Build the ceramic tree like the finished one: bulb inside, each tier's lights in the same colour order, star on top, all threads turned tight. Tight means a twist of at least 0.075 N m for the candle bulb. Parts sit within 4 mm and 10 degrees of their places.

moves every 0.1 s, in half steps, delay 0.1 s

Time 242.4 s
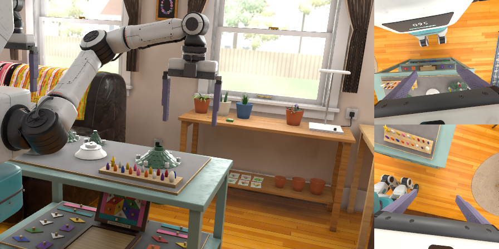C513 R501557508500600500598500480128e432510529 L360548548500600500402500521128e287496539

hold
R500496500 L500496500
R500484500e500484500 L500484500e500484500
R500470500e500468500 L500470500e500468500
R500458500e500460500 L500458498e500460500
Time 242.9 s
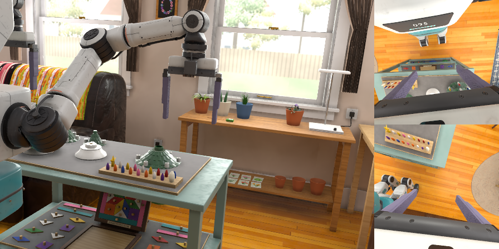C513 R501555509500600500598500480128e432509529 L360546548500600500402500521128e287494539

R500448500e501456496 L500450500e502458498
R500452500e500456498 L500452500e502458498
R500458500e500460500 L500458500e500460500
R500462500e500462500 L500462500e500460500
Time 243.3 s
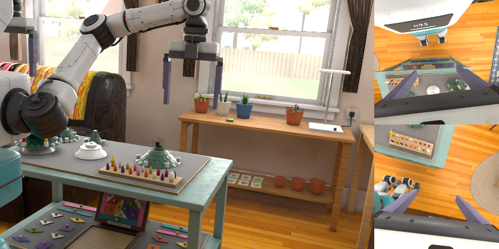C513 R501544508500600500598500480128e432499528 L360535548500600500402500521128e287485539

R500464500e500462500 L500464500e500460500
R500464500e500462500 L500462500e500460500
R500462500e500462500 L500460500e500462500
R500462500e500462500 L500462500e500462502
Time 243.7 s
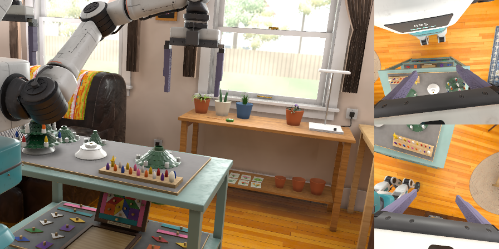C513 R502536508500600500598500480128e432491528 L360526548500600500402500520128e287476539

R500466500e500462502 L500468500e498462502
R500476500e499468506 L500478500e498464502
Re499484504 L500490502
hold
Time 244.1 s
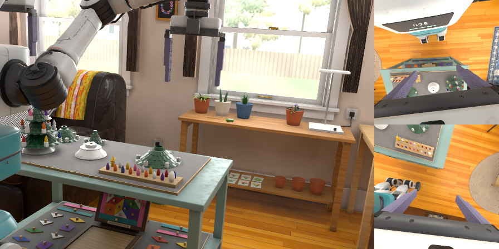C513 R501529508500600500598500480128e432483529 L360520548500600500402500521128e287468539

hold
hold
L500498498
hold
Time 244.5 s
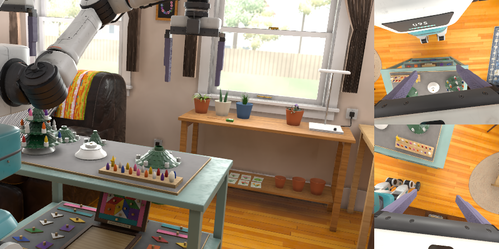C513 R501529508500600500598500480128e432482529 L360520548500600500402500520128e287468539

B502500495
B504500486
B507500476
B510500467
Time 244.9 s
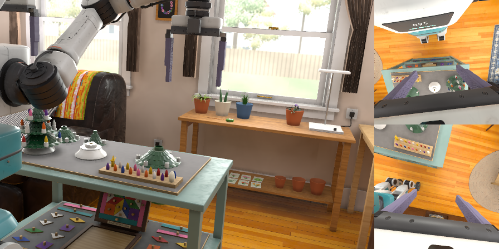C513 R503529505500600500597500478128e433482528 L362520549500600500403500523128e288468541

R500500498 B513499458
L502500500 B515499449
B517499442
R502500498 B519499436
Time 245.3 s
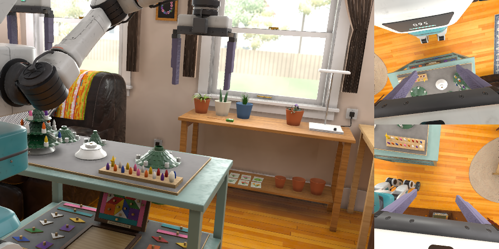C513 R507529489500600500593500464128e441482522 L375520553500600500407500537128e299468554

B521499431
B522499427
B523498424
B523498422
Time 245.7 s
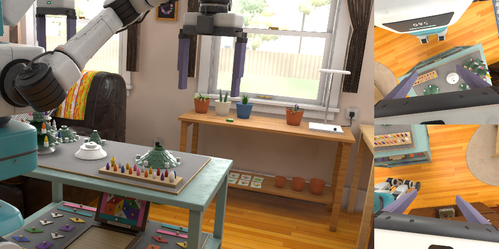C513 R510529464500600500583500445128e453482511 L395520555500600500417500556128e320467572

R500502498 B523498422
B523498422
B523499424
B522499428
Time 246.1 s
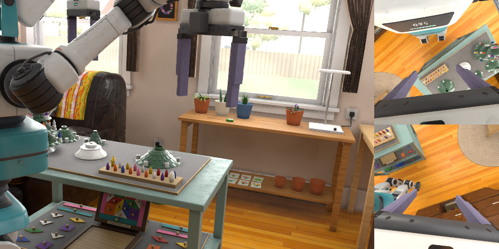C513 R507529436500600500568500426128e462482495 L417520552500600500433500574128e349467586

B520499433
B518499438
B517499444
R500498502 B515499452
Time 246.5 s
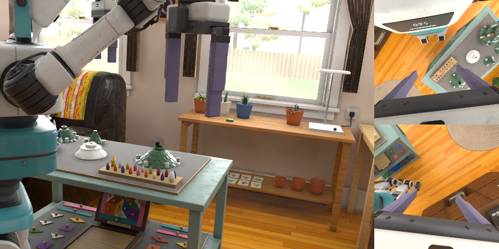C513 R499529413500600500551500414128e468482480 L434520545500600500450500586128e375468593

B512499460
B509500469
B506500479
R500500502 B503500489
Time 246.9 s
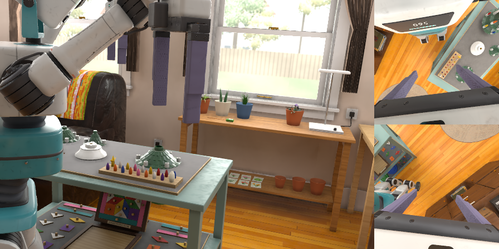C513 R493529402500600500541500409128e469482471 L443520540500600500460500592128e392467595

R502500502 L500500502
hold
hold
hold
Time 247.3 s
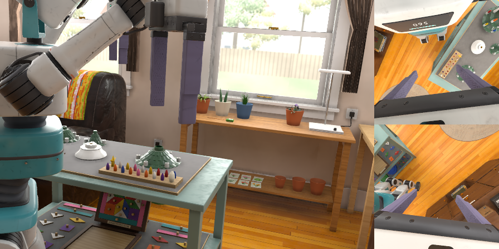C513 R492529401500600500540500408128e469482470 L444520540500600500461500592128e395468595

L500500500
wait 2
L511520507500484500500
L524546512500464500460
L537570519500446500460
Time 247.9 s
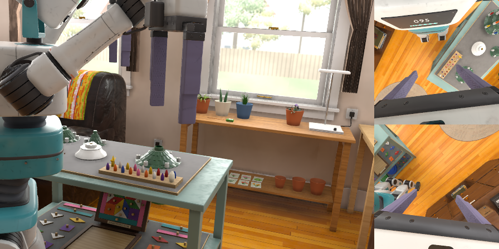C513 R492529401500600500540500408128e469482470 L446524541500600500453500588128e395468595

L544590524500430500460e513504499
L549602528500420500500e516504491
L553604526500418500500e525508487
L555604527500416498460e532512485
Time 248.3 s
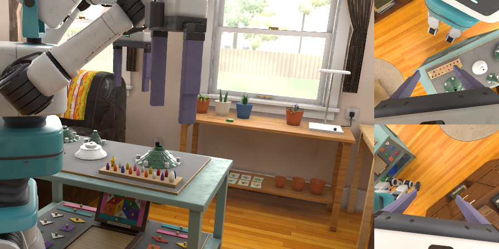C513 R492529401500600500540500408128e469482470 L456544546499600500414499550098e398469595

L555606529500416498460e537514480
L555606531500416498460e547522484
L555606529500416498460e558544505
L555606527500416498479e565568523
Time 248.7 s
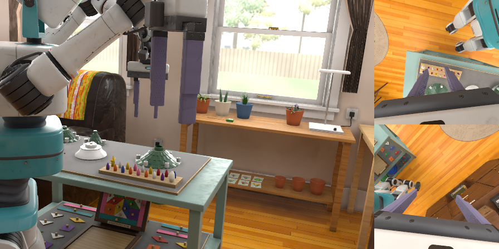C513 R492529401500600500540500408128e469482470 L468567552499600500401499488041e408473591

L555606527500416498500e564578525
L557606527500416498500e559582522
L555606527500416498500e555592521
L553602526500418498500e547596519
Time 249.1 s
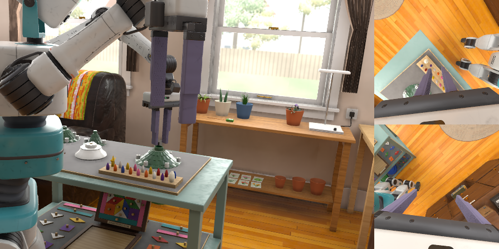C513 R492529401500600500540500408128e469482470 L480591558499600500428499430031e422490595

L550592526500426498500e538590513
L539572519500442498500e526566504
L526550512501460496500e517540496
L515524507501478496500
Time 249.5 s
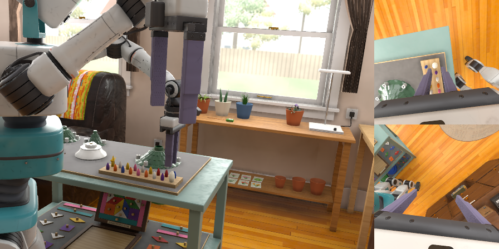C513 R492529401500600500540500408128e469482470 L489610563499600499471499404031e431509597

L505506503
L502500500500500500500
hold
hold
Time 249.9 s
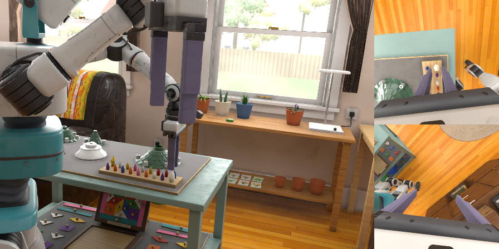C513 R492529401500600500540500408128e469482470 L490612564500600500477500403031e432511597

L500498500
hold
hold
hold
L500522500e503518505
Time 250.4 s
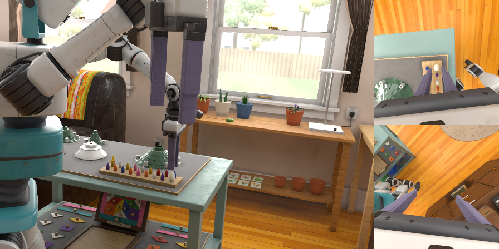C513 R492529401500600500540500408128e469482470 L490612564500600500477500403031e432511597

L498544500e506536508
L498552502e509542504
L500546500500500500487
L500528500
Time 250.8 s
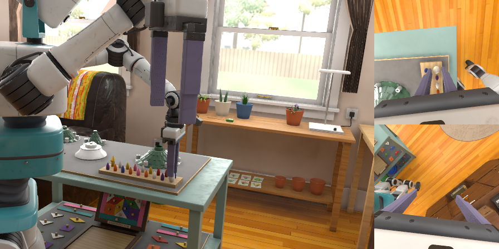C513 R492529401500600500540500408128e469482470 L490619564500600500477500403031e433517598

hold
hold
hold
hold
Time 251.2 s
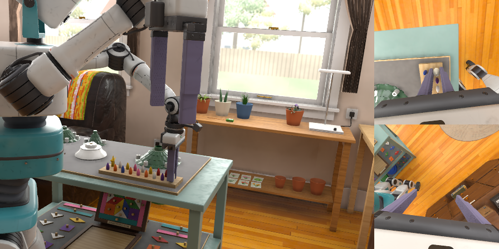C513 R492529401500600500540500408128e469482470 L490623564500600500477500403021e433520598

L500496500
L500482500500500500496
L500464502500496500500
L485448519500480500500
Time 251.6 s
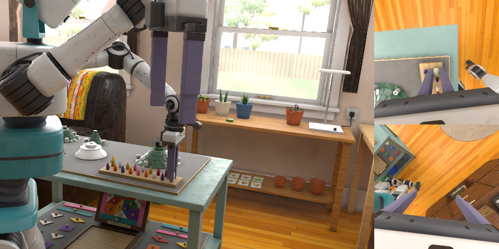C513 R492529401500600500540500408128e469482470 L490620564500600500477500403021e433519598

L464440539500460500500
L439448560500436500500e442454567
L415462575500418502500e423470585
L402474578500414502500e410484590
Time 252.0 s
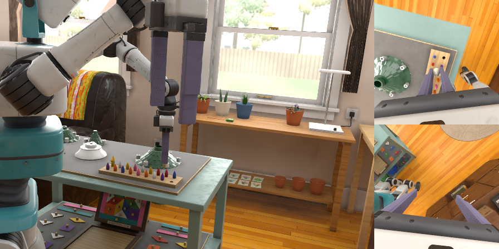C513 R492529401500600500540500408128e469482469 L480609574501600500515500401021e425509607

L394482577500414502500e400500588
L393488574502412502500e391514584
L391494574502412502500e382530576
L391496576502412502500e372544567
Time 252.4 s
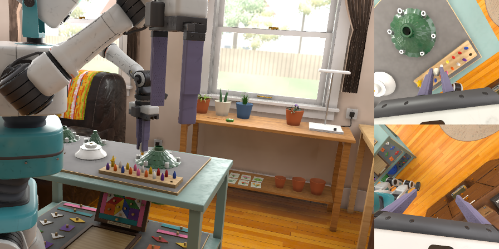C513 R492529401500600500540500408128e469482470 L457605591501600500573499432021e402508627

L392496578500412502500e363546553
L392498578500412502500e359552536
L390502578501412504500e358558519
L390502578501412504500
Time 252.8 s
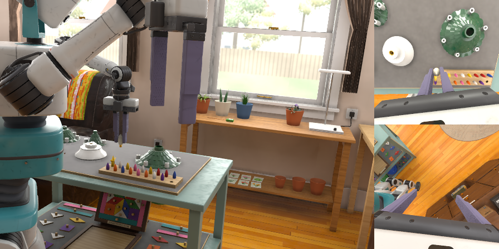C513 R492529401500600500540500408128e469482469 L433604608501600499600499492021e371518640

L392500578502414502500
L395504575502416502500
L402506570501420504500
L422508556501438504500
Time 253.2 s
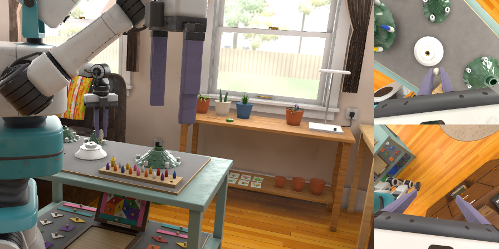C513 R492529401500600500540500408128e469482469 L410604624501600499584499554021e338533636

L446508539502458502500
L470506522502478502500
L490502508
hold
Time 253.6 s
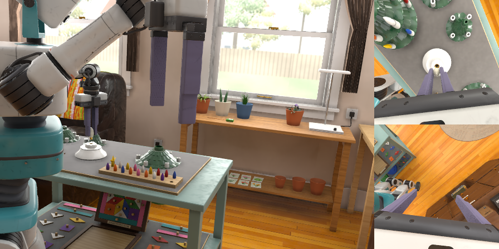C513 R492529401500600500540500408128e469482469 L400606631500600500566500575021e325540630

hold
hold
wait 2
L499506504
L498512508e497510497
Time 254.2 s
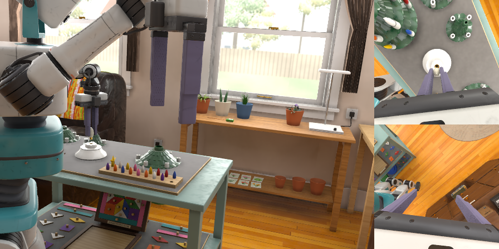C513 R492529401500600500540500408128e469482470 L400606631500600500566500575021e326540630

L499518506
L500518502
L500520500
L500518500
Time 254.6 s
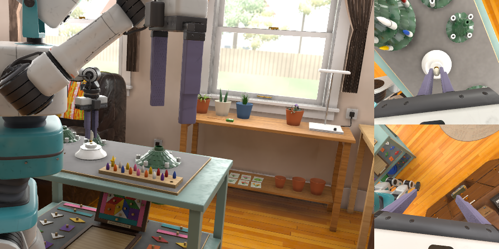C513 R492529401500600500540500408128e469482470 L400610632500600500566500575021e325541629

hold
L500504502500498500507
L500504502500498500506
hold
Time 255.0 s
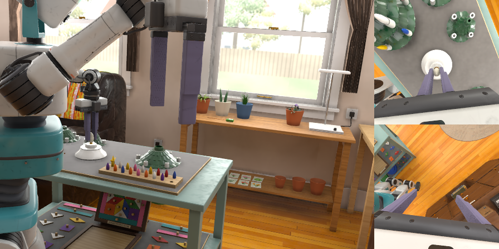C513 R492529401500600500540500408128e469482470 L400611632500600500566500575021e325541630

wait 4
L500504502500546500500
L500504502500594500500
L500504502500610500500e498500500
L500504502500610500500
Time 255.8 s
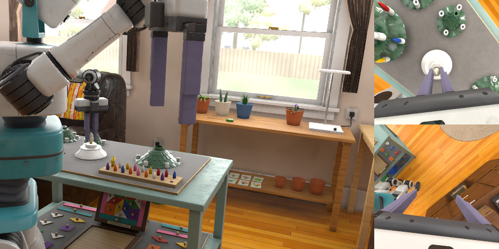C513 R492529401500600500540500408128e469482470 L400611632500600500587500548021e325540630

L500504502500610500500
L500504502500610500500e496500499
L500504502500610500500
L500504502500610500500
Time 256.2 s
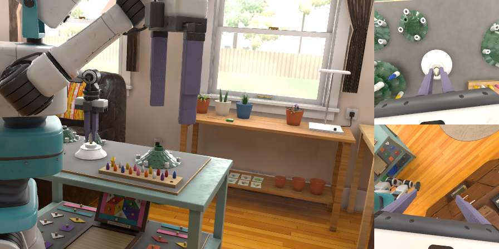C513 R492529401500600500540500408128e469482469 L400611632500600500595500468021e325540630

L500504502500612500500e500504498
L500504502500612500500
L500504502500610500500
L498506502500610502500
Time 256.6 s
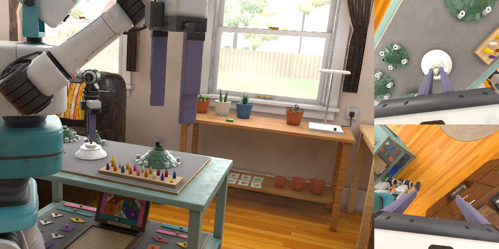C513 R492529401500600500540500408128e469482470 L400611632500600500539500408021e325540629

L500506502500610502500e500500502
L500506502500610500500
L500506502500610500500
L500506502500610500500e498498500
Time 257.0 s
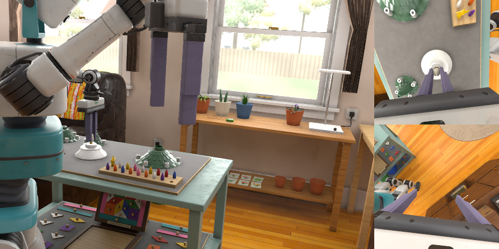C513 R492529401500600500540500408128e469482470 L400611632500600500458500409021e325540630

L499506504500610500500
L499506504500610500500
L499506504500610500500e502500500
L499506504502610500500
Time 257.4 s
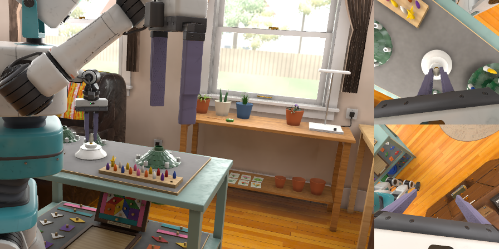C513 R492529401500600500540500408128e469482470 L400611632500600500404500470021e325539630

L499506504502610500500
L499506504500612500500e502500500
L499506504500612500500
L499506504502602500500
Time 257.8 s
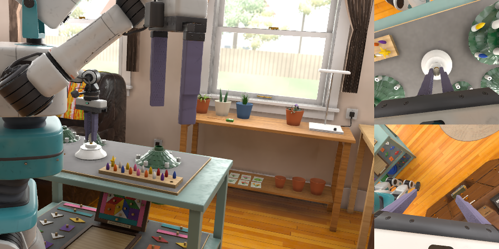C513 R492529401500600500540500408128e469482469 L400611632500600500414500552021e325539630

L500506502502562500500
L500506502500522500500
hold
hold
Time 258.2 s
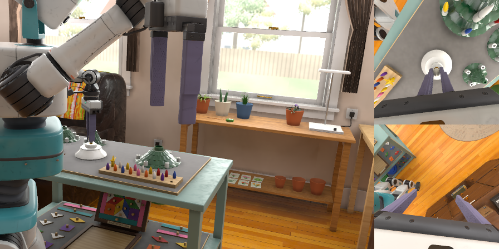C513 R492529401500600500540500408128e469483469 L400611632500600500449500586021e325538630

L500500500
hold
hold
hold
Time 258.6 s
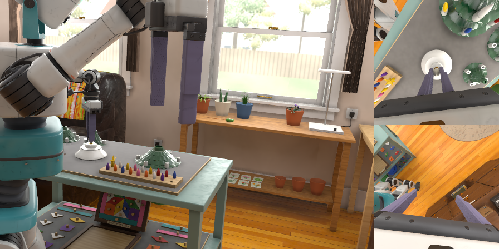C513 R492529401500600500540500408128e469483469 L400611632500600500449500586021e325538630

L500500500500500500511
hold
hold
hold
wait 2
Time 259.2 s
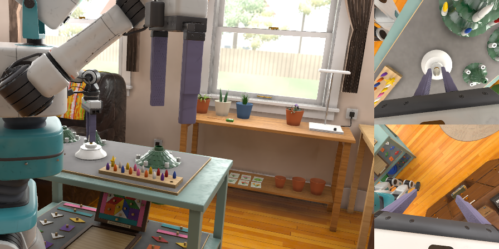C513 R492529401500600500540500408128e469483469 L400611632500600500449500586032e325538630

L500502500500498500500
L500502502500464500500
L500504502500420500500
L500502502500400500500
L500500500500396500500e502506498
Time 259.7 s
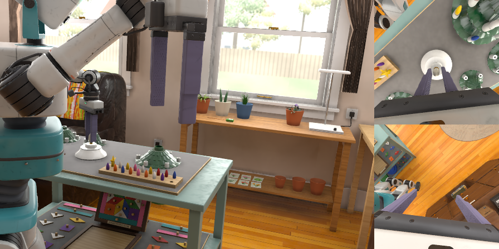C513 R492529401500600500540500408128e469483469 L400612632500600500426500567032e325538630

L500500500500394500500
L502500500500394500500
L500500500500394500500
L500500500500394500500e498502500
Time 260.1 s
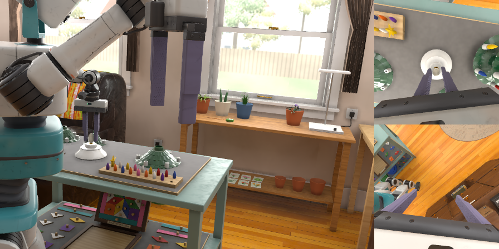C513 R492529401500600500540500408128e469482470 L400612632500600500400500493032e325538630

L500500500500394500500
L500500500500394500500
L500498500500396500500e500506498
L500500500500396500500
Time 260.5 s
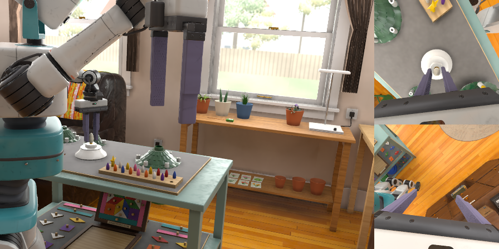C513 R492529401500600500540500408128e469483469 L400612632500600500437500423032e325538630

L500500500500394500500
L500500500500394500500
L500498500500394500500e498502500
L500500500500394500500
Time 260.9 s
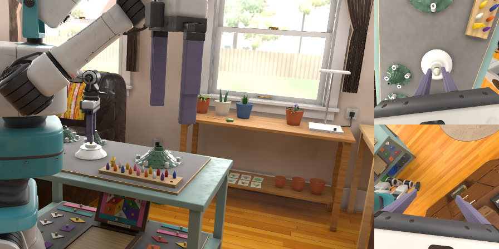C513 R492529401500600500540500408128e469482470 L400612632500600500512500401032e325538630

L500500500500394500500e500508498
L500500500500396500500
L500500500502396500500
L500500500500394500500
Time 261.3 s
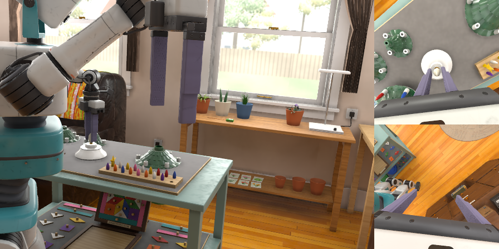C513 R492529401500600500540500408128e469482470 L400612632500600500580500440032e325539630

L500500500500394500500e500504500
L500500500500394500500
L500498500500394500500
L500498500500394500500
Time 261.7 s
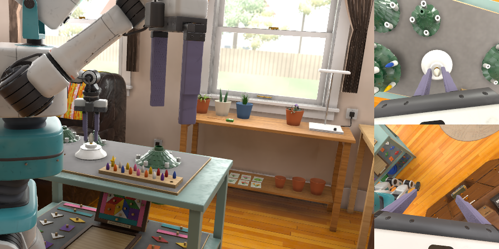C513 R492529401500600500540500408128e469483469 L400612632500600500599500517032e325539630

L500500500500396500500e502502500
L500500500500398500486
L500500500500430500500
hold
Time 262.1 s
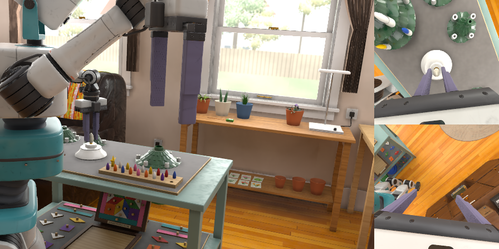C513 R492529401500600500540500408128e469483469 L400611632500600500557500582032e325539630

L502500500500496500500
L502500500500502500500
L502500500500538500496e500504500
L502500500500582500500
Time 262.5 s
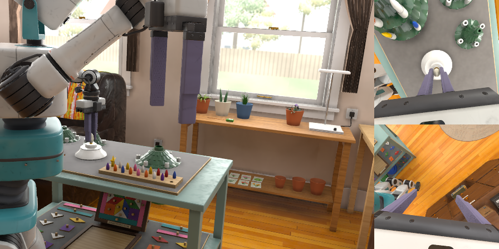C513 R492529401500600500540500408128e469483469 L400611632500600500547500588021e325539630

L502500500500604500500
L500500500500610500500e502502498
L500500500500610500500
L500500500500610500500
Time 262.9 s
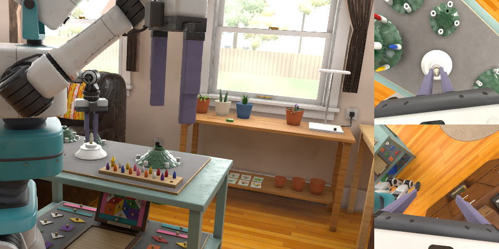C513 R492529401500600500540500408128e469482469 L400612632500600500594500535021e325539630

L500500500500610502500
L498500500500608502500e502500502
L498500500500608500500
L498500500500610500500
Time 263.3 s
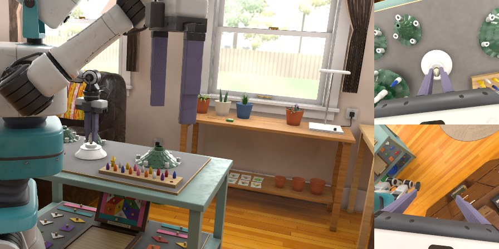C513 R492529401500600500540500408128e469483469 L400612632500600500589500454021e325539630

L498500500500610500500e500504498
L498500500500610500500
L498500502500610500500
L496500501500608502500
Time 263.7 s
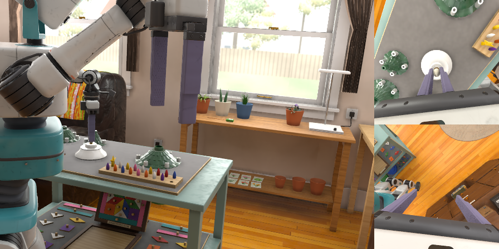C513 R492529401500600500540500408128e469482469 L401612632500600500525500403021e325539630

L496500501500608502500
L495500503500610500500e497504497
L497500503500610500500
L497500503502608500500
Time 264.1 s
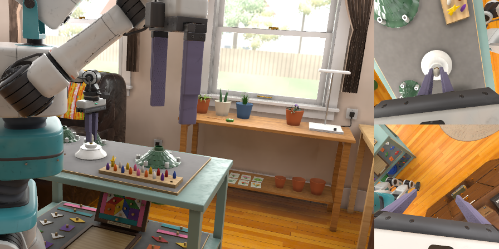C513 R493529401500600500540500408128e469483469 L401612632501600500445500417021e325538630

L497500503502608500500e498500500
L497500503502610500500
L499502506502610500500
L499502506502608500500e500500500
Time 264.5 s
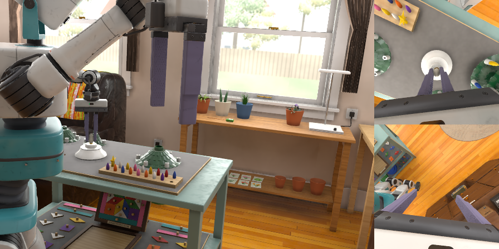C513 R492529401500600500540500408128e469483469 L400612631500600500401500485021e325538630

L499502506502608500500
L499502504502610500500
L501502504500610500500e500500500
L501502504500606500500
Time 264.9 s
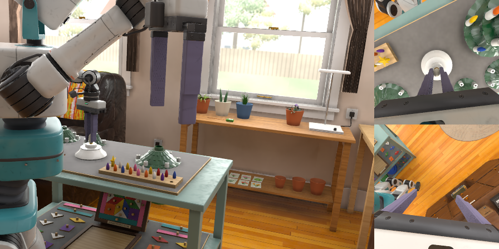C513 R492529401500600500540500408128e469483469 L400612632500600500423500564021e325537630

L501502504502570498500
L502500502502528498500
hold
L502500502500500500500
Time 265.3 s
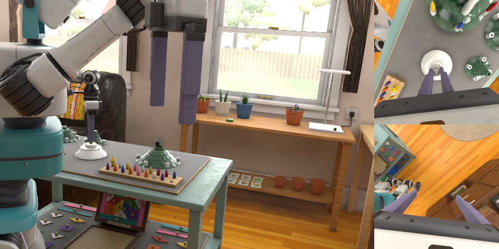C513 R492529401500600500540500408128e469483469 L400612632500600500466500594021e325537630

hold
L502500502500498500511
hold
hold
hold
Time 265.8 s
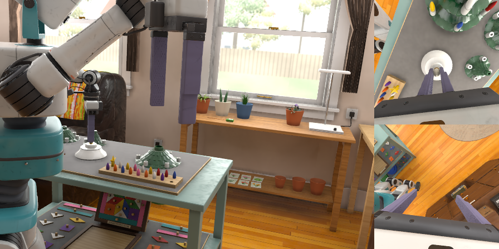C513 R492529401500600500540500408128e469483469 L400612632500600500466500594021e326537630

hold
hold
L500500500500498500500
L500500500500462500500
L500502500500418500500e500508498
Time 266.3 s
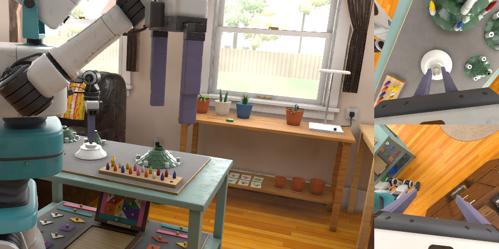C513 R492529401500600500540500408128e469483469 L400612632500600500465500594032e326537630

L500502500502396500500
L500500500502392500500
L500500500500392500500
L502498500500390498500
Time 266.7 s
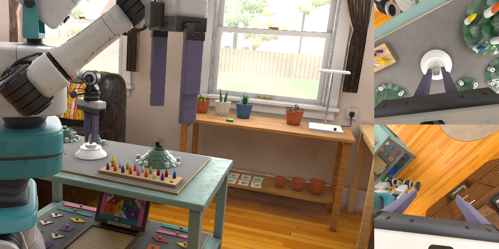C513 R492529401500600500540500408128e469482469 L400612632499600500412499548032e326538630

L500500500500390500500e498504500
L500500500500390500500
L500500500500390500500
L500500500500392500500e500506498
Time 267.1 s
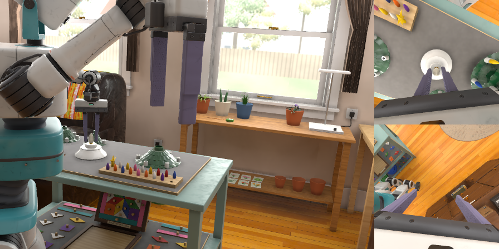C513 R492529401500600500540500408128e469483469 L400612632500600500406500466032e326538630

L500500500500392500500
L500500500500390500500
L498500500500390500500
L500500500502390500500
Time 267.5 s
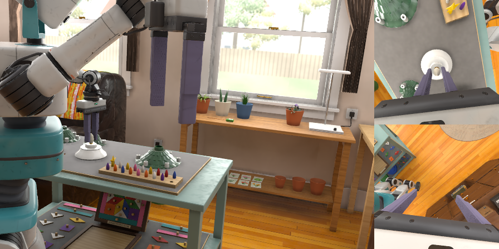C513 R492529401500600500540500408128e469482469 L400612632500600500462500408032e326538630

L500500500502390500500e496504499
L502500500500392498500
L500500500500392500500
L498500500500390500500e500506498
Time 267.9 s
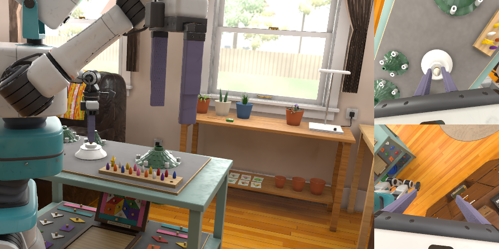C513 R492529401500600500540500408128e469483469 L400612632500600500543500410032e325539630

L500500500500390500500
L500500500500392500500
L500500500500392500500
L502500500500390500500e500504500
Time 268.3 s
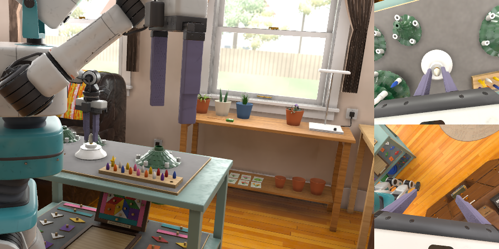C513 R492529401500600500540500408128e469482469 L400612632500600500596500471032e325539630

L500500500500390500500
L500500500500390500500
L500500500500392500500e502500500
L500500500500394502486
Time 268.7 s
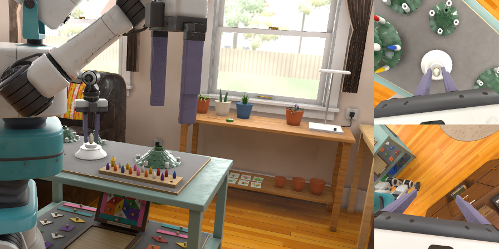C513 R492529401500600500540500408128e469483469 L400612632500600500585500552032e325539630

L500500500500428502500
L500500500500472500500
hold
hold
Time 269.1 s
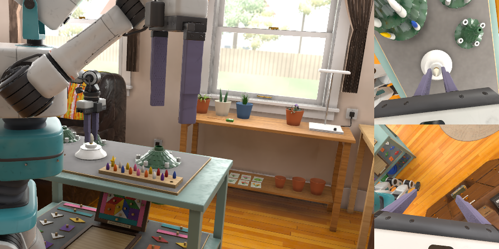C513 R492529401500600500540500408128e469483469 L400612632500600500547500588032e325539630

hold
L500500502500504500500
L500500502500538500496e500508498
L500500502500582500500
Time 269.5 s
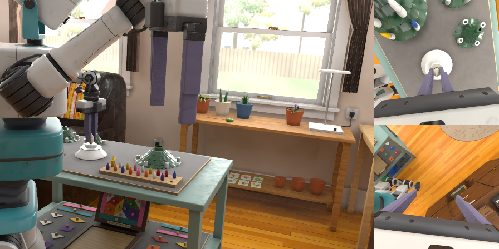C513 R492529401500600500540500408128e469483469 L400612632500600500551500586021e325539630

L500500502500604500500
L500500500500608500500
L500500500500610500500e500502500
L500500500500610500500
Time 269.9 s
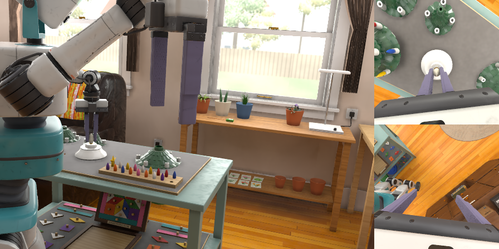C513 R492529401500600500540500408128e469482469 L400612632500600500597500525021e325539630

L500500500500610500500
L500500500500610500500
L500500500500610500500e498502500
L498500502500608500500
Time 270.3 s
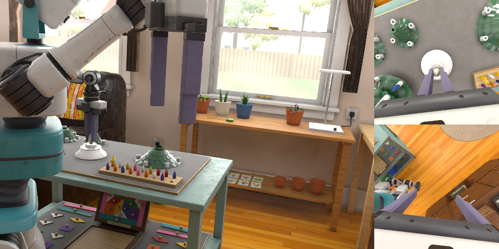C513 R492529401500600500540500408128e469482469 L400612632500600500583500445021e326538630

L498500502500608500500
L498500502500610500500
L498500502500610500500e500504498
L498500502500610500500
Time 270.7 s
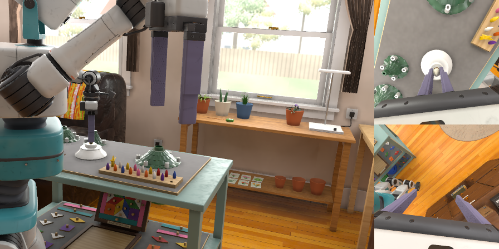C513 R492529401500600500540500408128e469483469 L400612632500600500515500401021e325538630

L498500502500610500500
L498500502500608502500
L498500502500608502500e504504501
L498502502500610500500
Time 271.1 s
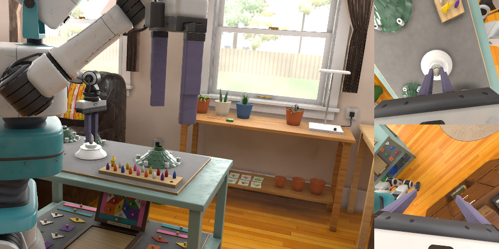C513 R492529401500600500540500408128e469482469 L400612632500600500436500423021e325538630

L497502503500610500500
L499502504500608500500
L499502504502608500500
L499502504502610500500e502502500
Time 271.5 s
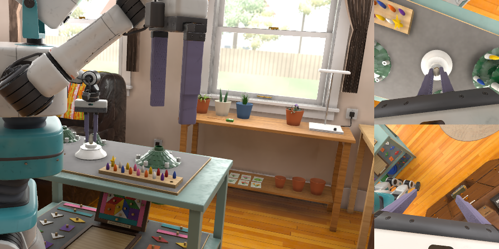C513 R492529401500600500540500408128e469482469 L400613632500600500400500495021e325538630

L499502504500610500500
L499502504500608500500
L500502502502608500500
L500502502502606500500e498500500
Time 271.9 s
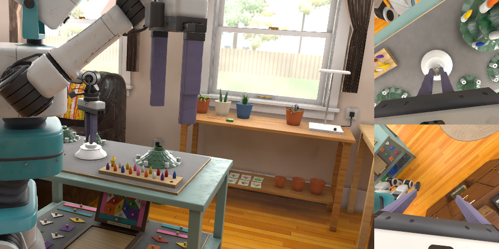C513 R492529401500600500540500408128e469483469 L400613632500600500430500571021e325538630

L500502502500572500500
L500502502500528500500
hold
hold
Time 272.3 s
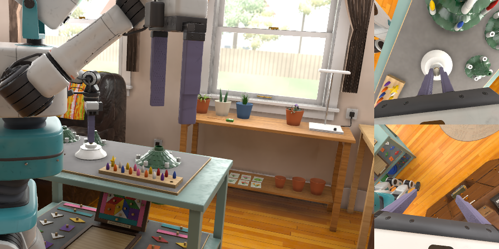C513 R492529401500600500540500408128e469483469 L400613632500600500466500594021e325538630

L500500502500500500511
hold
hold
hold
L500500500500484500500
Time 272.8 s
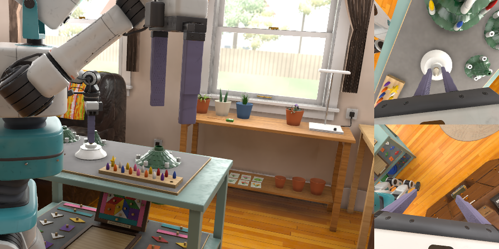C513 R492529401500600500540500408128e469483469 L400613632500600500466500594032e325538630

L500500500500444500500
L500502500500410500500e500506498
L500502498500398500500
L502500500500398500500
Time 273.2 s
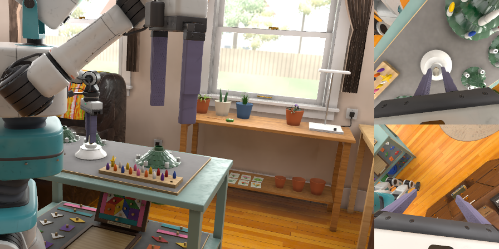C513 R492529401500600500540500408128e469482469 L400613632500600500433500574032e325538630

L500500500500398500500
L500500500500396500500e498502500
L500498500500396500500
L500500500500398500500
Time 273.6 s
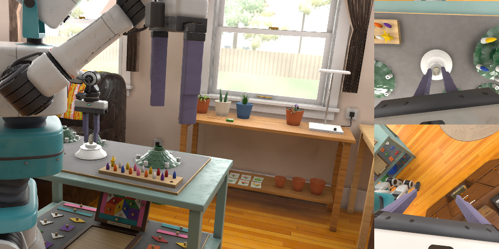C513 R492529401500600500540500408128e469482470 L400613632500600500400500505032e325538630

L500500500500398500500e500506498
L500500500500398500500
L502500500500398500500
L500500500500398500500
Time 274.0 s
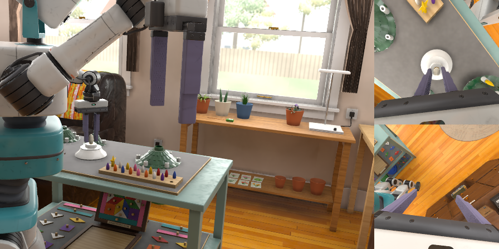C513 R492529401500600500540500408128e469482469 L400613632500600500426500433032e325538630

L500500500500396500500e498502500
L500500500500396500500
L500500500502398500500
L500500500500398500500e500506498
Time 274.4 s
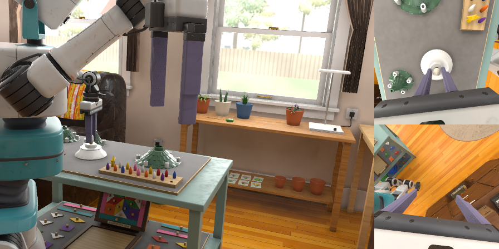C513 R492529401500600500540500408128e469483469 L400613632500600500496500400032e325538630

L500500500500398500500
L500500500500398500500
L500500498500398500500
L500500500500396500500e498502500
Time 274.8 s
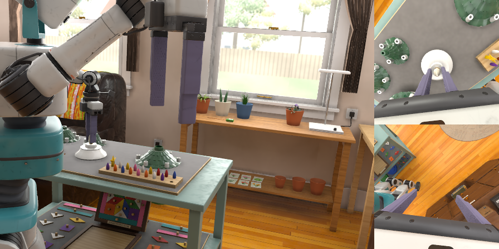C513 R492529401500600500540500408128e469482469 L400613632500600500567500426032e325539630

L500500500500396500500
L500500500500398500500
L500500500502398500500e500506498
L500500500500398500500
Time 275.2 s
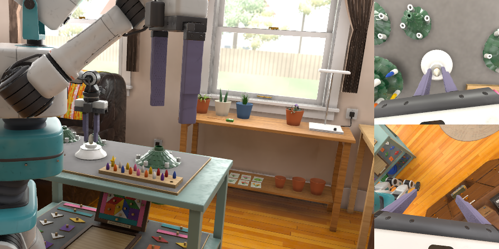C513 R492529401500600500540500408128e469483469 L400613632500600500600500496032e325539630

L502500500500398500500
L498502500500396502500
L500500500500396500500e500504500
L500500500500414500486
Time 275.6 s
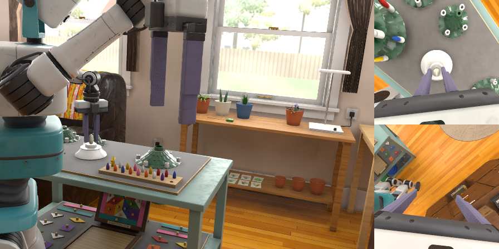C513 R492529401500600500540500408128e469482470 L400613632500600500573500568032e325539630

L500498500500454500500
hold
hold
hold
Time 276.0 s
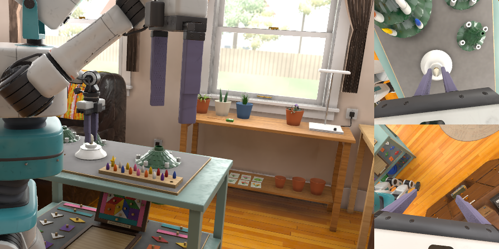C513 R492529401500600500540500408128e469483469 L400613632500600500541500591022e325539630

hold
L500500500500516500495
L500500500500554500500
L500500500500586500500
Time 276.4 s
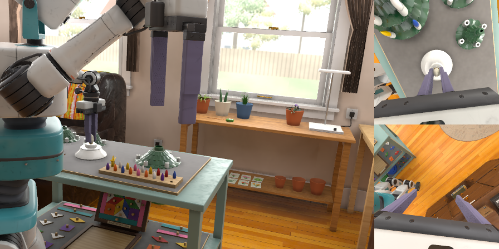C513 R492529401500600500540500408128e469483469 L400613632500600500550500586021e325539630

L500500500500598500500e498502500
L500500500500600500500
L500500500500600500500
L500500500500600500500e498500500
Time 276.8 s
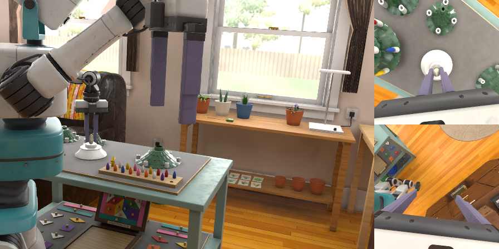C513 R492529401500600500540500408128e469483469 L400613632500600500596500529021e325539630

L500500500500598500500
L500500500500598500500
L500500500500600500500
L498500500500600500500e500502498
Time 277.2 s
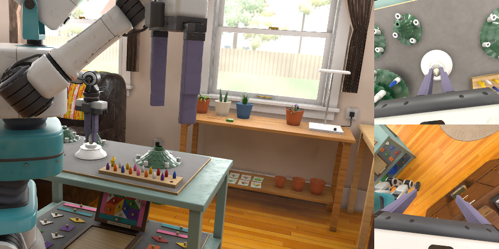C513 R492529401500600500540500408128e469483469 L400613632500600500590500456021e325539630

L498500500500600500500
L498500500500598500500
L498500502500598502500e504504501
L498500502500600502500
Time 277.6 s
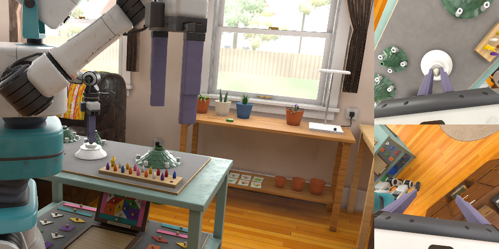C513 R492529401500600500540500408128e469482469 L400613632500600500534500406021e325538630

L498500502500600500500
L498500502500598500500
L498500502500600500500
L500500502500600500500e502500500
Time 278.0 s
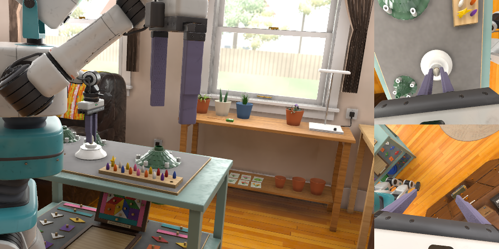C513 R492529401500600500540500408128e469482469 L400613632500600500461500408022e325538630

L500500502500600500500
L500500502500586500500
L500500500500548500500
L500500500
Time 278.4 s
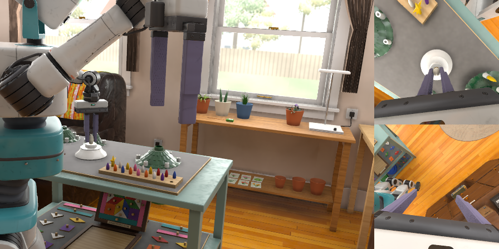C513 R492529401500600500540500408128e469483469 L400613632500600500413500451021e325538630

hold
hold
L500500500500500500511
hold
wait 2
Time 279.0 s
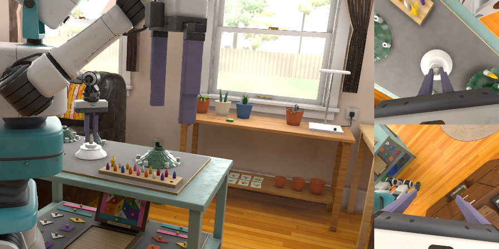C513 R492529401500600500540500408128e469483469 L400613632500600500412500453022e325538630

hold
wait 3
L500466500e498508498
L505434497e504508501
L530444478500492500500
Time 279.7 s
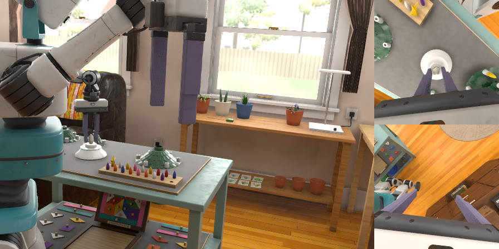C513 R492529401500600500540500408128e469483469 L400610632500600500412500453032e325538630

L557470456500482502490
L581490440500476502500
L593502433500472500500
L598510430500470500500
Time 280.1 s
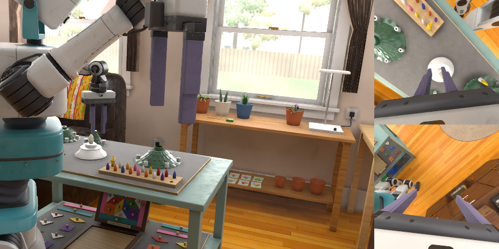C513 R492529401500600500540500408128e469483469 L412602624500600500418500443032e338533636

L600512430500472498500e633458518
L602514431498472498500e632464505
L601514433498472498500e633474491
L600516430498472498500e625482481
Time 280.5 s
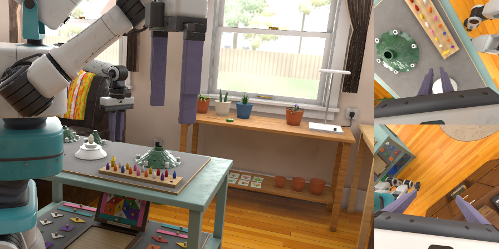C513 R492529401500600500540500408128e469483469 L434604609499600501432500427022e368524641

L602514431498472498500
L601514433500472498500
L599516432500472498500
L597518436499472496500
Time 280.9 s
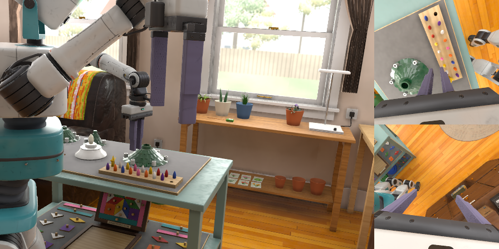C513 R492529401500600500540500408128e469483469 L456607593499600500449500414022e396522634

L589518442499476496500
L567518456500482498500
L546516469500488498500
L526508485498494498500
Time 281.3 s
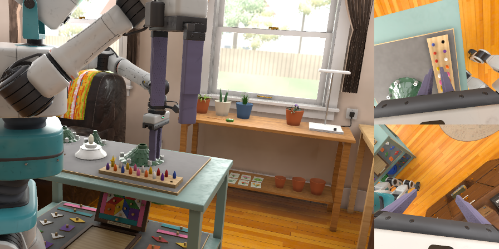C513 R492529401500600500540500408128e469483469 L474611580499600500466500406022e415525622

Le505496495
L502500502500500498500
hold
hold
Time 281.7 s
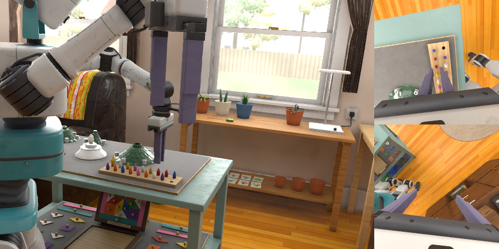C513 R492529401500600500540500408128e469483469 L477612578500600500468500405022e418525620

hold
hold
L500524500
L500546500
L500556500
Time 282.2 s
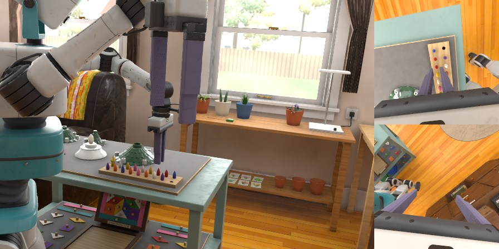C513 R492529401500600500540500408128e469483469 L477614578500600500468500405022e418526620

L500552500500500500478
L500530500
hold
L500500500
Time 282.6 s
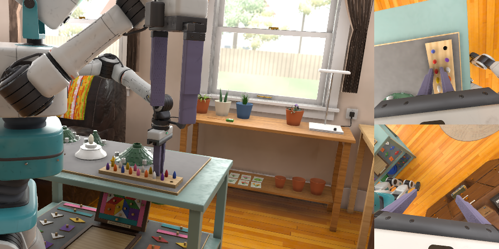C513 R492529401500600500540500408128e469483469 L477624578500600500468500405022e420531619

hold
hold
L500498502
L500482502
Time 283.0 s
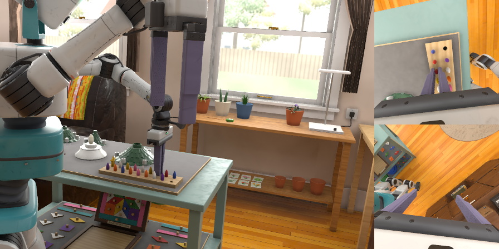C513 R492529401500600500540500408128e469483469 L477624578500600500468500405011e419531619

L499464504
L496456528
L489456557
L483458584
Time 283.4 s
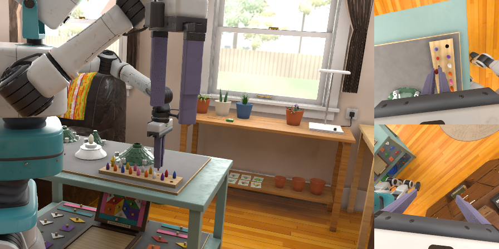C513 R492529401500600500540500408128e469483469 L476617583500600500468500405011e417528621

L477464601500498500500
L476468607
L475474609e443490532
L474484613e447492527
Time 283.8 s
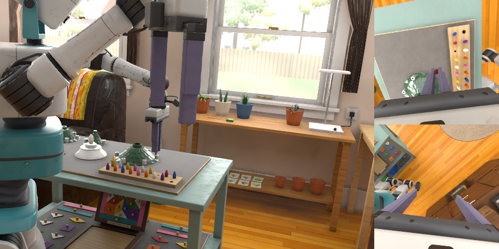C513 R492529401500600500540500408128e469483469 L471609605500600500469500405011e404525630

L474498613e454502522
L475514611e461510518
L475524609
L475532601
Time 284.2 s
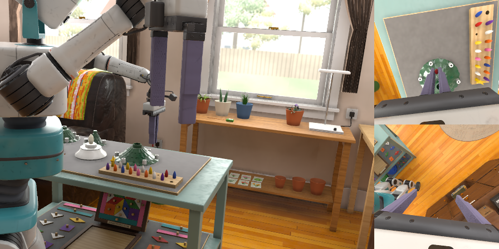C513 R492529401500600500540500408128e469482469 L466610630500600500469500405011e394525635

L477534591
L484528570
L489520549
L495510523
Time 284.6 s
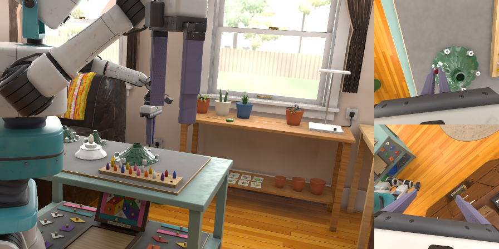C513 R492529401500600500540500408128e469482469 L461616648500600500469500405011e389529637

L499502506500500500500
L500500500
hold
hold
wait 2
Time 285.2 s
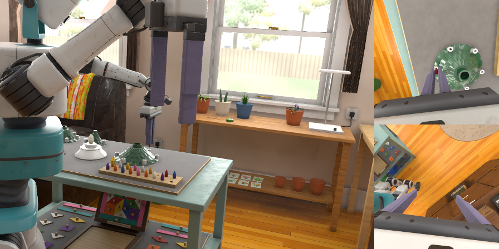C513 R492529401500600500540500408128e469482469 L461617650500600500469500405011e389530637

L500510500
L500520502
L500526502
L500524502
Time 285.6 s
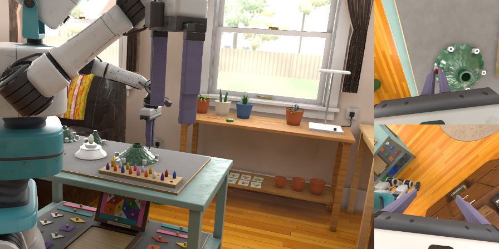C513 R492529401500600500540500408128e469482469 L461620650500600500469500405011e390531637

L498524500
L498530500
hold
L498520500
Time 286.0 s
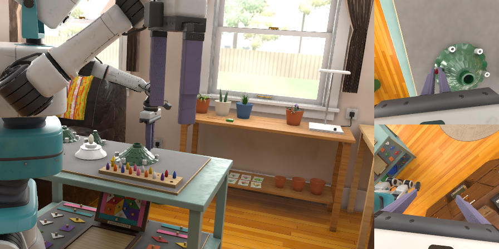C513 R492529401500600500540500408128e469482469 L461622650500600500469500405011e390533637

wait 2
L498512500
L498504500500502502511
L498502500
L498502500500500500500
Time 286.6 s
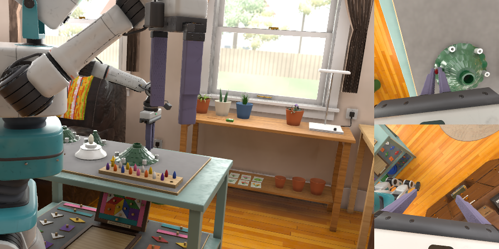C513 R492529401500600500540500408128e469483469 L461622650500600500468500405011e390533637

hold
L500496500
L500480500
L501462496
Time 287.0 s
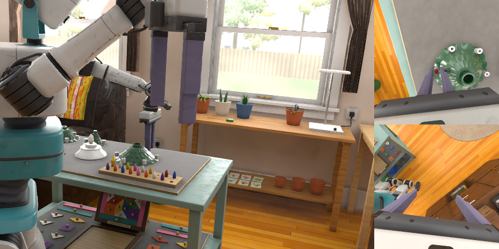C513 R492529401500600500540500408128e469483469 L461622650500600500469500405022e390533637

L497450477
L492446453
L487454421500498500500e481468504
L481470395
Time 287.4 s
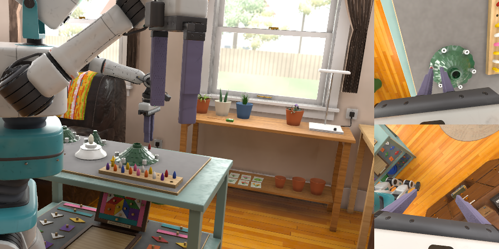C513 R492529401500600500540500408128e469482469 L460611643501600500469501405022e387528638

L475484384
L471496383
L472502381
L472506381498502502500
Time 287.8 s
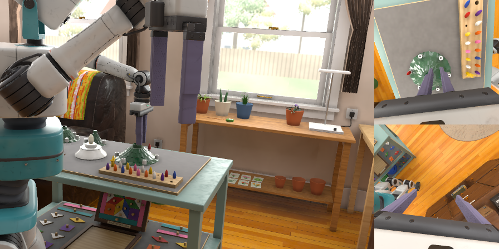C513 R492529401500600500540500408128e469483469 L454608617501600501470501405022e383524638

L472512387
L476516398e535498490
L481516420e533496489
L486516445
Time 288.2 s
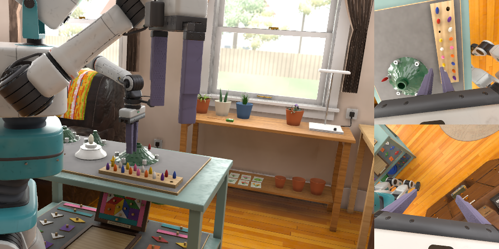C513 R492529401500600500540500408128e469482469 L448611594500600501469501405022e389524637

L492510473
hold
L500500500
hold
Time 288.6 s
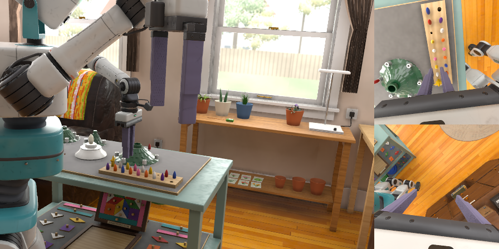C513 R492529401500600500540500408128e469483469 L447612589500600500469500405022e392524636

hold
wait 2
L500522500
L502546500
L502554502
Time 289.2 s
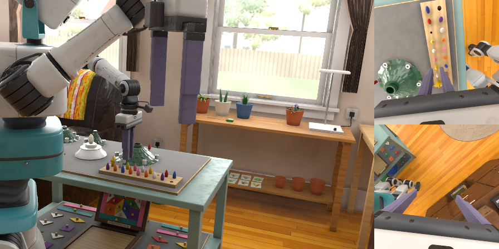C513 R492529401500600500540500408128e469482469 L447616588500600500469500405022e392525636

L500550500500500500478
L498532500
L500510500
hold
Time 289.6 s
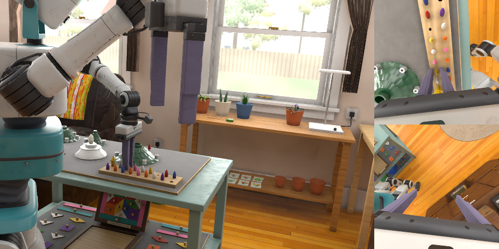C513 R492529401500600500540500408128e469482469 L447624589500600500469500405022e395530635

hold
hold
L500496500
L500482500
L499466506
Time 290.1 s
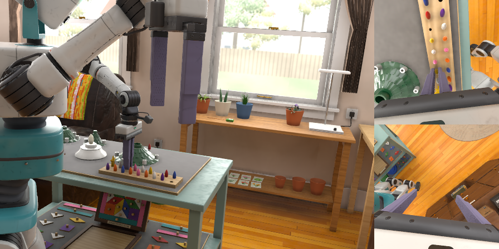C513 R492529401500600500540500408128e469483469 L447624589500600500469500405011e394530635

L495456532
L491456559e449478515
L486462589e430482519
L482466607
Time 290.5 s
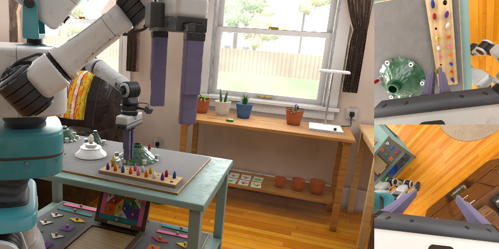C513 R492529401500600500540500408128e469483469 L446615595500600500469500405011e387526637

L478474614
L478482616
L480494616
L484506615
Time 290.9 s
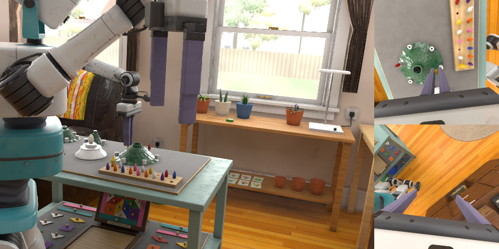C513 R492529401500600500540500408128e469482469 L442609620500600499469499405011e371526641

L490522608
L494532597e500504500
L500532574
L503526550
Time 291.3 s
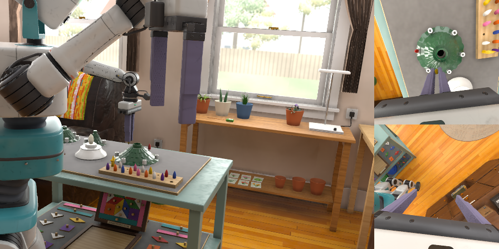C513 R492529401500600500540500408128e469483469 L439613644500600499469499405011e366528641

L501514525
L501504506
hold
hold
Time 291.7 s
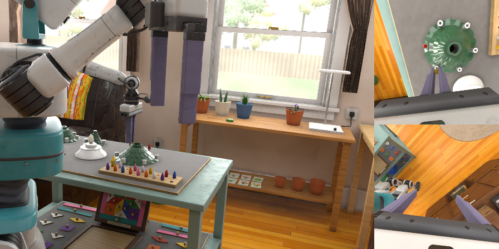C513 R492529401500600500540500408128e469483469 L439617651500600500469500405011e367529641

hold
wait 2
L502510498
L502520498
L500524500
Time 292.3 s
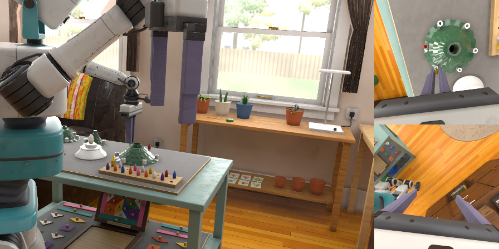C513 R492529401500600500540500408128e469483469 L439618651500600500469500405011e368529641

L500524500
L500524500
L498526500
L498524500
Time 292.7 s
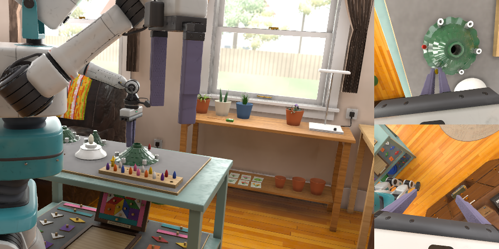C513 R492529401500600500540500408128e469483469 L439622651500600500469500405011e369530641

hold
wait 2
L498510500
L498504500500500500511
L498502500
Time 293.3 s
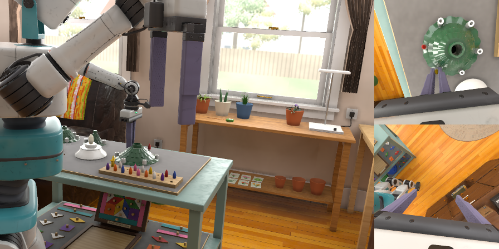C513 R492529401500600500540500408128e469483469 L439622651500600500469500405011e369531641

hold
hold
hold
hold
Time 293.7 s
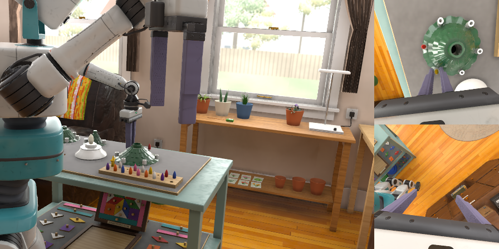C513 R492529401500600500540500408128e469483469 L439623651500600500469500405022e369531641

L502496500
L502480500
L501464496
L499454479
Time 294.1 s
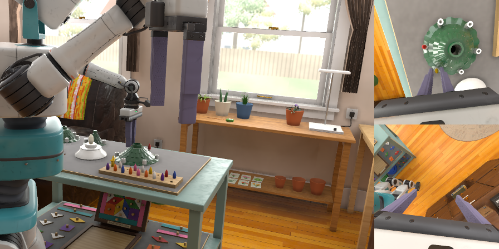C513 R492529401500600500540500408128e469483469 L439620651500600500469501405022e368530641

L501452457
L502460427
L504472402500498502500e504484499
L504484390e515484499
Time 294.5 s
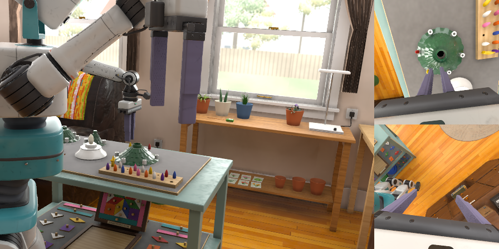C513 R492529401500600500540500408128e469483469 L440610638500600501469501405022e366528641

L505490386e527486498
L508496385
L510498385
L510502385
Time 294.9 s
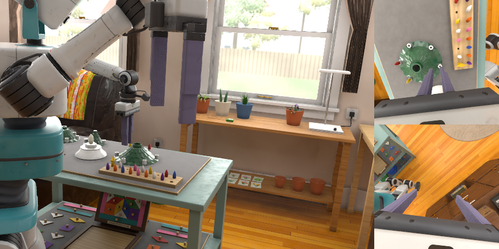C513 R492529401500600500540500408128e469483469 L441608613500600501470501405022e372525640

L511506388498502500500
L509510395
L507514405e570494479
L507516426e558496480
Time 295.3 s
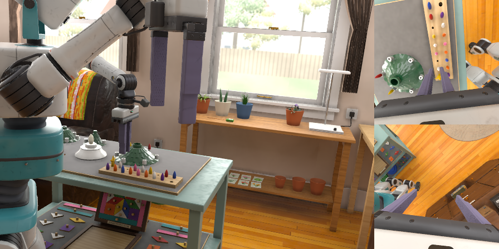C513 R492529401500600500540500408128e469483469 L443610589500600501469501405022e387524637

L505514450e538500486
L502508474
hold
hold
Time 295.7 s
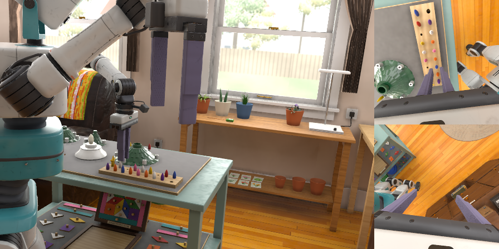C513 R492529401500600500540500408128e469483469 L444612579500600501469500405022e397523634

hold
hold
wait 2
L500522500
L500546500
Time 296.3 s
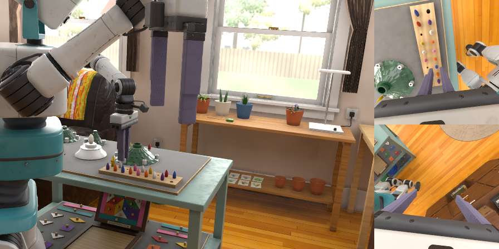C513 R492529401500600500540500408128e469483469 L444612580500600500469500405022e397523634

L500554500
L500550500500500500478
L502530500
L500510500
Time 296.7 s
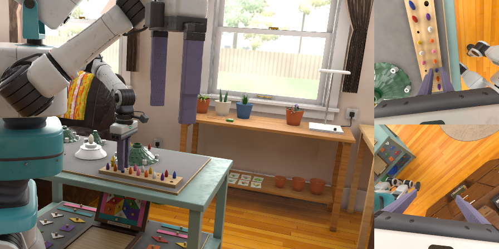C513 R492529401500600500540500408128e469483469 L444623580500600500469500405022e399529633

hold
hold
hold
L500496500
L500482500
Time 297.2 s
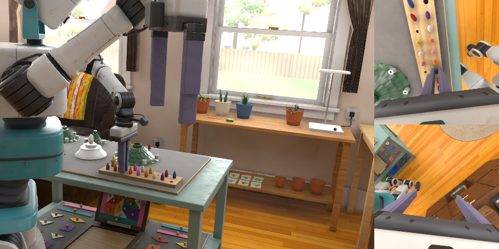C513 R492529401500600500540500408128e469483469 L444624580500600500469500405011e399530633

L499464504
L493448529
L487442559
L476452589e409482529
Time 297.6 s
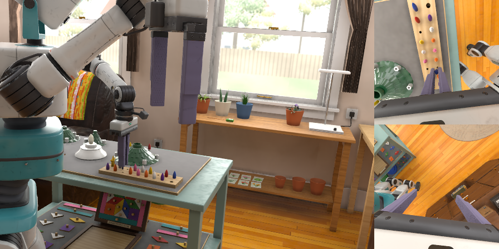C513 R492529401500600500540500408128e469483469 L444617582500600500469500405011e395526635

L467468611e396494526
L462490623e393504519
L460508624
L463522617
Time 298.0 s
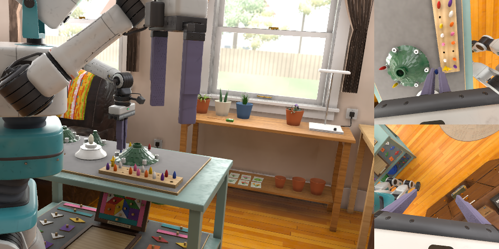C513 R492529401500600500540500408128e469482469 L437610605500600499469499405011e372525640

L465532607
L472530586
L480522559
L491510529
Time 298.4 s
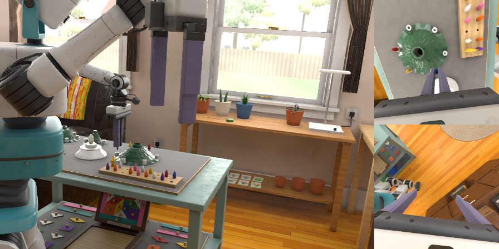C513 R492529401500600500540500408128e469482469 L429615628500600499469499405011e357529641

L498502508
hold
L500500500
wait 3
L500510500
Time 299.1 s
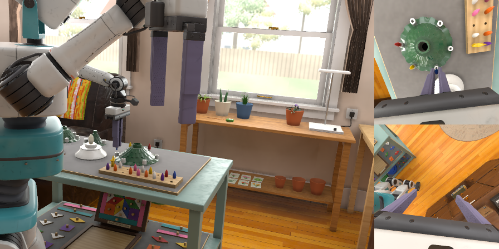C513 R492529401500600500540500408128e469482469 L428617632500600500469500405011e356530640

L500520500
L502524500
L500524500
L500524500
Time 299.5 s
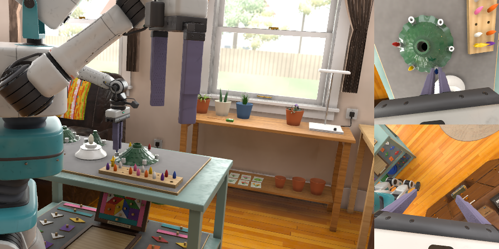C513 R492529401500600500540500408128e469482469 L428620632500600500469500405011e357531641

L498526500
L498520500
hold
hold
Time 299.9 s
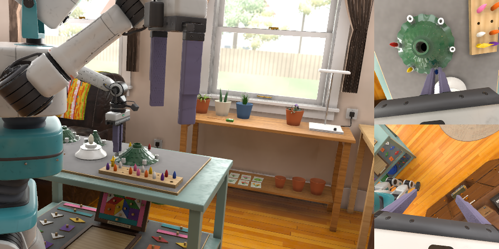C513 R492529401500600500540500408128e469482469 L428622632500600501469501405011e358531641

L498510502
L498502502498500500511
hold
hold
hold
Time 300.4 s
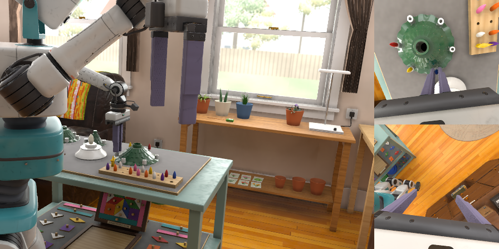C513 R492529401500600500540500408128e469483469 L428622632500600500469500405015e357531641

L500500500
hold
L500496500
L500480500
L503464497
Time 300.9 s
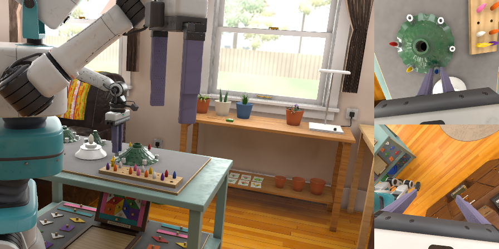C513 R492529401500600500540500408128e469482469 L428622632500600500469500405022e357531641

L521456480e518484500
L542456460e545474502
L565466441e576474501
L581478424
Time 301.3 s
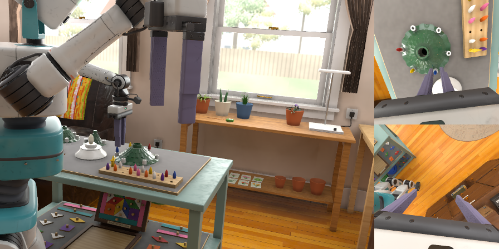C513 R492529401500600500540500408128e469483469 L433613628501600500469500405022e361528641

L587486415
L588490411500500500500
L588494411
L588496411
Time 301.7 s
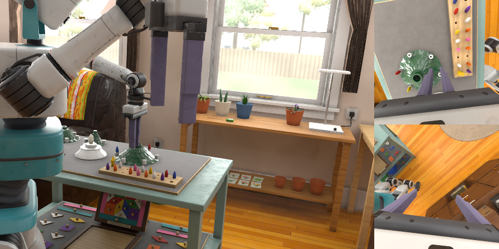C513 R492529401500600500540500408128e469483469 L451610610500600500469500405022e384524638

L587498413e606492450
L587500413
L585506417
L577512423
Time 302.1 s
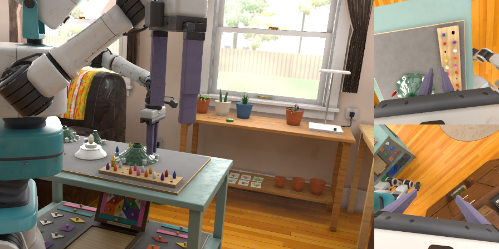C513 R492529401500600500540500408128e469483469 L471609590499600500469500405022e409522627

L560514442
L542514460
L520510482
hold
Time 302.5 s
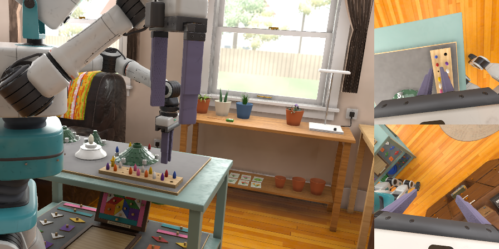C513 R492529401500600500540500408128e469483469 L484612577499600500469500405022e423526615

L500500502
hold
hold
hold
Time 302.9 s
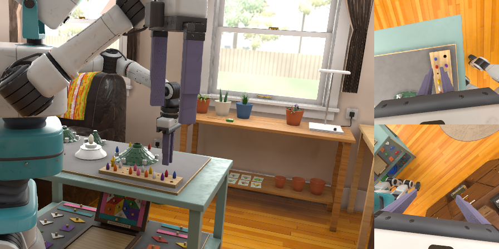C513 R492529401500600500540500408128e469483469 L485612576500600500469500405022e423526614

hold
L500522498
L500544498
L498554498
L500550500500500500478
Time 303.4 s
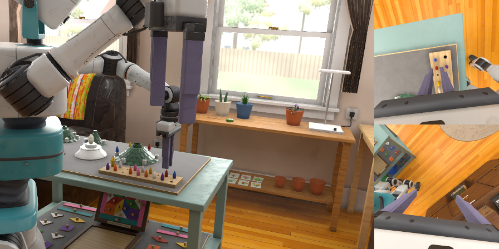C513 R492529401500600500540500408128e469483469 L485617576500600500469500405022e424529614

L500532500
hold
L500500500
L500498500
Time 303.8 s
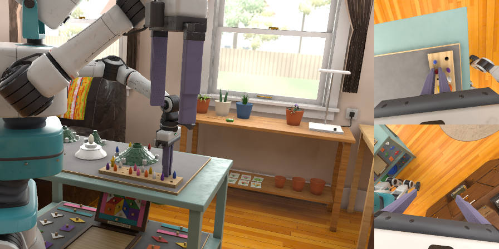C513 R492529401500600500540500408128e469483469 L485624576500600500469500405011e425532613

L500482500
L497464503
L475458521
L450458540e452466547
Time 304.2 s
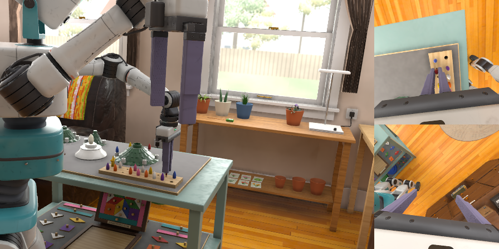C513 R492529401500600500540500408128e469483469 L484619577500600500469500405011e424530614

L432462556e433468559
L420468564e418470561
L415474569e409478559
L412480570
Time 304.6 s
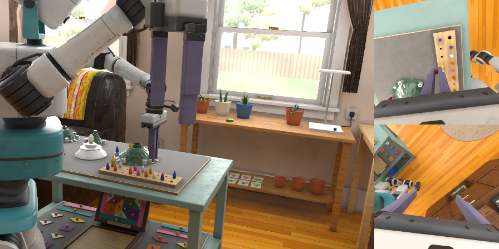C513 R492529401500600500540500408128e469483469 L468611589501600500469500405011e409523626

L412498570
L415514569
L420526564
L429530558
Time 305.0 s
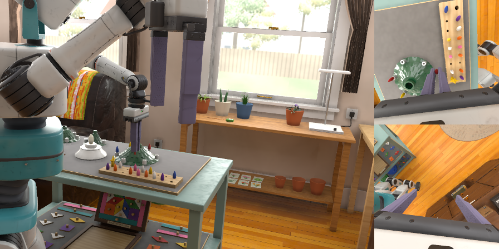C513 R492529401500600500540500408128e469483469 L449612605501600500469500405011e387523637

L445526545
L462518530
L482510514
hold
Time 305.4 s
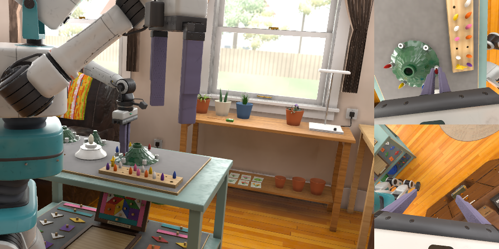C513 R492529401500600500540500408128e469483469 L439617613500600500469500405011e372527640

L500500500
hold
hold
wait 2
L500510500
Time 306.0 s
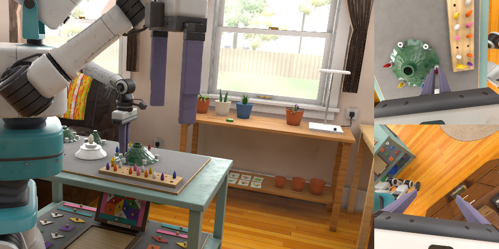C513 R492529401500600500540500408128e469483469 L438617614500600500469500405011e372527641

L500520500
L500524500
L500524500
L500524500e504500501
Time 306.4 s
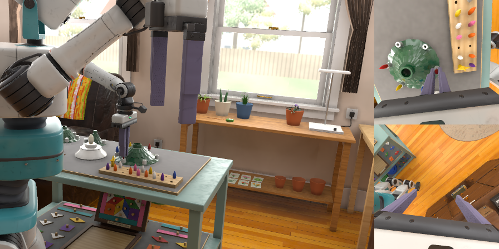C513 R492529401500600500540500408128e469483469 L439621614500600500469500405011e373529640

L500524500
L500518500
hold
hold
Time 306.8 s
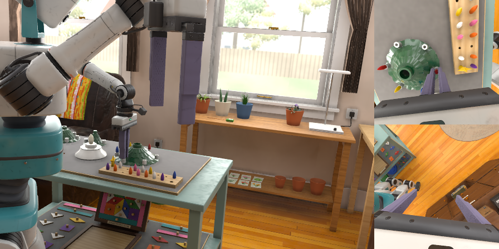C513 R492529401500600500540500408128e469482470 L439622614500600500469500405011e374528640

L498510502
L498502502500500500511
hold
L500500500
hold
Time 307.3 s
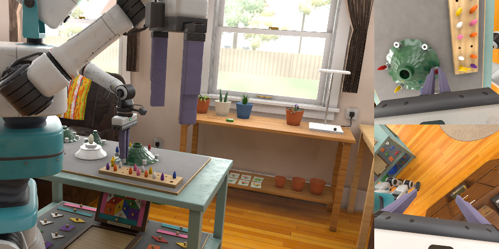C513 R492529401500600500540500408128e469482470 L439622614500600500469500405011e373529640

L500496500
L500482500
L503464497
L518458484
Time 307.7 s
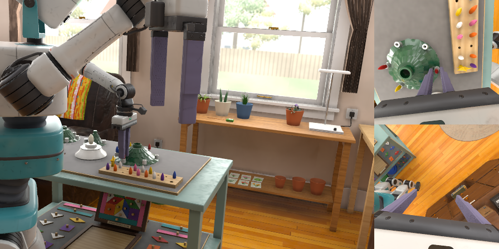C513 R492529401500600500540500408128e469482470 L439621614500600500469500405022e373528640

L534460467
L555468447
L569476432e587478479
L573484422e600480467
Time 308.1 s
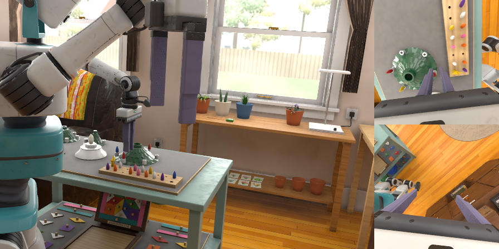C513 R492529401500600500540500408128e469482470 L446612607500600500469500405022e381525639

L573490420e597486461
L571500424
L563508432
L549512448
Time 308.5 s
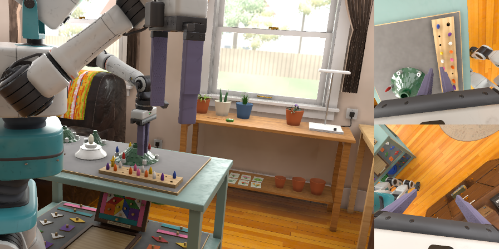C513 R492529401500600500540500408128e469483469 L462610589499600501469500405022e403522630

L533514464
L516508483
hold
hold
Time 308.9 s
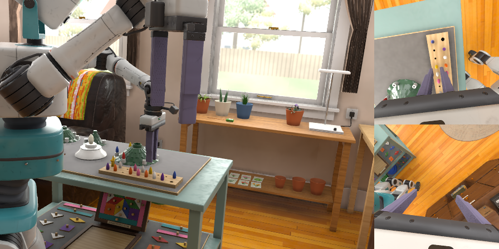C513 R492529401500600500540500408128e469483469 L470612581500600500469500405022e412524624

hold
hold
hold
hold
L500522500
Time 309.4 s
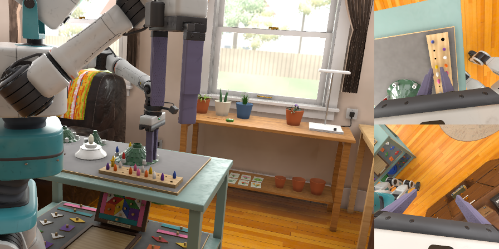C513 R492529401500600500540500408128e469483469 L470612581500600500469500405022e412524624

L502544500
L502554500
L500552502
L498532500
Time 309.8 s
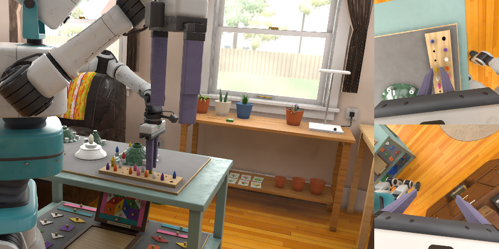C513 R492529401500600500540500408128e469483469 L470622581500600500469500405022e414528624

hold
L500500500
L500500500500500500478
hold
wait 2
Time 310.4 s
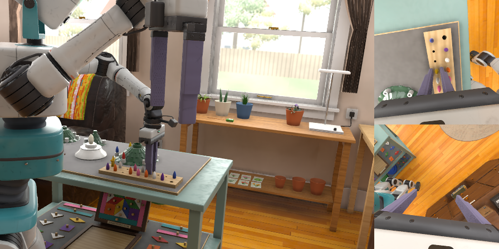C513 R492529401500600500540500408128e469483469 L470624581500600500469500405022e414530624

hold
hold
L500496500
L502482500
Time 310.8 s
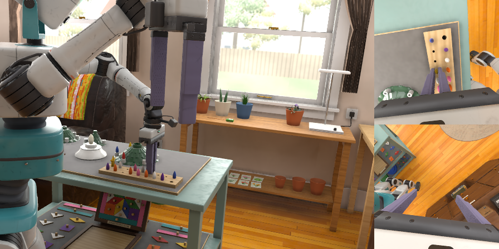C513 R492529401500600500540500408128e469483469 L470624581500600500469500405011e414530624

L501466506
L494458527e476474517
L486458552e459474528
L476470577e445482535
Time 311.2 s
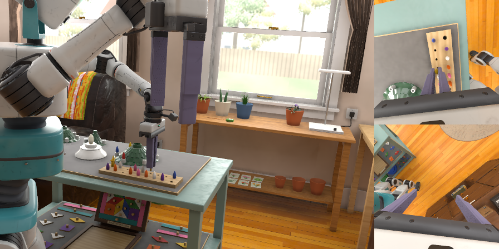C513 R492529401500600500540500408128e469482469 L469618584500600500469500405011e411526625

L471482594e434492538
L470498596e435500534
L472514586
L479518567500502500500
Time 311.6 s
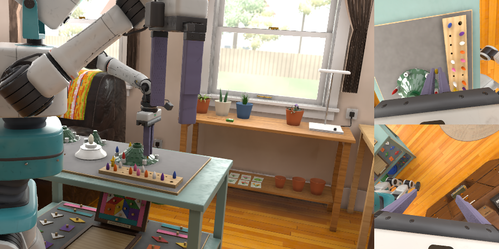C513 R492529401500600500540500408128e469483469 L463614603500600500469500405011e398524633

L485514546
L493508523
hold
hold
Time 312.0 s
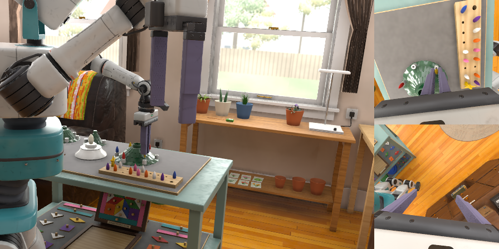C513 R492529401500600500540500408128e469483469 L460616613500600499468500405011e392526636

hold
L500500500
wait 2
L500510500
L500520498
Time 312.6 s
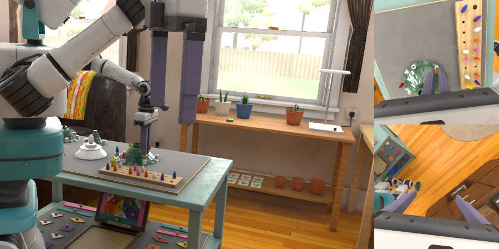C513 R492529401500600500540500408128e469483469 L460617613500600500468500405011e392526636

L500524498
L500524500
L500524500
L498526500
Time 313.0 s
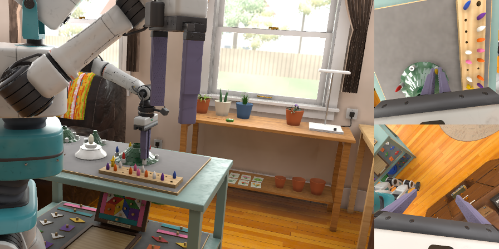C513 R492529401500600500540500408128e469483469 L460621613500600500468500405011e393528636

L498522500
hold
hold
L498510500
L498502500500500502511
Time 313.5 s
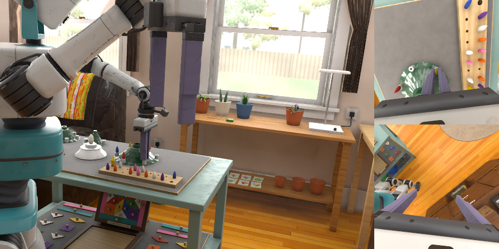C513 R492529401500600500540500408128e469483469 L460622613501600500468500405011e393529636

hold
L498500500500500500500
hold
L500500500
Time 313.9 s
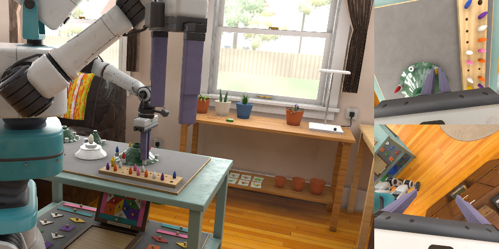C513 R492529401500600500540500408128e469483469 L460622613500600500468500405021e393529636

hold
L500498500
L500482500
L503464497
L519456480
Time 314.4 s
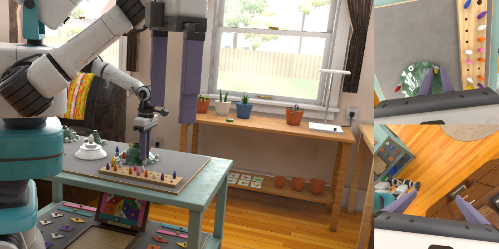C513 R492529401500600500540500408128e469483469 L460621613500600500468500405022e393528636

L536456459e539478482
L555466437e562478469
L570478417e584486454
L577486407
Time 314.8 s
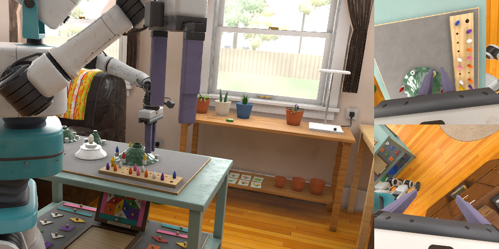C513 R492529401500600500540500408128e469482469 L467612605500600500468500405022e400524632

L577492405
L572500410
L566506417
L552512434
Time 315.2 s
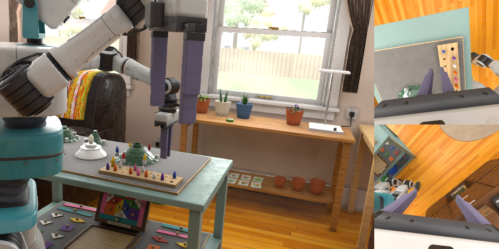C513 R492529401500600500540500408128e469482470 L484610584500600500468500405022e420524618

L534514457
L517508479
L505502495
hold
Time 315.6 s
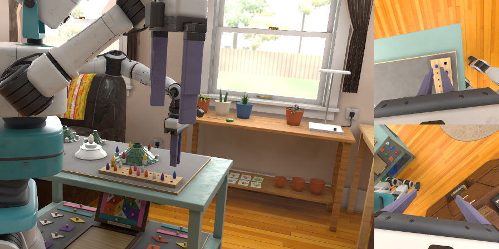C513 R492529401500600500540500408128e469482469 L492612573500600500468500405022e428527608

hold
hold
hold
hold
L500524500
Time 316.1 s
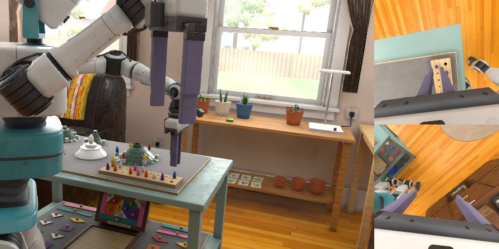C513 R492529401500600500540500408128e469482469 L492612573500600500468500405022e428527608

L502546500
L500556500
L500550500500500500478
L500532500
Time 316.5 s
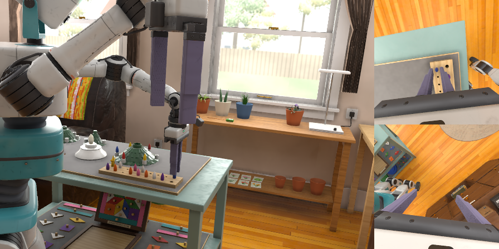C513 R492529401500600500540500408128e469482469 L492622573500600500468500405022e429532608

hold
hold
L500498500
L500482500
L497464505
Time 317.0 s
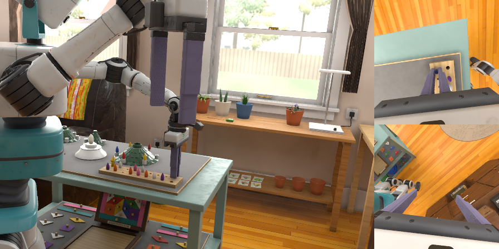C513 R492529401500600500540500408128e469482469 L492624573500600500468500405011e429534607

L487458530
L478458561e466466541
L468460585e453468553
L463464600
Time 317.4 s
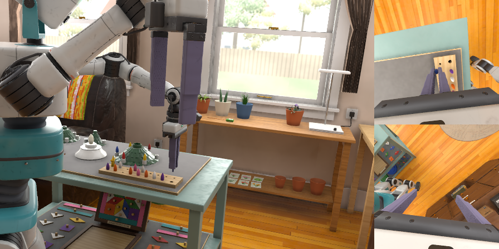C513 R492529401500600500540500408128e469483469 L490616580501600500468500405011e425528613

L462472606
L461480608
L459498608
L460514606
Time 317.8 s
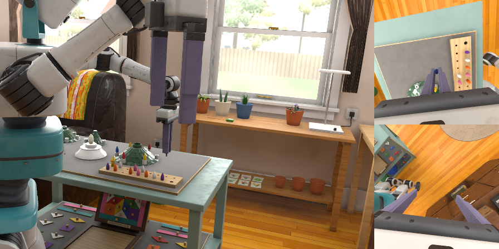C513 R492529401500600500540500408128e469482469 L482609603501600499468500405011e411525625

L463526598
L467532589
L476528570
L483520547
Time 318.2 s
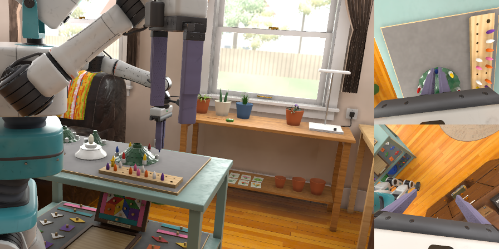C513 R492529401500600500540500408128e469482469 L473614625500600499468499405011e401528632

L493510523
hold
L500500500
hold
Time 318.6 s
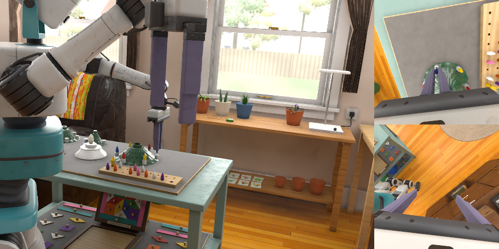C513 R492529401500600500540500408128e469482469 L471617632500600500468500405011e398530633

hold
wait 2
L500510498
L502520498
L502526500
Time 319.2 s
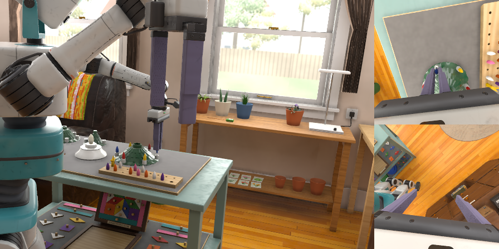C513 R492529401500600500540500408128e469482469 L471617632500600500468500405011e399530633

L500526500
L500524500
L500528500
L498524500
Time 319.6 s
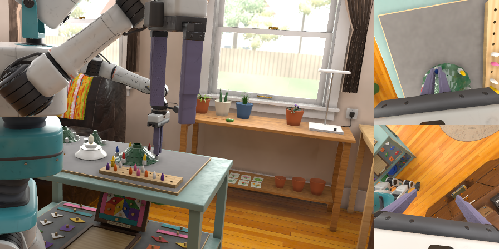C513 R492529401500600500540500408128e469482469 L471622631500600500468500405011e400532633

hold
hold
Re498500500 L498512500e502496498
L498502500500500502511
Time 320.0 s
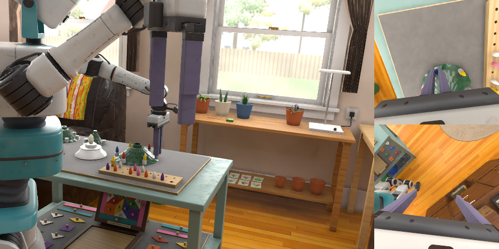C513 R492529401500600500540500408128e469482469 L471622631501600500468500405011e400532633

hold
hold
hold
hold
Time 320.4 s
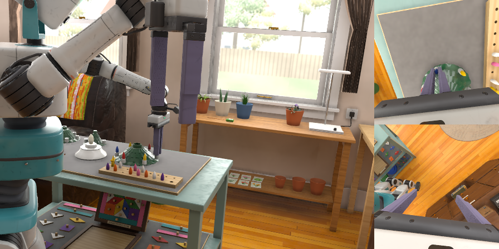C513 R492529401500600500540500408128e469482469 L471622631500600500468500405017e400531633

L502498500
L502494500
L502480500
L497464497
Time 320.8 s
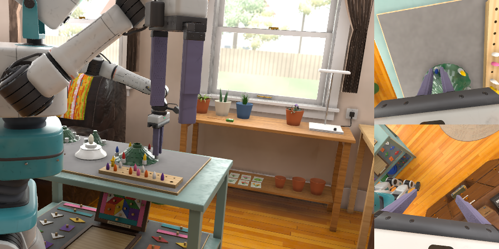C513 R492529401500600500540500408128e469482469 L471621631500600500468500405022e400531633

L482456480
L466456459
L447466435
L433478415
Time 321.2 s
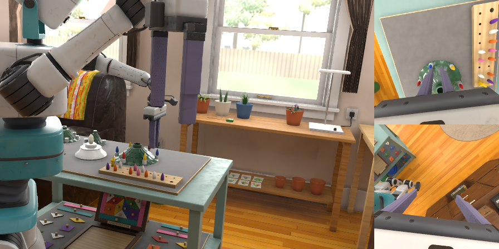C513 R492529401500600500540500408128e469482469 L466612625500600500468500405022e395527635

L425488405
L424494403e467490509
L425502407e478494505
L433508415e487496503
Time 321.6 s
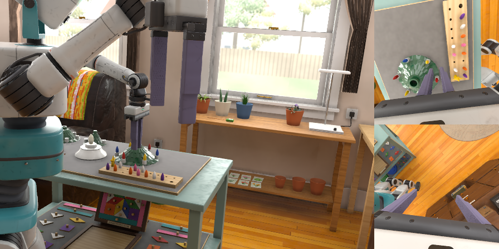C513 R492529401500600500540500408128e469482469 L450610604501600501468501405022e386524638

L448514433
L464514453
L481508477
L494504492
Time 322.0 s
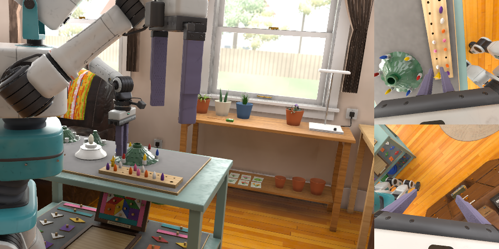C513 R492529401500600500540500408128e469483469 L439612591500600501468501405022e384524638

hold
hold
hold
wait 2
L500522500
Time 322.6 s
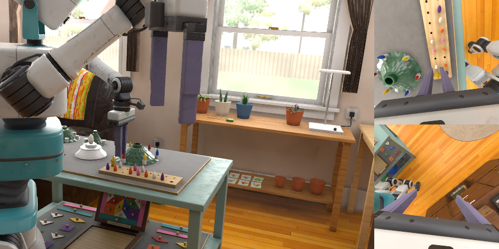C513 R492529401500600500540500408128e469483469 L439612591500600500468500405022e385524638

L500544500
L500554502
L500550500500500498478
L500532500
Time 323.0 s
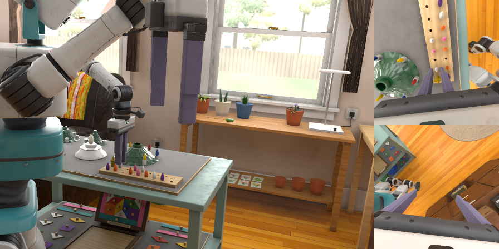C513 R492529401500600500540500408128e469483469 L439622591499600500468500405022e386528638

L500510500500500500500
hold
L502496500
L502480500
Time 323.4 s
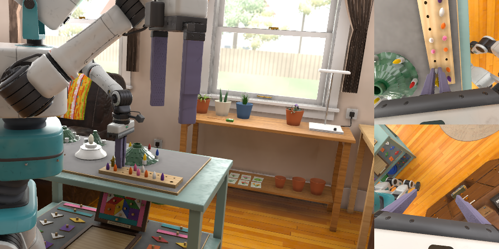C513 R492529401500600500540500408128e469483469 L439624591500600500468500405011e387529638

L499462504
L495444515500496500500e472472506
L487434532500494500500
L471442563500492500500
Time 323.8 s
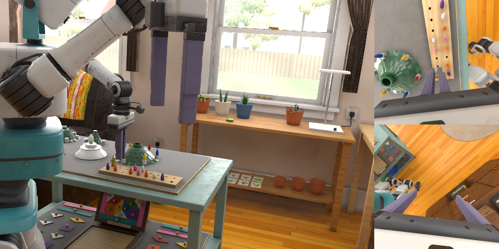C513 R492529401500600500540500408128e469482469 L439614594500600500470500405011e384526638

L457460591500490502500
L442478604500492502500
L433488606
L427496604
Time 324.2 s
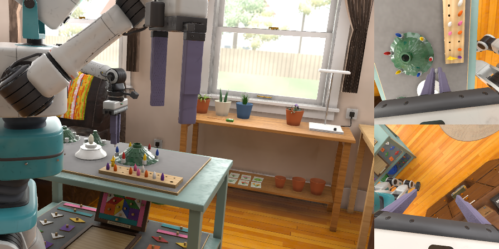C513 R492529401500600500540500408128e469482469 L428606614500600499476499403011e362526641

L423498604
L422500601
L424500602
L422498601e433526468
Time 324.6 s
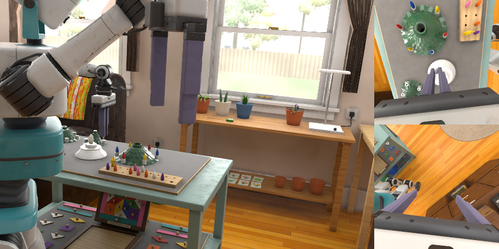C513 R492529401500600500540500408128e469482469 L411606636501600499476499403011e338534636

L420498599502502500500e442530468
L419500596e451526470
L417502596502502502500e466514478
L414502597e473508482
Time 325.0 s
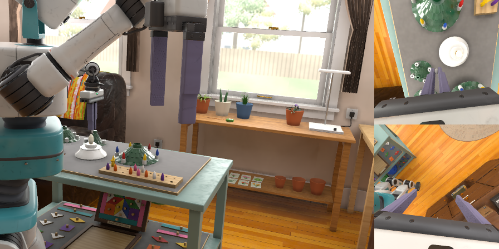C513 R492529401500600500540500408128e469482469 L393606658501600499475499403011e324540629

L414500597e484508488
L416502598502502500500e493506494
L417506596e503502503
L415510594504502501500
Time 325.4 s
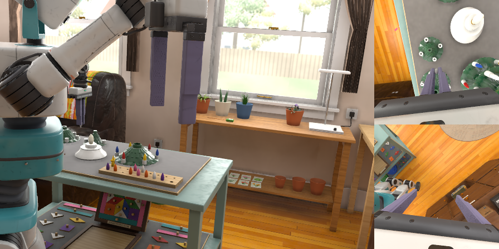C513 R492529401500600500540500408128e469482469 L374606679501600498474499404011e320541626

L414516591503504503500
L414528581503506503500
L417536565504506501500
L433536542504506501500
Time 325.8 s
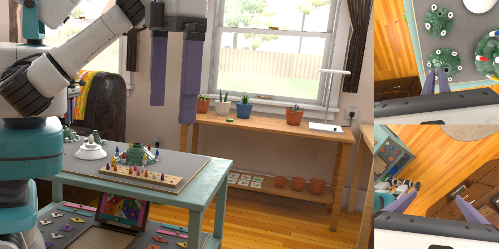C513 R492529401500600500540500408128e469482469 L354611697501600499471499404011e323540629

L453530524
L479516512502502502500
L495504505
hold
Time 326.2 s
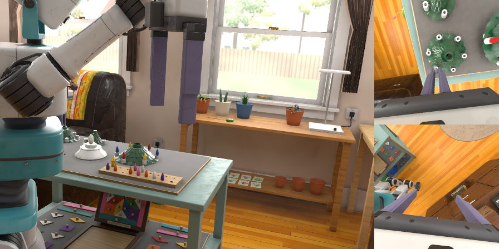C513 R492529401500600500540500408128e469482469 L345617701500600500468500405011e325539630

hold
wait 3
L500510500
L500522502e504508499
L500526502
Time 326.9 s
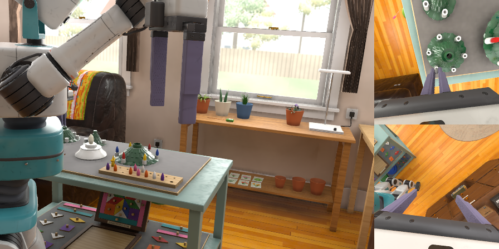C513 R492529401500600500540500408128e469482469 L345617701500600500468500405011e326539630

L500526500
L500524500
L500526500
L500524500
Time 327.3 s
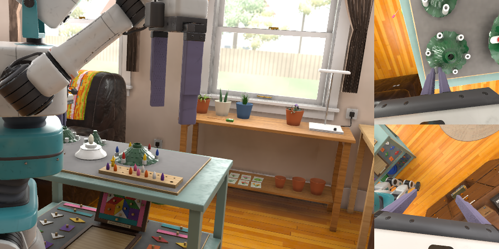C513 R492530401500600500540500408128e469482470 L345622702500600500469500405011e327539631

hold
hold
L500510500
L500502500500500500511
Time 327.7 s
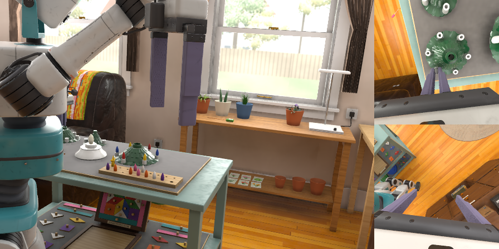C513 R492530400500600500540500408128e469482470 L345622702500600500469500405011e327539631

L500500500
hold
hold
L500496500
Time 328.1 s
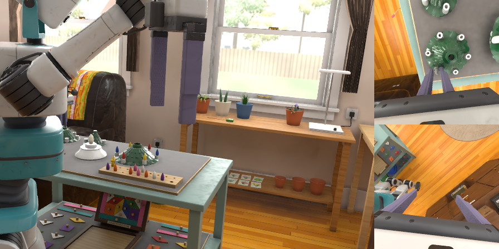C513 R492529401500600500540500408128e469482469 L345623702500600500469500405022e327540630

L500482500
L503464497
L515448481498502500500
L527440463
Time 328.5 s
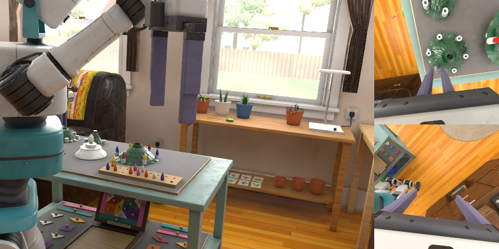C513 R492529401500600500540500408128e469482469 L346617701500600500468500405022e325539630

L547446437500502500500e460518470
L565458414500502500500e459522466
L574472402e467516472
L579484397e476510478
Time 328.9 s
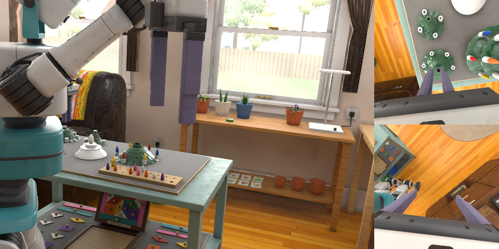C513 R492529401500600500540500408128e469482470 L358606686500600501467501406022e317543624

L579492397e487508487
L579494397e495504495
L579494395e503500503
L580494393e512496511
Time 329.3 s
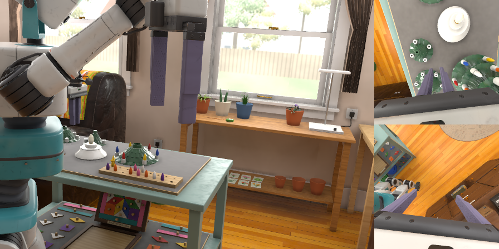C513 R492529401500600500540500408128e469482469 L374603663500600501467501406022e313544620

L579492395e518492519
L579492395e529488527
L579494395e543482536
L581498395e558474544
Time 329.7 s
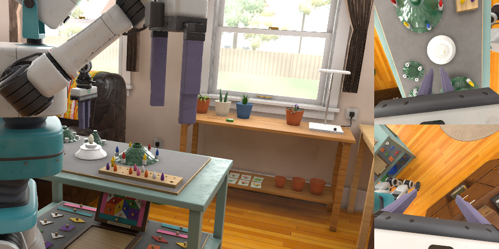C513 R492529401500600500540500408128e469482469 L392601641500600501467501406022e317542624

L579504395
L579508395498498500500
L579516395
L577520394
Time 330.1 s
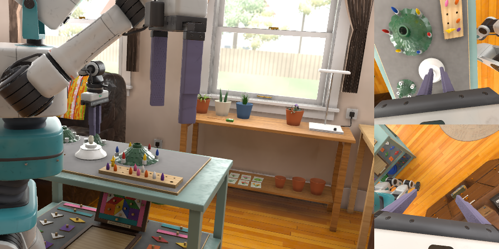C513 R492529401500600500540500408128e469483469 L409602618500600502467502405022e333535634

L577524394e637454529
L579526397
L575526404
L568528409496498499500
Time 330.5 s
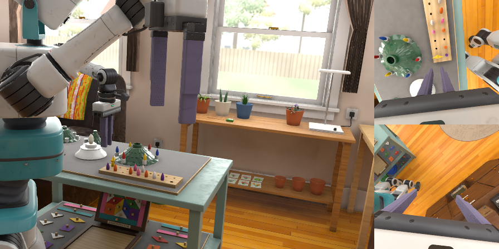C513 R492529401500600500540500408128e469483469 L426607596499600502467501405022e364526641

L553526428
L538522451
L520514474
hold
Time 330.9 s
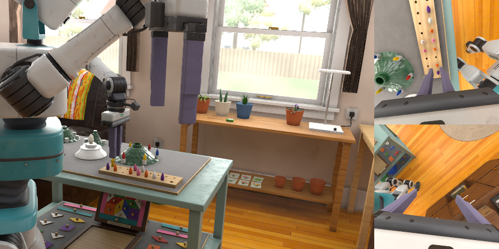C513 R492529401500600500540500408128e469483469 L436612582500600501468500405022e388524637

hold
hold
hold
hold
hold
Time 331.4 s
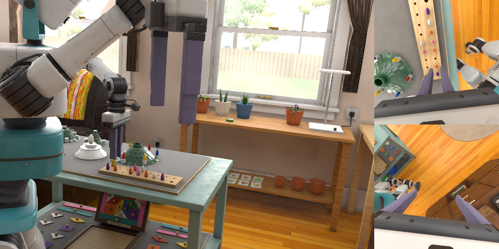C513 R492529401500600500540500408128e469483469 L436612582500600500468500405022e389525637

L502522500
L502546500e515514495
L500554500
L500550500500500500478
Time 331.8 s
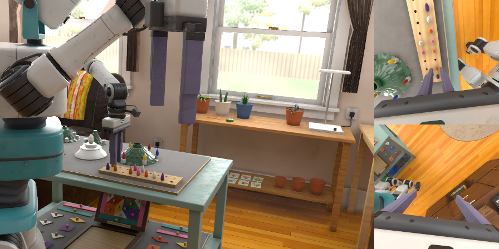C513 R492529401500600500540500408128e469482469 L437619582500600500468500405022e390526636

L500532500
hold
hold
L500496500
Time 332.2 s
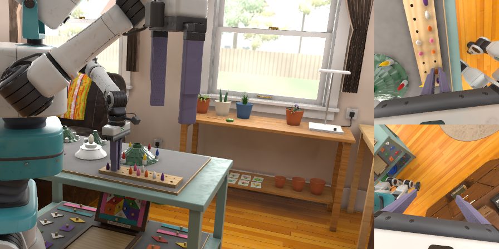C513 R492529401500600500540500408128e469482469 L436624582500600500468500405011e392530636

L500480500
L498462502
L487446513
L469436528
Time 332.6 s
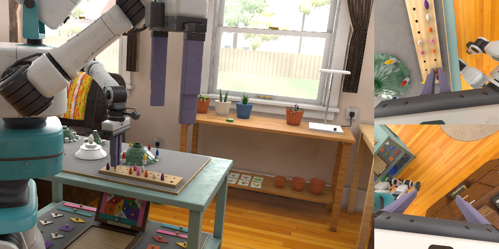C513 R492529401500600500540500408128e469482469 L436618583500600500468500405011e391528637

L442442548500500500500
L421456568
L412472581
L409486584
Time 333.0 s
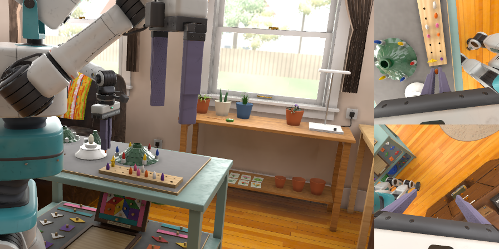C513 R492529401500600500540500408128e469482469 L422607595501600500468500405011e368526641

L411494586502498502500
L410496590
L411496593e369550437
L413498593e392550432
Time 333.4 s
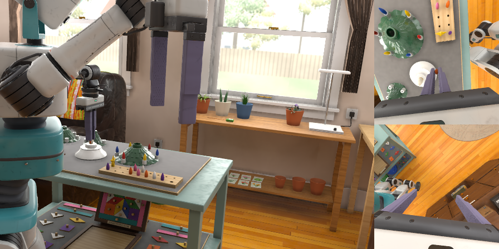C513 R492529401500600500540500408128e469482469 L402605614501600499469500405011e332535634

L415498594e417542434
L417498596e436530440
L418498600e452520450
L419502603e467512464
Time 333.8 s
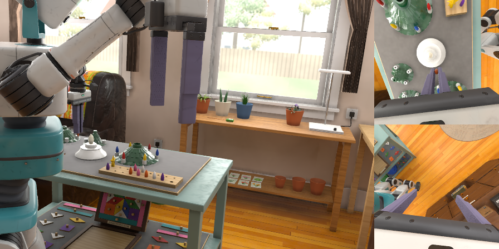C513 R492529401500600500540500408128e469482469 L384604634501600499469500405011e312545619

L419504603e477506474
L418506600e486502482
L416510598e491502488
L415516595e495498495
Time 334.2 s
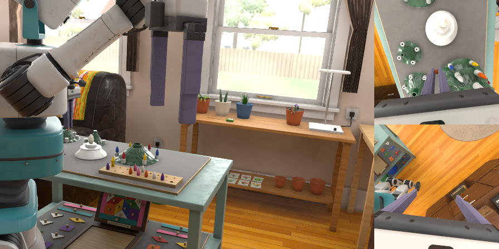C513 R492529401500600500540500408128e469482469 L367605656501600499469499405011e306547612

L413522593e500492502
L412526591e506492510
L417532588e513498515
L426536582e519498523
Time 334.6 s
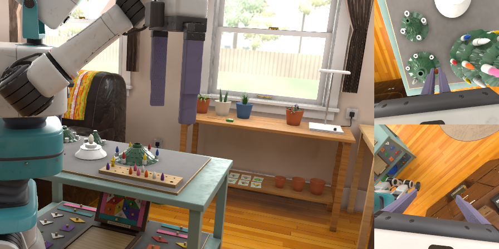C513 R492529401500600500540500408128e469482469 L348610675501600499469499405011e306546612

L444532565
L463524547503502503500
L482512527
L494504509
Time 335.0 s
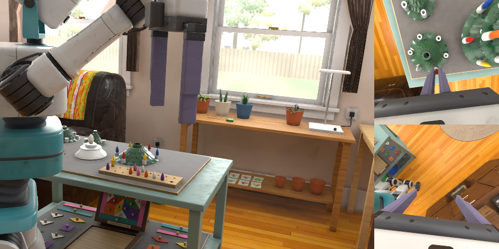C513 R492529401500600500540500408128e469482469 L337616687500600500469500405011e310546617

hold
hold
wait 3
L500510502
L500520502
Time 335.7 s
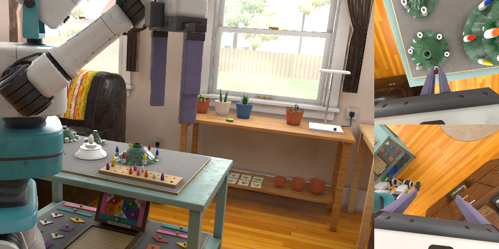C513 R492529401500600500540500408128e469482469 L337617688500600500468500405011e311545617

L500524502
L500524500
L500524500
L500526500e503510503
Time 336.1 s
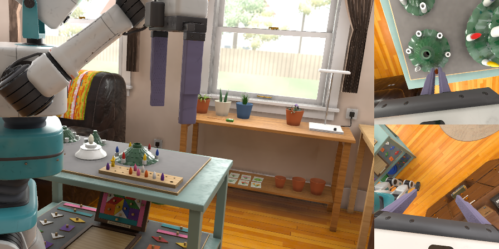C513 R492529401500600500540500408128e469482469 L337621688500600500468500405011e311546618

Le502510500
L498518500
hold
hold
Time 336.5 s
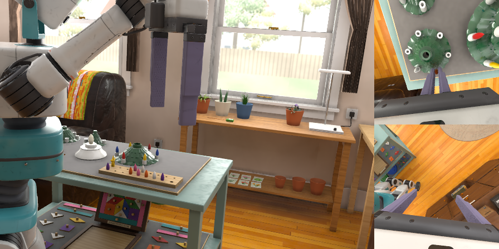C513 R492530400500600500540500408128e469482469 L337622688500600501468501405011e312546618

L498510500
L498502500498500500511
L498500500
hold
L500500500
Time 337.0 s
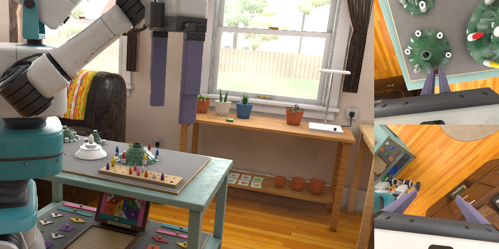C513 R492529401500600500540500408128e469482469 L337622688500600500468500405015e311546618

L502496500
L500482500
L503464497
L517452479500498500500
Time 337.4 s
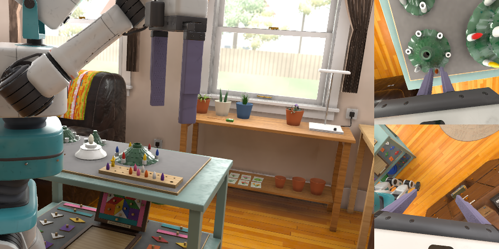C513 R492529401500600500540500408128e469482469 L337621688500600500468500405022e311546618

L537450461e484502482
L561458440500498500500e484510480
L581468424e486506482
L590476418e494502492
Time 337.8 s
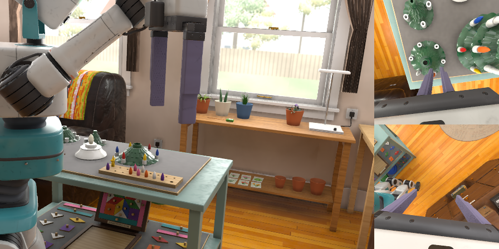C513 R492529401500600500540500408128e469482469 L345610680500600501470501405022e308546614

L595480417e503504503
L596484419e511498513
L598486422e519494523
L600486420e529490533
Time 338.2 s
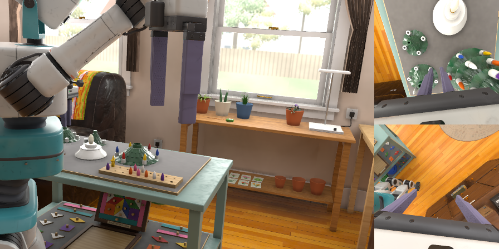C513 R492529401500600500540500408128e469482469 L365605662500600501470501405022e308546614

L600486420e540484542
L598486422e547482546
L598488420e556478550
L598494420e570466555
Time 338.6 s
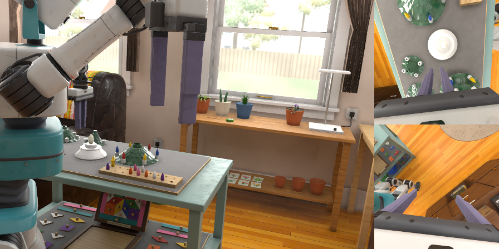C513 R492529401500600500540500408128e469482469 L387602645499600501470501405022e316543623

L600500420
L600504420
L600508420e611456546
L598514420e619452535
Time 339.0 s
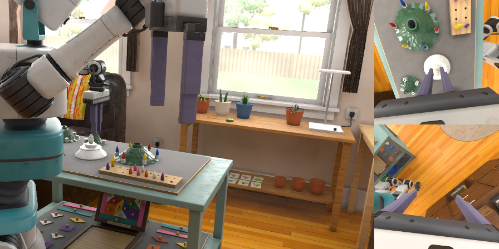C513 R492529401500600500540500408128e469483469 L409601627499600501470501405022e335535635

L598516420
L600516422498502498500
L600518422
L600518422e635478485
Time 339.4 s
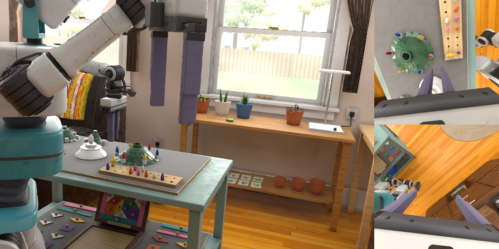C513 R492529401500600500540500408128e469482470 L430605609499600501469500405022e364526641

L600518422e631480472
L597520426
L587522432
L570520446
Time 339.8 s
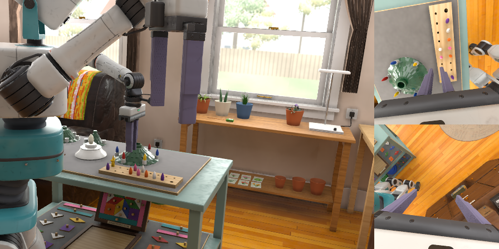C513 R492529401500600500540500408128e469483469 L451609592499600500469500405022e393522635

L549516464
L527510481
hold
hold
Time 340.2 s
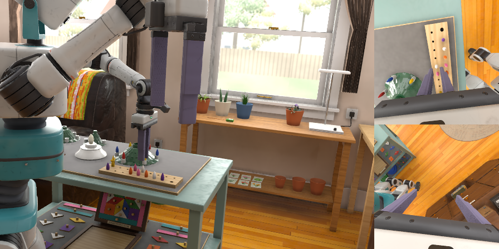C513 R492529401500600500540500408128e469483469 L462612583500600500469500405022e406524629

hold
hold
hold
hold
L500522500
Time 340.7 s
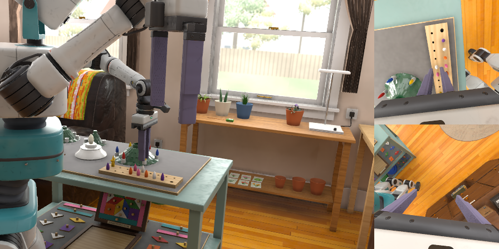C513 R492529401500600500540500408128e469483469 L462612584500600500469500405022e406524629

L500544500
L500554500
L500552502500500500478
L498532500
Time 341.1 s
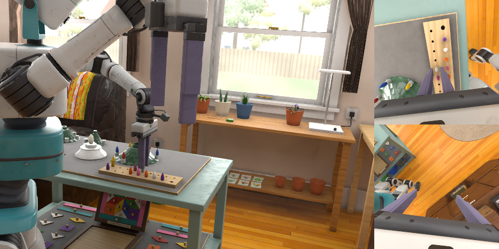C513 R492529401500600500540500408128e469483469 L462622584500600500469500405022e407528628

hold
hold
hold
hold
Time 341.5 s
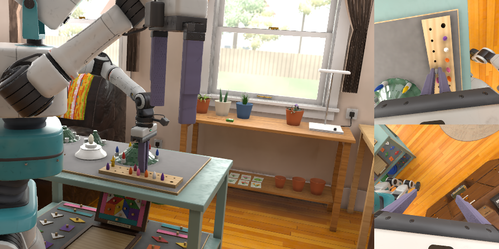C513 R492529401500600500540500408128e469483469 L462624584500600500469500405011e408530628

L502496500
L502482500
L497464505
L484454527
L470452553e447468527
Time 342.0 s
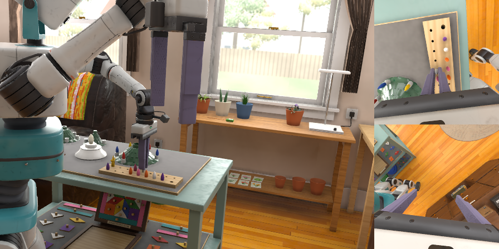C513 R492529401500600500540500408128e469483469 L462620584500600500469500405011e406528629

L450456577e418472537
L434464592
L420472591
L411476586
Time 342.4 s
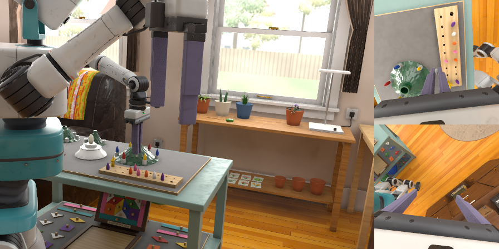C513 R492529401500600500540500408128e469483469 L452610600501600500469500405011e388524637

L407480585502502502500
L407484584
L407486585
L408490588
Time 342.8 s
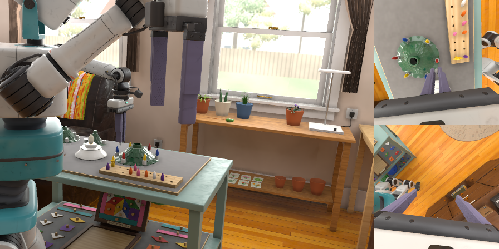C513 R492529401500600500540500408128e469483469 L432606619501600499468500405011e360527641

L407494585502502502500
L403496583
L398498577
L393500572e415540452
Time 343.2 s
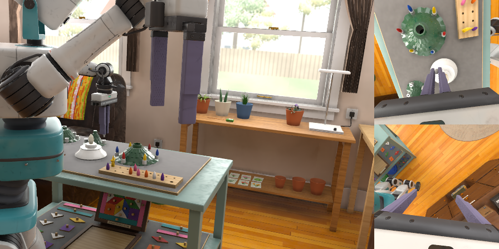C513 R492529401500600500540500408128e469483469 L411604637501600500467500406011e335535635

L390504567e423536450
L392508562e430530447
L388512561e438526447
L390516559e451520452
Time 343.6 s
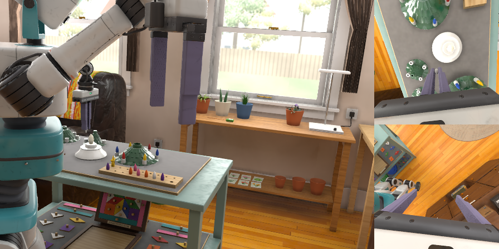C513 R492529401500600500540500408128e469482469 L386605652501600500467500406011e317543624

L391524557500498502500e459516456
L393530558e468514462
L397536555e476510470
L407536549
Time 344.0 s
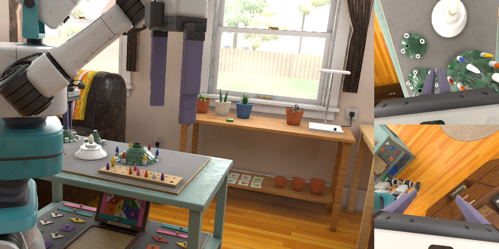C513 R492529401500600500540500408128e469482469 L362610665501600499468499405011e308547614

L426528538
L449520527
L476510515
hold
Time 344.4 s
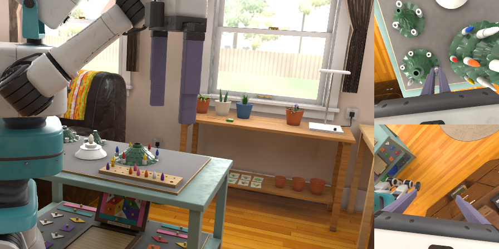C513 R492529401500600500540500408128e469482469 L345616674500600499468499405011e305547611

L500500500
hold
hold
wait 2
L502510500
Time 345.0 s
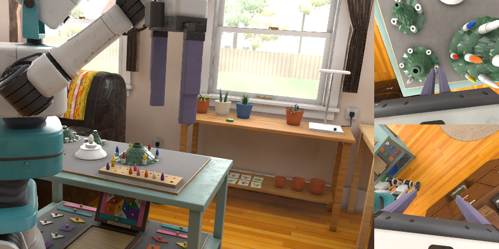C513 R492529401500600500540500408128e469482469 L344617674500600500468500405011e305547610

L502520498
L500524498e500510498
L500524500e502514498
L500524500
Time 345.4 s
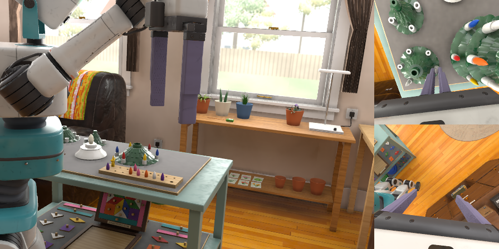C513 R492529401500600500540500408128e469482469 L344620674500600500468500405011e305548610

L500526500
L498520500
hold
hold
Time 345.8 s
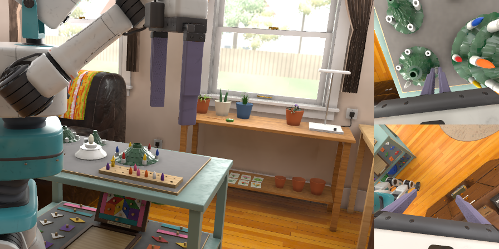C513 R492530401500600500540500408128e469482469 L345622674500600500468500405011e305548611

L498508500
L498502500500500500511
L498500500
hold
hold
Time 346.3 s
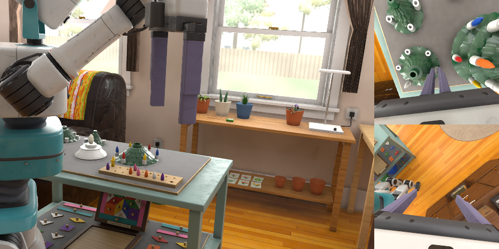C513 R492529401500600500540500408128e469482469 L345622674500600500468500405012e305548610

L500498500
L500482500
L505464497
L526456485
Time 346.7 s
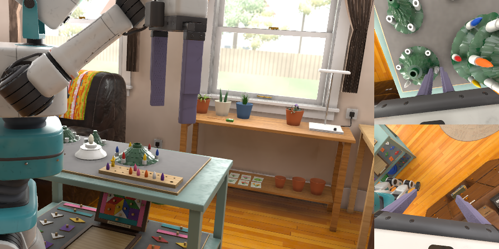C513 R492529401500600500540500408128e469482469 L344621674500600500468500405022e305548610

L551456473e505496507
L574462455e508502510
L589470440e513500515
L594474429e514498518
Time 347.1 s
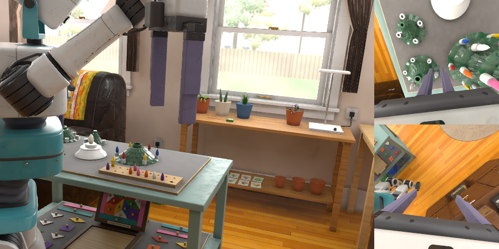C513 R492529401500600500540500408128e469482469 L355612668500600500468500405022e305547611

L593476423e519496523
L588478419e521494525
L586478417e531490534
L587478415e536488539
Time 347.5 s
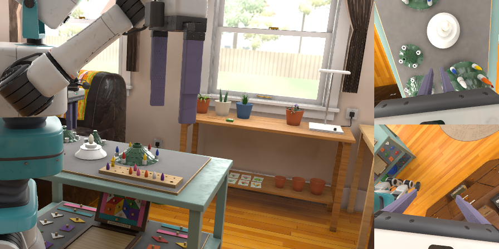C513 R492529401500600500540500408128e469482469 L375606651499600501468501405022e309546616

L586480417e547482546
L587486415e562474553
L589492416
L589502416
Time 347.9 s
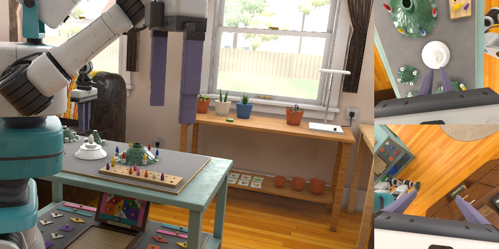C513 R492529401500600500540500408128e469482470 L394601633499600501468501405022e320541626

L589508416
L587514415
L589516416
L589518416e636456523
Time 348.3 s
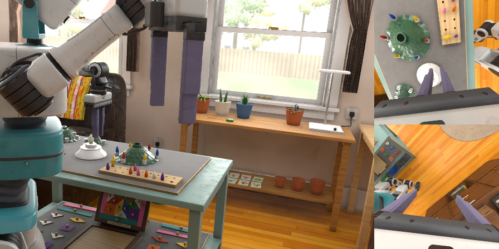C513 R492529401500600500540500408128e469482469 L413603614499600501468501405022e343531638

L591518416
L591516416
L588518418
L586522421e629490466
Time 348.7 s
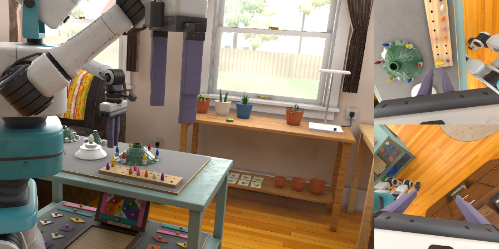C513 R492529401500600500540500408128e469482470 L433607595499600501468500405022e375523640

L580522428
L562518444
L544516461
L525510481
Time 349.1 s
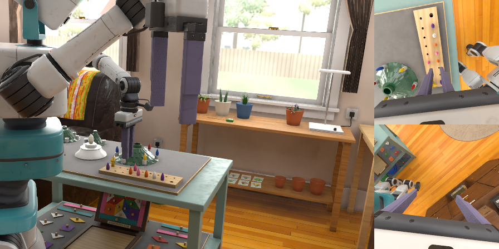C513 R493529401500600500540500408128e469483469 L448611580499600501468500405022e400523632

hold
L502500500
hold
hold
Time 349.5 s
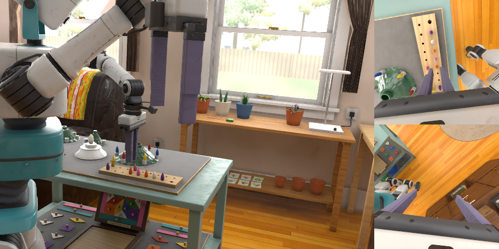C513 R492529401500600500540500408128e469483469 L452612577500600500468500405022e403523630

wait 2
L500522500
L500544500
L500554498
L500550498500500500478
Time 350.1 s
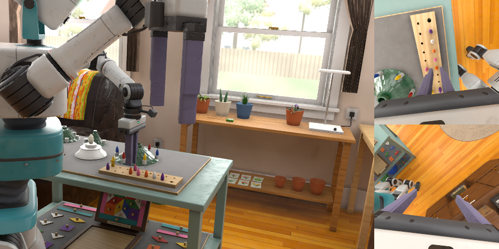C513 R492529401500600500540500408128e469483469 L452617577500600500468500405022e404526630

L500532500
hold
hold
hold
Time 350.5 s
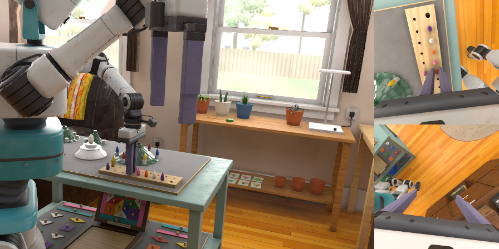C513 R492529401500600500540500408128e469483469 L452624577500600500468500405012e406530630

hold
L500496500
L500482500
L497464503
L482454525e468472515
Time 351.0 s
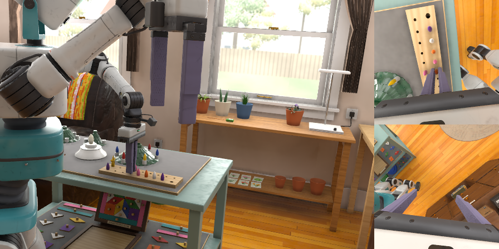C513 R492529401500600500540500408128e469483469 L452622577500600500468500405011e405529630

L464454551e433472532
L448460576e405482540
L436468592e382492539
L430474599
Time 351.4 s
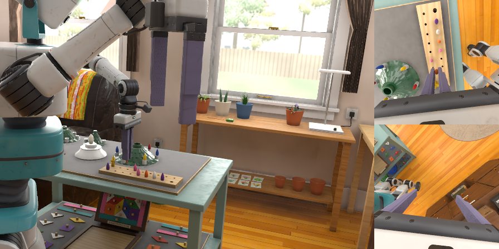C513 R492529401500600500540500408128e469482469 L445613588501600500468500405011e391524636

L430476601
L431476603502498502500
L431478603
L431484605
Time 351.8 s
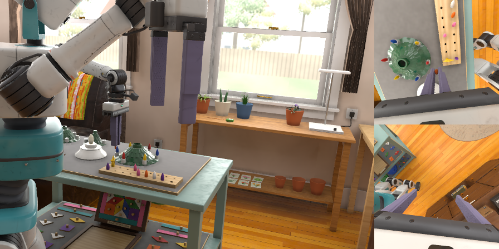C513 R492529401500600500540500408128e469483469 L429607610501600499469500405011e362527641

L429488605
L426492602
L420496599
L414502591
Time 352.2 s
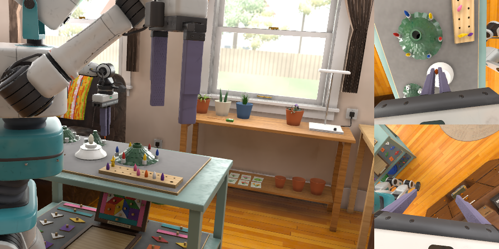C513 R492529401500600500540500408128e469483469 L413604632500600499469499405011e338534636

L407506584e427536459
L402514578
L402520572
L398526569
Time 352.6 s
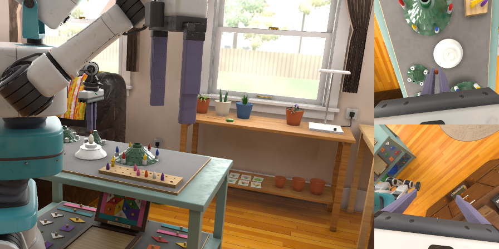C513 R492529401500600500540500408128e469482469 L393605651501600500469500405011e322541627

L400532570e461518464
L407536565e472520471
L415534559
L434526547
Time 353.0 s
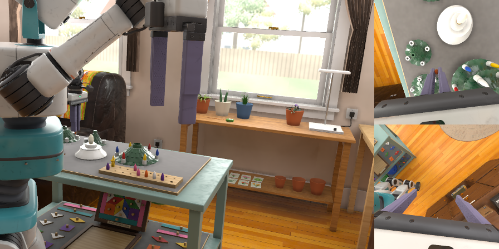C513 R492529401500600500540500408128e469482469 L371612666500600499469499405011e313545619

L454518533
L478510517
hold
hold
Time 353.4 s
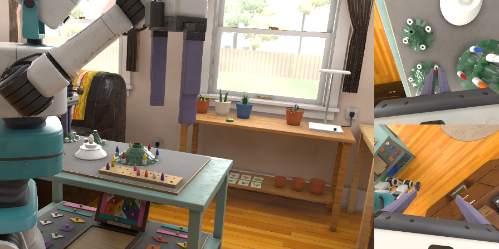C513 R492529401500600500540500408128e469482469 L360617673500600500469500405011e311545617

hold
hold
L500500500
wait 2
L502510500
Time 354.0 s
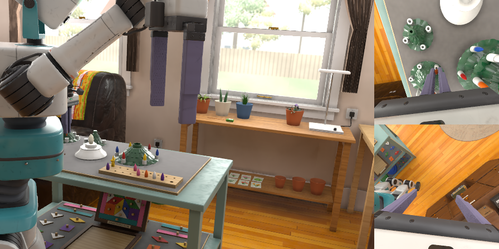C513 R492529401500600500540500408128e469482469 L360617674500600500469500405011e311545617

L502520500
L500524500
L500524500e500510498
L500524500
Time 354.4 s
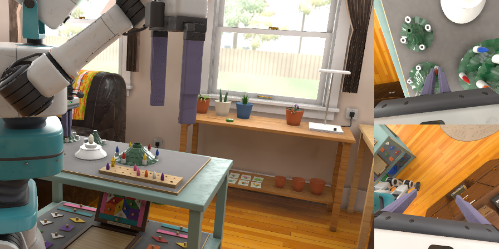C513 R492529401500600500540500408128e469482469 L361621674500600500469500405011e311545618

L498526500
L498522500
hold
L498516500
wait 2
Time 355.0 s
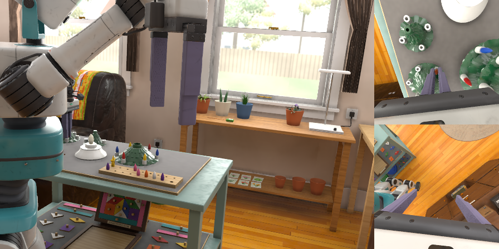C513 R492530401500600500540500408128e469482469 L361622674500600501469501405011e311546618

L498508500
L498502500498500500511
L498500500
hold
hold
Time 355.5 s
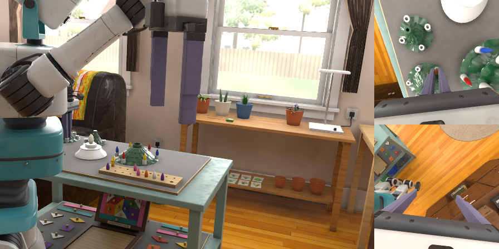C513 R492529401500600500540500408128e469482469 L361622674500600500469500405011e311546618

hold
hold
L502496500
L502482500
L505466497
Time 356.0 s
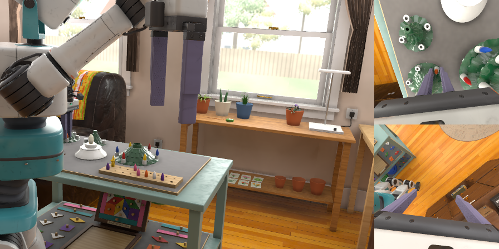C513 R492529401500600500540500408128e469482469 L361622674500600500469500405022e311546618

L524456485
L550454468e508500508
L579464450e520500519
L600478439500498500500
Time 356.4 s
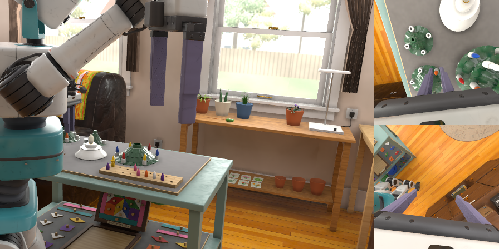C513 R492529401500600500540500408128e469482469 L366613670500600500469500405022e312545619

L607488434
L608492430498498500500
L607494428
L605496425
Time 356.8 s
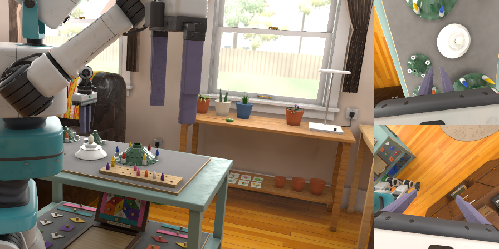C513 R492529401500600500540500408128e469482469 L389610656500600500470500405022e320541626

L602498421500498498500
L597500415
L594500413
L592500410e602464527
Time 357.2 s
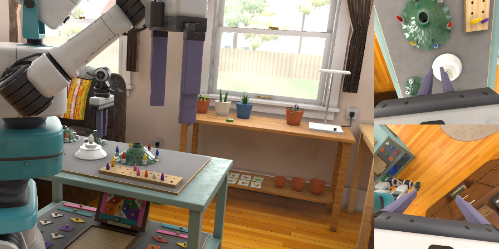C513 R492529401500600500540500408128e469482469 L412609638499600501471501404022e338534636

L589500407e613460519
L587498407
L585498405498502498500
L585498405
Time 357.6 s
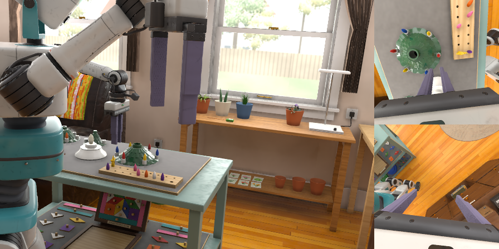C513 R492529401500600500540500408128e469482469 L432609617499600501471501404022e363526641

L587498405e624474477
L587500405
L587500405498502500500
L587502405
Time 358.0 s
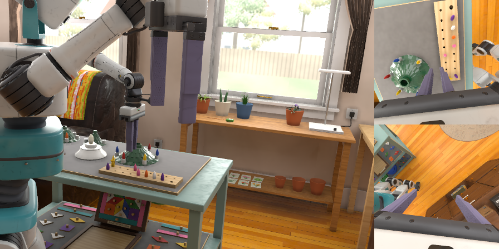C513 R492529401500600500540500408128e469482469 L451609596500600501470500405022e391521636

L582506408
L574510416500502498500
L560514436e568506446
L543514456
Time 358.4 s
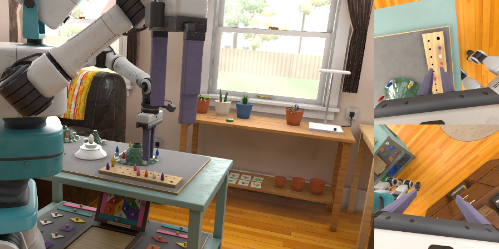C513 R492529401500600500540500408128e469482469 L469610575499600500469500405022e414522622

L521508480
L505502495
L502500500
hold
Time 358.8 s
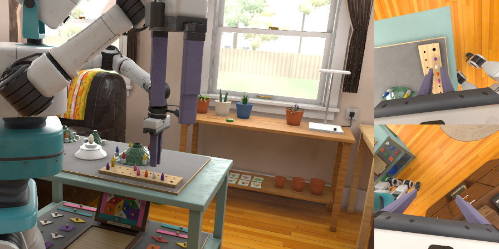C513 R492529401500600500540500408128e469482469 L474612569500600500469500405022e421523617

hold
hold
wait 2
L500522502
L498544502
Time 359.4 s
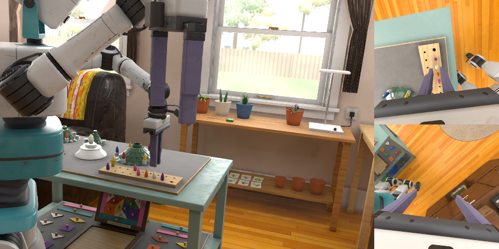C513 R492529401500600500540500408128e469482469 L475613569500600500468500405022e421523617

L498554500
L500552500500500500478
L500532500
hold
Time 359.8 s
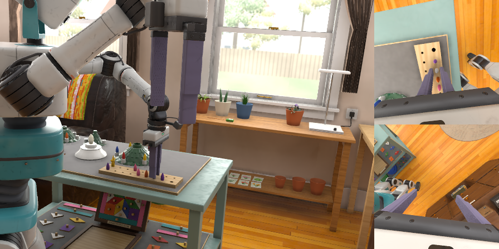C513 R492529401500600500540500408128e469482469 L474624570499600500469500405022e422529616

hold
hold
hold
L500498500
L500482500
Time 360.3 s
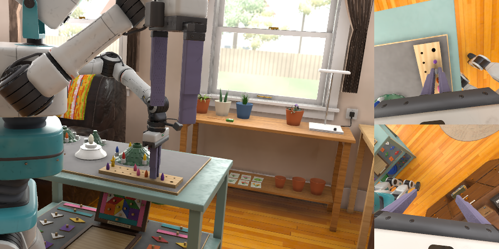C513 R492529401500600500540500408128e469482469 L474624569500600500468500405011e422529616

L499464504
L486454526
L470452549
L455458574
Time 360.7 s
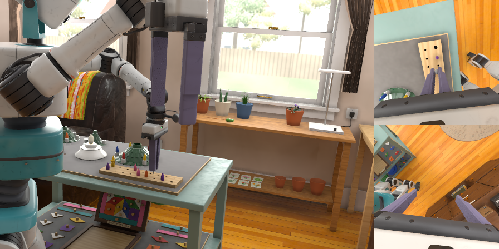C513 R492529401500600500540500408128e469482469 L472616573500600500468500405011e419526618

L440466591e415474559
L427472594
L422476589
L417480588
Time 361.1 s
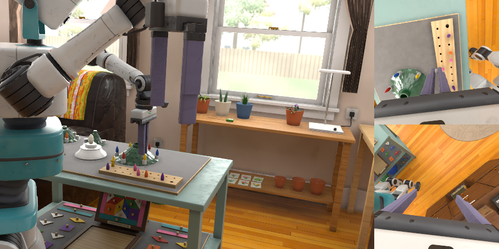C513 R492529401500600500540500408128e469483469 L458609593501600500468500405011e401521631

L415484587
L415490585
L415494587
L416498590
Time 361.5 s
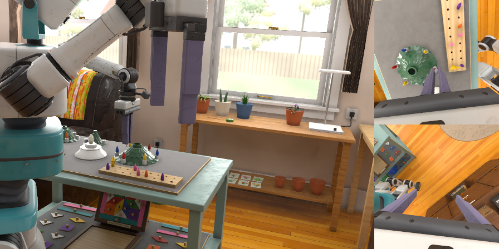C513 R492529401500600500540500408128e469482469 L439605612501600500468500405011e374523640

L418500590
L418500590
L416498590
L416498590
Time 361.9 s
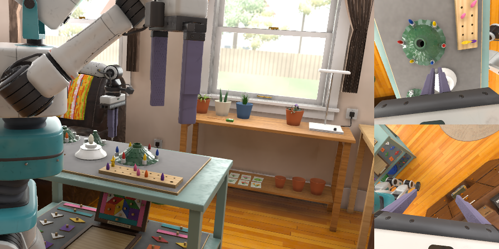C513 R492529401500600500540500408128e469482469 L421605632500600500468500405011e349530639

L416500590
L417502588
L418504590e447528472
L418508590e457530474
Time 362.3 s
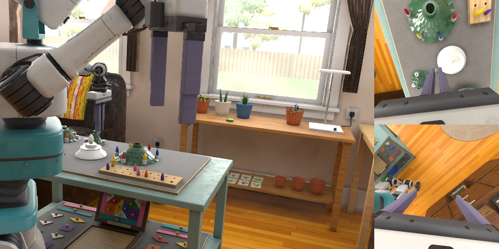C513 R492529401500600500540500408128e469482469 L402605652500600500469500405011e331536633

L418514588
L418524588
L419532584
L426534582502500500500e493508494
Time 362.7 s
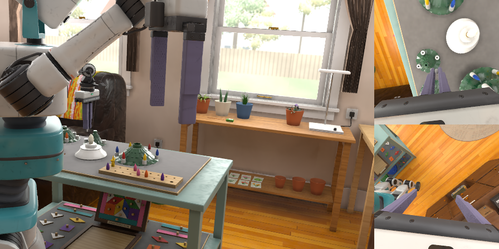C513 R492529401500600500540500408128e469482469 L384609671500600499469499405011e323541628

L434534575
L448526558
L464518541
L483510523
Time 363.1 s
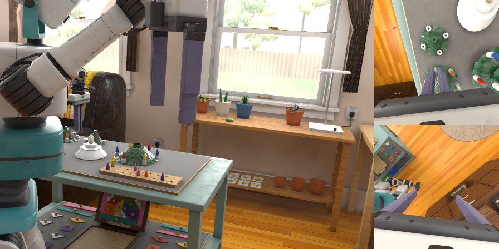C513 R492529401500600500540500408128e469482469 L370616685500600499469499405011e323541628

L496502507
hold
hold
hold
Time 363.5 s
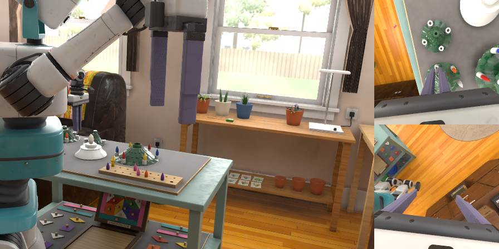C513 R492529401500600500540500408128e469482469 L369617687500600500469500405011e323541628

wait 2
L502510500
L502520500
L500524500
L498526500
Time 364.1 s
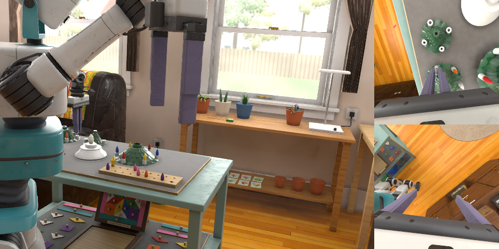C513 R492529401500600500540500408128e469482469 L369619687500600500469500405011e324540629

L500526500
L500528500
L498522500
hold
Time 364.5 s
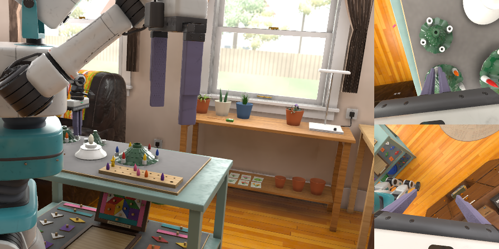C513 R492530400500600500540500408128e469482469 L369622687500600500469500405011e324540629

hold
L498510500
L498502500498500500511
hold
L500500500
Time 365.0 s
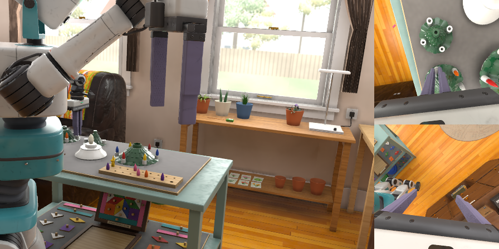C513 R492529401500600500540500408128e469482469 L369622687500600500468500405011e324540629

hold
L500496500
L500482500e495510495
L503466497
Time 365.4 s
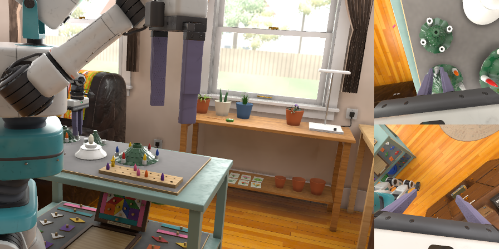C513 R492529401500600500540500408128e469482469 L369622687500600500469500405022e324540629

L519456480
L538456457
L560466434
L574478416
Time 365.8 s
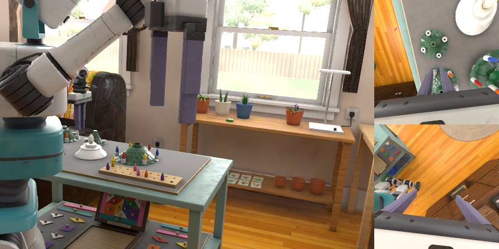C513 R492529401500600500540500408128e469482469 L375612681500600500469500405022e322541628

L580486408e509498506
L581492404e514500509
L581496404
L584498402
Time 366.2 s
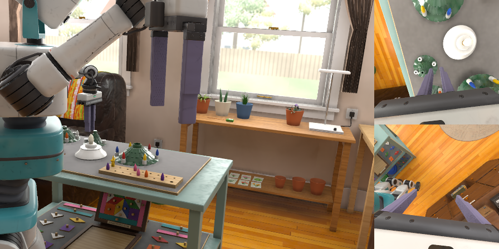C513 R492529401500600500540500408128e469482469 L393609660500600501469501405022e324541629

L584500402
L582500402
L582500402
L581500404
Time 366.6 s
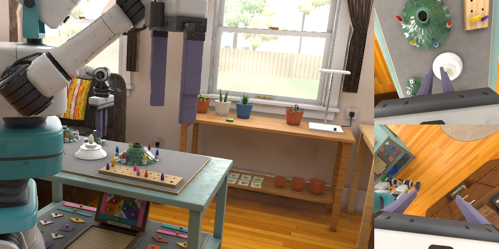C513 R492529401500600500540500408128e469482470 L411609639500600500469500405022e334535635

L581500404
L582500402e609460518
L581498404
L583496404
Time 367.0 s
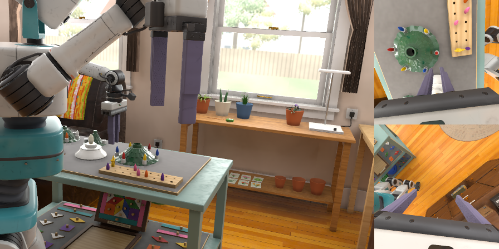C513 R492529401500600500540500408128e469482470 L429609617500600500468500405022e356527640

L583500404
L583500404e625474475
L581500404
L581502406
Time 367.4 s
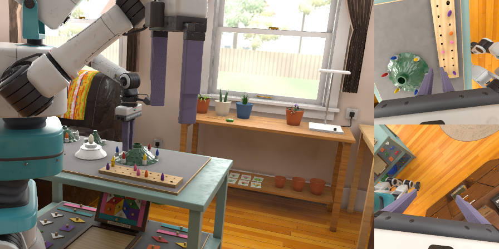C513 R492529401500600500540500408128e469482469 L447609596499600500469500405022e385521637

L578508409
L572512416500500498500
L556514435
L537514455
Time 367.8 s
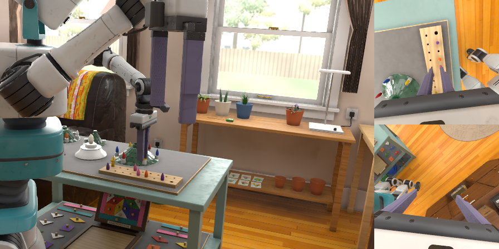C513 R492529401500600500540500408128e469483469 L463611576499600501469500405022e409520626

L519508480
L505502495
hold
hold
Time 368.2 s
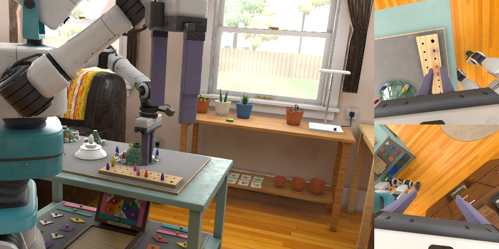C513 R492529401500600500540500408128e469483469 L467612572500600500469500405022e416522621

hold
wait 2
L502522502e505504497
L502546502
L500554500
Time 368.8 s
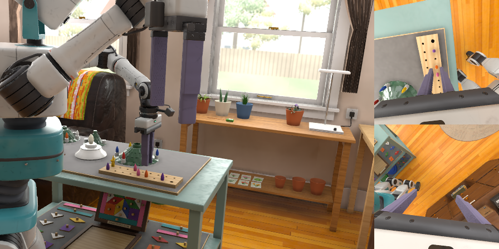C513 R492529401500600500540500408128e469482469 L467614572500600500469500405022e416522621

L500550500500500500478
L500530500
L500510500
hold
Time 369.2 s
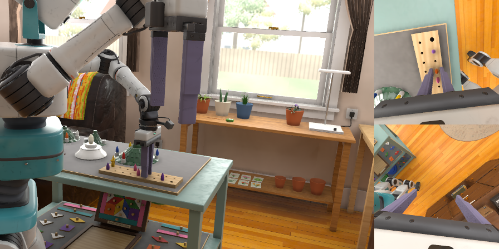C513 R492529401500600500540500408128e469482469 L467624572500600500469500405022e418527620

hold
hold
L500498500
L500482500
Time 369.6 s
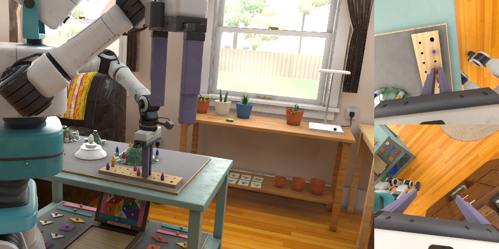C513 R492529401500600500540500408128e469482469 L467624572500600500469500405011e418527620

L497464503
L486452527
L469450555
L453456582
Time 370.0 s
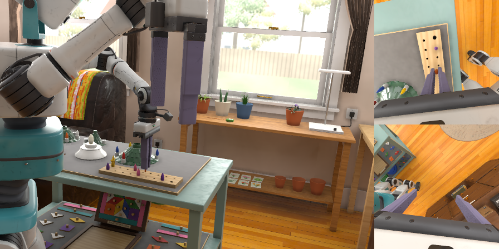C513 R492529401500600500540500408128e469482469 L465616576501600500469501405011e414524623

L439464599e401482556
L428472601e388488552
L422476599e384498543
L419480596e382508533
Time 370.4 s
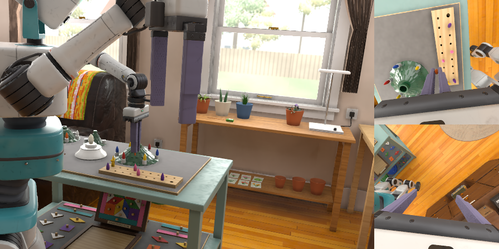C513 R492529401500600500540500408128e469482469 L450608597501600500469500405011e392520635

L417484596e380516522
L416492598e380526512
L418496600e383532502
L420498601e393532492
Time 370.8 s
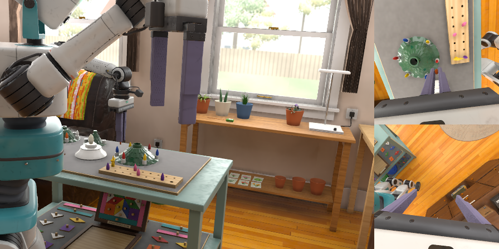C513 R492529401500600500540500408128e469482469 L432605619501600500469500405011e364524640

L420500601
L420502601
L419502603
L419500603
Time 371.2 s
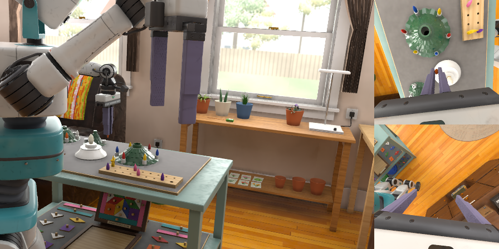C513 R492529401500600500540500408128e469482469 L414605641501600500468500405011e341532637

L417500602
L417502602e460524479
L420502601e471520483
L420504601e480514487
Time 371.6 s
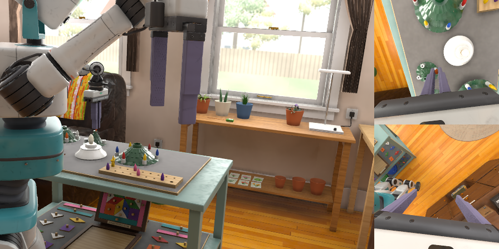C513 R492529401500600500540500408128e469482469 L396605663501600499469500405011e329538632

L419510603e491506494
L418520598
L419528594
L420534589502500500500
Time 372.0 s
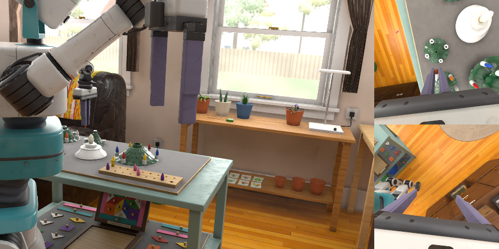C513 R492529401500600500540500408128e469482469 L378609684501600499469499405011e326540630

L424536581
L441530562
L459520544
L480510524
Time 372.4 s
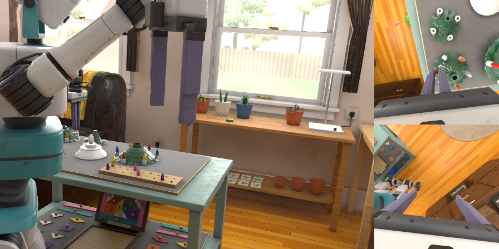C513 R492529401500600500540500408128e469482469 L363616699501600499469499405011e330537633

hold
hold
hold
hold
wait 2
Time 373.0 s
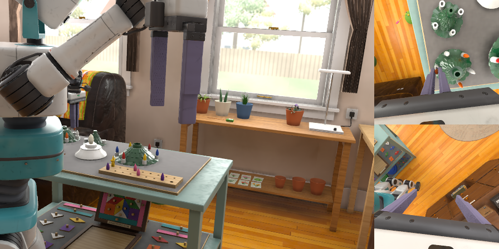C513 R492529401500600500540500408128e469482469 L361617701500600500468500405011e332537633

L500510500
L500520500
L500526500
L502526500
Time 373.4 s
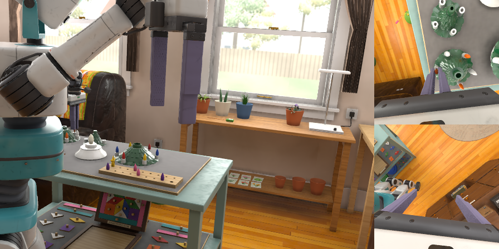C513 R492529401500600500540500408128e469482469 L361620701500600500469500405011e332536634

L500526500
L498526500
L498522500
L498520500
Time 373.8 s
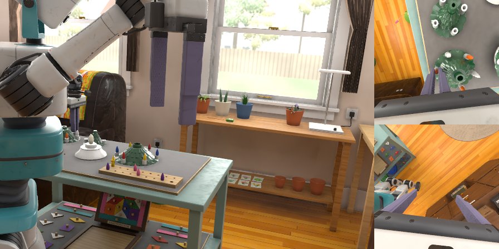C513 R492530400500600500540500408128e469482469 L362622701501600500469501405011e334536634

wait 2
L498510500
L498502500500500502511
hold
L498500500
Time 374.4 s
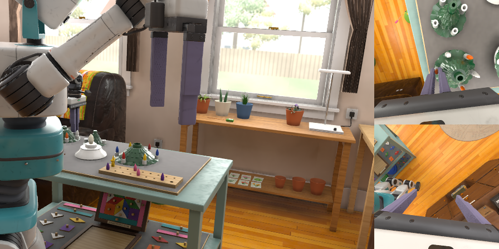C513 R492529401500600500540500408128e469482469 L362622701500600500469500405011e333536634

hold
hold
L500500500
L500498500
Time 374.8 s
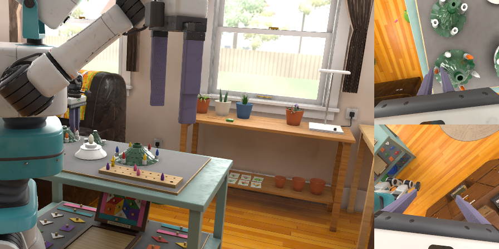C513 R492529401500600500540500408128e469482469 L361622701500600500469500405022e333536634

L500482500
L505464497
L519456480498500500500
L536456459
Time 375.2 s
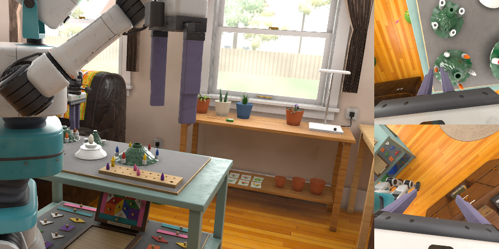C513 R492529401500600500540500408128e469482469 L362617700500600500469500405022e332536633

L554466434
L569478415500500500500
L575486406e477512484
L576492402e488512491
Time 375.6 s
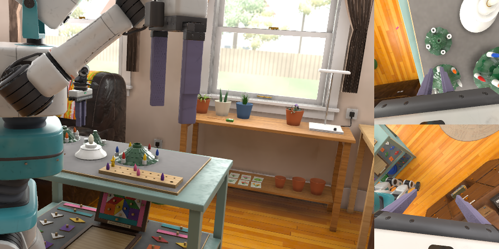C513 R492529401500600500540500408128e469482469 L375610685500600501469501405022e325538630

L578494401
L578496401
L580500401
L580502401
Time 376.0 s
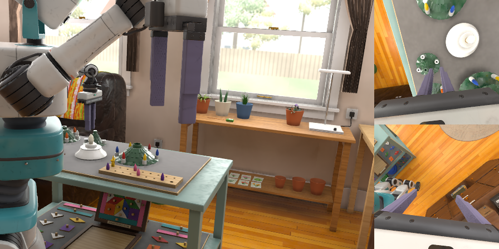C513 R492529401500600500540500408128e469482469 L392609664500600501469501405022e324539629

L578502401
L580500401
L579500403
L579500403
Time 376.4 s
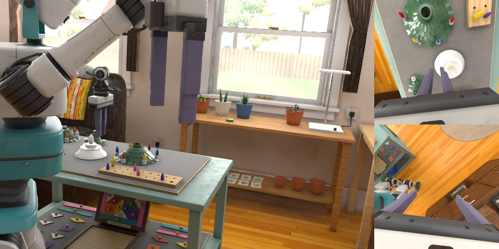C513 R492529401500600500540500408128e469482469 L409609642499600501469500405022e333535634

L577500403e587474524
L577500403e598470520
L579500405e608468514
L579500405e614472505
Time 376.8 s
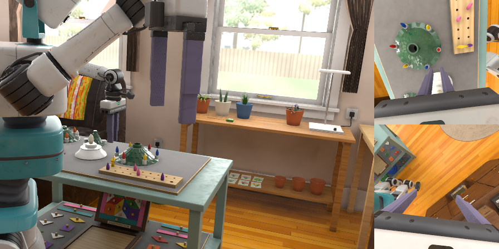C513 R492529401500600500540500408128e469482470 L427609620499600500468500405022e353529640

L577502405e616474496
L577504405
L574508408
L568512417
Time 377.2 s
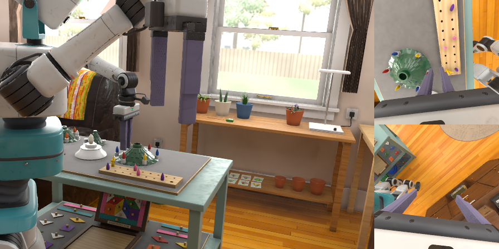C513 R492529401500600500540500408128e469482469 L444609599499600500469500405022e380523639

L553514436
L536514457
L517508477
hold
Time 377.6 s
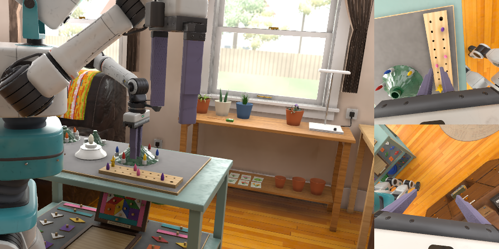C513 R492529401500600500540500408128e469482469 L454612586499600500469500405022e399524633

hold
hold
hold
hold
hold
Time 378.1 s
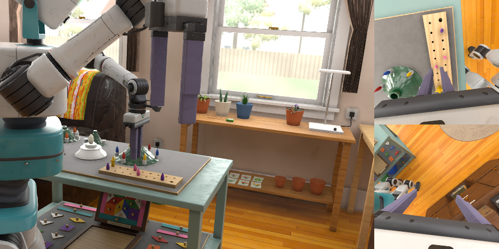C513 R492529401500600500540500408128e469482469 L454612586500600500469500405022e399524633

L502522502
L502544502
L500554500
L500550498500500500478e511518496
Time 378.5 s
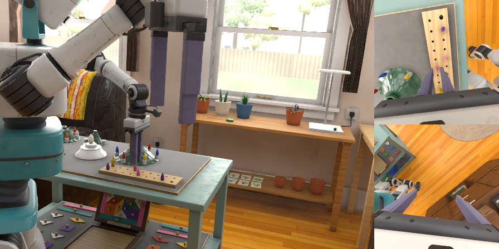C513 R492529401500600500540500408128e469482469 L454619586500600500469500405022e400526632

L500532500e507508497
hold
L500500500
hold
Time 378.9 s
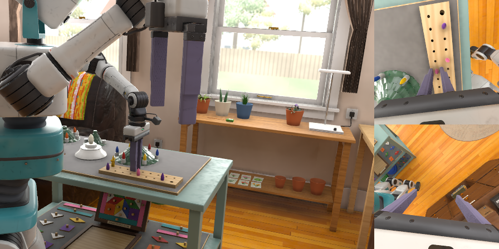C513 R492529401500600500540500408128e469482469 L455624586500600500469500405016e402529632

hold
L500496500
L500482500
L497466505500502500500
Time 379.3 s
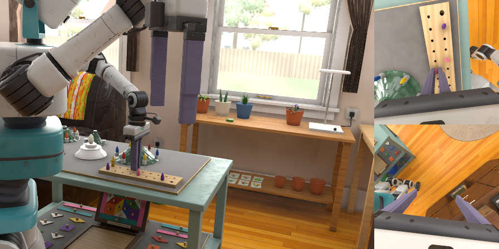C513 R492529401500600500540500408128e469482469 L454623586500600500469500405011e402529632

L485458531500508500500
L470458561500516500500
L456462584500522500500
L449466599502526500500
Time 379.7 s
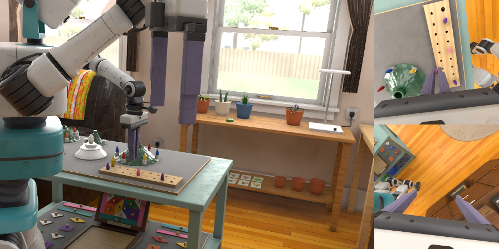C513 R492529401500600500540500408128e469482469 L450614596500600500460500408011e393525635

L446468603502528502500
L446472605500528502500
L445476606500528500500e406506505
L445480606502528500500e416506499
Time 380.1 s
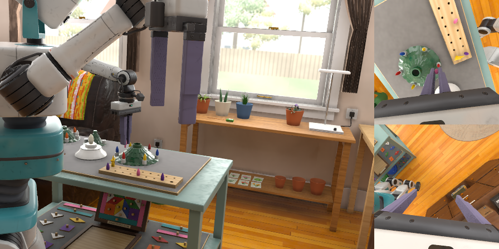C513 R492529401500600500540500408128e469482469 L438608619500600499442500418011e370526641

L443486606502528502500e427512496
L445494606502530502500
L445500608502530500500
L445504608502528500500
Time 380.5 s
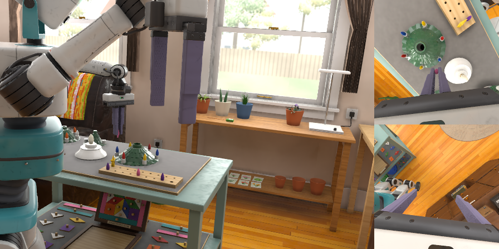C513 R492529401500600500540500408128e469482469 L425605642500600499426500433011e352529640

L445508606502528500500
L445514606502530500500
L443520606502530500500
L440526601502528500500
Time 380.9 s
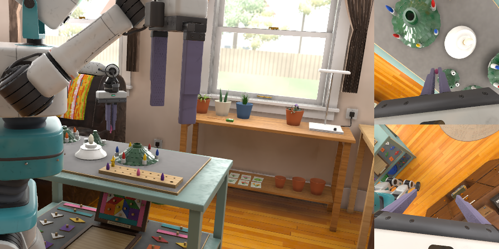C513 R492529401500600500540500408128e469482469 L413607666500600499413500451011e344532638

L437532588502526500500
L435534571502524500500
L444530547502520500500
L455522525502512500500
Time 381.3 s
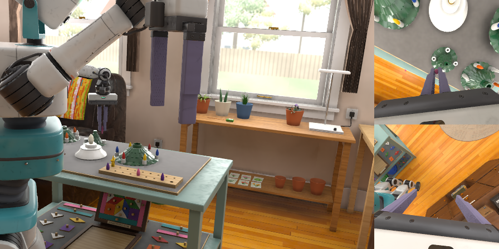C513 R492529401500600500540500408128e469482469 L399614684500600499405500468011e342533638

L475512509502506500500
hold
hold
hold
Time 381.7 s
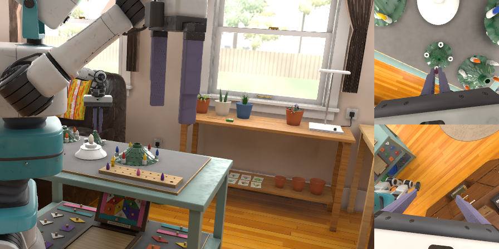C513 R492529401500600500540500408128e469482469 L394617686500600500404500472011e339534637

hold
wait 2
L500510500
L500522502
L498526502
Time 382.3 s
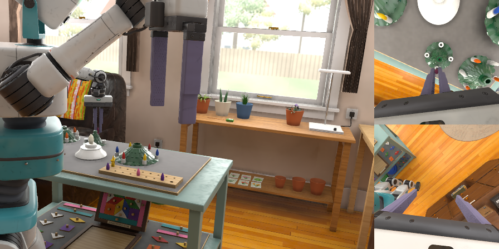C513 R492529401500600500540500408128e469482469 L394617686500600500404500472011e340534637

L500526500
L500524500
L500528500
L500524500
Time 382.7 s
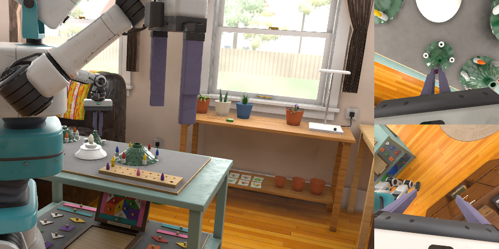C513 R492529401500600500540500408128e469482469 L394622686500600500404500472011e341534637

hold
hold
L500510500
L500502500500500500511
hold
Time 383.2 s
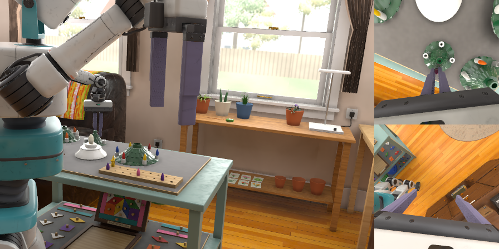C513 R492530401500600500540500408128e469482469 L394622686500600500404500472011e341534637

hold
hold
L500496500
L500480500
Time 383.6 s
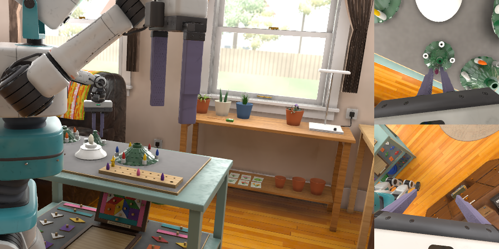C513 R492529401500600500540500408128e469482469 L394623686500600500404500472022e341534637

L502462498
L511444488500498500500
L525436473500496500500
L548446449500490500500
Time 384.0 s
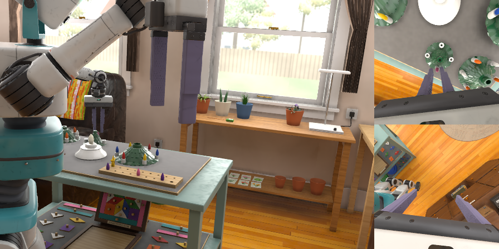C513 R492529401500600500540500408128e469482469 L395615685500600500404500471022e339534637

L566462425498486502500
L576480409498482502500
L576494400500478500500
L573502396500474500500
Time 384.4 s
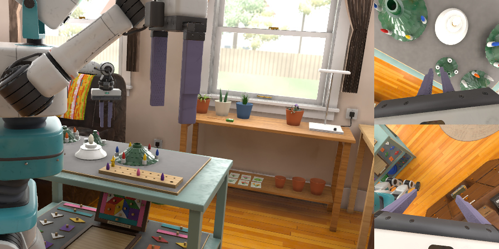C513 R492529401500600500540500408128e469482469 L408606670500600500408500462022e341533637

L571506395498474500500
L575506396498474500500e553488510
L574504398498474500500e563484510
L574502398498476498500e574484509
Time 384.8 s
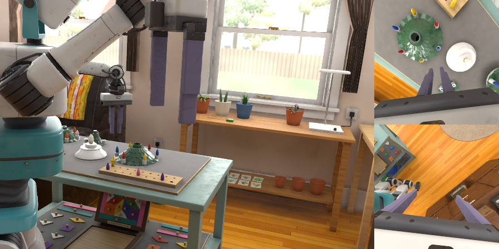C513 R492529401500600500540500408128e469482469 L425607647499600501417500445022e351531640

L574502398498476498500e583488504
L572504398498474500500e590488500
L572504398498474500500e600490492
L574504398498476500500e600488486
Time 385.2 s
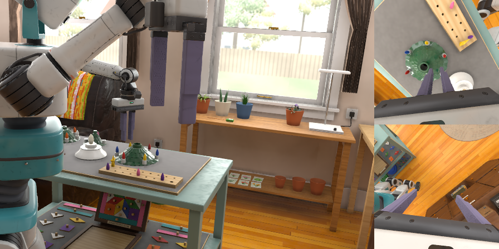C513 R492529401500600500540500408128e469482469 L441607624500600500429500430022e369528641

L574504398498476498500
L572504398500474498500
L572502398500474500500
L574502398498476500500
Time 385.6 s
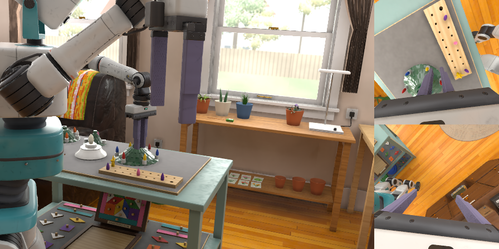C513 R492529401500600500540500408128e469482469 L458608601500600501443500418022e393526635

L574506398498476498500
L571510403500476498500
L565514410500478498500e579506434
L551516430498484498500e560504442
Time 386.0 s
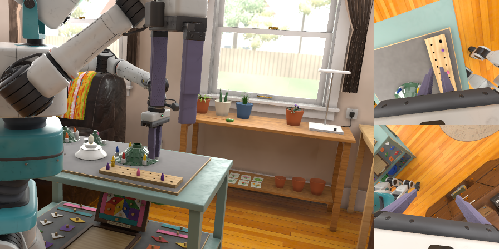C513 R492529401500600500540500408128e469482469 L474609578499600500460500408022e415527622

L533514454498490498500e535506463
L517508479500494498500
hold
L500502500
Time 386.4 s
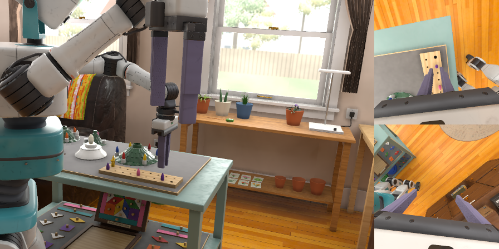C513 R492529401500600500540500408128e469482469 L482612567500600500468500405022e425528613

hold
hold
hold
hold
L500522500
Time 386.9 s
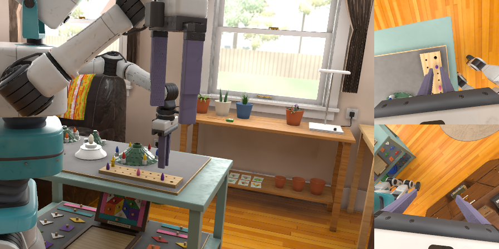C513 R492529401500600500540500408128e469482469 L482612567500600500468500405022e425529613

L500544500
L500554500
L500550500500500500478
L500530500
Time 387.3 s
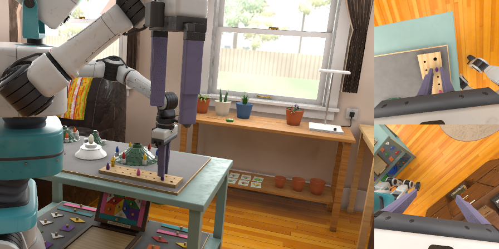C513 R492529401500600500540500408128e469482469 L482622567500600500468500405022e426533612

L500510500
hold
L500496500
L500482500
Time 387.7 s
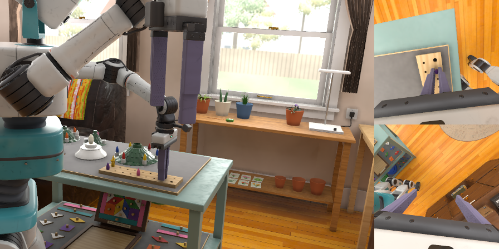C513 R492529401500600500540500408128e469482469 L482624567500600500468500405011e426535611

L497464505
L476458525
L450458550
L431462570
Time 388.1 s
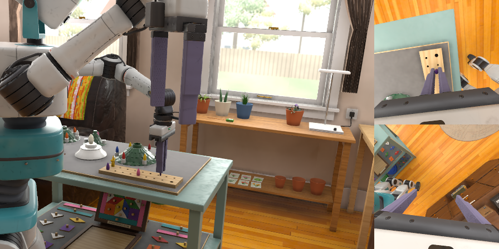C513 R492529401500600500540500408128e469482469 L478617571500600501468501405011e423531615

L420466580498498502500
L417468584
L417470586
L415476587e395486546
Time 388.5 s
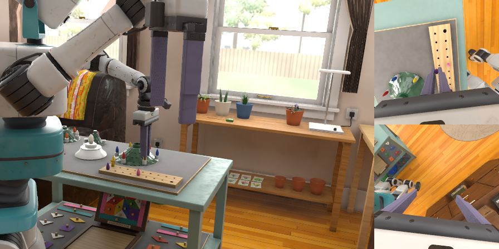C513 R492529401500600500540500408128e469482469 L461609589501600499469500405011e404527630

L413480587
L413488587
L414496589502498502500
L414498589
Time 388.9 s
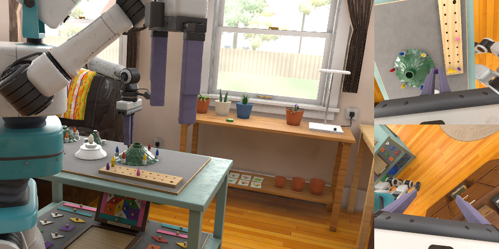C513 R492529401500600500540500408128e469482469 L442605608501600499469499405011e378526640

L414500589
L415500587
L414500589
L414502589
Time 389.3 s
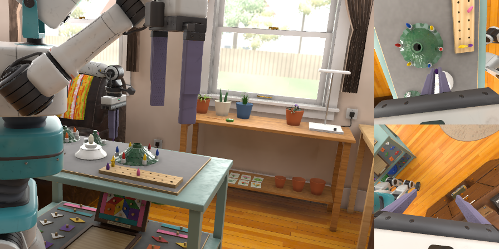C513 R492529401500600500540500408128e469482469 L423605628500600499470500405011e351530640

L414504589
L415508587502498500500e426522467
L417512588e438526467
L418520588
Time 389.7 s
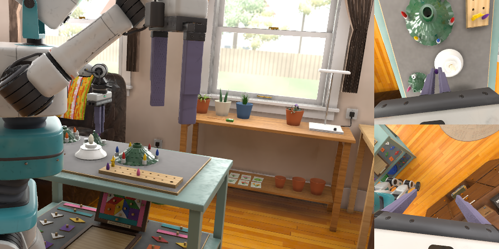C513 R492529401500600500540500408128e469482469 L403606647500600500471500404011e332535633

L421526587500500502500
L429532586
L444534584502502500500
L464532568502504500500
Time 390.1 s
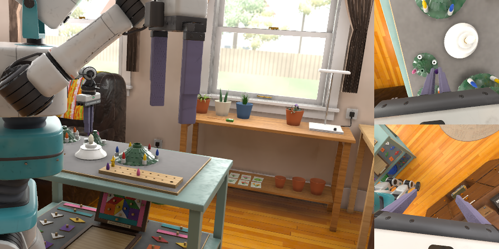C513 R492529401500600500540500408128e469482469 L387612667500600499471499404011e323537629

L481524549502504500500
L494512527
hold
hold
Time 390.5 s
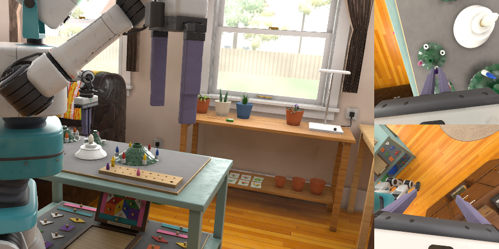C513 R492529401500600500540500408128e469482469 L383617676500600499469499405011e325536630

hold
hold
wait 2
L500510500
L500520500
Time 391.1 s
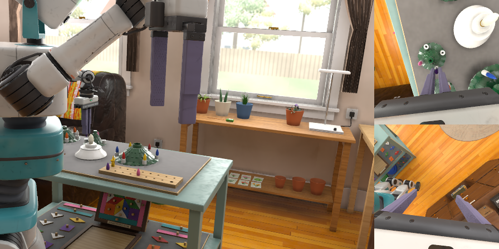C513 R492529401500600500540500408128e469482469 L383617676500600500469500405011e325536630

L500524500
L500524498e504508501
L500524498
L500526500
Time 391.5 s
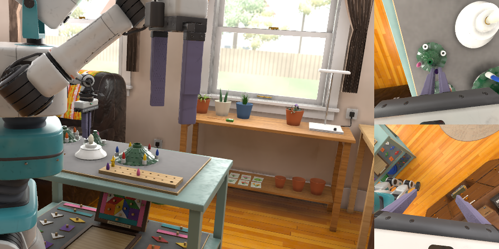C513 R492529401500600500540500408128e469482469 L383621676500600500469500405011e326537630

L498522500
L498518500
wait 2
L498510500
L498502500500502500511
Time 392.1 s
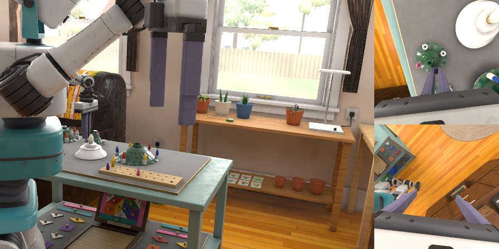C513 R492530401500600500540500408128e469482469 L383622676500600500469500405011e326537630

L500500500
hold
hold
L500496500
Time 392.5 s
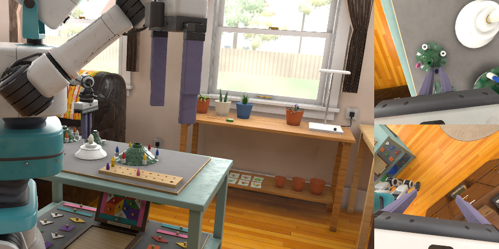C513 R492529401500600500540500408128e469482469 L383622676500600500468500405022e326537630

L500482500
L501464496500498500500
L509448479500496500500
L520442457500494500500
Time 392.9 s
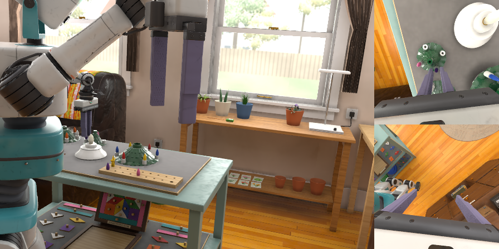C513 R492529401500600500540500408128e469482469 L383618675500600500469500405022e325537630

L541452427500492500500
L559470405498490502500
L574486398498494502500e527496516
L586498401e545494527
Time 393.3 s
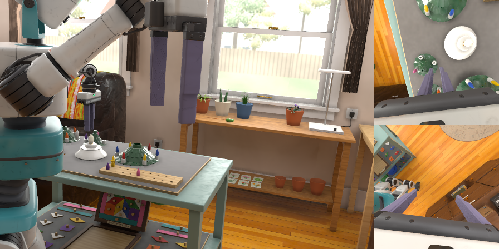C513 R492529401500600500540500408128e469482469 L392608660500600500474501403022e323537629

L590502403498502500500
L588504401498504500500
L585504398
L581502395498502500500
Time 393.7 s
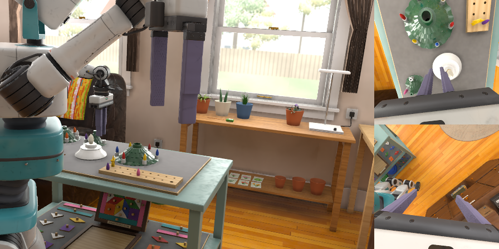C513 R492529401500600500540500408128e469482469 L411608639500600501474500404022e336534636

L579500395e599476523
L579502395498502498500e611472515
L579502395500504498500
L579502395
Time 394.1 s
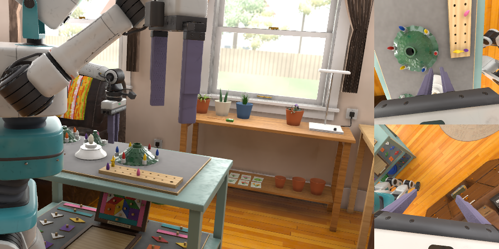C513 R492529401500600500540500408128e469482469 L429608615500600500472500404022e359529641

L579502395498502500500
L581504397
L576510400498504498500e622492458
L570514407
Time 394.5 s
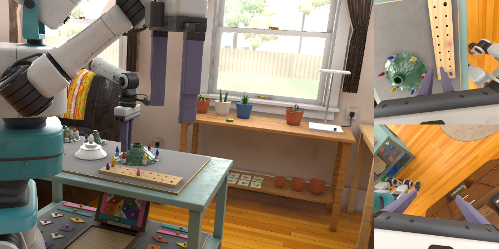C513 R492529401500600500540500408128e469482469 L446609592499600501470500404022e389526637

L556514426
L538514451
L520508476
hold
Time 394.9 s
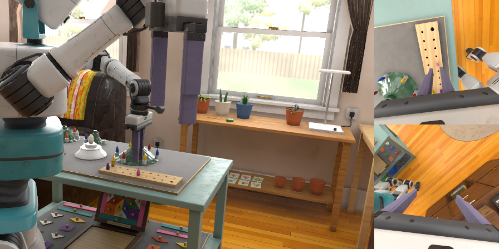C513 R492529401500600500540500408128e469482469 L458612575499600501469500405022e408526628

hold
hold
L500500500500502500500
hold
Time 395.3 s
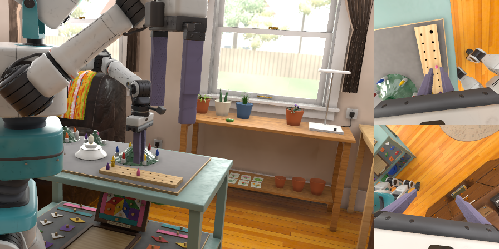C513 R492529401500600500540500408128e469482469 L459612574500600500469500405022e409527627

hold
hold
L500522502
L500546502
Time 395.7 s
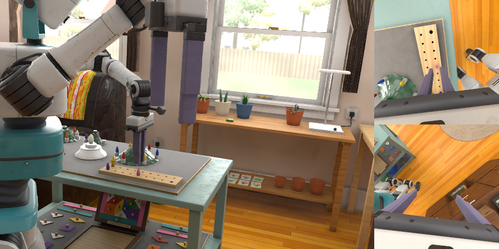C513 R492529401500600500540500408128e469482469 L459613574500600500468500405022e409527627

L500556500
L502550500500500500478
L500530500
L500510500
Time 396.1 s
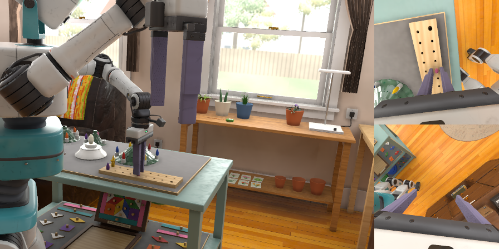C513 R492529401500600500540500408128e469482469 L459624574499600500468500405022e410532626

hold
hold
hold
L500496500
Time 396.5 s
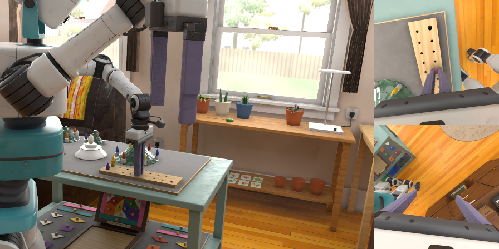C513 R492529401500600500540500408128e469482469 L459624575500600500468500405011e410533626

L500482500
L497464505
L479456530500508500500e464472523
L456458560500516500500e429468541
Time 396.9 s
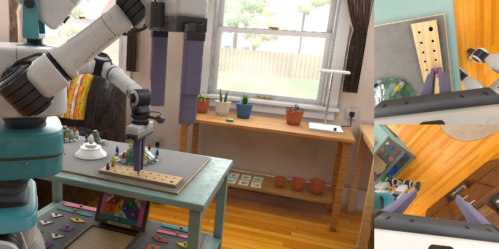C513 R492529401500600500540500408128e469482469 L458619576500600500467500406011e409531627

L438462582498524500500
L429464595500528502500
L426466598502528502500
L426470600502528502500
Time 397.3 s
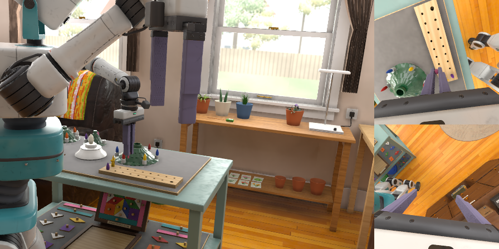C513 R492529401500600500540500408128e469483469 L445610595501600500450500413011e388526637

L426476602502528502500
L425482604502528502500
L425490604502528502500
L425498604502530502500
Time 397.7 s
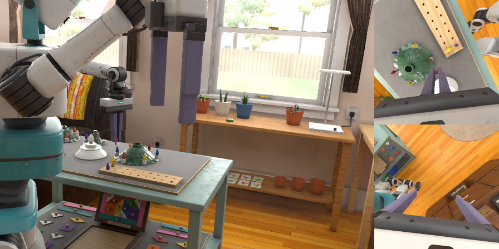C513 R492529401500600500540500408128e469483469 L428605617501600499433500426011e360529641

L425506606502530502500
L425514606502528502500
L426522602500528500500
L428530601502528500500
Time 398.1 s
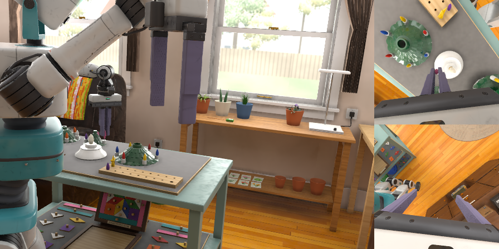C513 R492529401500600500540500408128e469483469 L411607640500600499418500442011e339533636

L431536595502528500500
L437536586502526500500e473512484
L450530569502520500500
L467520548502514500500
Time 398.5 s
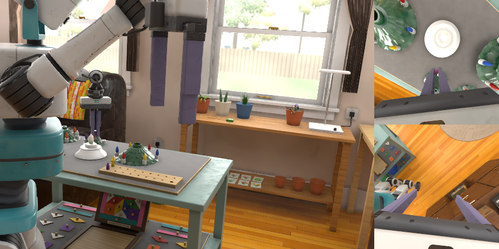C513 R492529401500600500540500408128e469483469 L397615660500600499409500459011e329536632

L482510525
hold
hold
hold
hold
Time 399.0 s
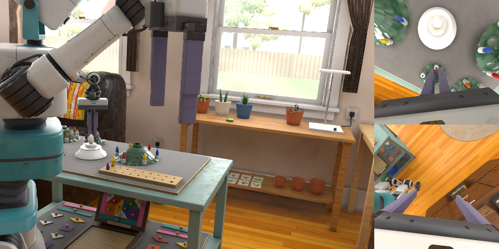C513 R492529401500600500540500408128e469483469 L393617665500600500407500464011e327536631

L500500498500502500500
hold
L500500500
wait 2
L502510500
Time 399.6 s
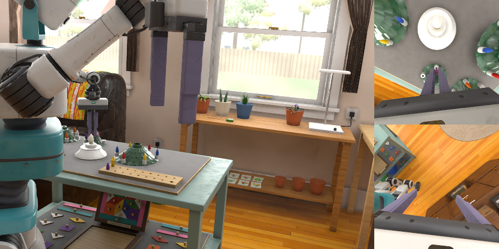C513 R492529401500600500540500408128e469483469 L393617665500600500407500464011e327536631

L502520500
L500524500
L500524500
L500524500
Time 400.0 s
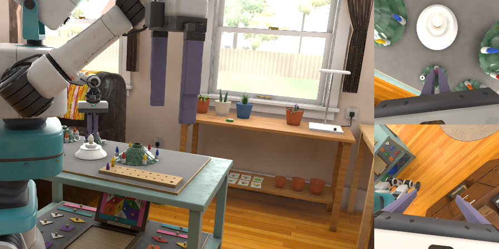C513 R492529401500600500540500408128e469483469 L394621665500600500407500464011e328536632

L500526500
L500522500
L498518502
hold
hold
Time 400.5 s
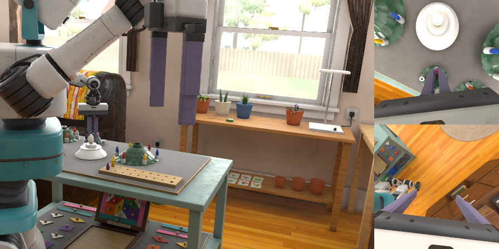C513 R492530400500600500540500408128e469483469 L394622665500600500407500464011e329536632

L500510502
L500502502500500500511
hold
hold
L500500500
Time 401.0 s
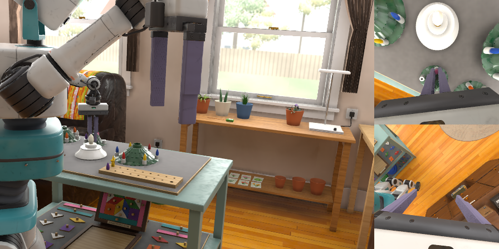C513 R492529401500600500540500408128e469483469 L394622665500600500407500464011e329536632

L500496500
L500480500
L503464497
L515458479500504500500
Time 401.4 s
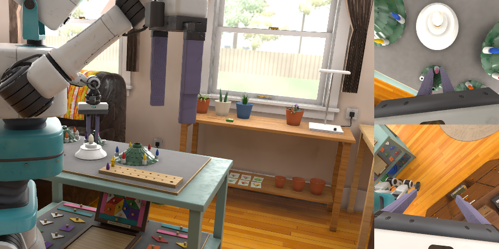C513 R492529401500600500540500408128e469483469 L394621665500600500407500464022e328536632

L531460456500508500500
L548468433500512500500
L561476413498514500500
L563484404498516502500
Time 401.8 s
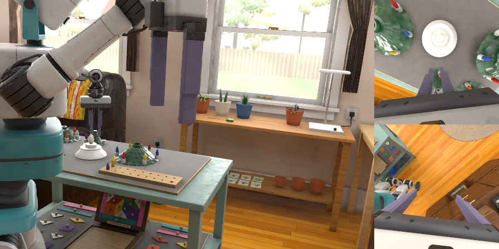C513 R492529401500600500540500408128e469483469 L400612656500600501405501470022e329535632

L559490401500518502500
L553492395500518500500
L547492392498518500500e551488518
Re502498500 L539496390498518500500e560480518
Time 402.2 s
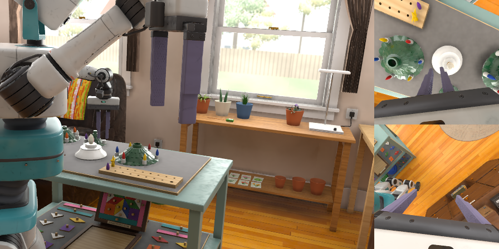C513 R492529401500600500540500408128e469483469 L413609633500600501402500482022e339534636

L533498389498516500500
L533498389498516500500
L532502386498518500500
L532508394498516500500
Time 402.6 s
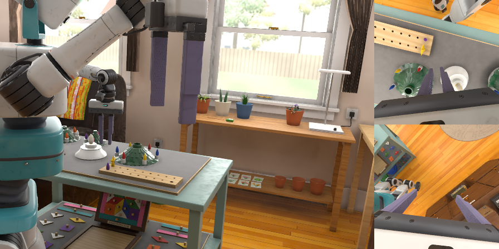C513 R492529401500600500540500408128e469483469 L421608608499600501400499495022e355530640

L531514407498512500500e603484497
L527516428498510498500
L519516451
L510510476498502500500
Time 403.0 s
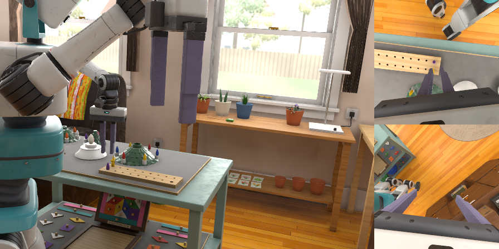C513 R493529401500600500540500408128e469482470 L428611588500600501400500506022e377527640

hold
L500500500
hold
hold
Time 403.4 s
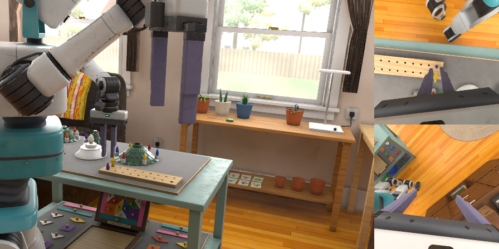C513 R492529401500600500540500408128e469482470 L429612585500600500400500507022e381527639

hold
hold
L500524500
L500546500
L500554500
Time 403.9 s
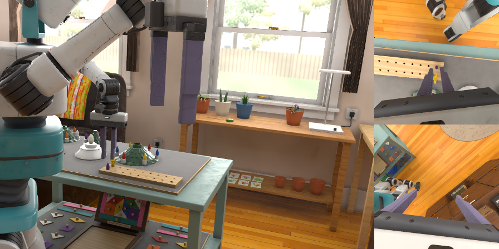C513 R492529401500600500540500408128e469482470 L429616585500600500400500507022e381528639

L500550500500500500478
L500530500
hold
L500500500
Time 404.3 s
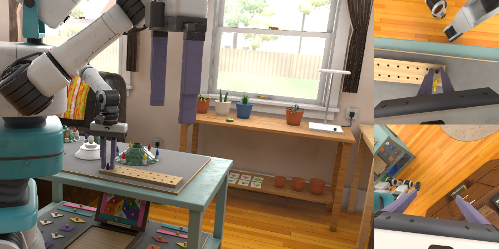C513 R492529401500600500540500408128e469482470 L429624585499600500400499507022e383532639

hold
hold
L500498500
L500482500
L500462502
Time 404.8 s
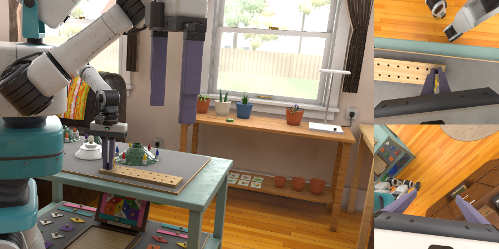C513 R492529401500600500540500408128e469482470 L429624585500600500400499506011e383532639

L494442509498496500500
L483432519500488500500e453470508
L469442544500474500500e427478506
L457460570500460502500
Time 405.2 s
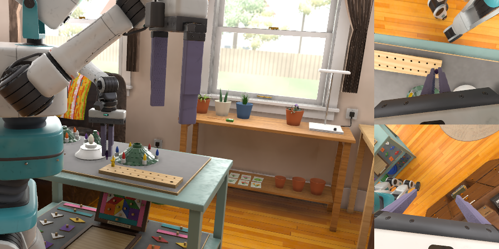C513 R492529401500600500540500408128e469482469 L426611588501600500400501500011e376528640

L458476593500454502500
L465488607502452500500
L472494615502454500500
L479496618502456500500
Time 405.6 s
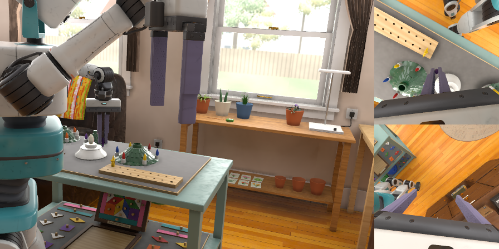C513 R492529401500600500540500408128e469482469 L418606609500600499406500465011e352530640

L481500619502456500500
L479502618502456500500
L475508617502454500500
L474514615502454500500
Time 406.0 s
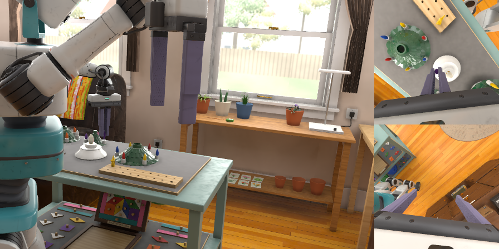C513 R492529401500600500540500408128e469482469 L413606635501600499424500435011e339533636

L476522616502454500500
L477530612504456501500
L480536606504460501500
L482536596502464500500
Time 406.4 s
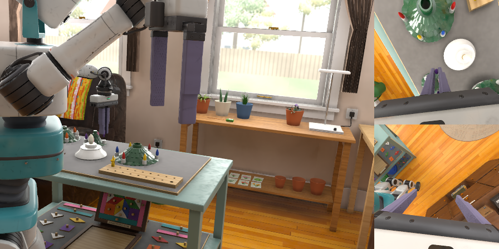C513 R492529401500600500540500408128e469482469 L407611660500600499450499413011e337533636

L487528575502472500500
L492520552502480500500
L496510526502490500500
hold
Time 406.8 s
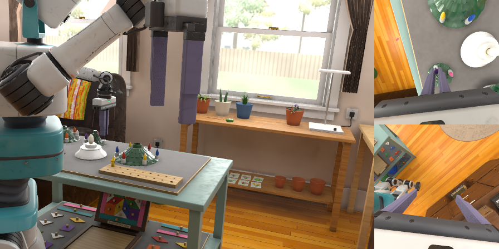C513 R492529401500600500540500408128e469482470 L404617675500600499468499405011e341533637

L502500500502500500500
hold
hold
hold
hold
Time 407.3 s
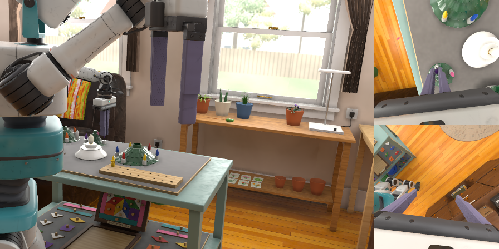C513 R492529401500600500540500408128e469482470 L404617675500600500468500405011e342533637

L500510500
L502520498
L502524498
L500524500
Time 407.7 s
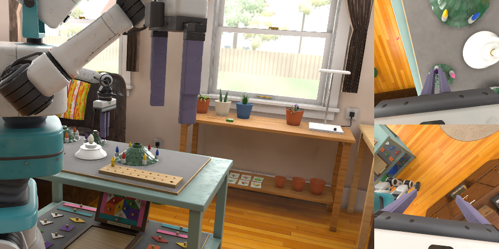C513 R492529401500600500540500408128e469482470 L405620675500600500468500405011e342533638

L500526500
L500526500
L500520500
hold
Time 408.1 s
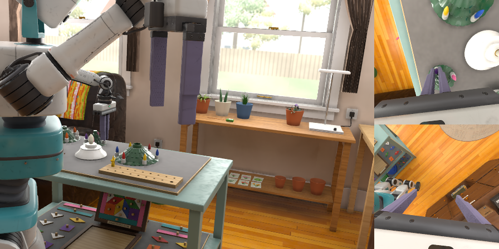C513 R492529401500600500540500408128e469482470 L405622675500600500469500405011e343533638

hold
L500510500
L500502500500500500511
hold
hold
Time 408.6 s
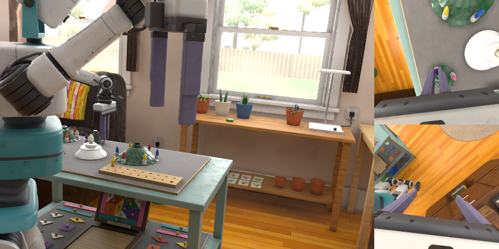C513 R492529401500600500540500408128e469482470 L405622675500600500469500405011e343534638

L500500500
L500496500
L500480500
L503464497500504500500
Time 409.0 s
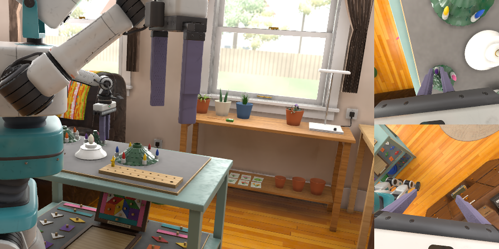C513 R492529401500600500540500408128e469482470 L405622675500600500469500405022e343534638

L520456484500518500500
L541458466500538500534
L562468444500558502500
L576478427500572502500
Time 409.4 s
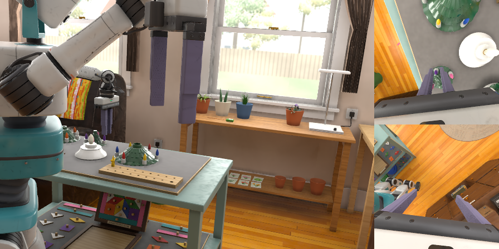C513 R492529401500600500540500408128e469482470 L409613671501600500455501411022e343533638

L584484421498578500500
L582490418498580500500
Re500500500 L584492419500580500500e568488509
L584494419500578500500e574486507
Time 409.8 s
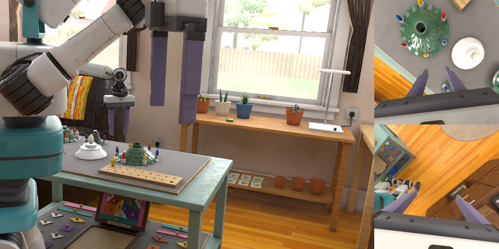C513 R492529401500600500540500408128e469482470 L427610654500600500413500451056e354532640

L579494422498574500500e573492502
L571498430498568500500e574496498
L555498447500552500500e556496496
L537498461500536500500e538498496
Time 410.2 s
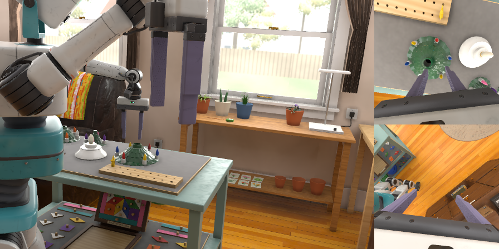C513 R492529401500600500540500408128e469482470 L444608637500600500400500506056e370530641

L519498480498520500500e517498498
L507500495
hold
hold
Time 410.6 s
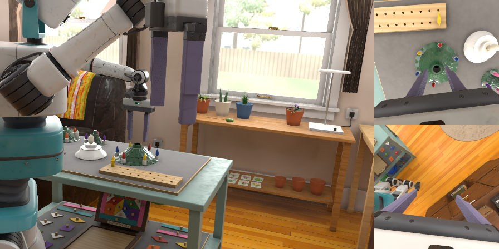C513 R492529401500600500540500408128e469482470 L450608632500600500403500524056e376529640

hold
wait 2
L500514500
L500528502
L500532502
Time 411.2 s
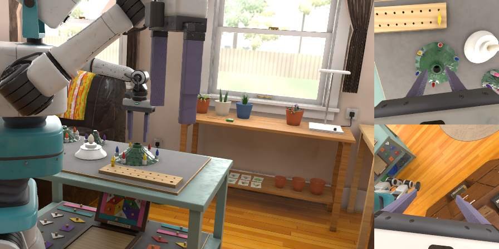C513 R492529401500600500540500408128e469482470 L450609632500600500403500523056e376530640

L500528500
L498518500
hold
L500500500
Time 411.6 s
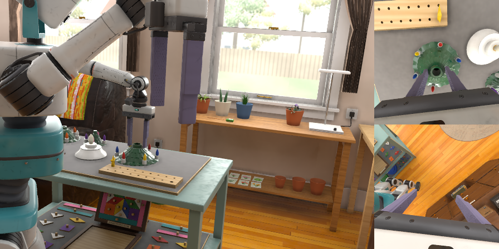C513 R492529401500600500540500408128e469482470 L449615632500600500403500523056e377532640

L500500500500500500471
hold
hold
hold
hold
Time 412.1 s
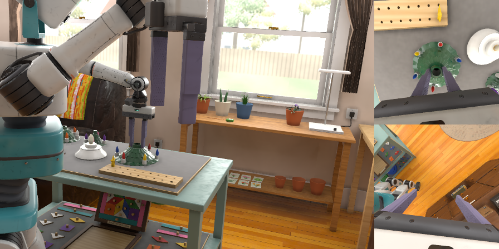C513 R492529401500600500540500408128e469482470 L450615632500600500403500523038e377532640

hold
L500498500
L500490500
L498476500
L488452499500496498500
L469434499500492498500
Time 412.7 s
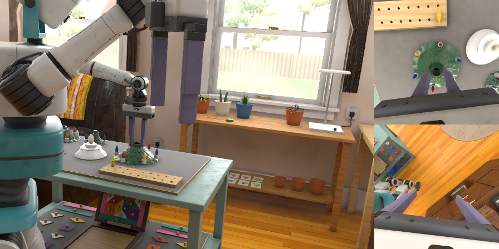C513 R493529401500600500540500408128e469482470 L449614632499600499403499523038e376531640

L449422501500490498500
L434418501500486500500
L426424500500482502500
L426434500500482502500
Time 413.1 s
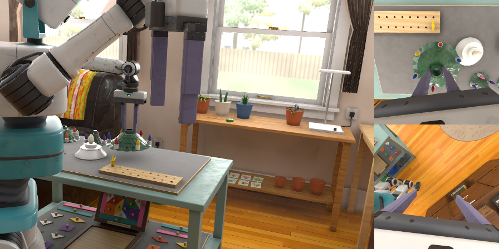C513 R492529401500600500540500408128e469482470 L439598632501600500401501515038e364528641

L437448498500484500500
L453466498500486500500
L476482499
hold
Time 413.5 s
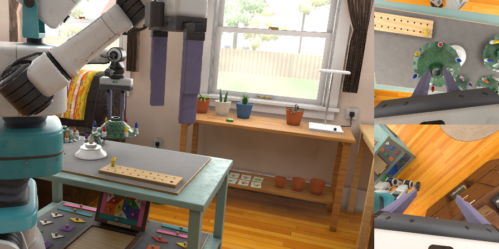C513 R492529401500600500540500408128e469482469 L425587632500600500400500503038e351528640

L500496500
hold
hold
hold
hold
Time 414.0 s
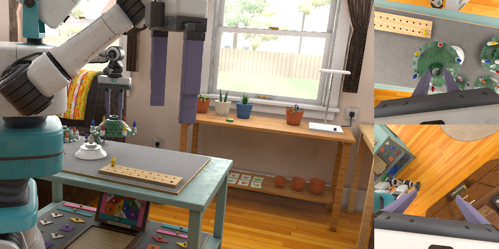C513 R492529401500600500540500408128e469482470 L424587632500600500400500502038e350528639

L474496498
L447496498
L426496500500498500500
L418498500
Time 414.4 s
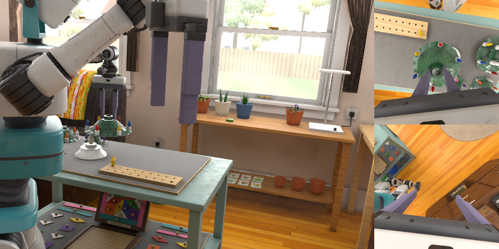C513 R492529401500600500540500408128e469482470 L416587632500600500400500502038e344530638

L422506499
L436518500e440526468
L463534500
L488546499
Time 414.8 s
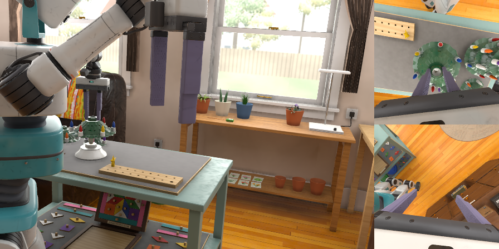C513 R492529401500600500540500408128e469482470 L401590632500600500400500501038e328535631

L496548499
L500540500
L500530498
L498522498
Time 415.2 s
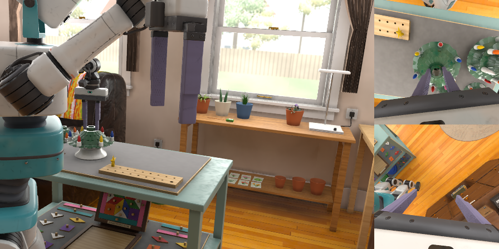C513 R492529401500600500540500408128e469482469 L400601632500600500400500501038e325536630

L500520500
L500518500
L500510500
hold
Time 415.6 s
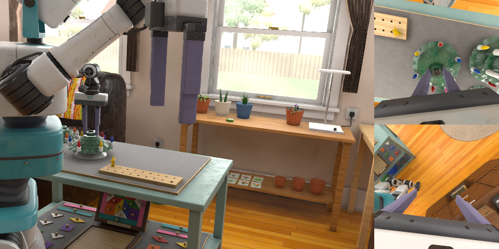C513 R492529401500600500540500408128e469482470 L400605632500600500400500501038e325536630

hold
hold
L500500500
L500502500500500500516
hold
L500500500
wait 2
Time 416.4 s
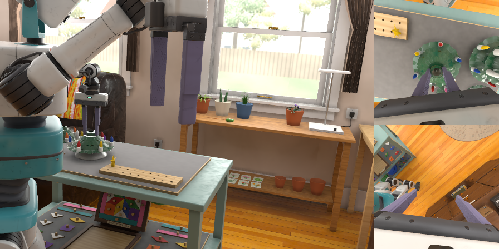C513 R492529401500600500540500408128e469482470 L400605632500600500400500501039e325536630

hold
hold
L500490500
L497476503500498500500
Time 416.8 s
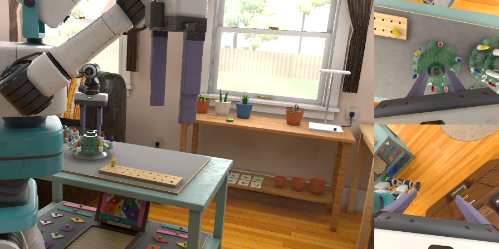C513 R492529401500600500540500408128e469482470 L400605632500600500400500501054e325536630

L485468519500486500500
L471470538500474500490
L453482561500460500500e465518476
L437496580500448500500e462520471
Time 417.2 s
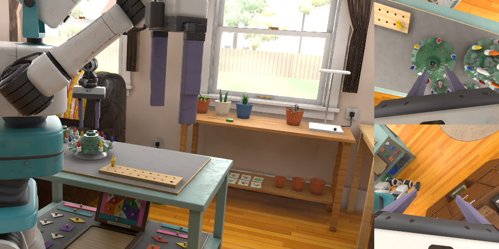C513 R492529401500600500540500408128e469482470 L396599638500600500401500487054e322536628

L429510586500444500500e465514472
L425518586500444500500e473510475
L423522585502444500500e476506478
L423522587502444502500e485502486
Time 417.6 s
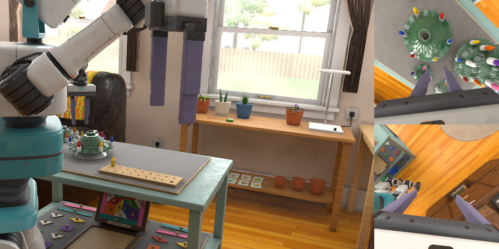C513 R492529401500600500540500408128e469482469 L380601657501600499415500447044e314540622

L425520588502444502500e495504495
L427520586502444500500e500502500
L430520583502448500500e505496505
L436518574502452500500e512500511
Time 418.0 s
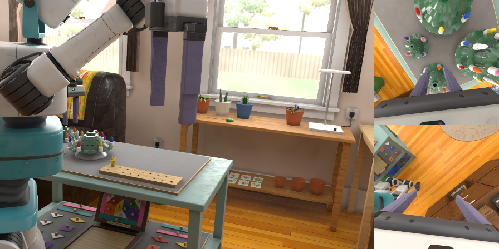C513 R492529401500600500540500408128e469482469 L363606676501600499446499416044e313540620

L452514557502462502500
L468510542503476503500
L484504523504488501500
hold
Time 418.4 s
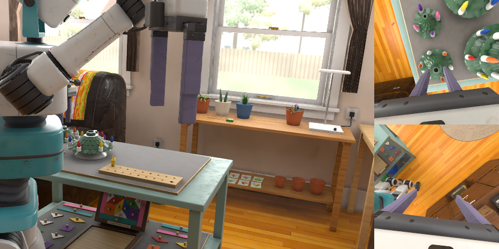C513 R492529401500600500540500408128e469482470 L353609687500600499468500405044e315540623

L500500500
hold
hold
hold
hold
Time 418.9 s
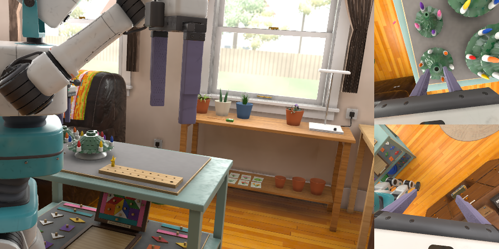C513 R492529401500600500540500408128e469482470 L353609688500600500469500405044e315540622

L500514500
L500528500
L500530500
L500528500
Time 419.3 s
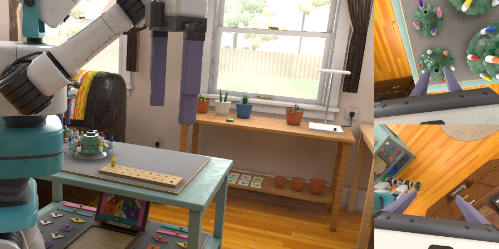C513 R492529401500600500540500408128e469482470 L353613688500600500469500405044e315540622

L500516500
L500504500
hold
L500500500500500500471
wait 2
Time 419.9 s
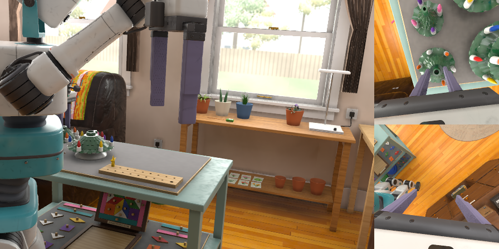C513 R492529401500600500540500408128e469482470 L353616688500600500469500405044e315540623

hold
hold
hold
L500494500
L500486500
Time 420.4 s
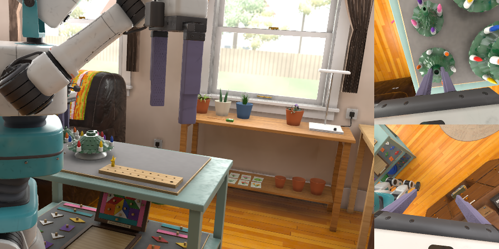C513 R492529401500600500540500408128e469482470 L353616688500600500469500405026e315540623

L507468495500498500500
L520450484e497504497
L538438468500496500500e497506497
L555436455500492500500
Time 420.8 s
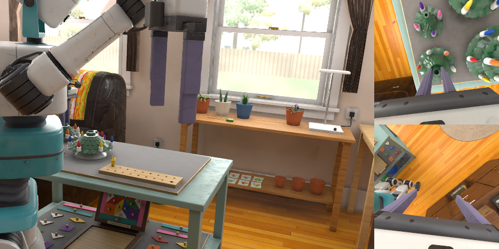C513 R492529401500600500540500408128e469482470 L355609686500600500469500405026e315540622

L563440447500490500500
L565446439498490500500
L566450435498490500500e510502509
L565454433498490500500
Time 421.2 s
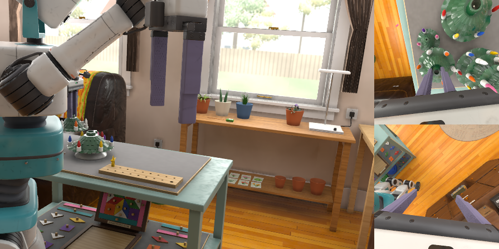C513 R492529401500600500540500408128e469482470 L368596675500600501476500403026e315539622

L562460428498490498500
L559468421498490500500
L559474419498492500500
L560482417498494500500e523496517
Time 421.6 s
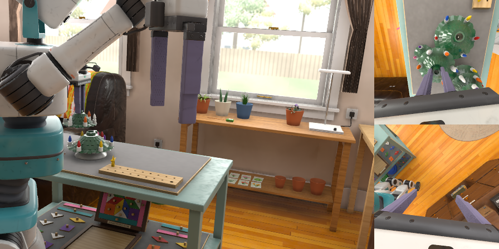C513 R492529401500600500540500408128e469482470 L381588659500600500484500401026e317539624

L560488417500494500500e528498521
L558494417500494500500
L552496426498494498500
L540498443
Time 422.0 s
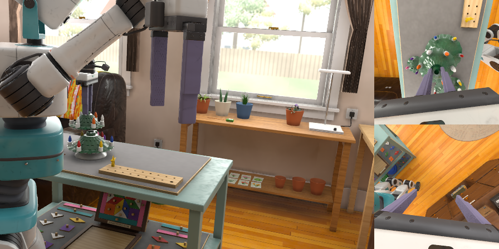C513 R492529401500600500540500408128e469483469 L394585640499600501489501401026e323537629

L524498465498498500500
L511500486
hold
hold
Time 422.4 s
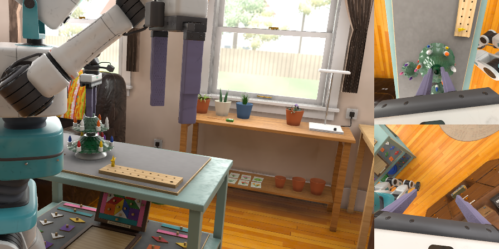C513 R492529401500600500540500408128e469482469 L400585632500600500491500400026e327535631

hold
hold
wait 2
L500508500
L498518500
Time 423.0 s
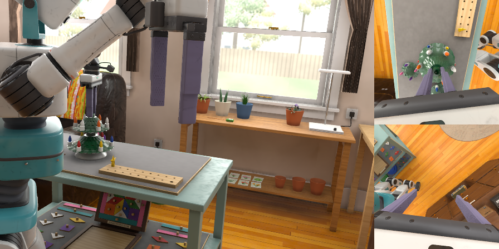C513 R492529401500600500540500408128e469482469 L400585632500600500491500400026e327535631

L498524498
L500522498
L500522500
L500520500
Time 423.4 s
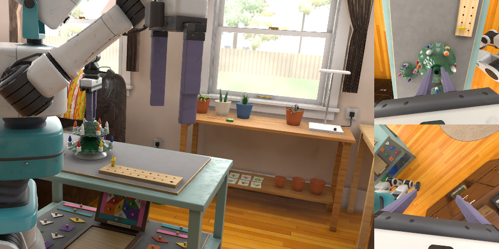C513 R492529401500600500540500408128e469482469 L400590632500600500491500400026e326535631

L500512500
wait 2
L500502500
L500500500500500500516
hold
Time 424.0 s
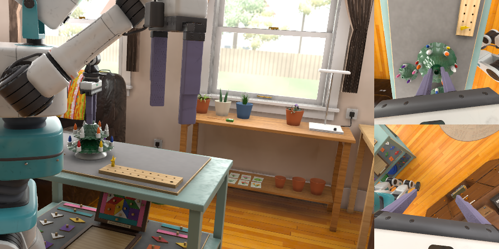C513 R492529401500600500540500408128e469483469 L400593632500600500491500400026e326535630

hold
hold
hold
hold
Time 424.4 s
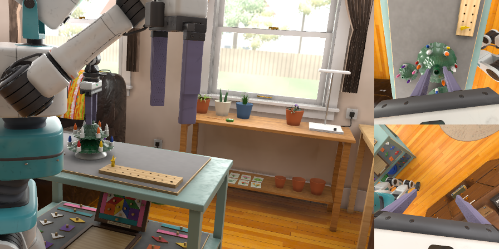C513 R492529401500600500540500408128e469483469 L400593632500600500491500400042e326535630

L500498500
L500488500
L499478504
L497470524500504500500
L493470548500508500492
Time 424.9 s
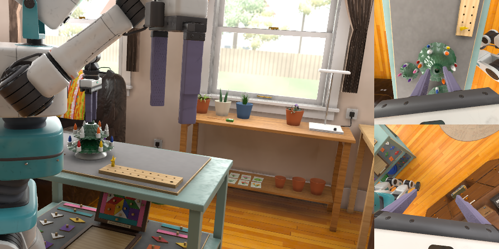C513 R492529401500600500540500408128e469482469 L400589633500600500491500400042e326535630

L489494577500512500500
L486524599500514500500
Re502500500 L485550603500516500500e504504501
L485566601502516500500
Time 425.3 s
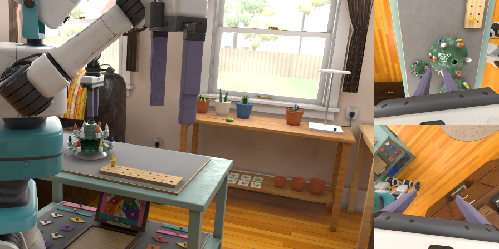C513 R492529401500600500540500408128e469482469 L397590651500600499481499402034e326535631

L487570595502514498500
L486566587502512498500
L490552570504510501500
L493536548504508501500
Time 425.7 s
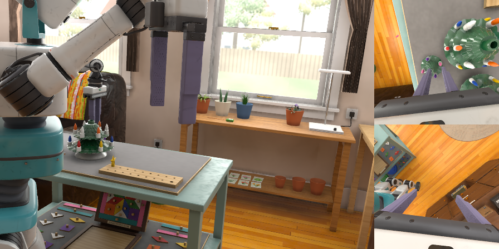C513 R492529401500600500540500408128e469483469 L394604671500600499471499404034e329534632

L497520524
hold
hold
hold
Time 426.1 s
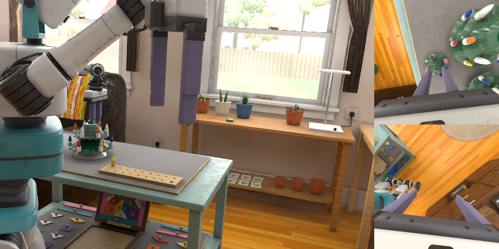C513 R492529401500600500540500408128e469482469 L394608675500600500469500405034e332534634

hold
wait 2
L500514500
L500528500
L500532500
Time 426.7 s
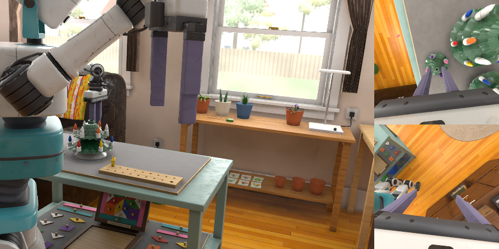C513 R492529401500600500540500408128e469482469 L394609675500600500469500405034e332534634

L500528500
L500516500
L500506500
hold
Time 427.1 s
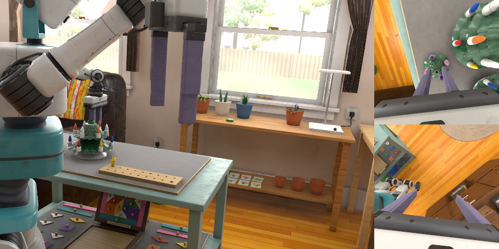C513 R492529401500600500540500408128e469482469 L394615675500600500469500405034e333534634

L500500500500500500473
hold
hold
hold
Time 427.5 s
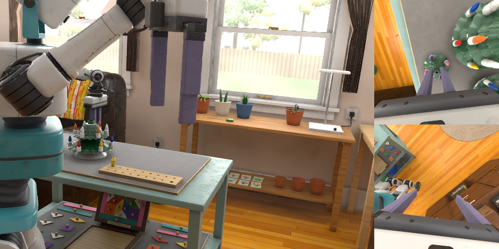C513 R492529401500600500540500408128e469482469 L394615675500600500469500405017e333534634

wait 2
L500498500
L500490500
L500478500
L501456496500502500500
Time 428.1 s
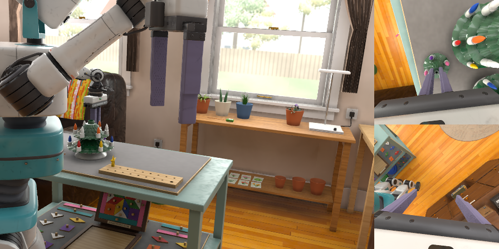C513 R492529401500600500540500408128e469483469 L394614675500600500469500405017e332534634

L500432490
L500416482500504500500
L498410471498508500500
L501408461498510500500e493506494
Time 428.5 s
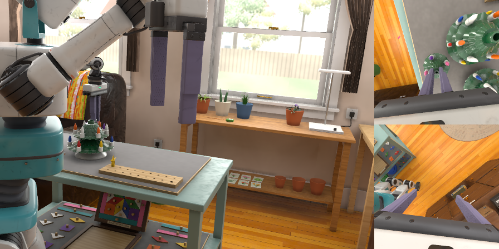C513 R492529401500600500540500408128e469482469 L394598672500600500466501406017e330534633

L502412453500510500500e497508495
L505420444500512502500
L509428432498514502500
L514446421498516500500
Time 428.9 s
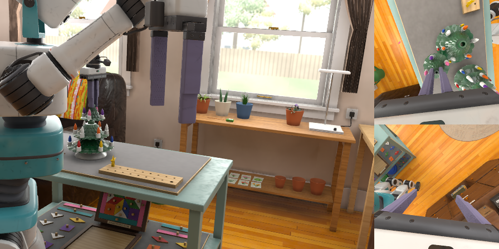C513 R492529401500600500540500408128e469482470 L394579661500600500458500409017e329535632

L516462411500516500500
L519480406498518500500
L521492408498518502500
L517498426498514502500
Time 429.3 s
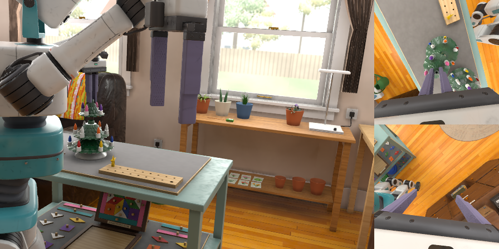C513 R492529401500600500540500408128e469482470 L398572642500600501446501416017e329534632

L512498445498510500500
L509500471
L504500491
hold
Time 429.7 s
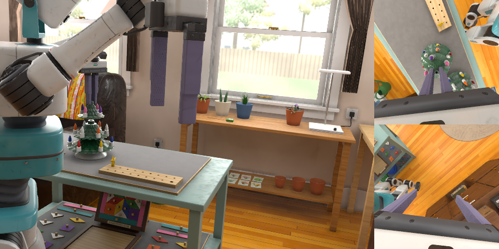C513 R492529401500600500540500408128e469482470 L400572632500600500441500419017e331533633

L500500500
hold
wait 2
L500510500
L500520500
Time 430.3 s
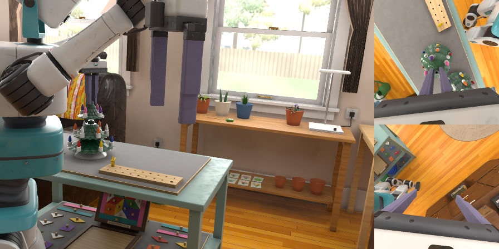C513 R492529401500600500540500408128e469482470 L400572632500600500441500419017e331533633

L500524500
L500524500
L500524500
L500522498
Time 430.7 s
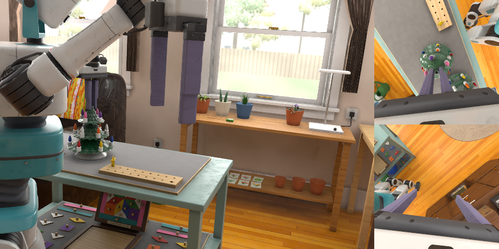C513 R492529401500600500540500408128e469482470 L400578632500600500442500419017e329534632

L500512498
L500504500
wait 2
L500502500
L500500500500500500515
hold
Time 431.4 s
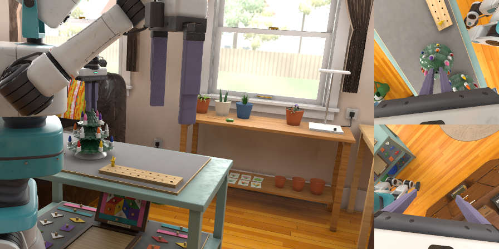C513 R492529401500600500540500408128e469482470 L400580632500600500442500419017e328534632

hold
hold
L500498500
L500488500
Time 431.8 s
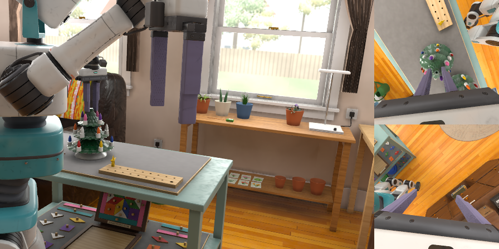C513 R492529401500600500540500408128e469482470 L400580632500600500442500419032e328534632

L503478497500502500500
L521480480500520500500
L544490461500542500494
L558516441500560500500
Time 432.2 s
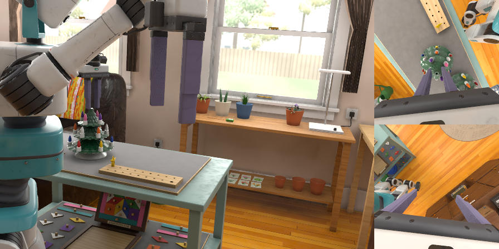C513 R492529401500600500540500408128e469482470 L403576629500600500433500426032e331533633

L563544430500568500500
L558564427500568500500
L553574428498566500500e564488515
L553580430498564500500e575490515
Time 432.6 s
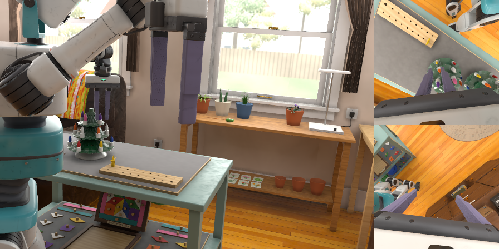C513 R492529401500600500540500408128e469482470 L416587614499600501405499468026e345530638

L552580434498562498500e582496510
L549580437498558500500e582502508
L544572442498554498500
L534556457498542498500
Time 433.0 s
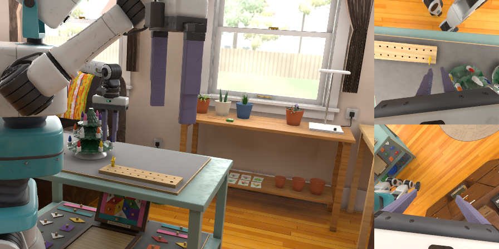C513 R492529401500600500540500408128e469482470 L427604599499600500401499514026e364528641

L525538471498528498500
L512520484498514498500
hold
L500498500500500500500
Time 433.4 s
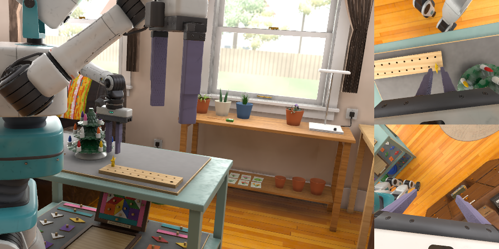C513 R492529401500600500540500408128e469482469 L432611594500600500405500532026e374530640

hold
L502500500
hold
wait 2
L500516500
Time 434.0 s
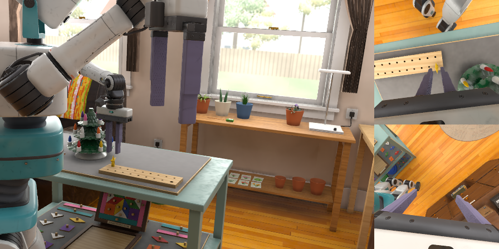C513 R492529401500600500540500408128e469482469 L432611594500600500405500532026e375530640

L500532502
L502540502
L500542500
L500540498
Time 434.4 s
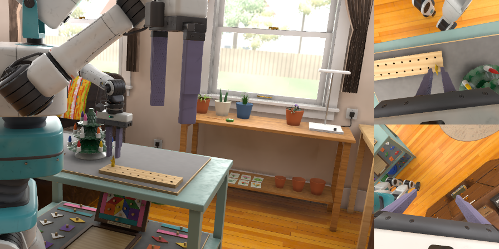C513 R492529401500600500540500408128e469482469 L432617594500600500405500532026e375533640

L500534500
L500520500
hold
hold
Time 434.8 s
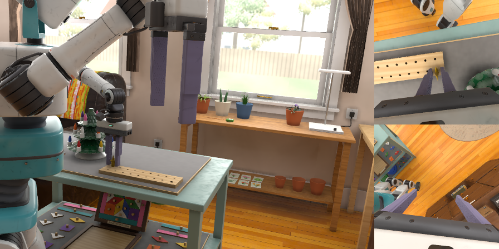C513 R492529401500600500540500408128e469482469 L432624594500600500405500532026e377535640

L500498500500500500481
hold
hold
hold
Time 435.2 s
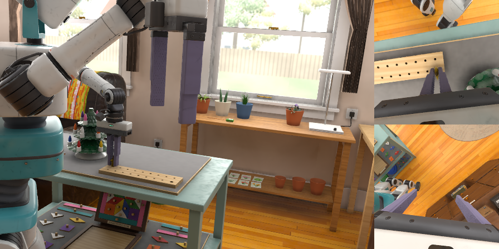C513 R492529401500600500540500408128e469482469 L432624594500600500405500532012e377535640

L500498500
L500486500
L500468502
L491446512
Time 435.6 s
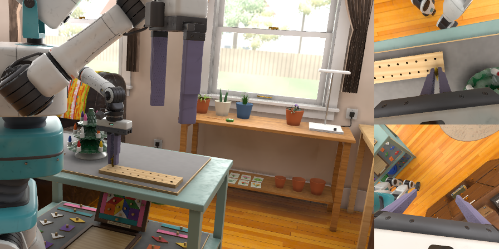C513 R492529401500600500540500408128e469482469 L432621594500600500405500532012e376535640

L480430524
L467422538
L458422548
L455424553
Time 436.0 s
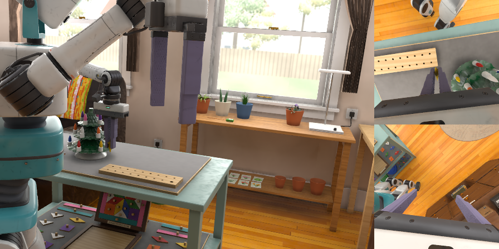C513 R492529401500600500540500408128e469482469 L427606600500600500405500532012e366531641

L455424553
L455424553
L455424555
L455424555
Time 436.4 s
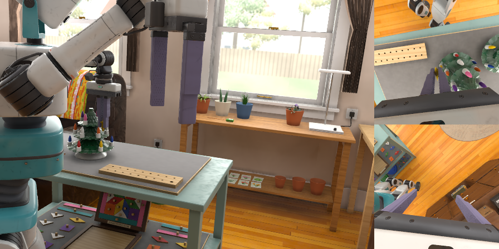C513 R492529401500600500540500408128e469482469 L417589612500600500405501532012e348530639

L454426557
L452432559
L452442559
L457462552
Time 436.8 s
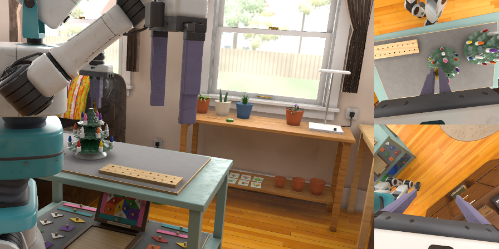C513 R492529401500600500540500408128e469482469 L406573625500600499405501532012e337531636

L468482542
L483494523
L494498507
hold
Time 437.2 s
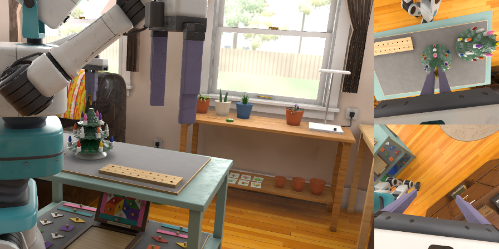C513 R492529401500600500540500408128e469482469 L400569632500600500405500532012e332533634

hold
hold
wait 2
L502510500
L502520500
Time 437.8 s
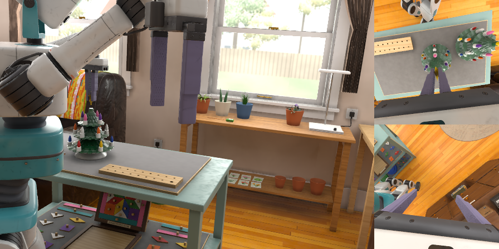C513 R492529401500600500540500408128e469482469 L400569632500600500405500532012e332533634

L500522502
L500522502
L500522500
L500520498
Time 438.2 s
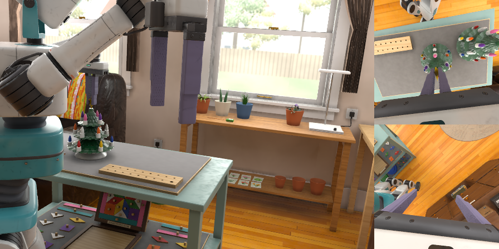C513 R492529401500600500540500408128e469482469 L400573632500600500405500531012e331533633

L500512500
L500508500
hold
hold
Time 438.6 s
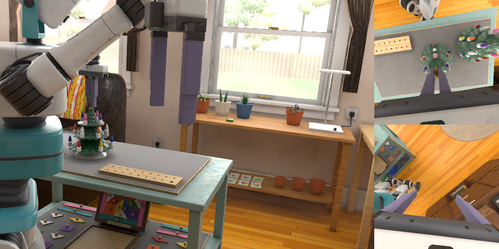C513 R492529401500600500540500408128e469482469 L400575632500600500405500531012e330533633

L500504500
L500502500500500500516
L500500500
hold
hold
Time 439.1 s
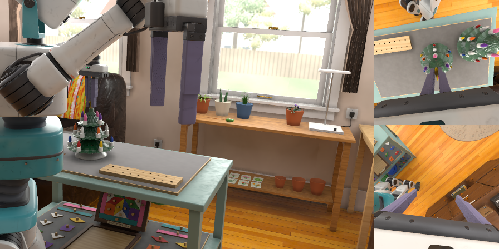C513 R492529401500600500540500408128e469483469 L400575632500600500405500531012e330534633

hold
hold
L500496500
L500472500
L500446500
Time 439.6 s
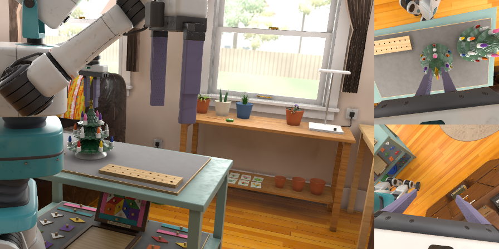C513 R492529401500600500540500408128e469482469 L400575632500600500405500531028e330534633

L508456520
L518490557
L520514584500498500500
L513524597
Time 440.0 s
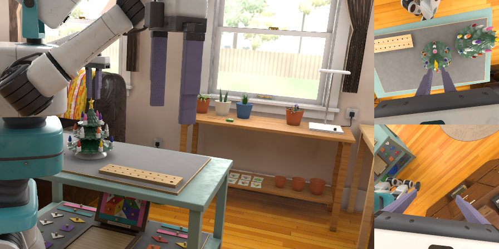C513 R492529401500600500540500408128e469482469 L402567638500600500405500531028e334532635

L493520595
L466510587
L443500579
L430492572502502500500
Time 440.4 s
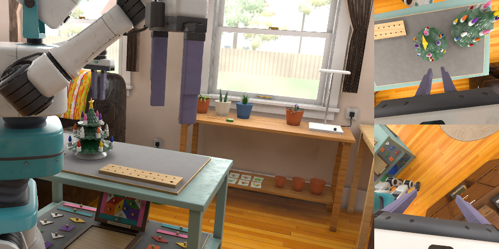C513 R492529401500600500540500408128e469482469 L401571658500600499405500531028e335532635

L428488572
L436488576
L448490568
L461490553
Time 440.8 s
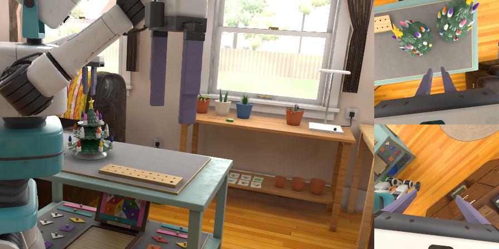C513 R492529401500600500540500408128e469482469 L386569674500600499405501532028e331532633

L476490534
hold
hold
L500500500
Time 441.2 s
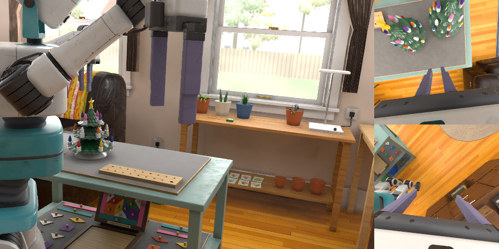C513 R492529401500600500540500408128e469482469 L380567682500600500405500532028e332532634

hold
hold
hold
hold
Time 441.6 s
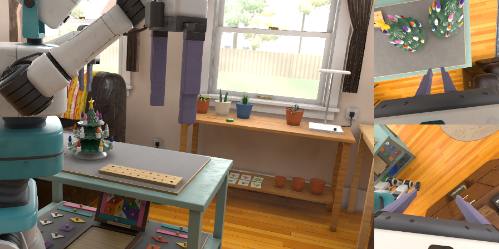C513 R492529401500600500540500408128e469482469 L380567682500600500405500532028e332532634

hold
hold
hold
hold
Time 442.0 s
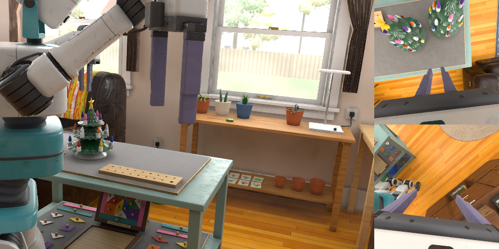C513 R492529401500600500540500408128e469482469 L380567682500600500405500532028e332532634

done
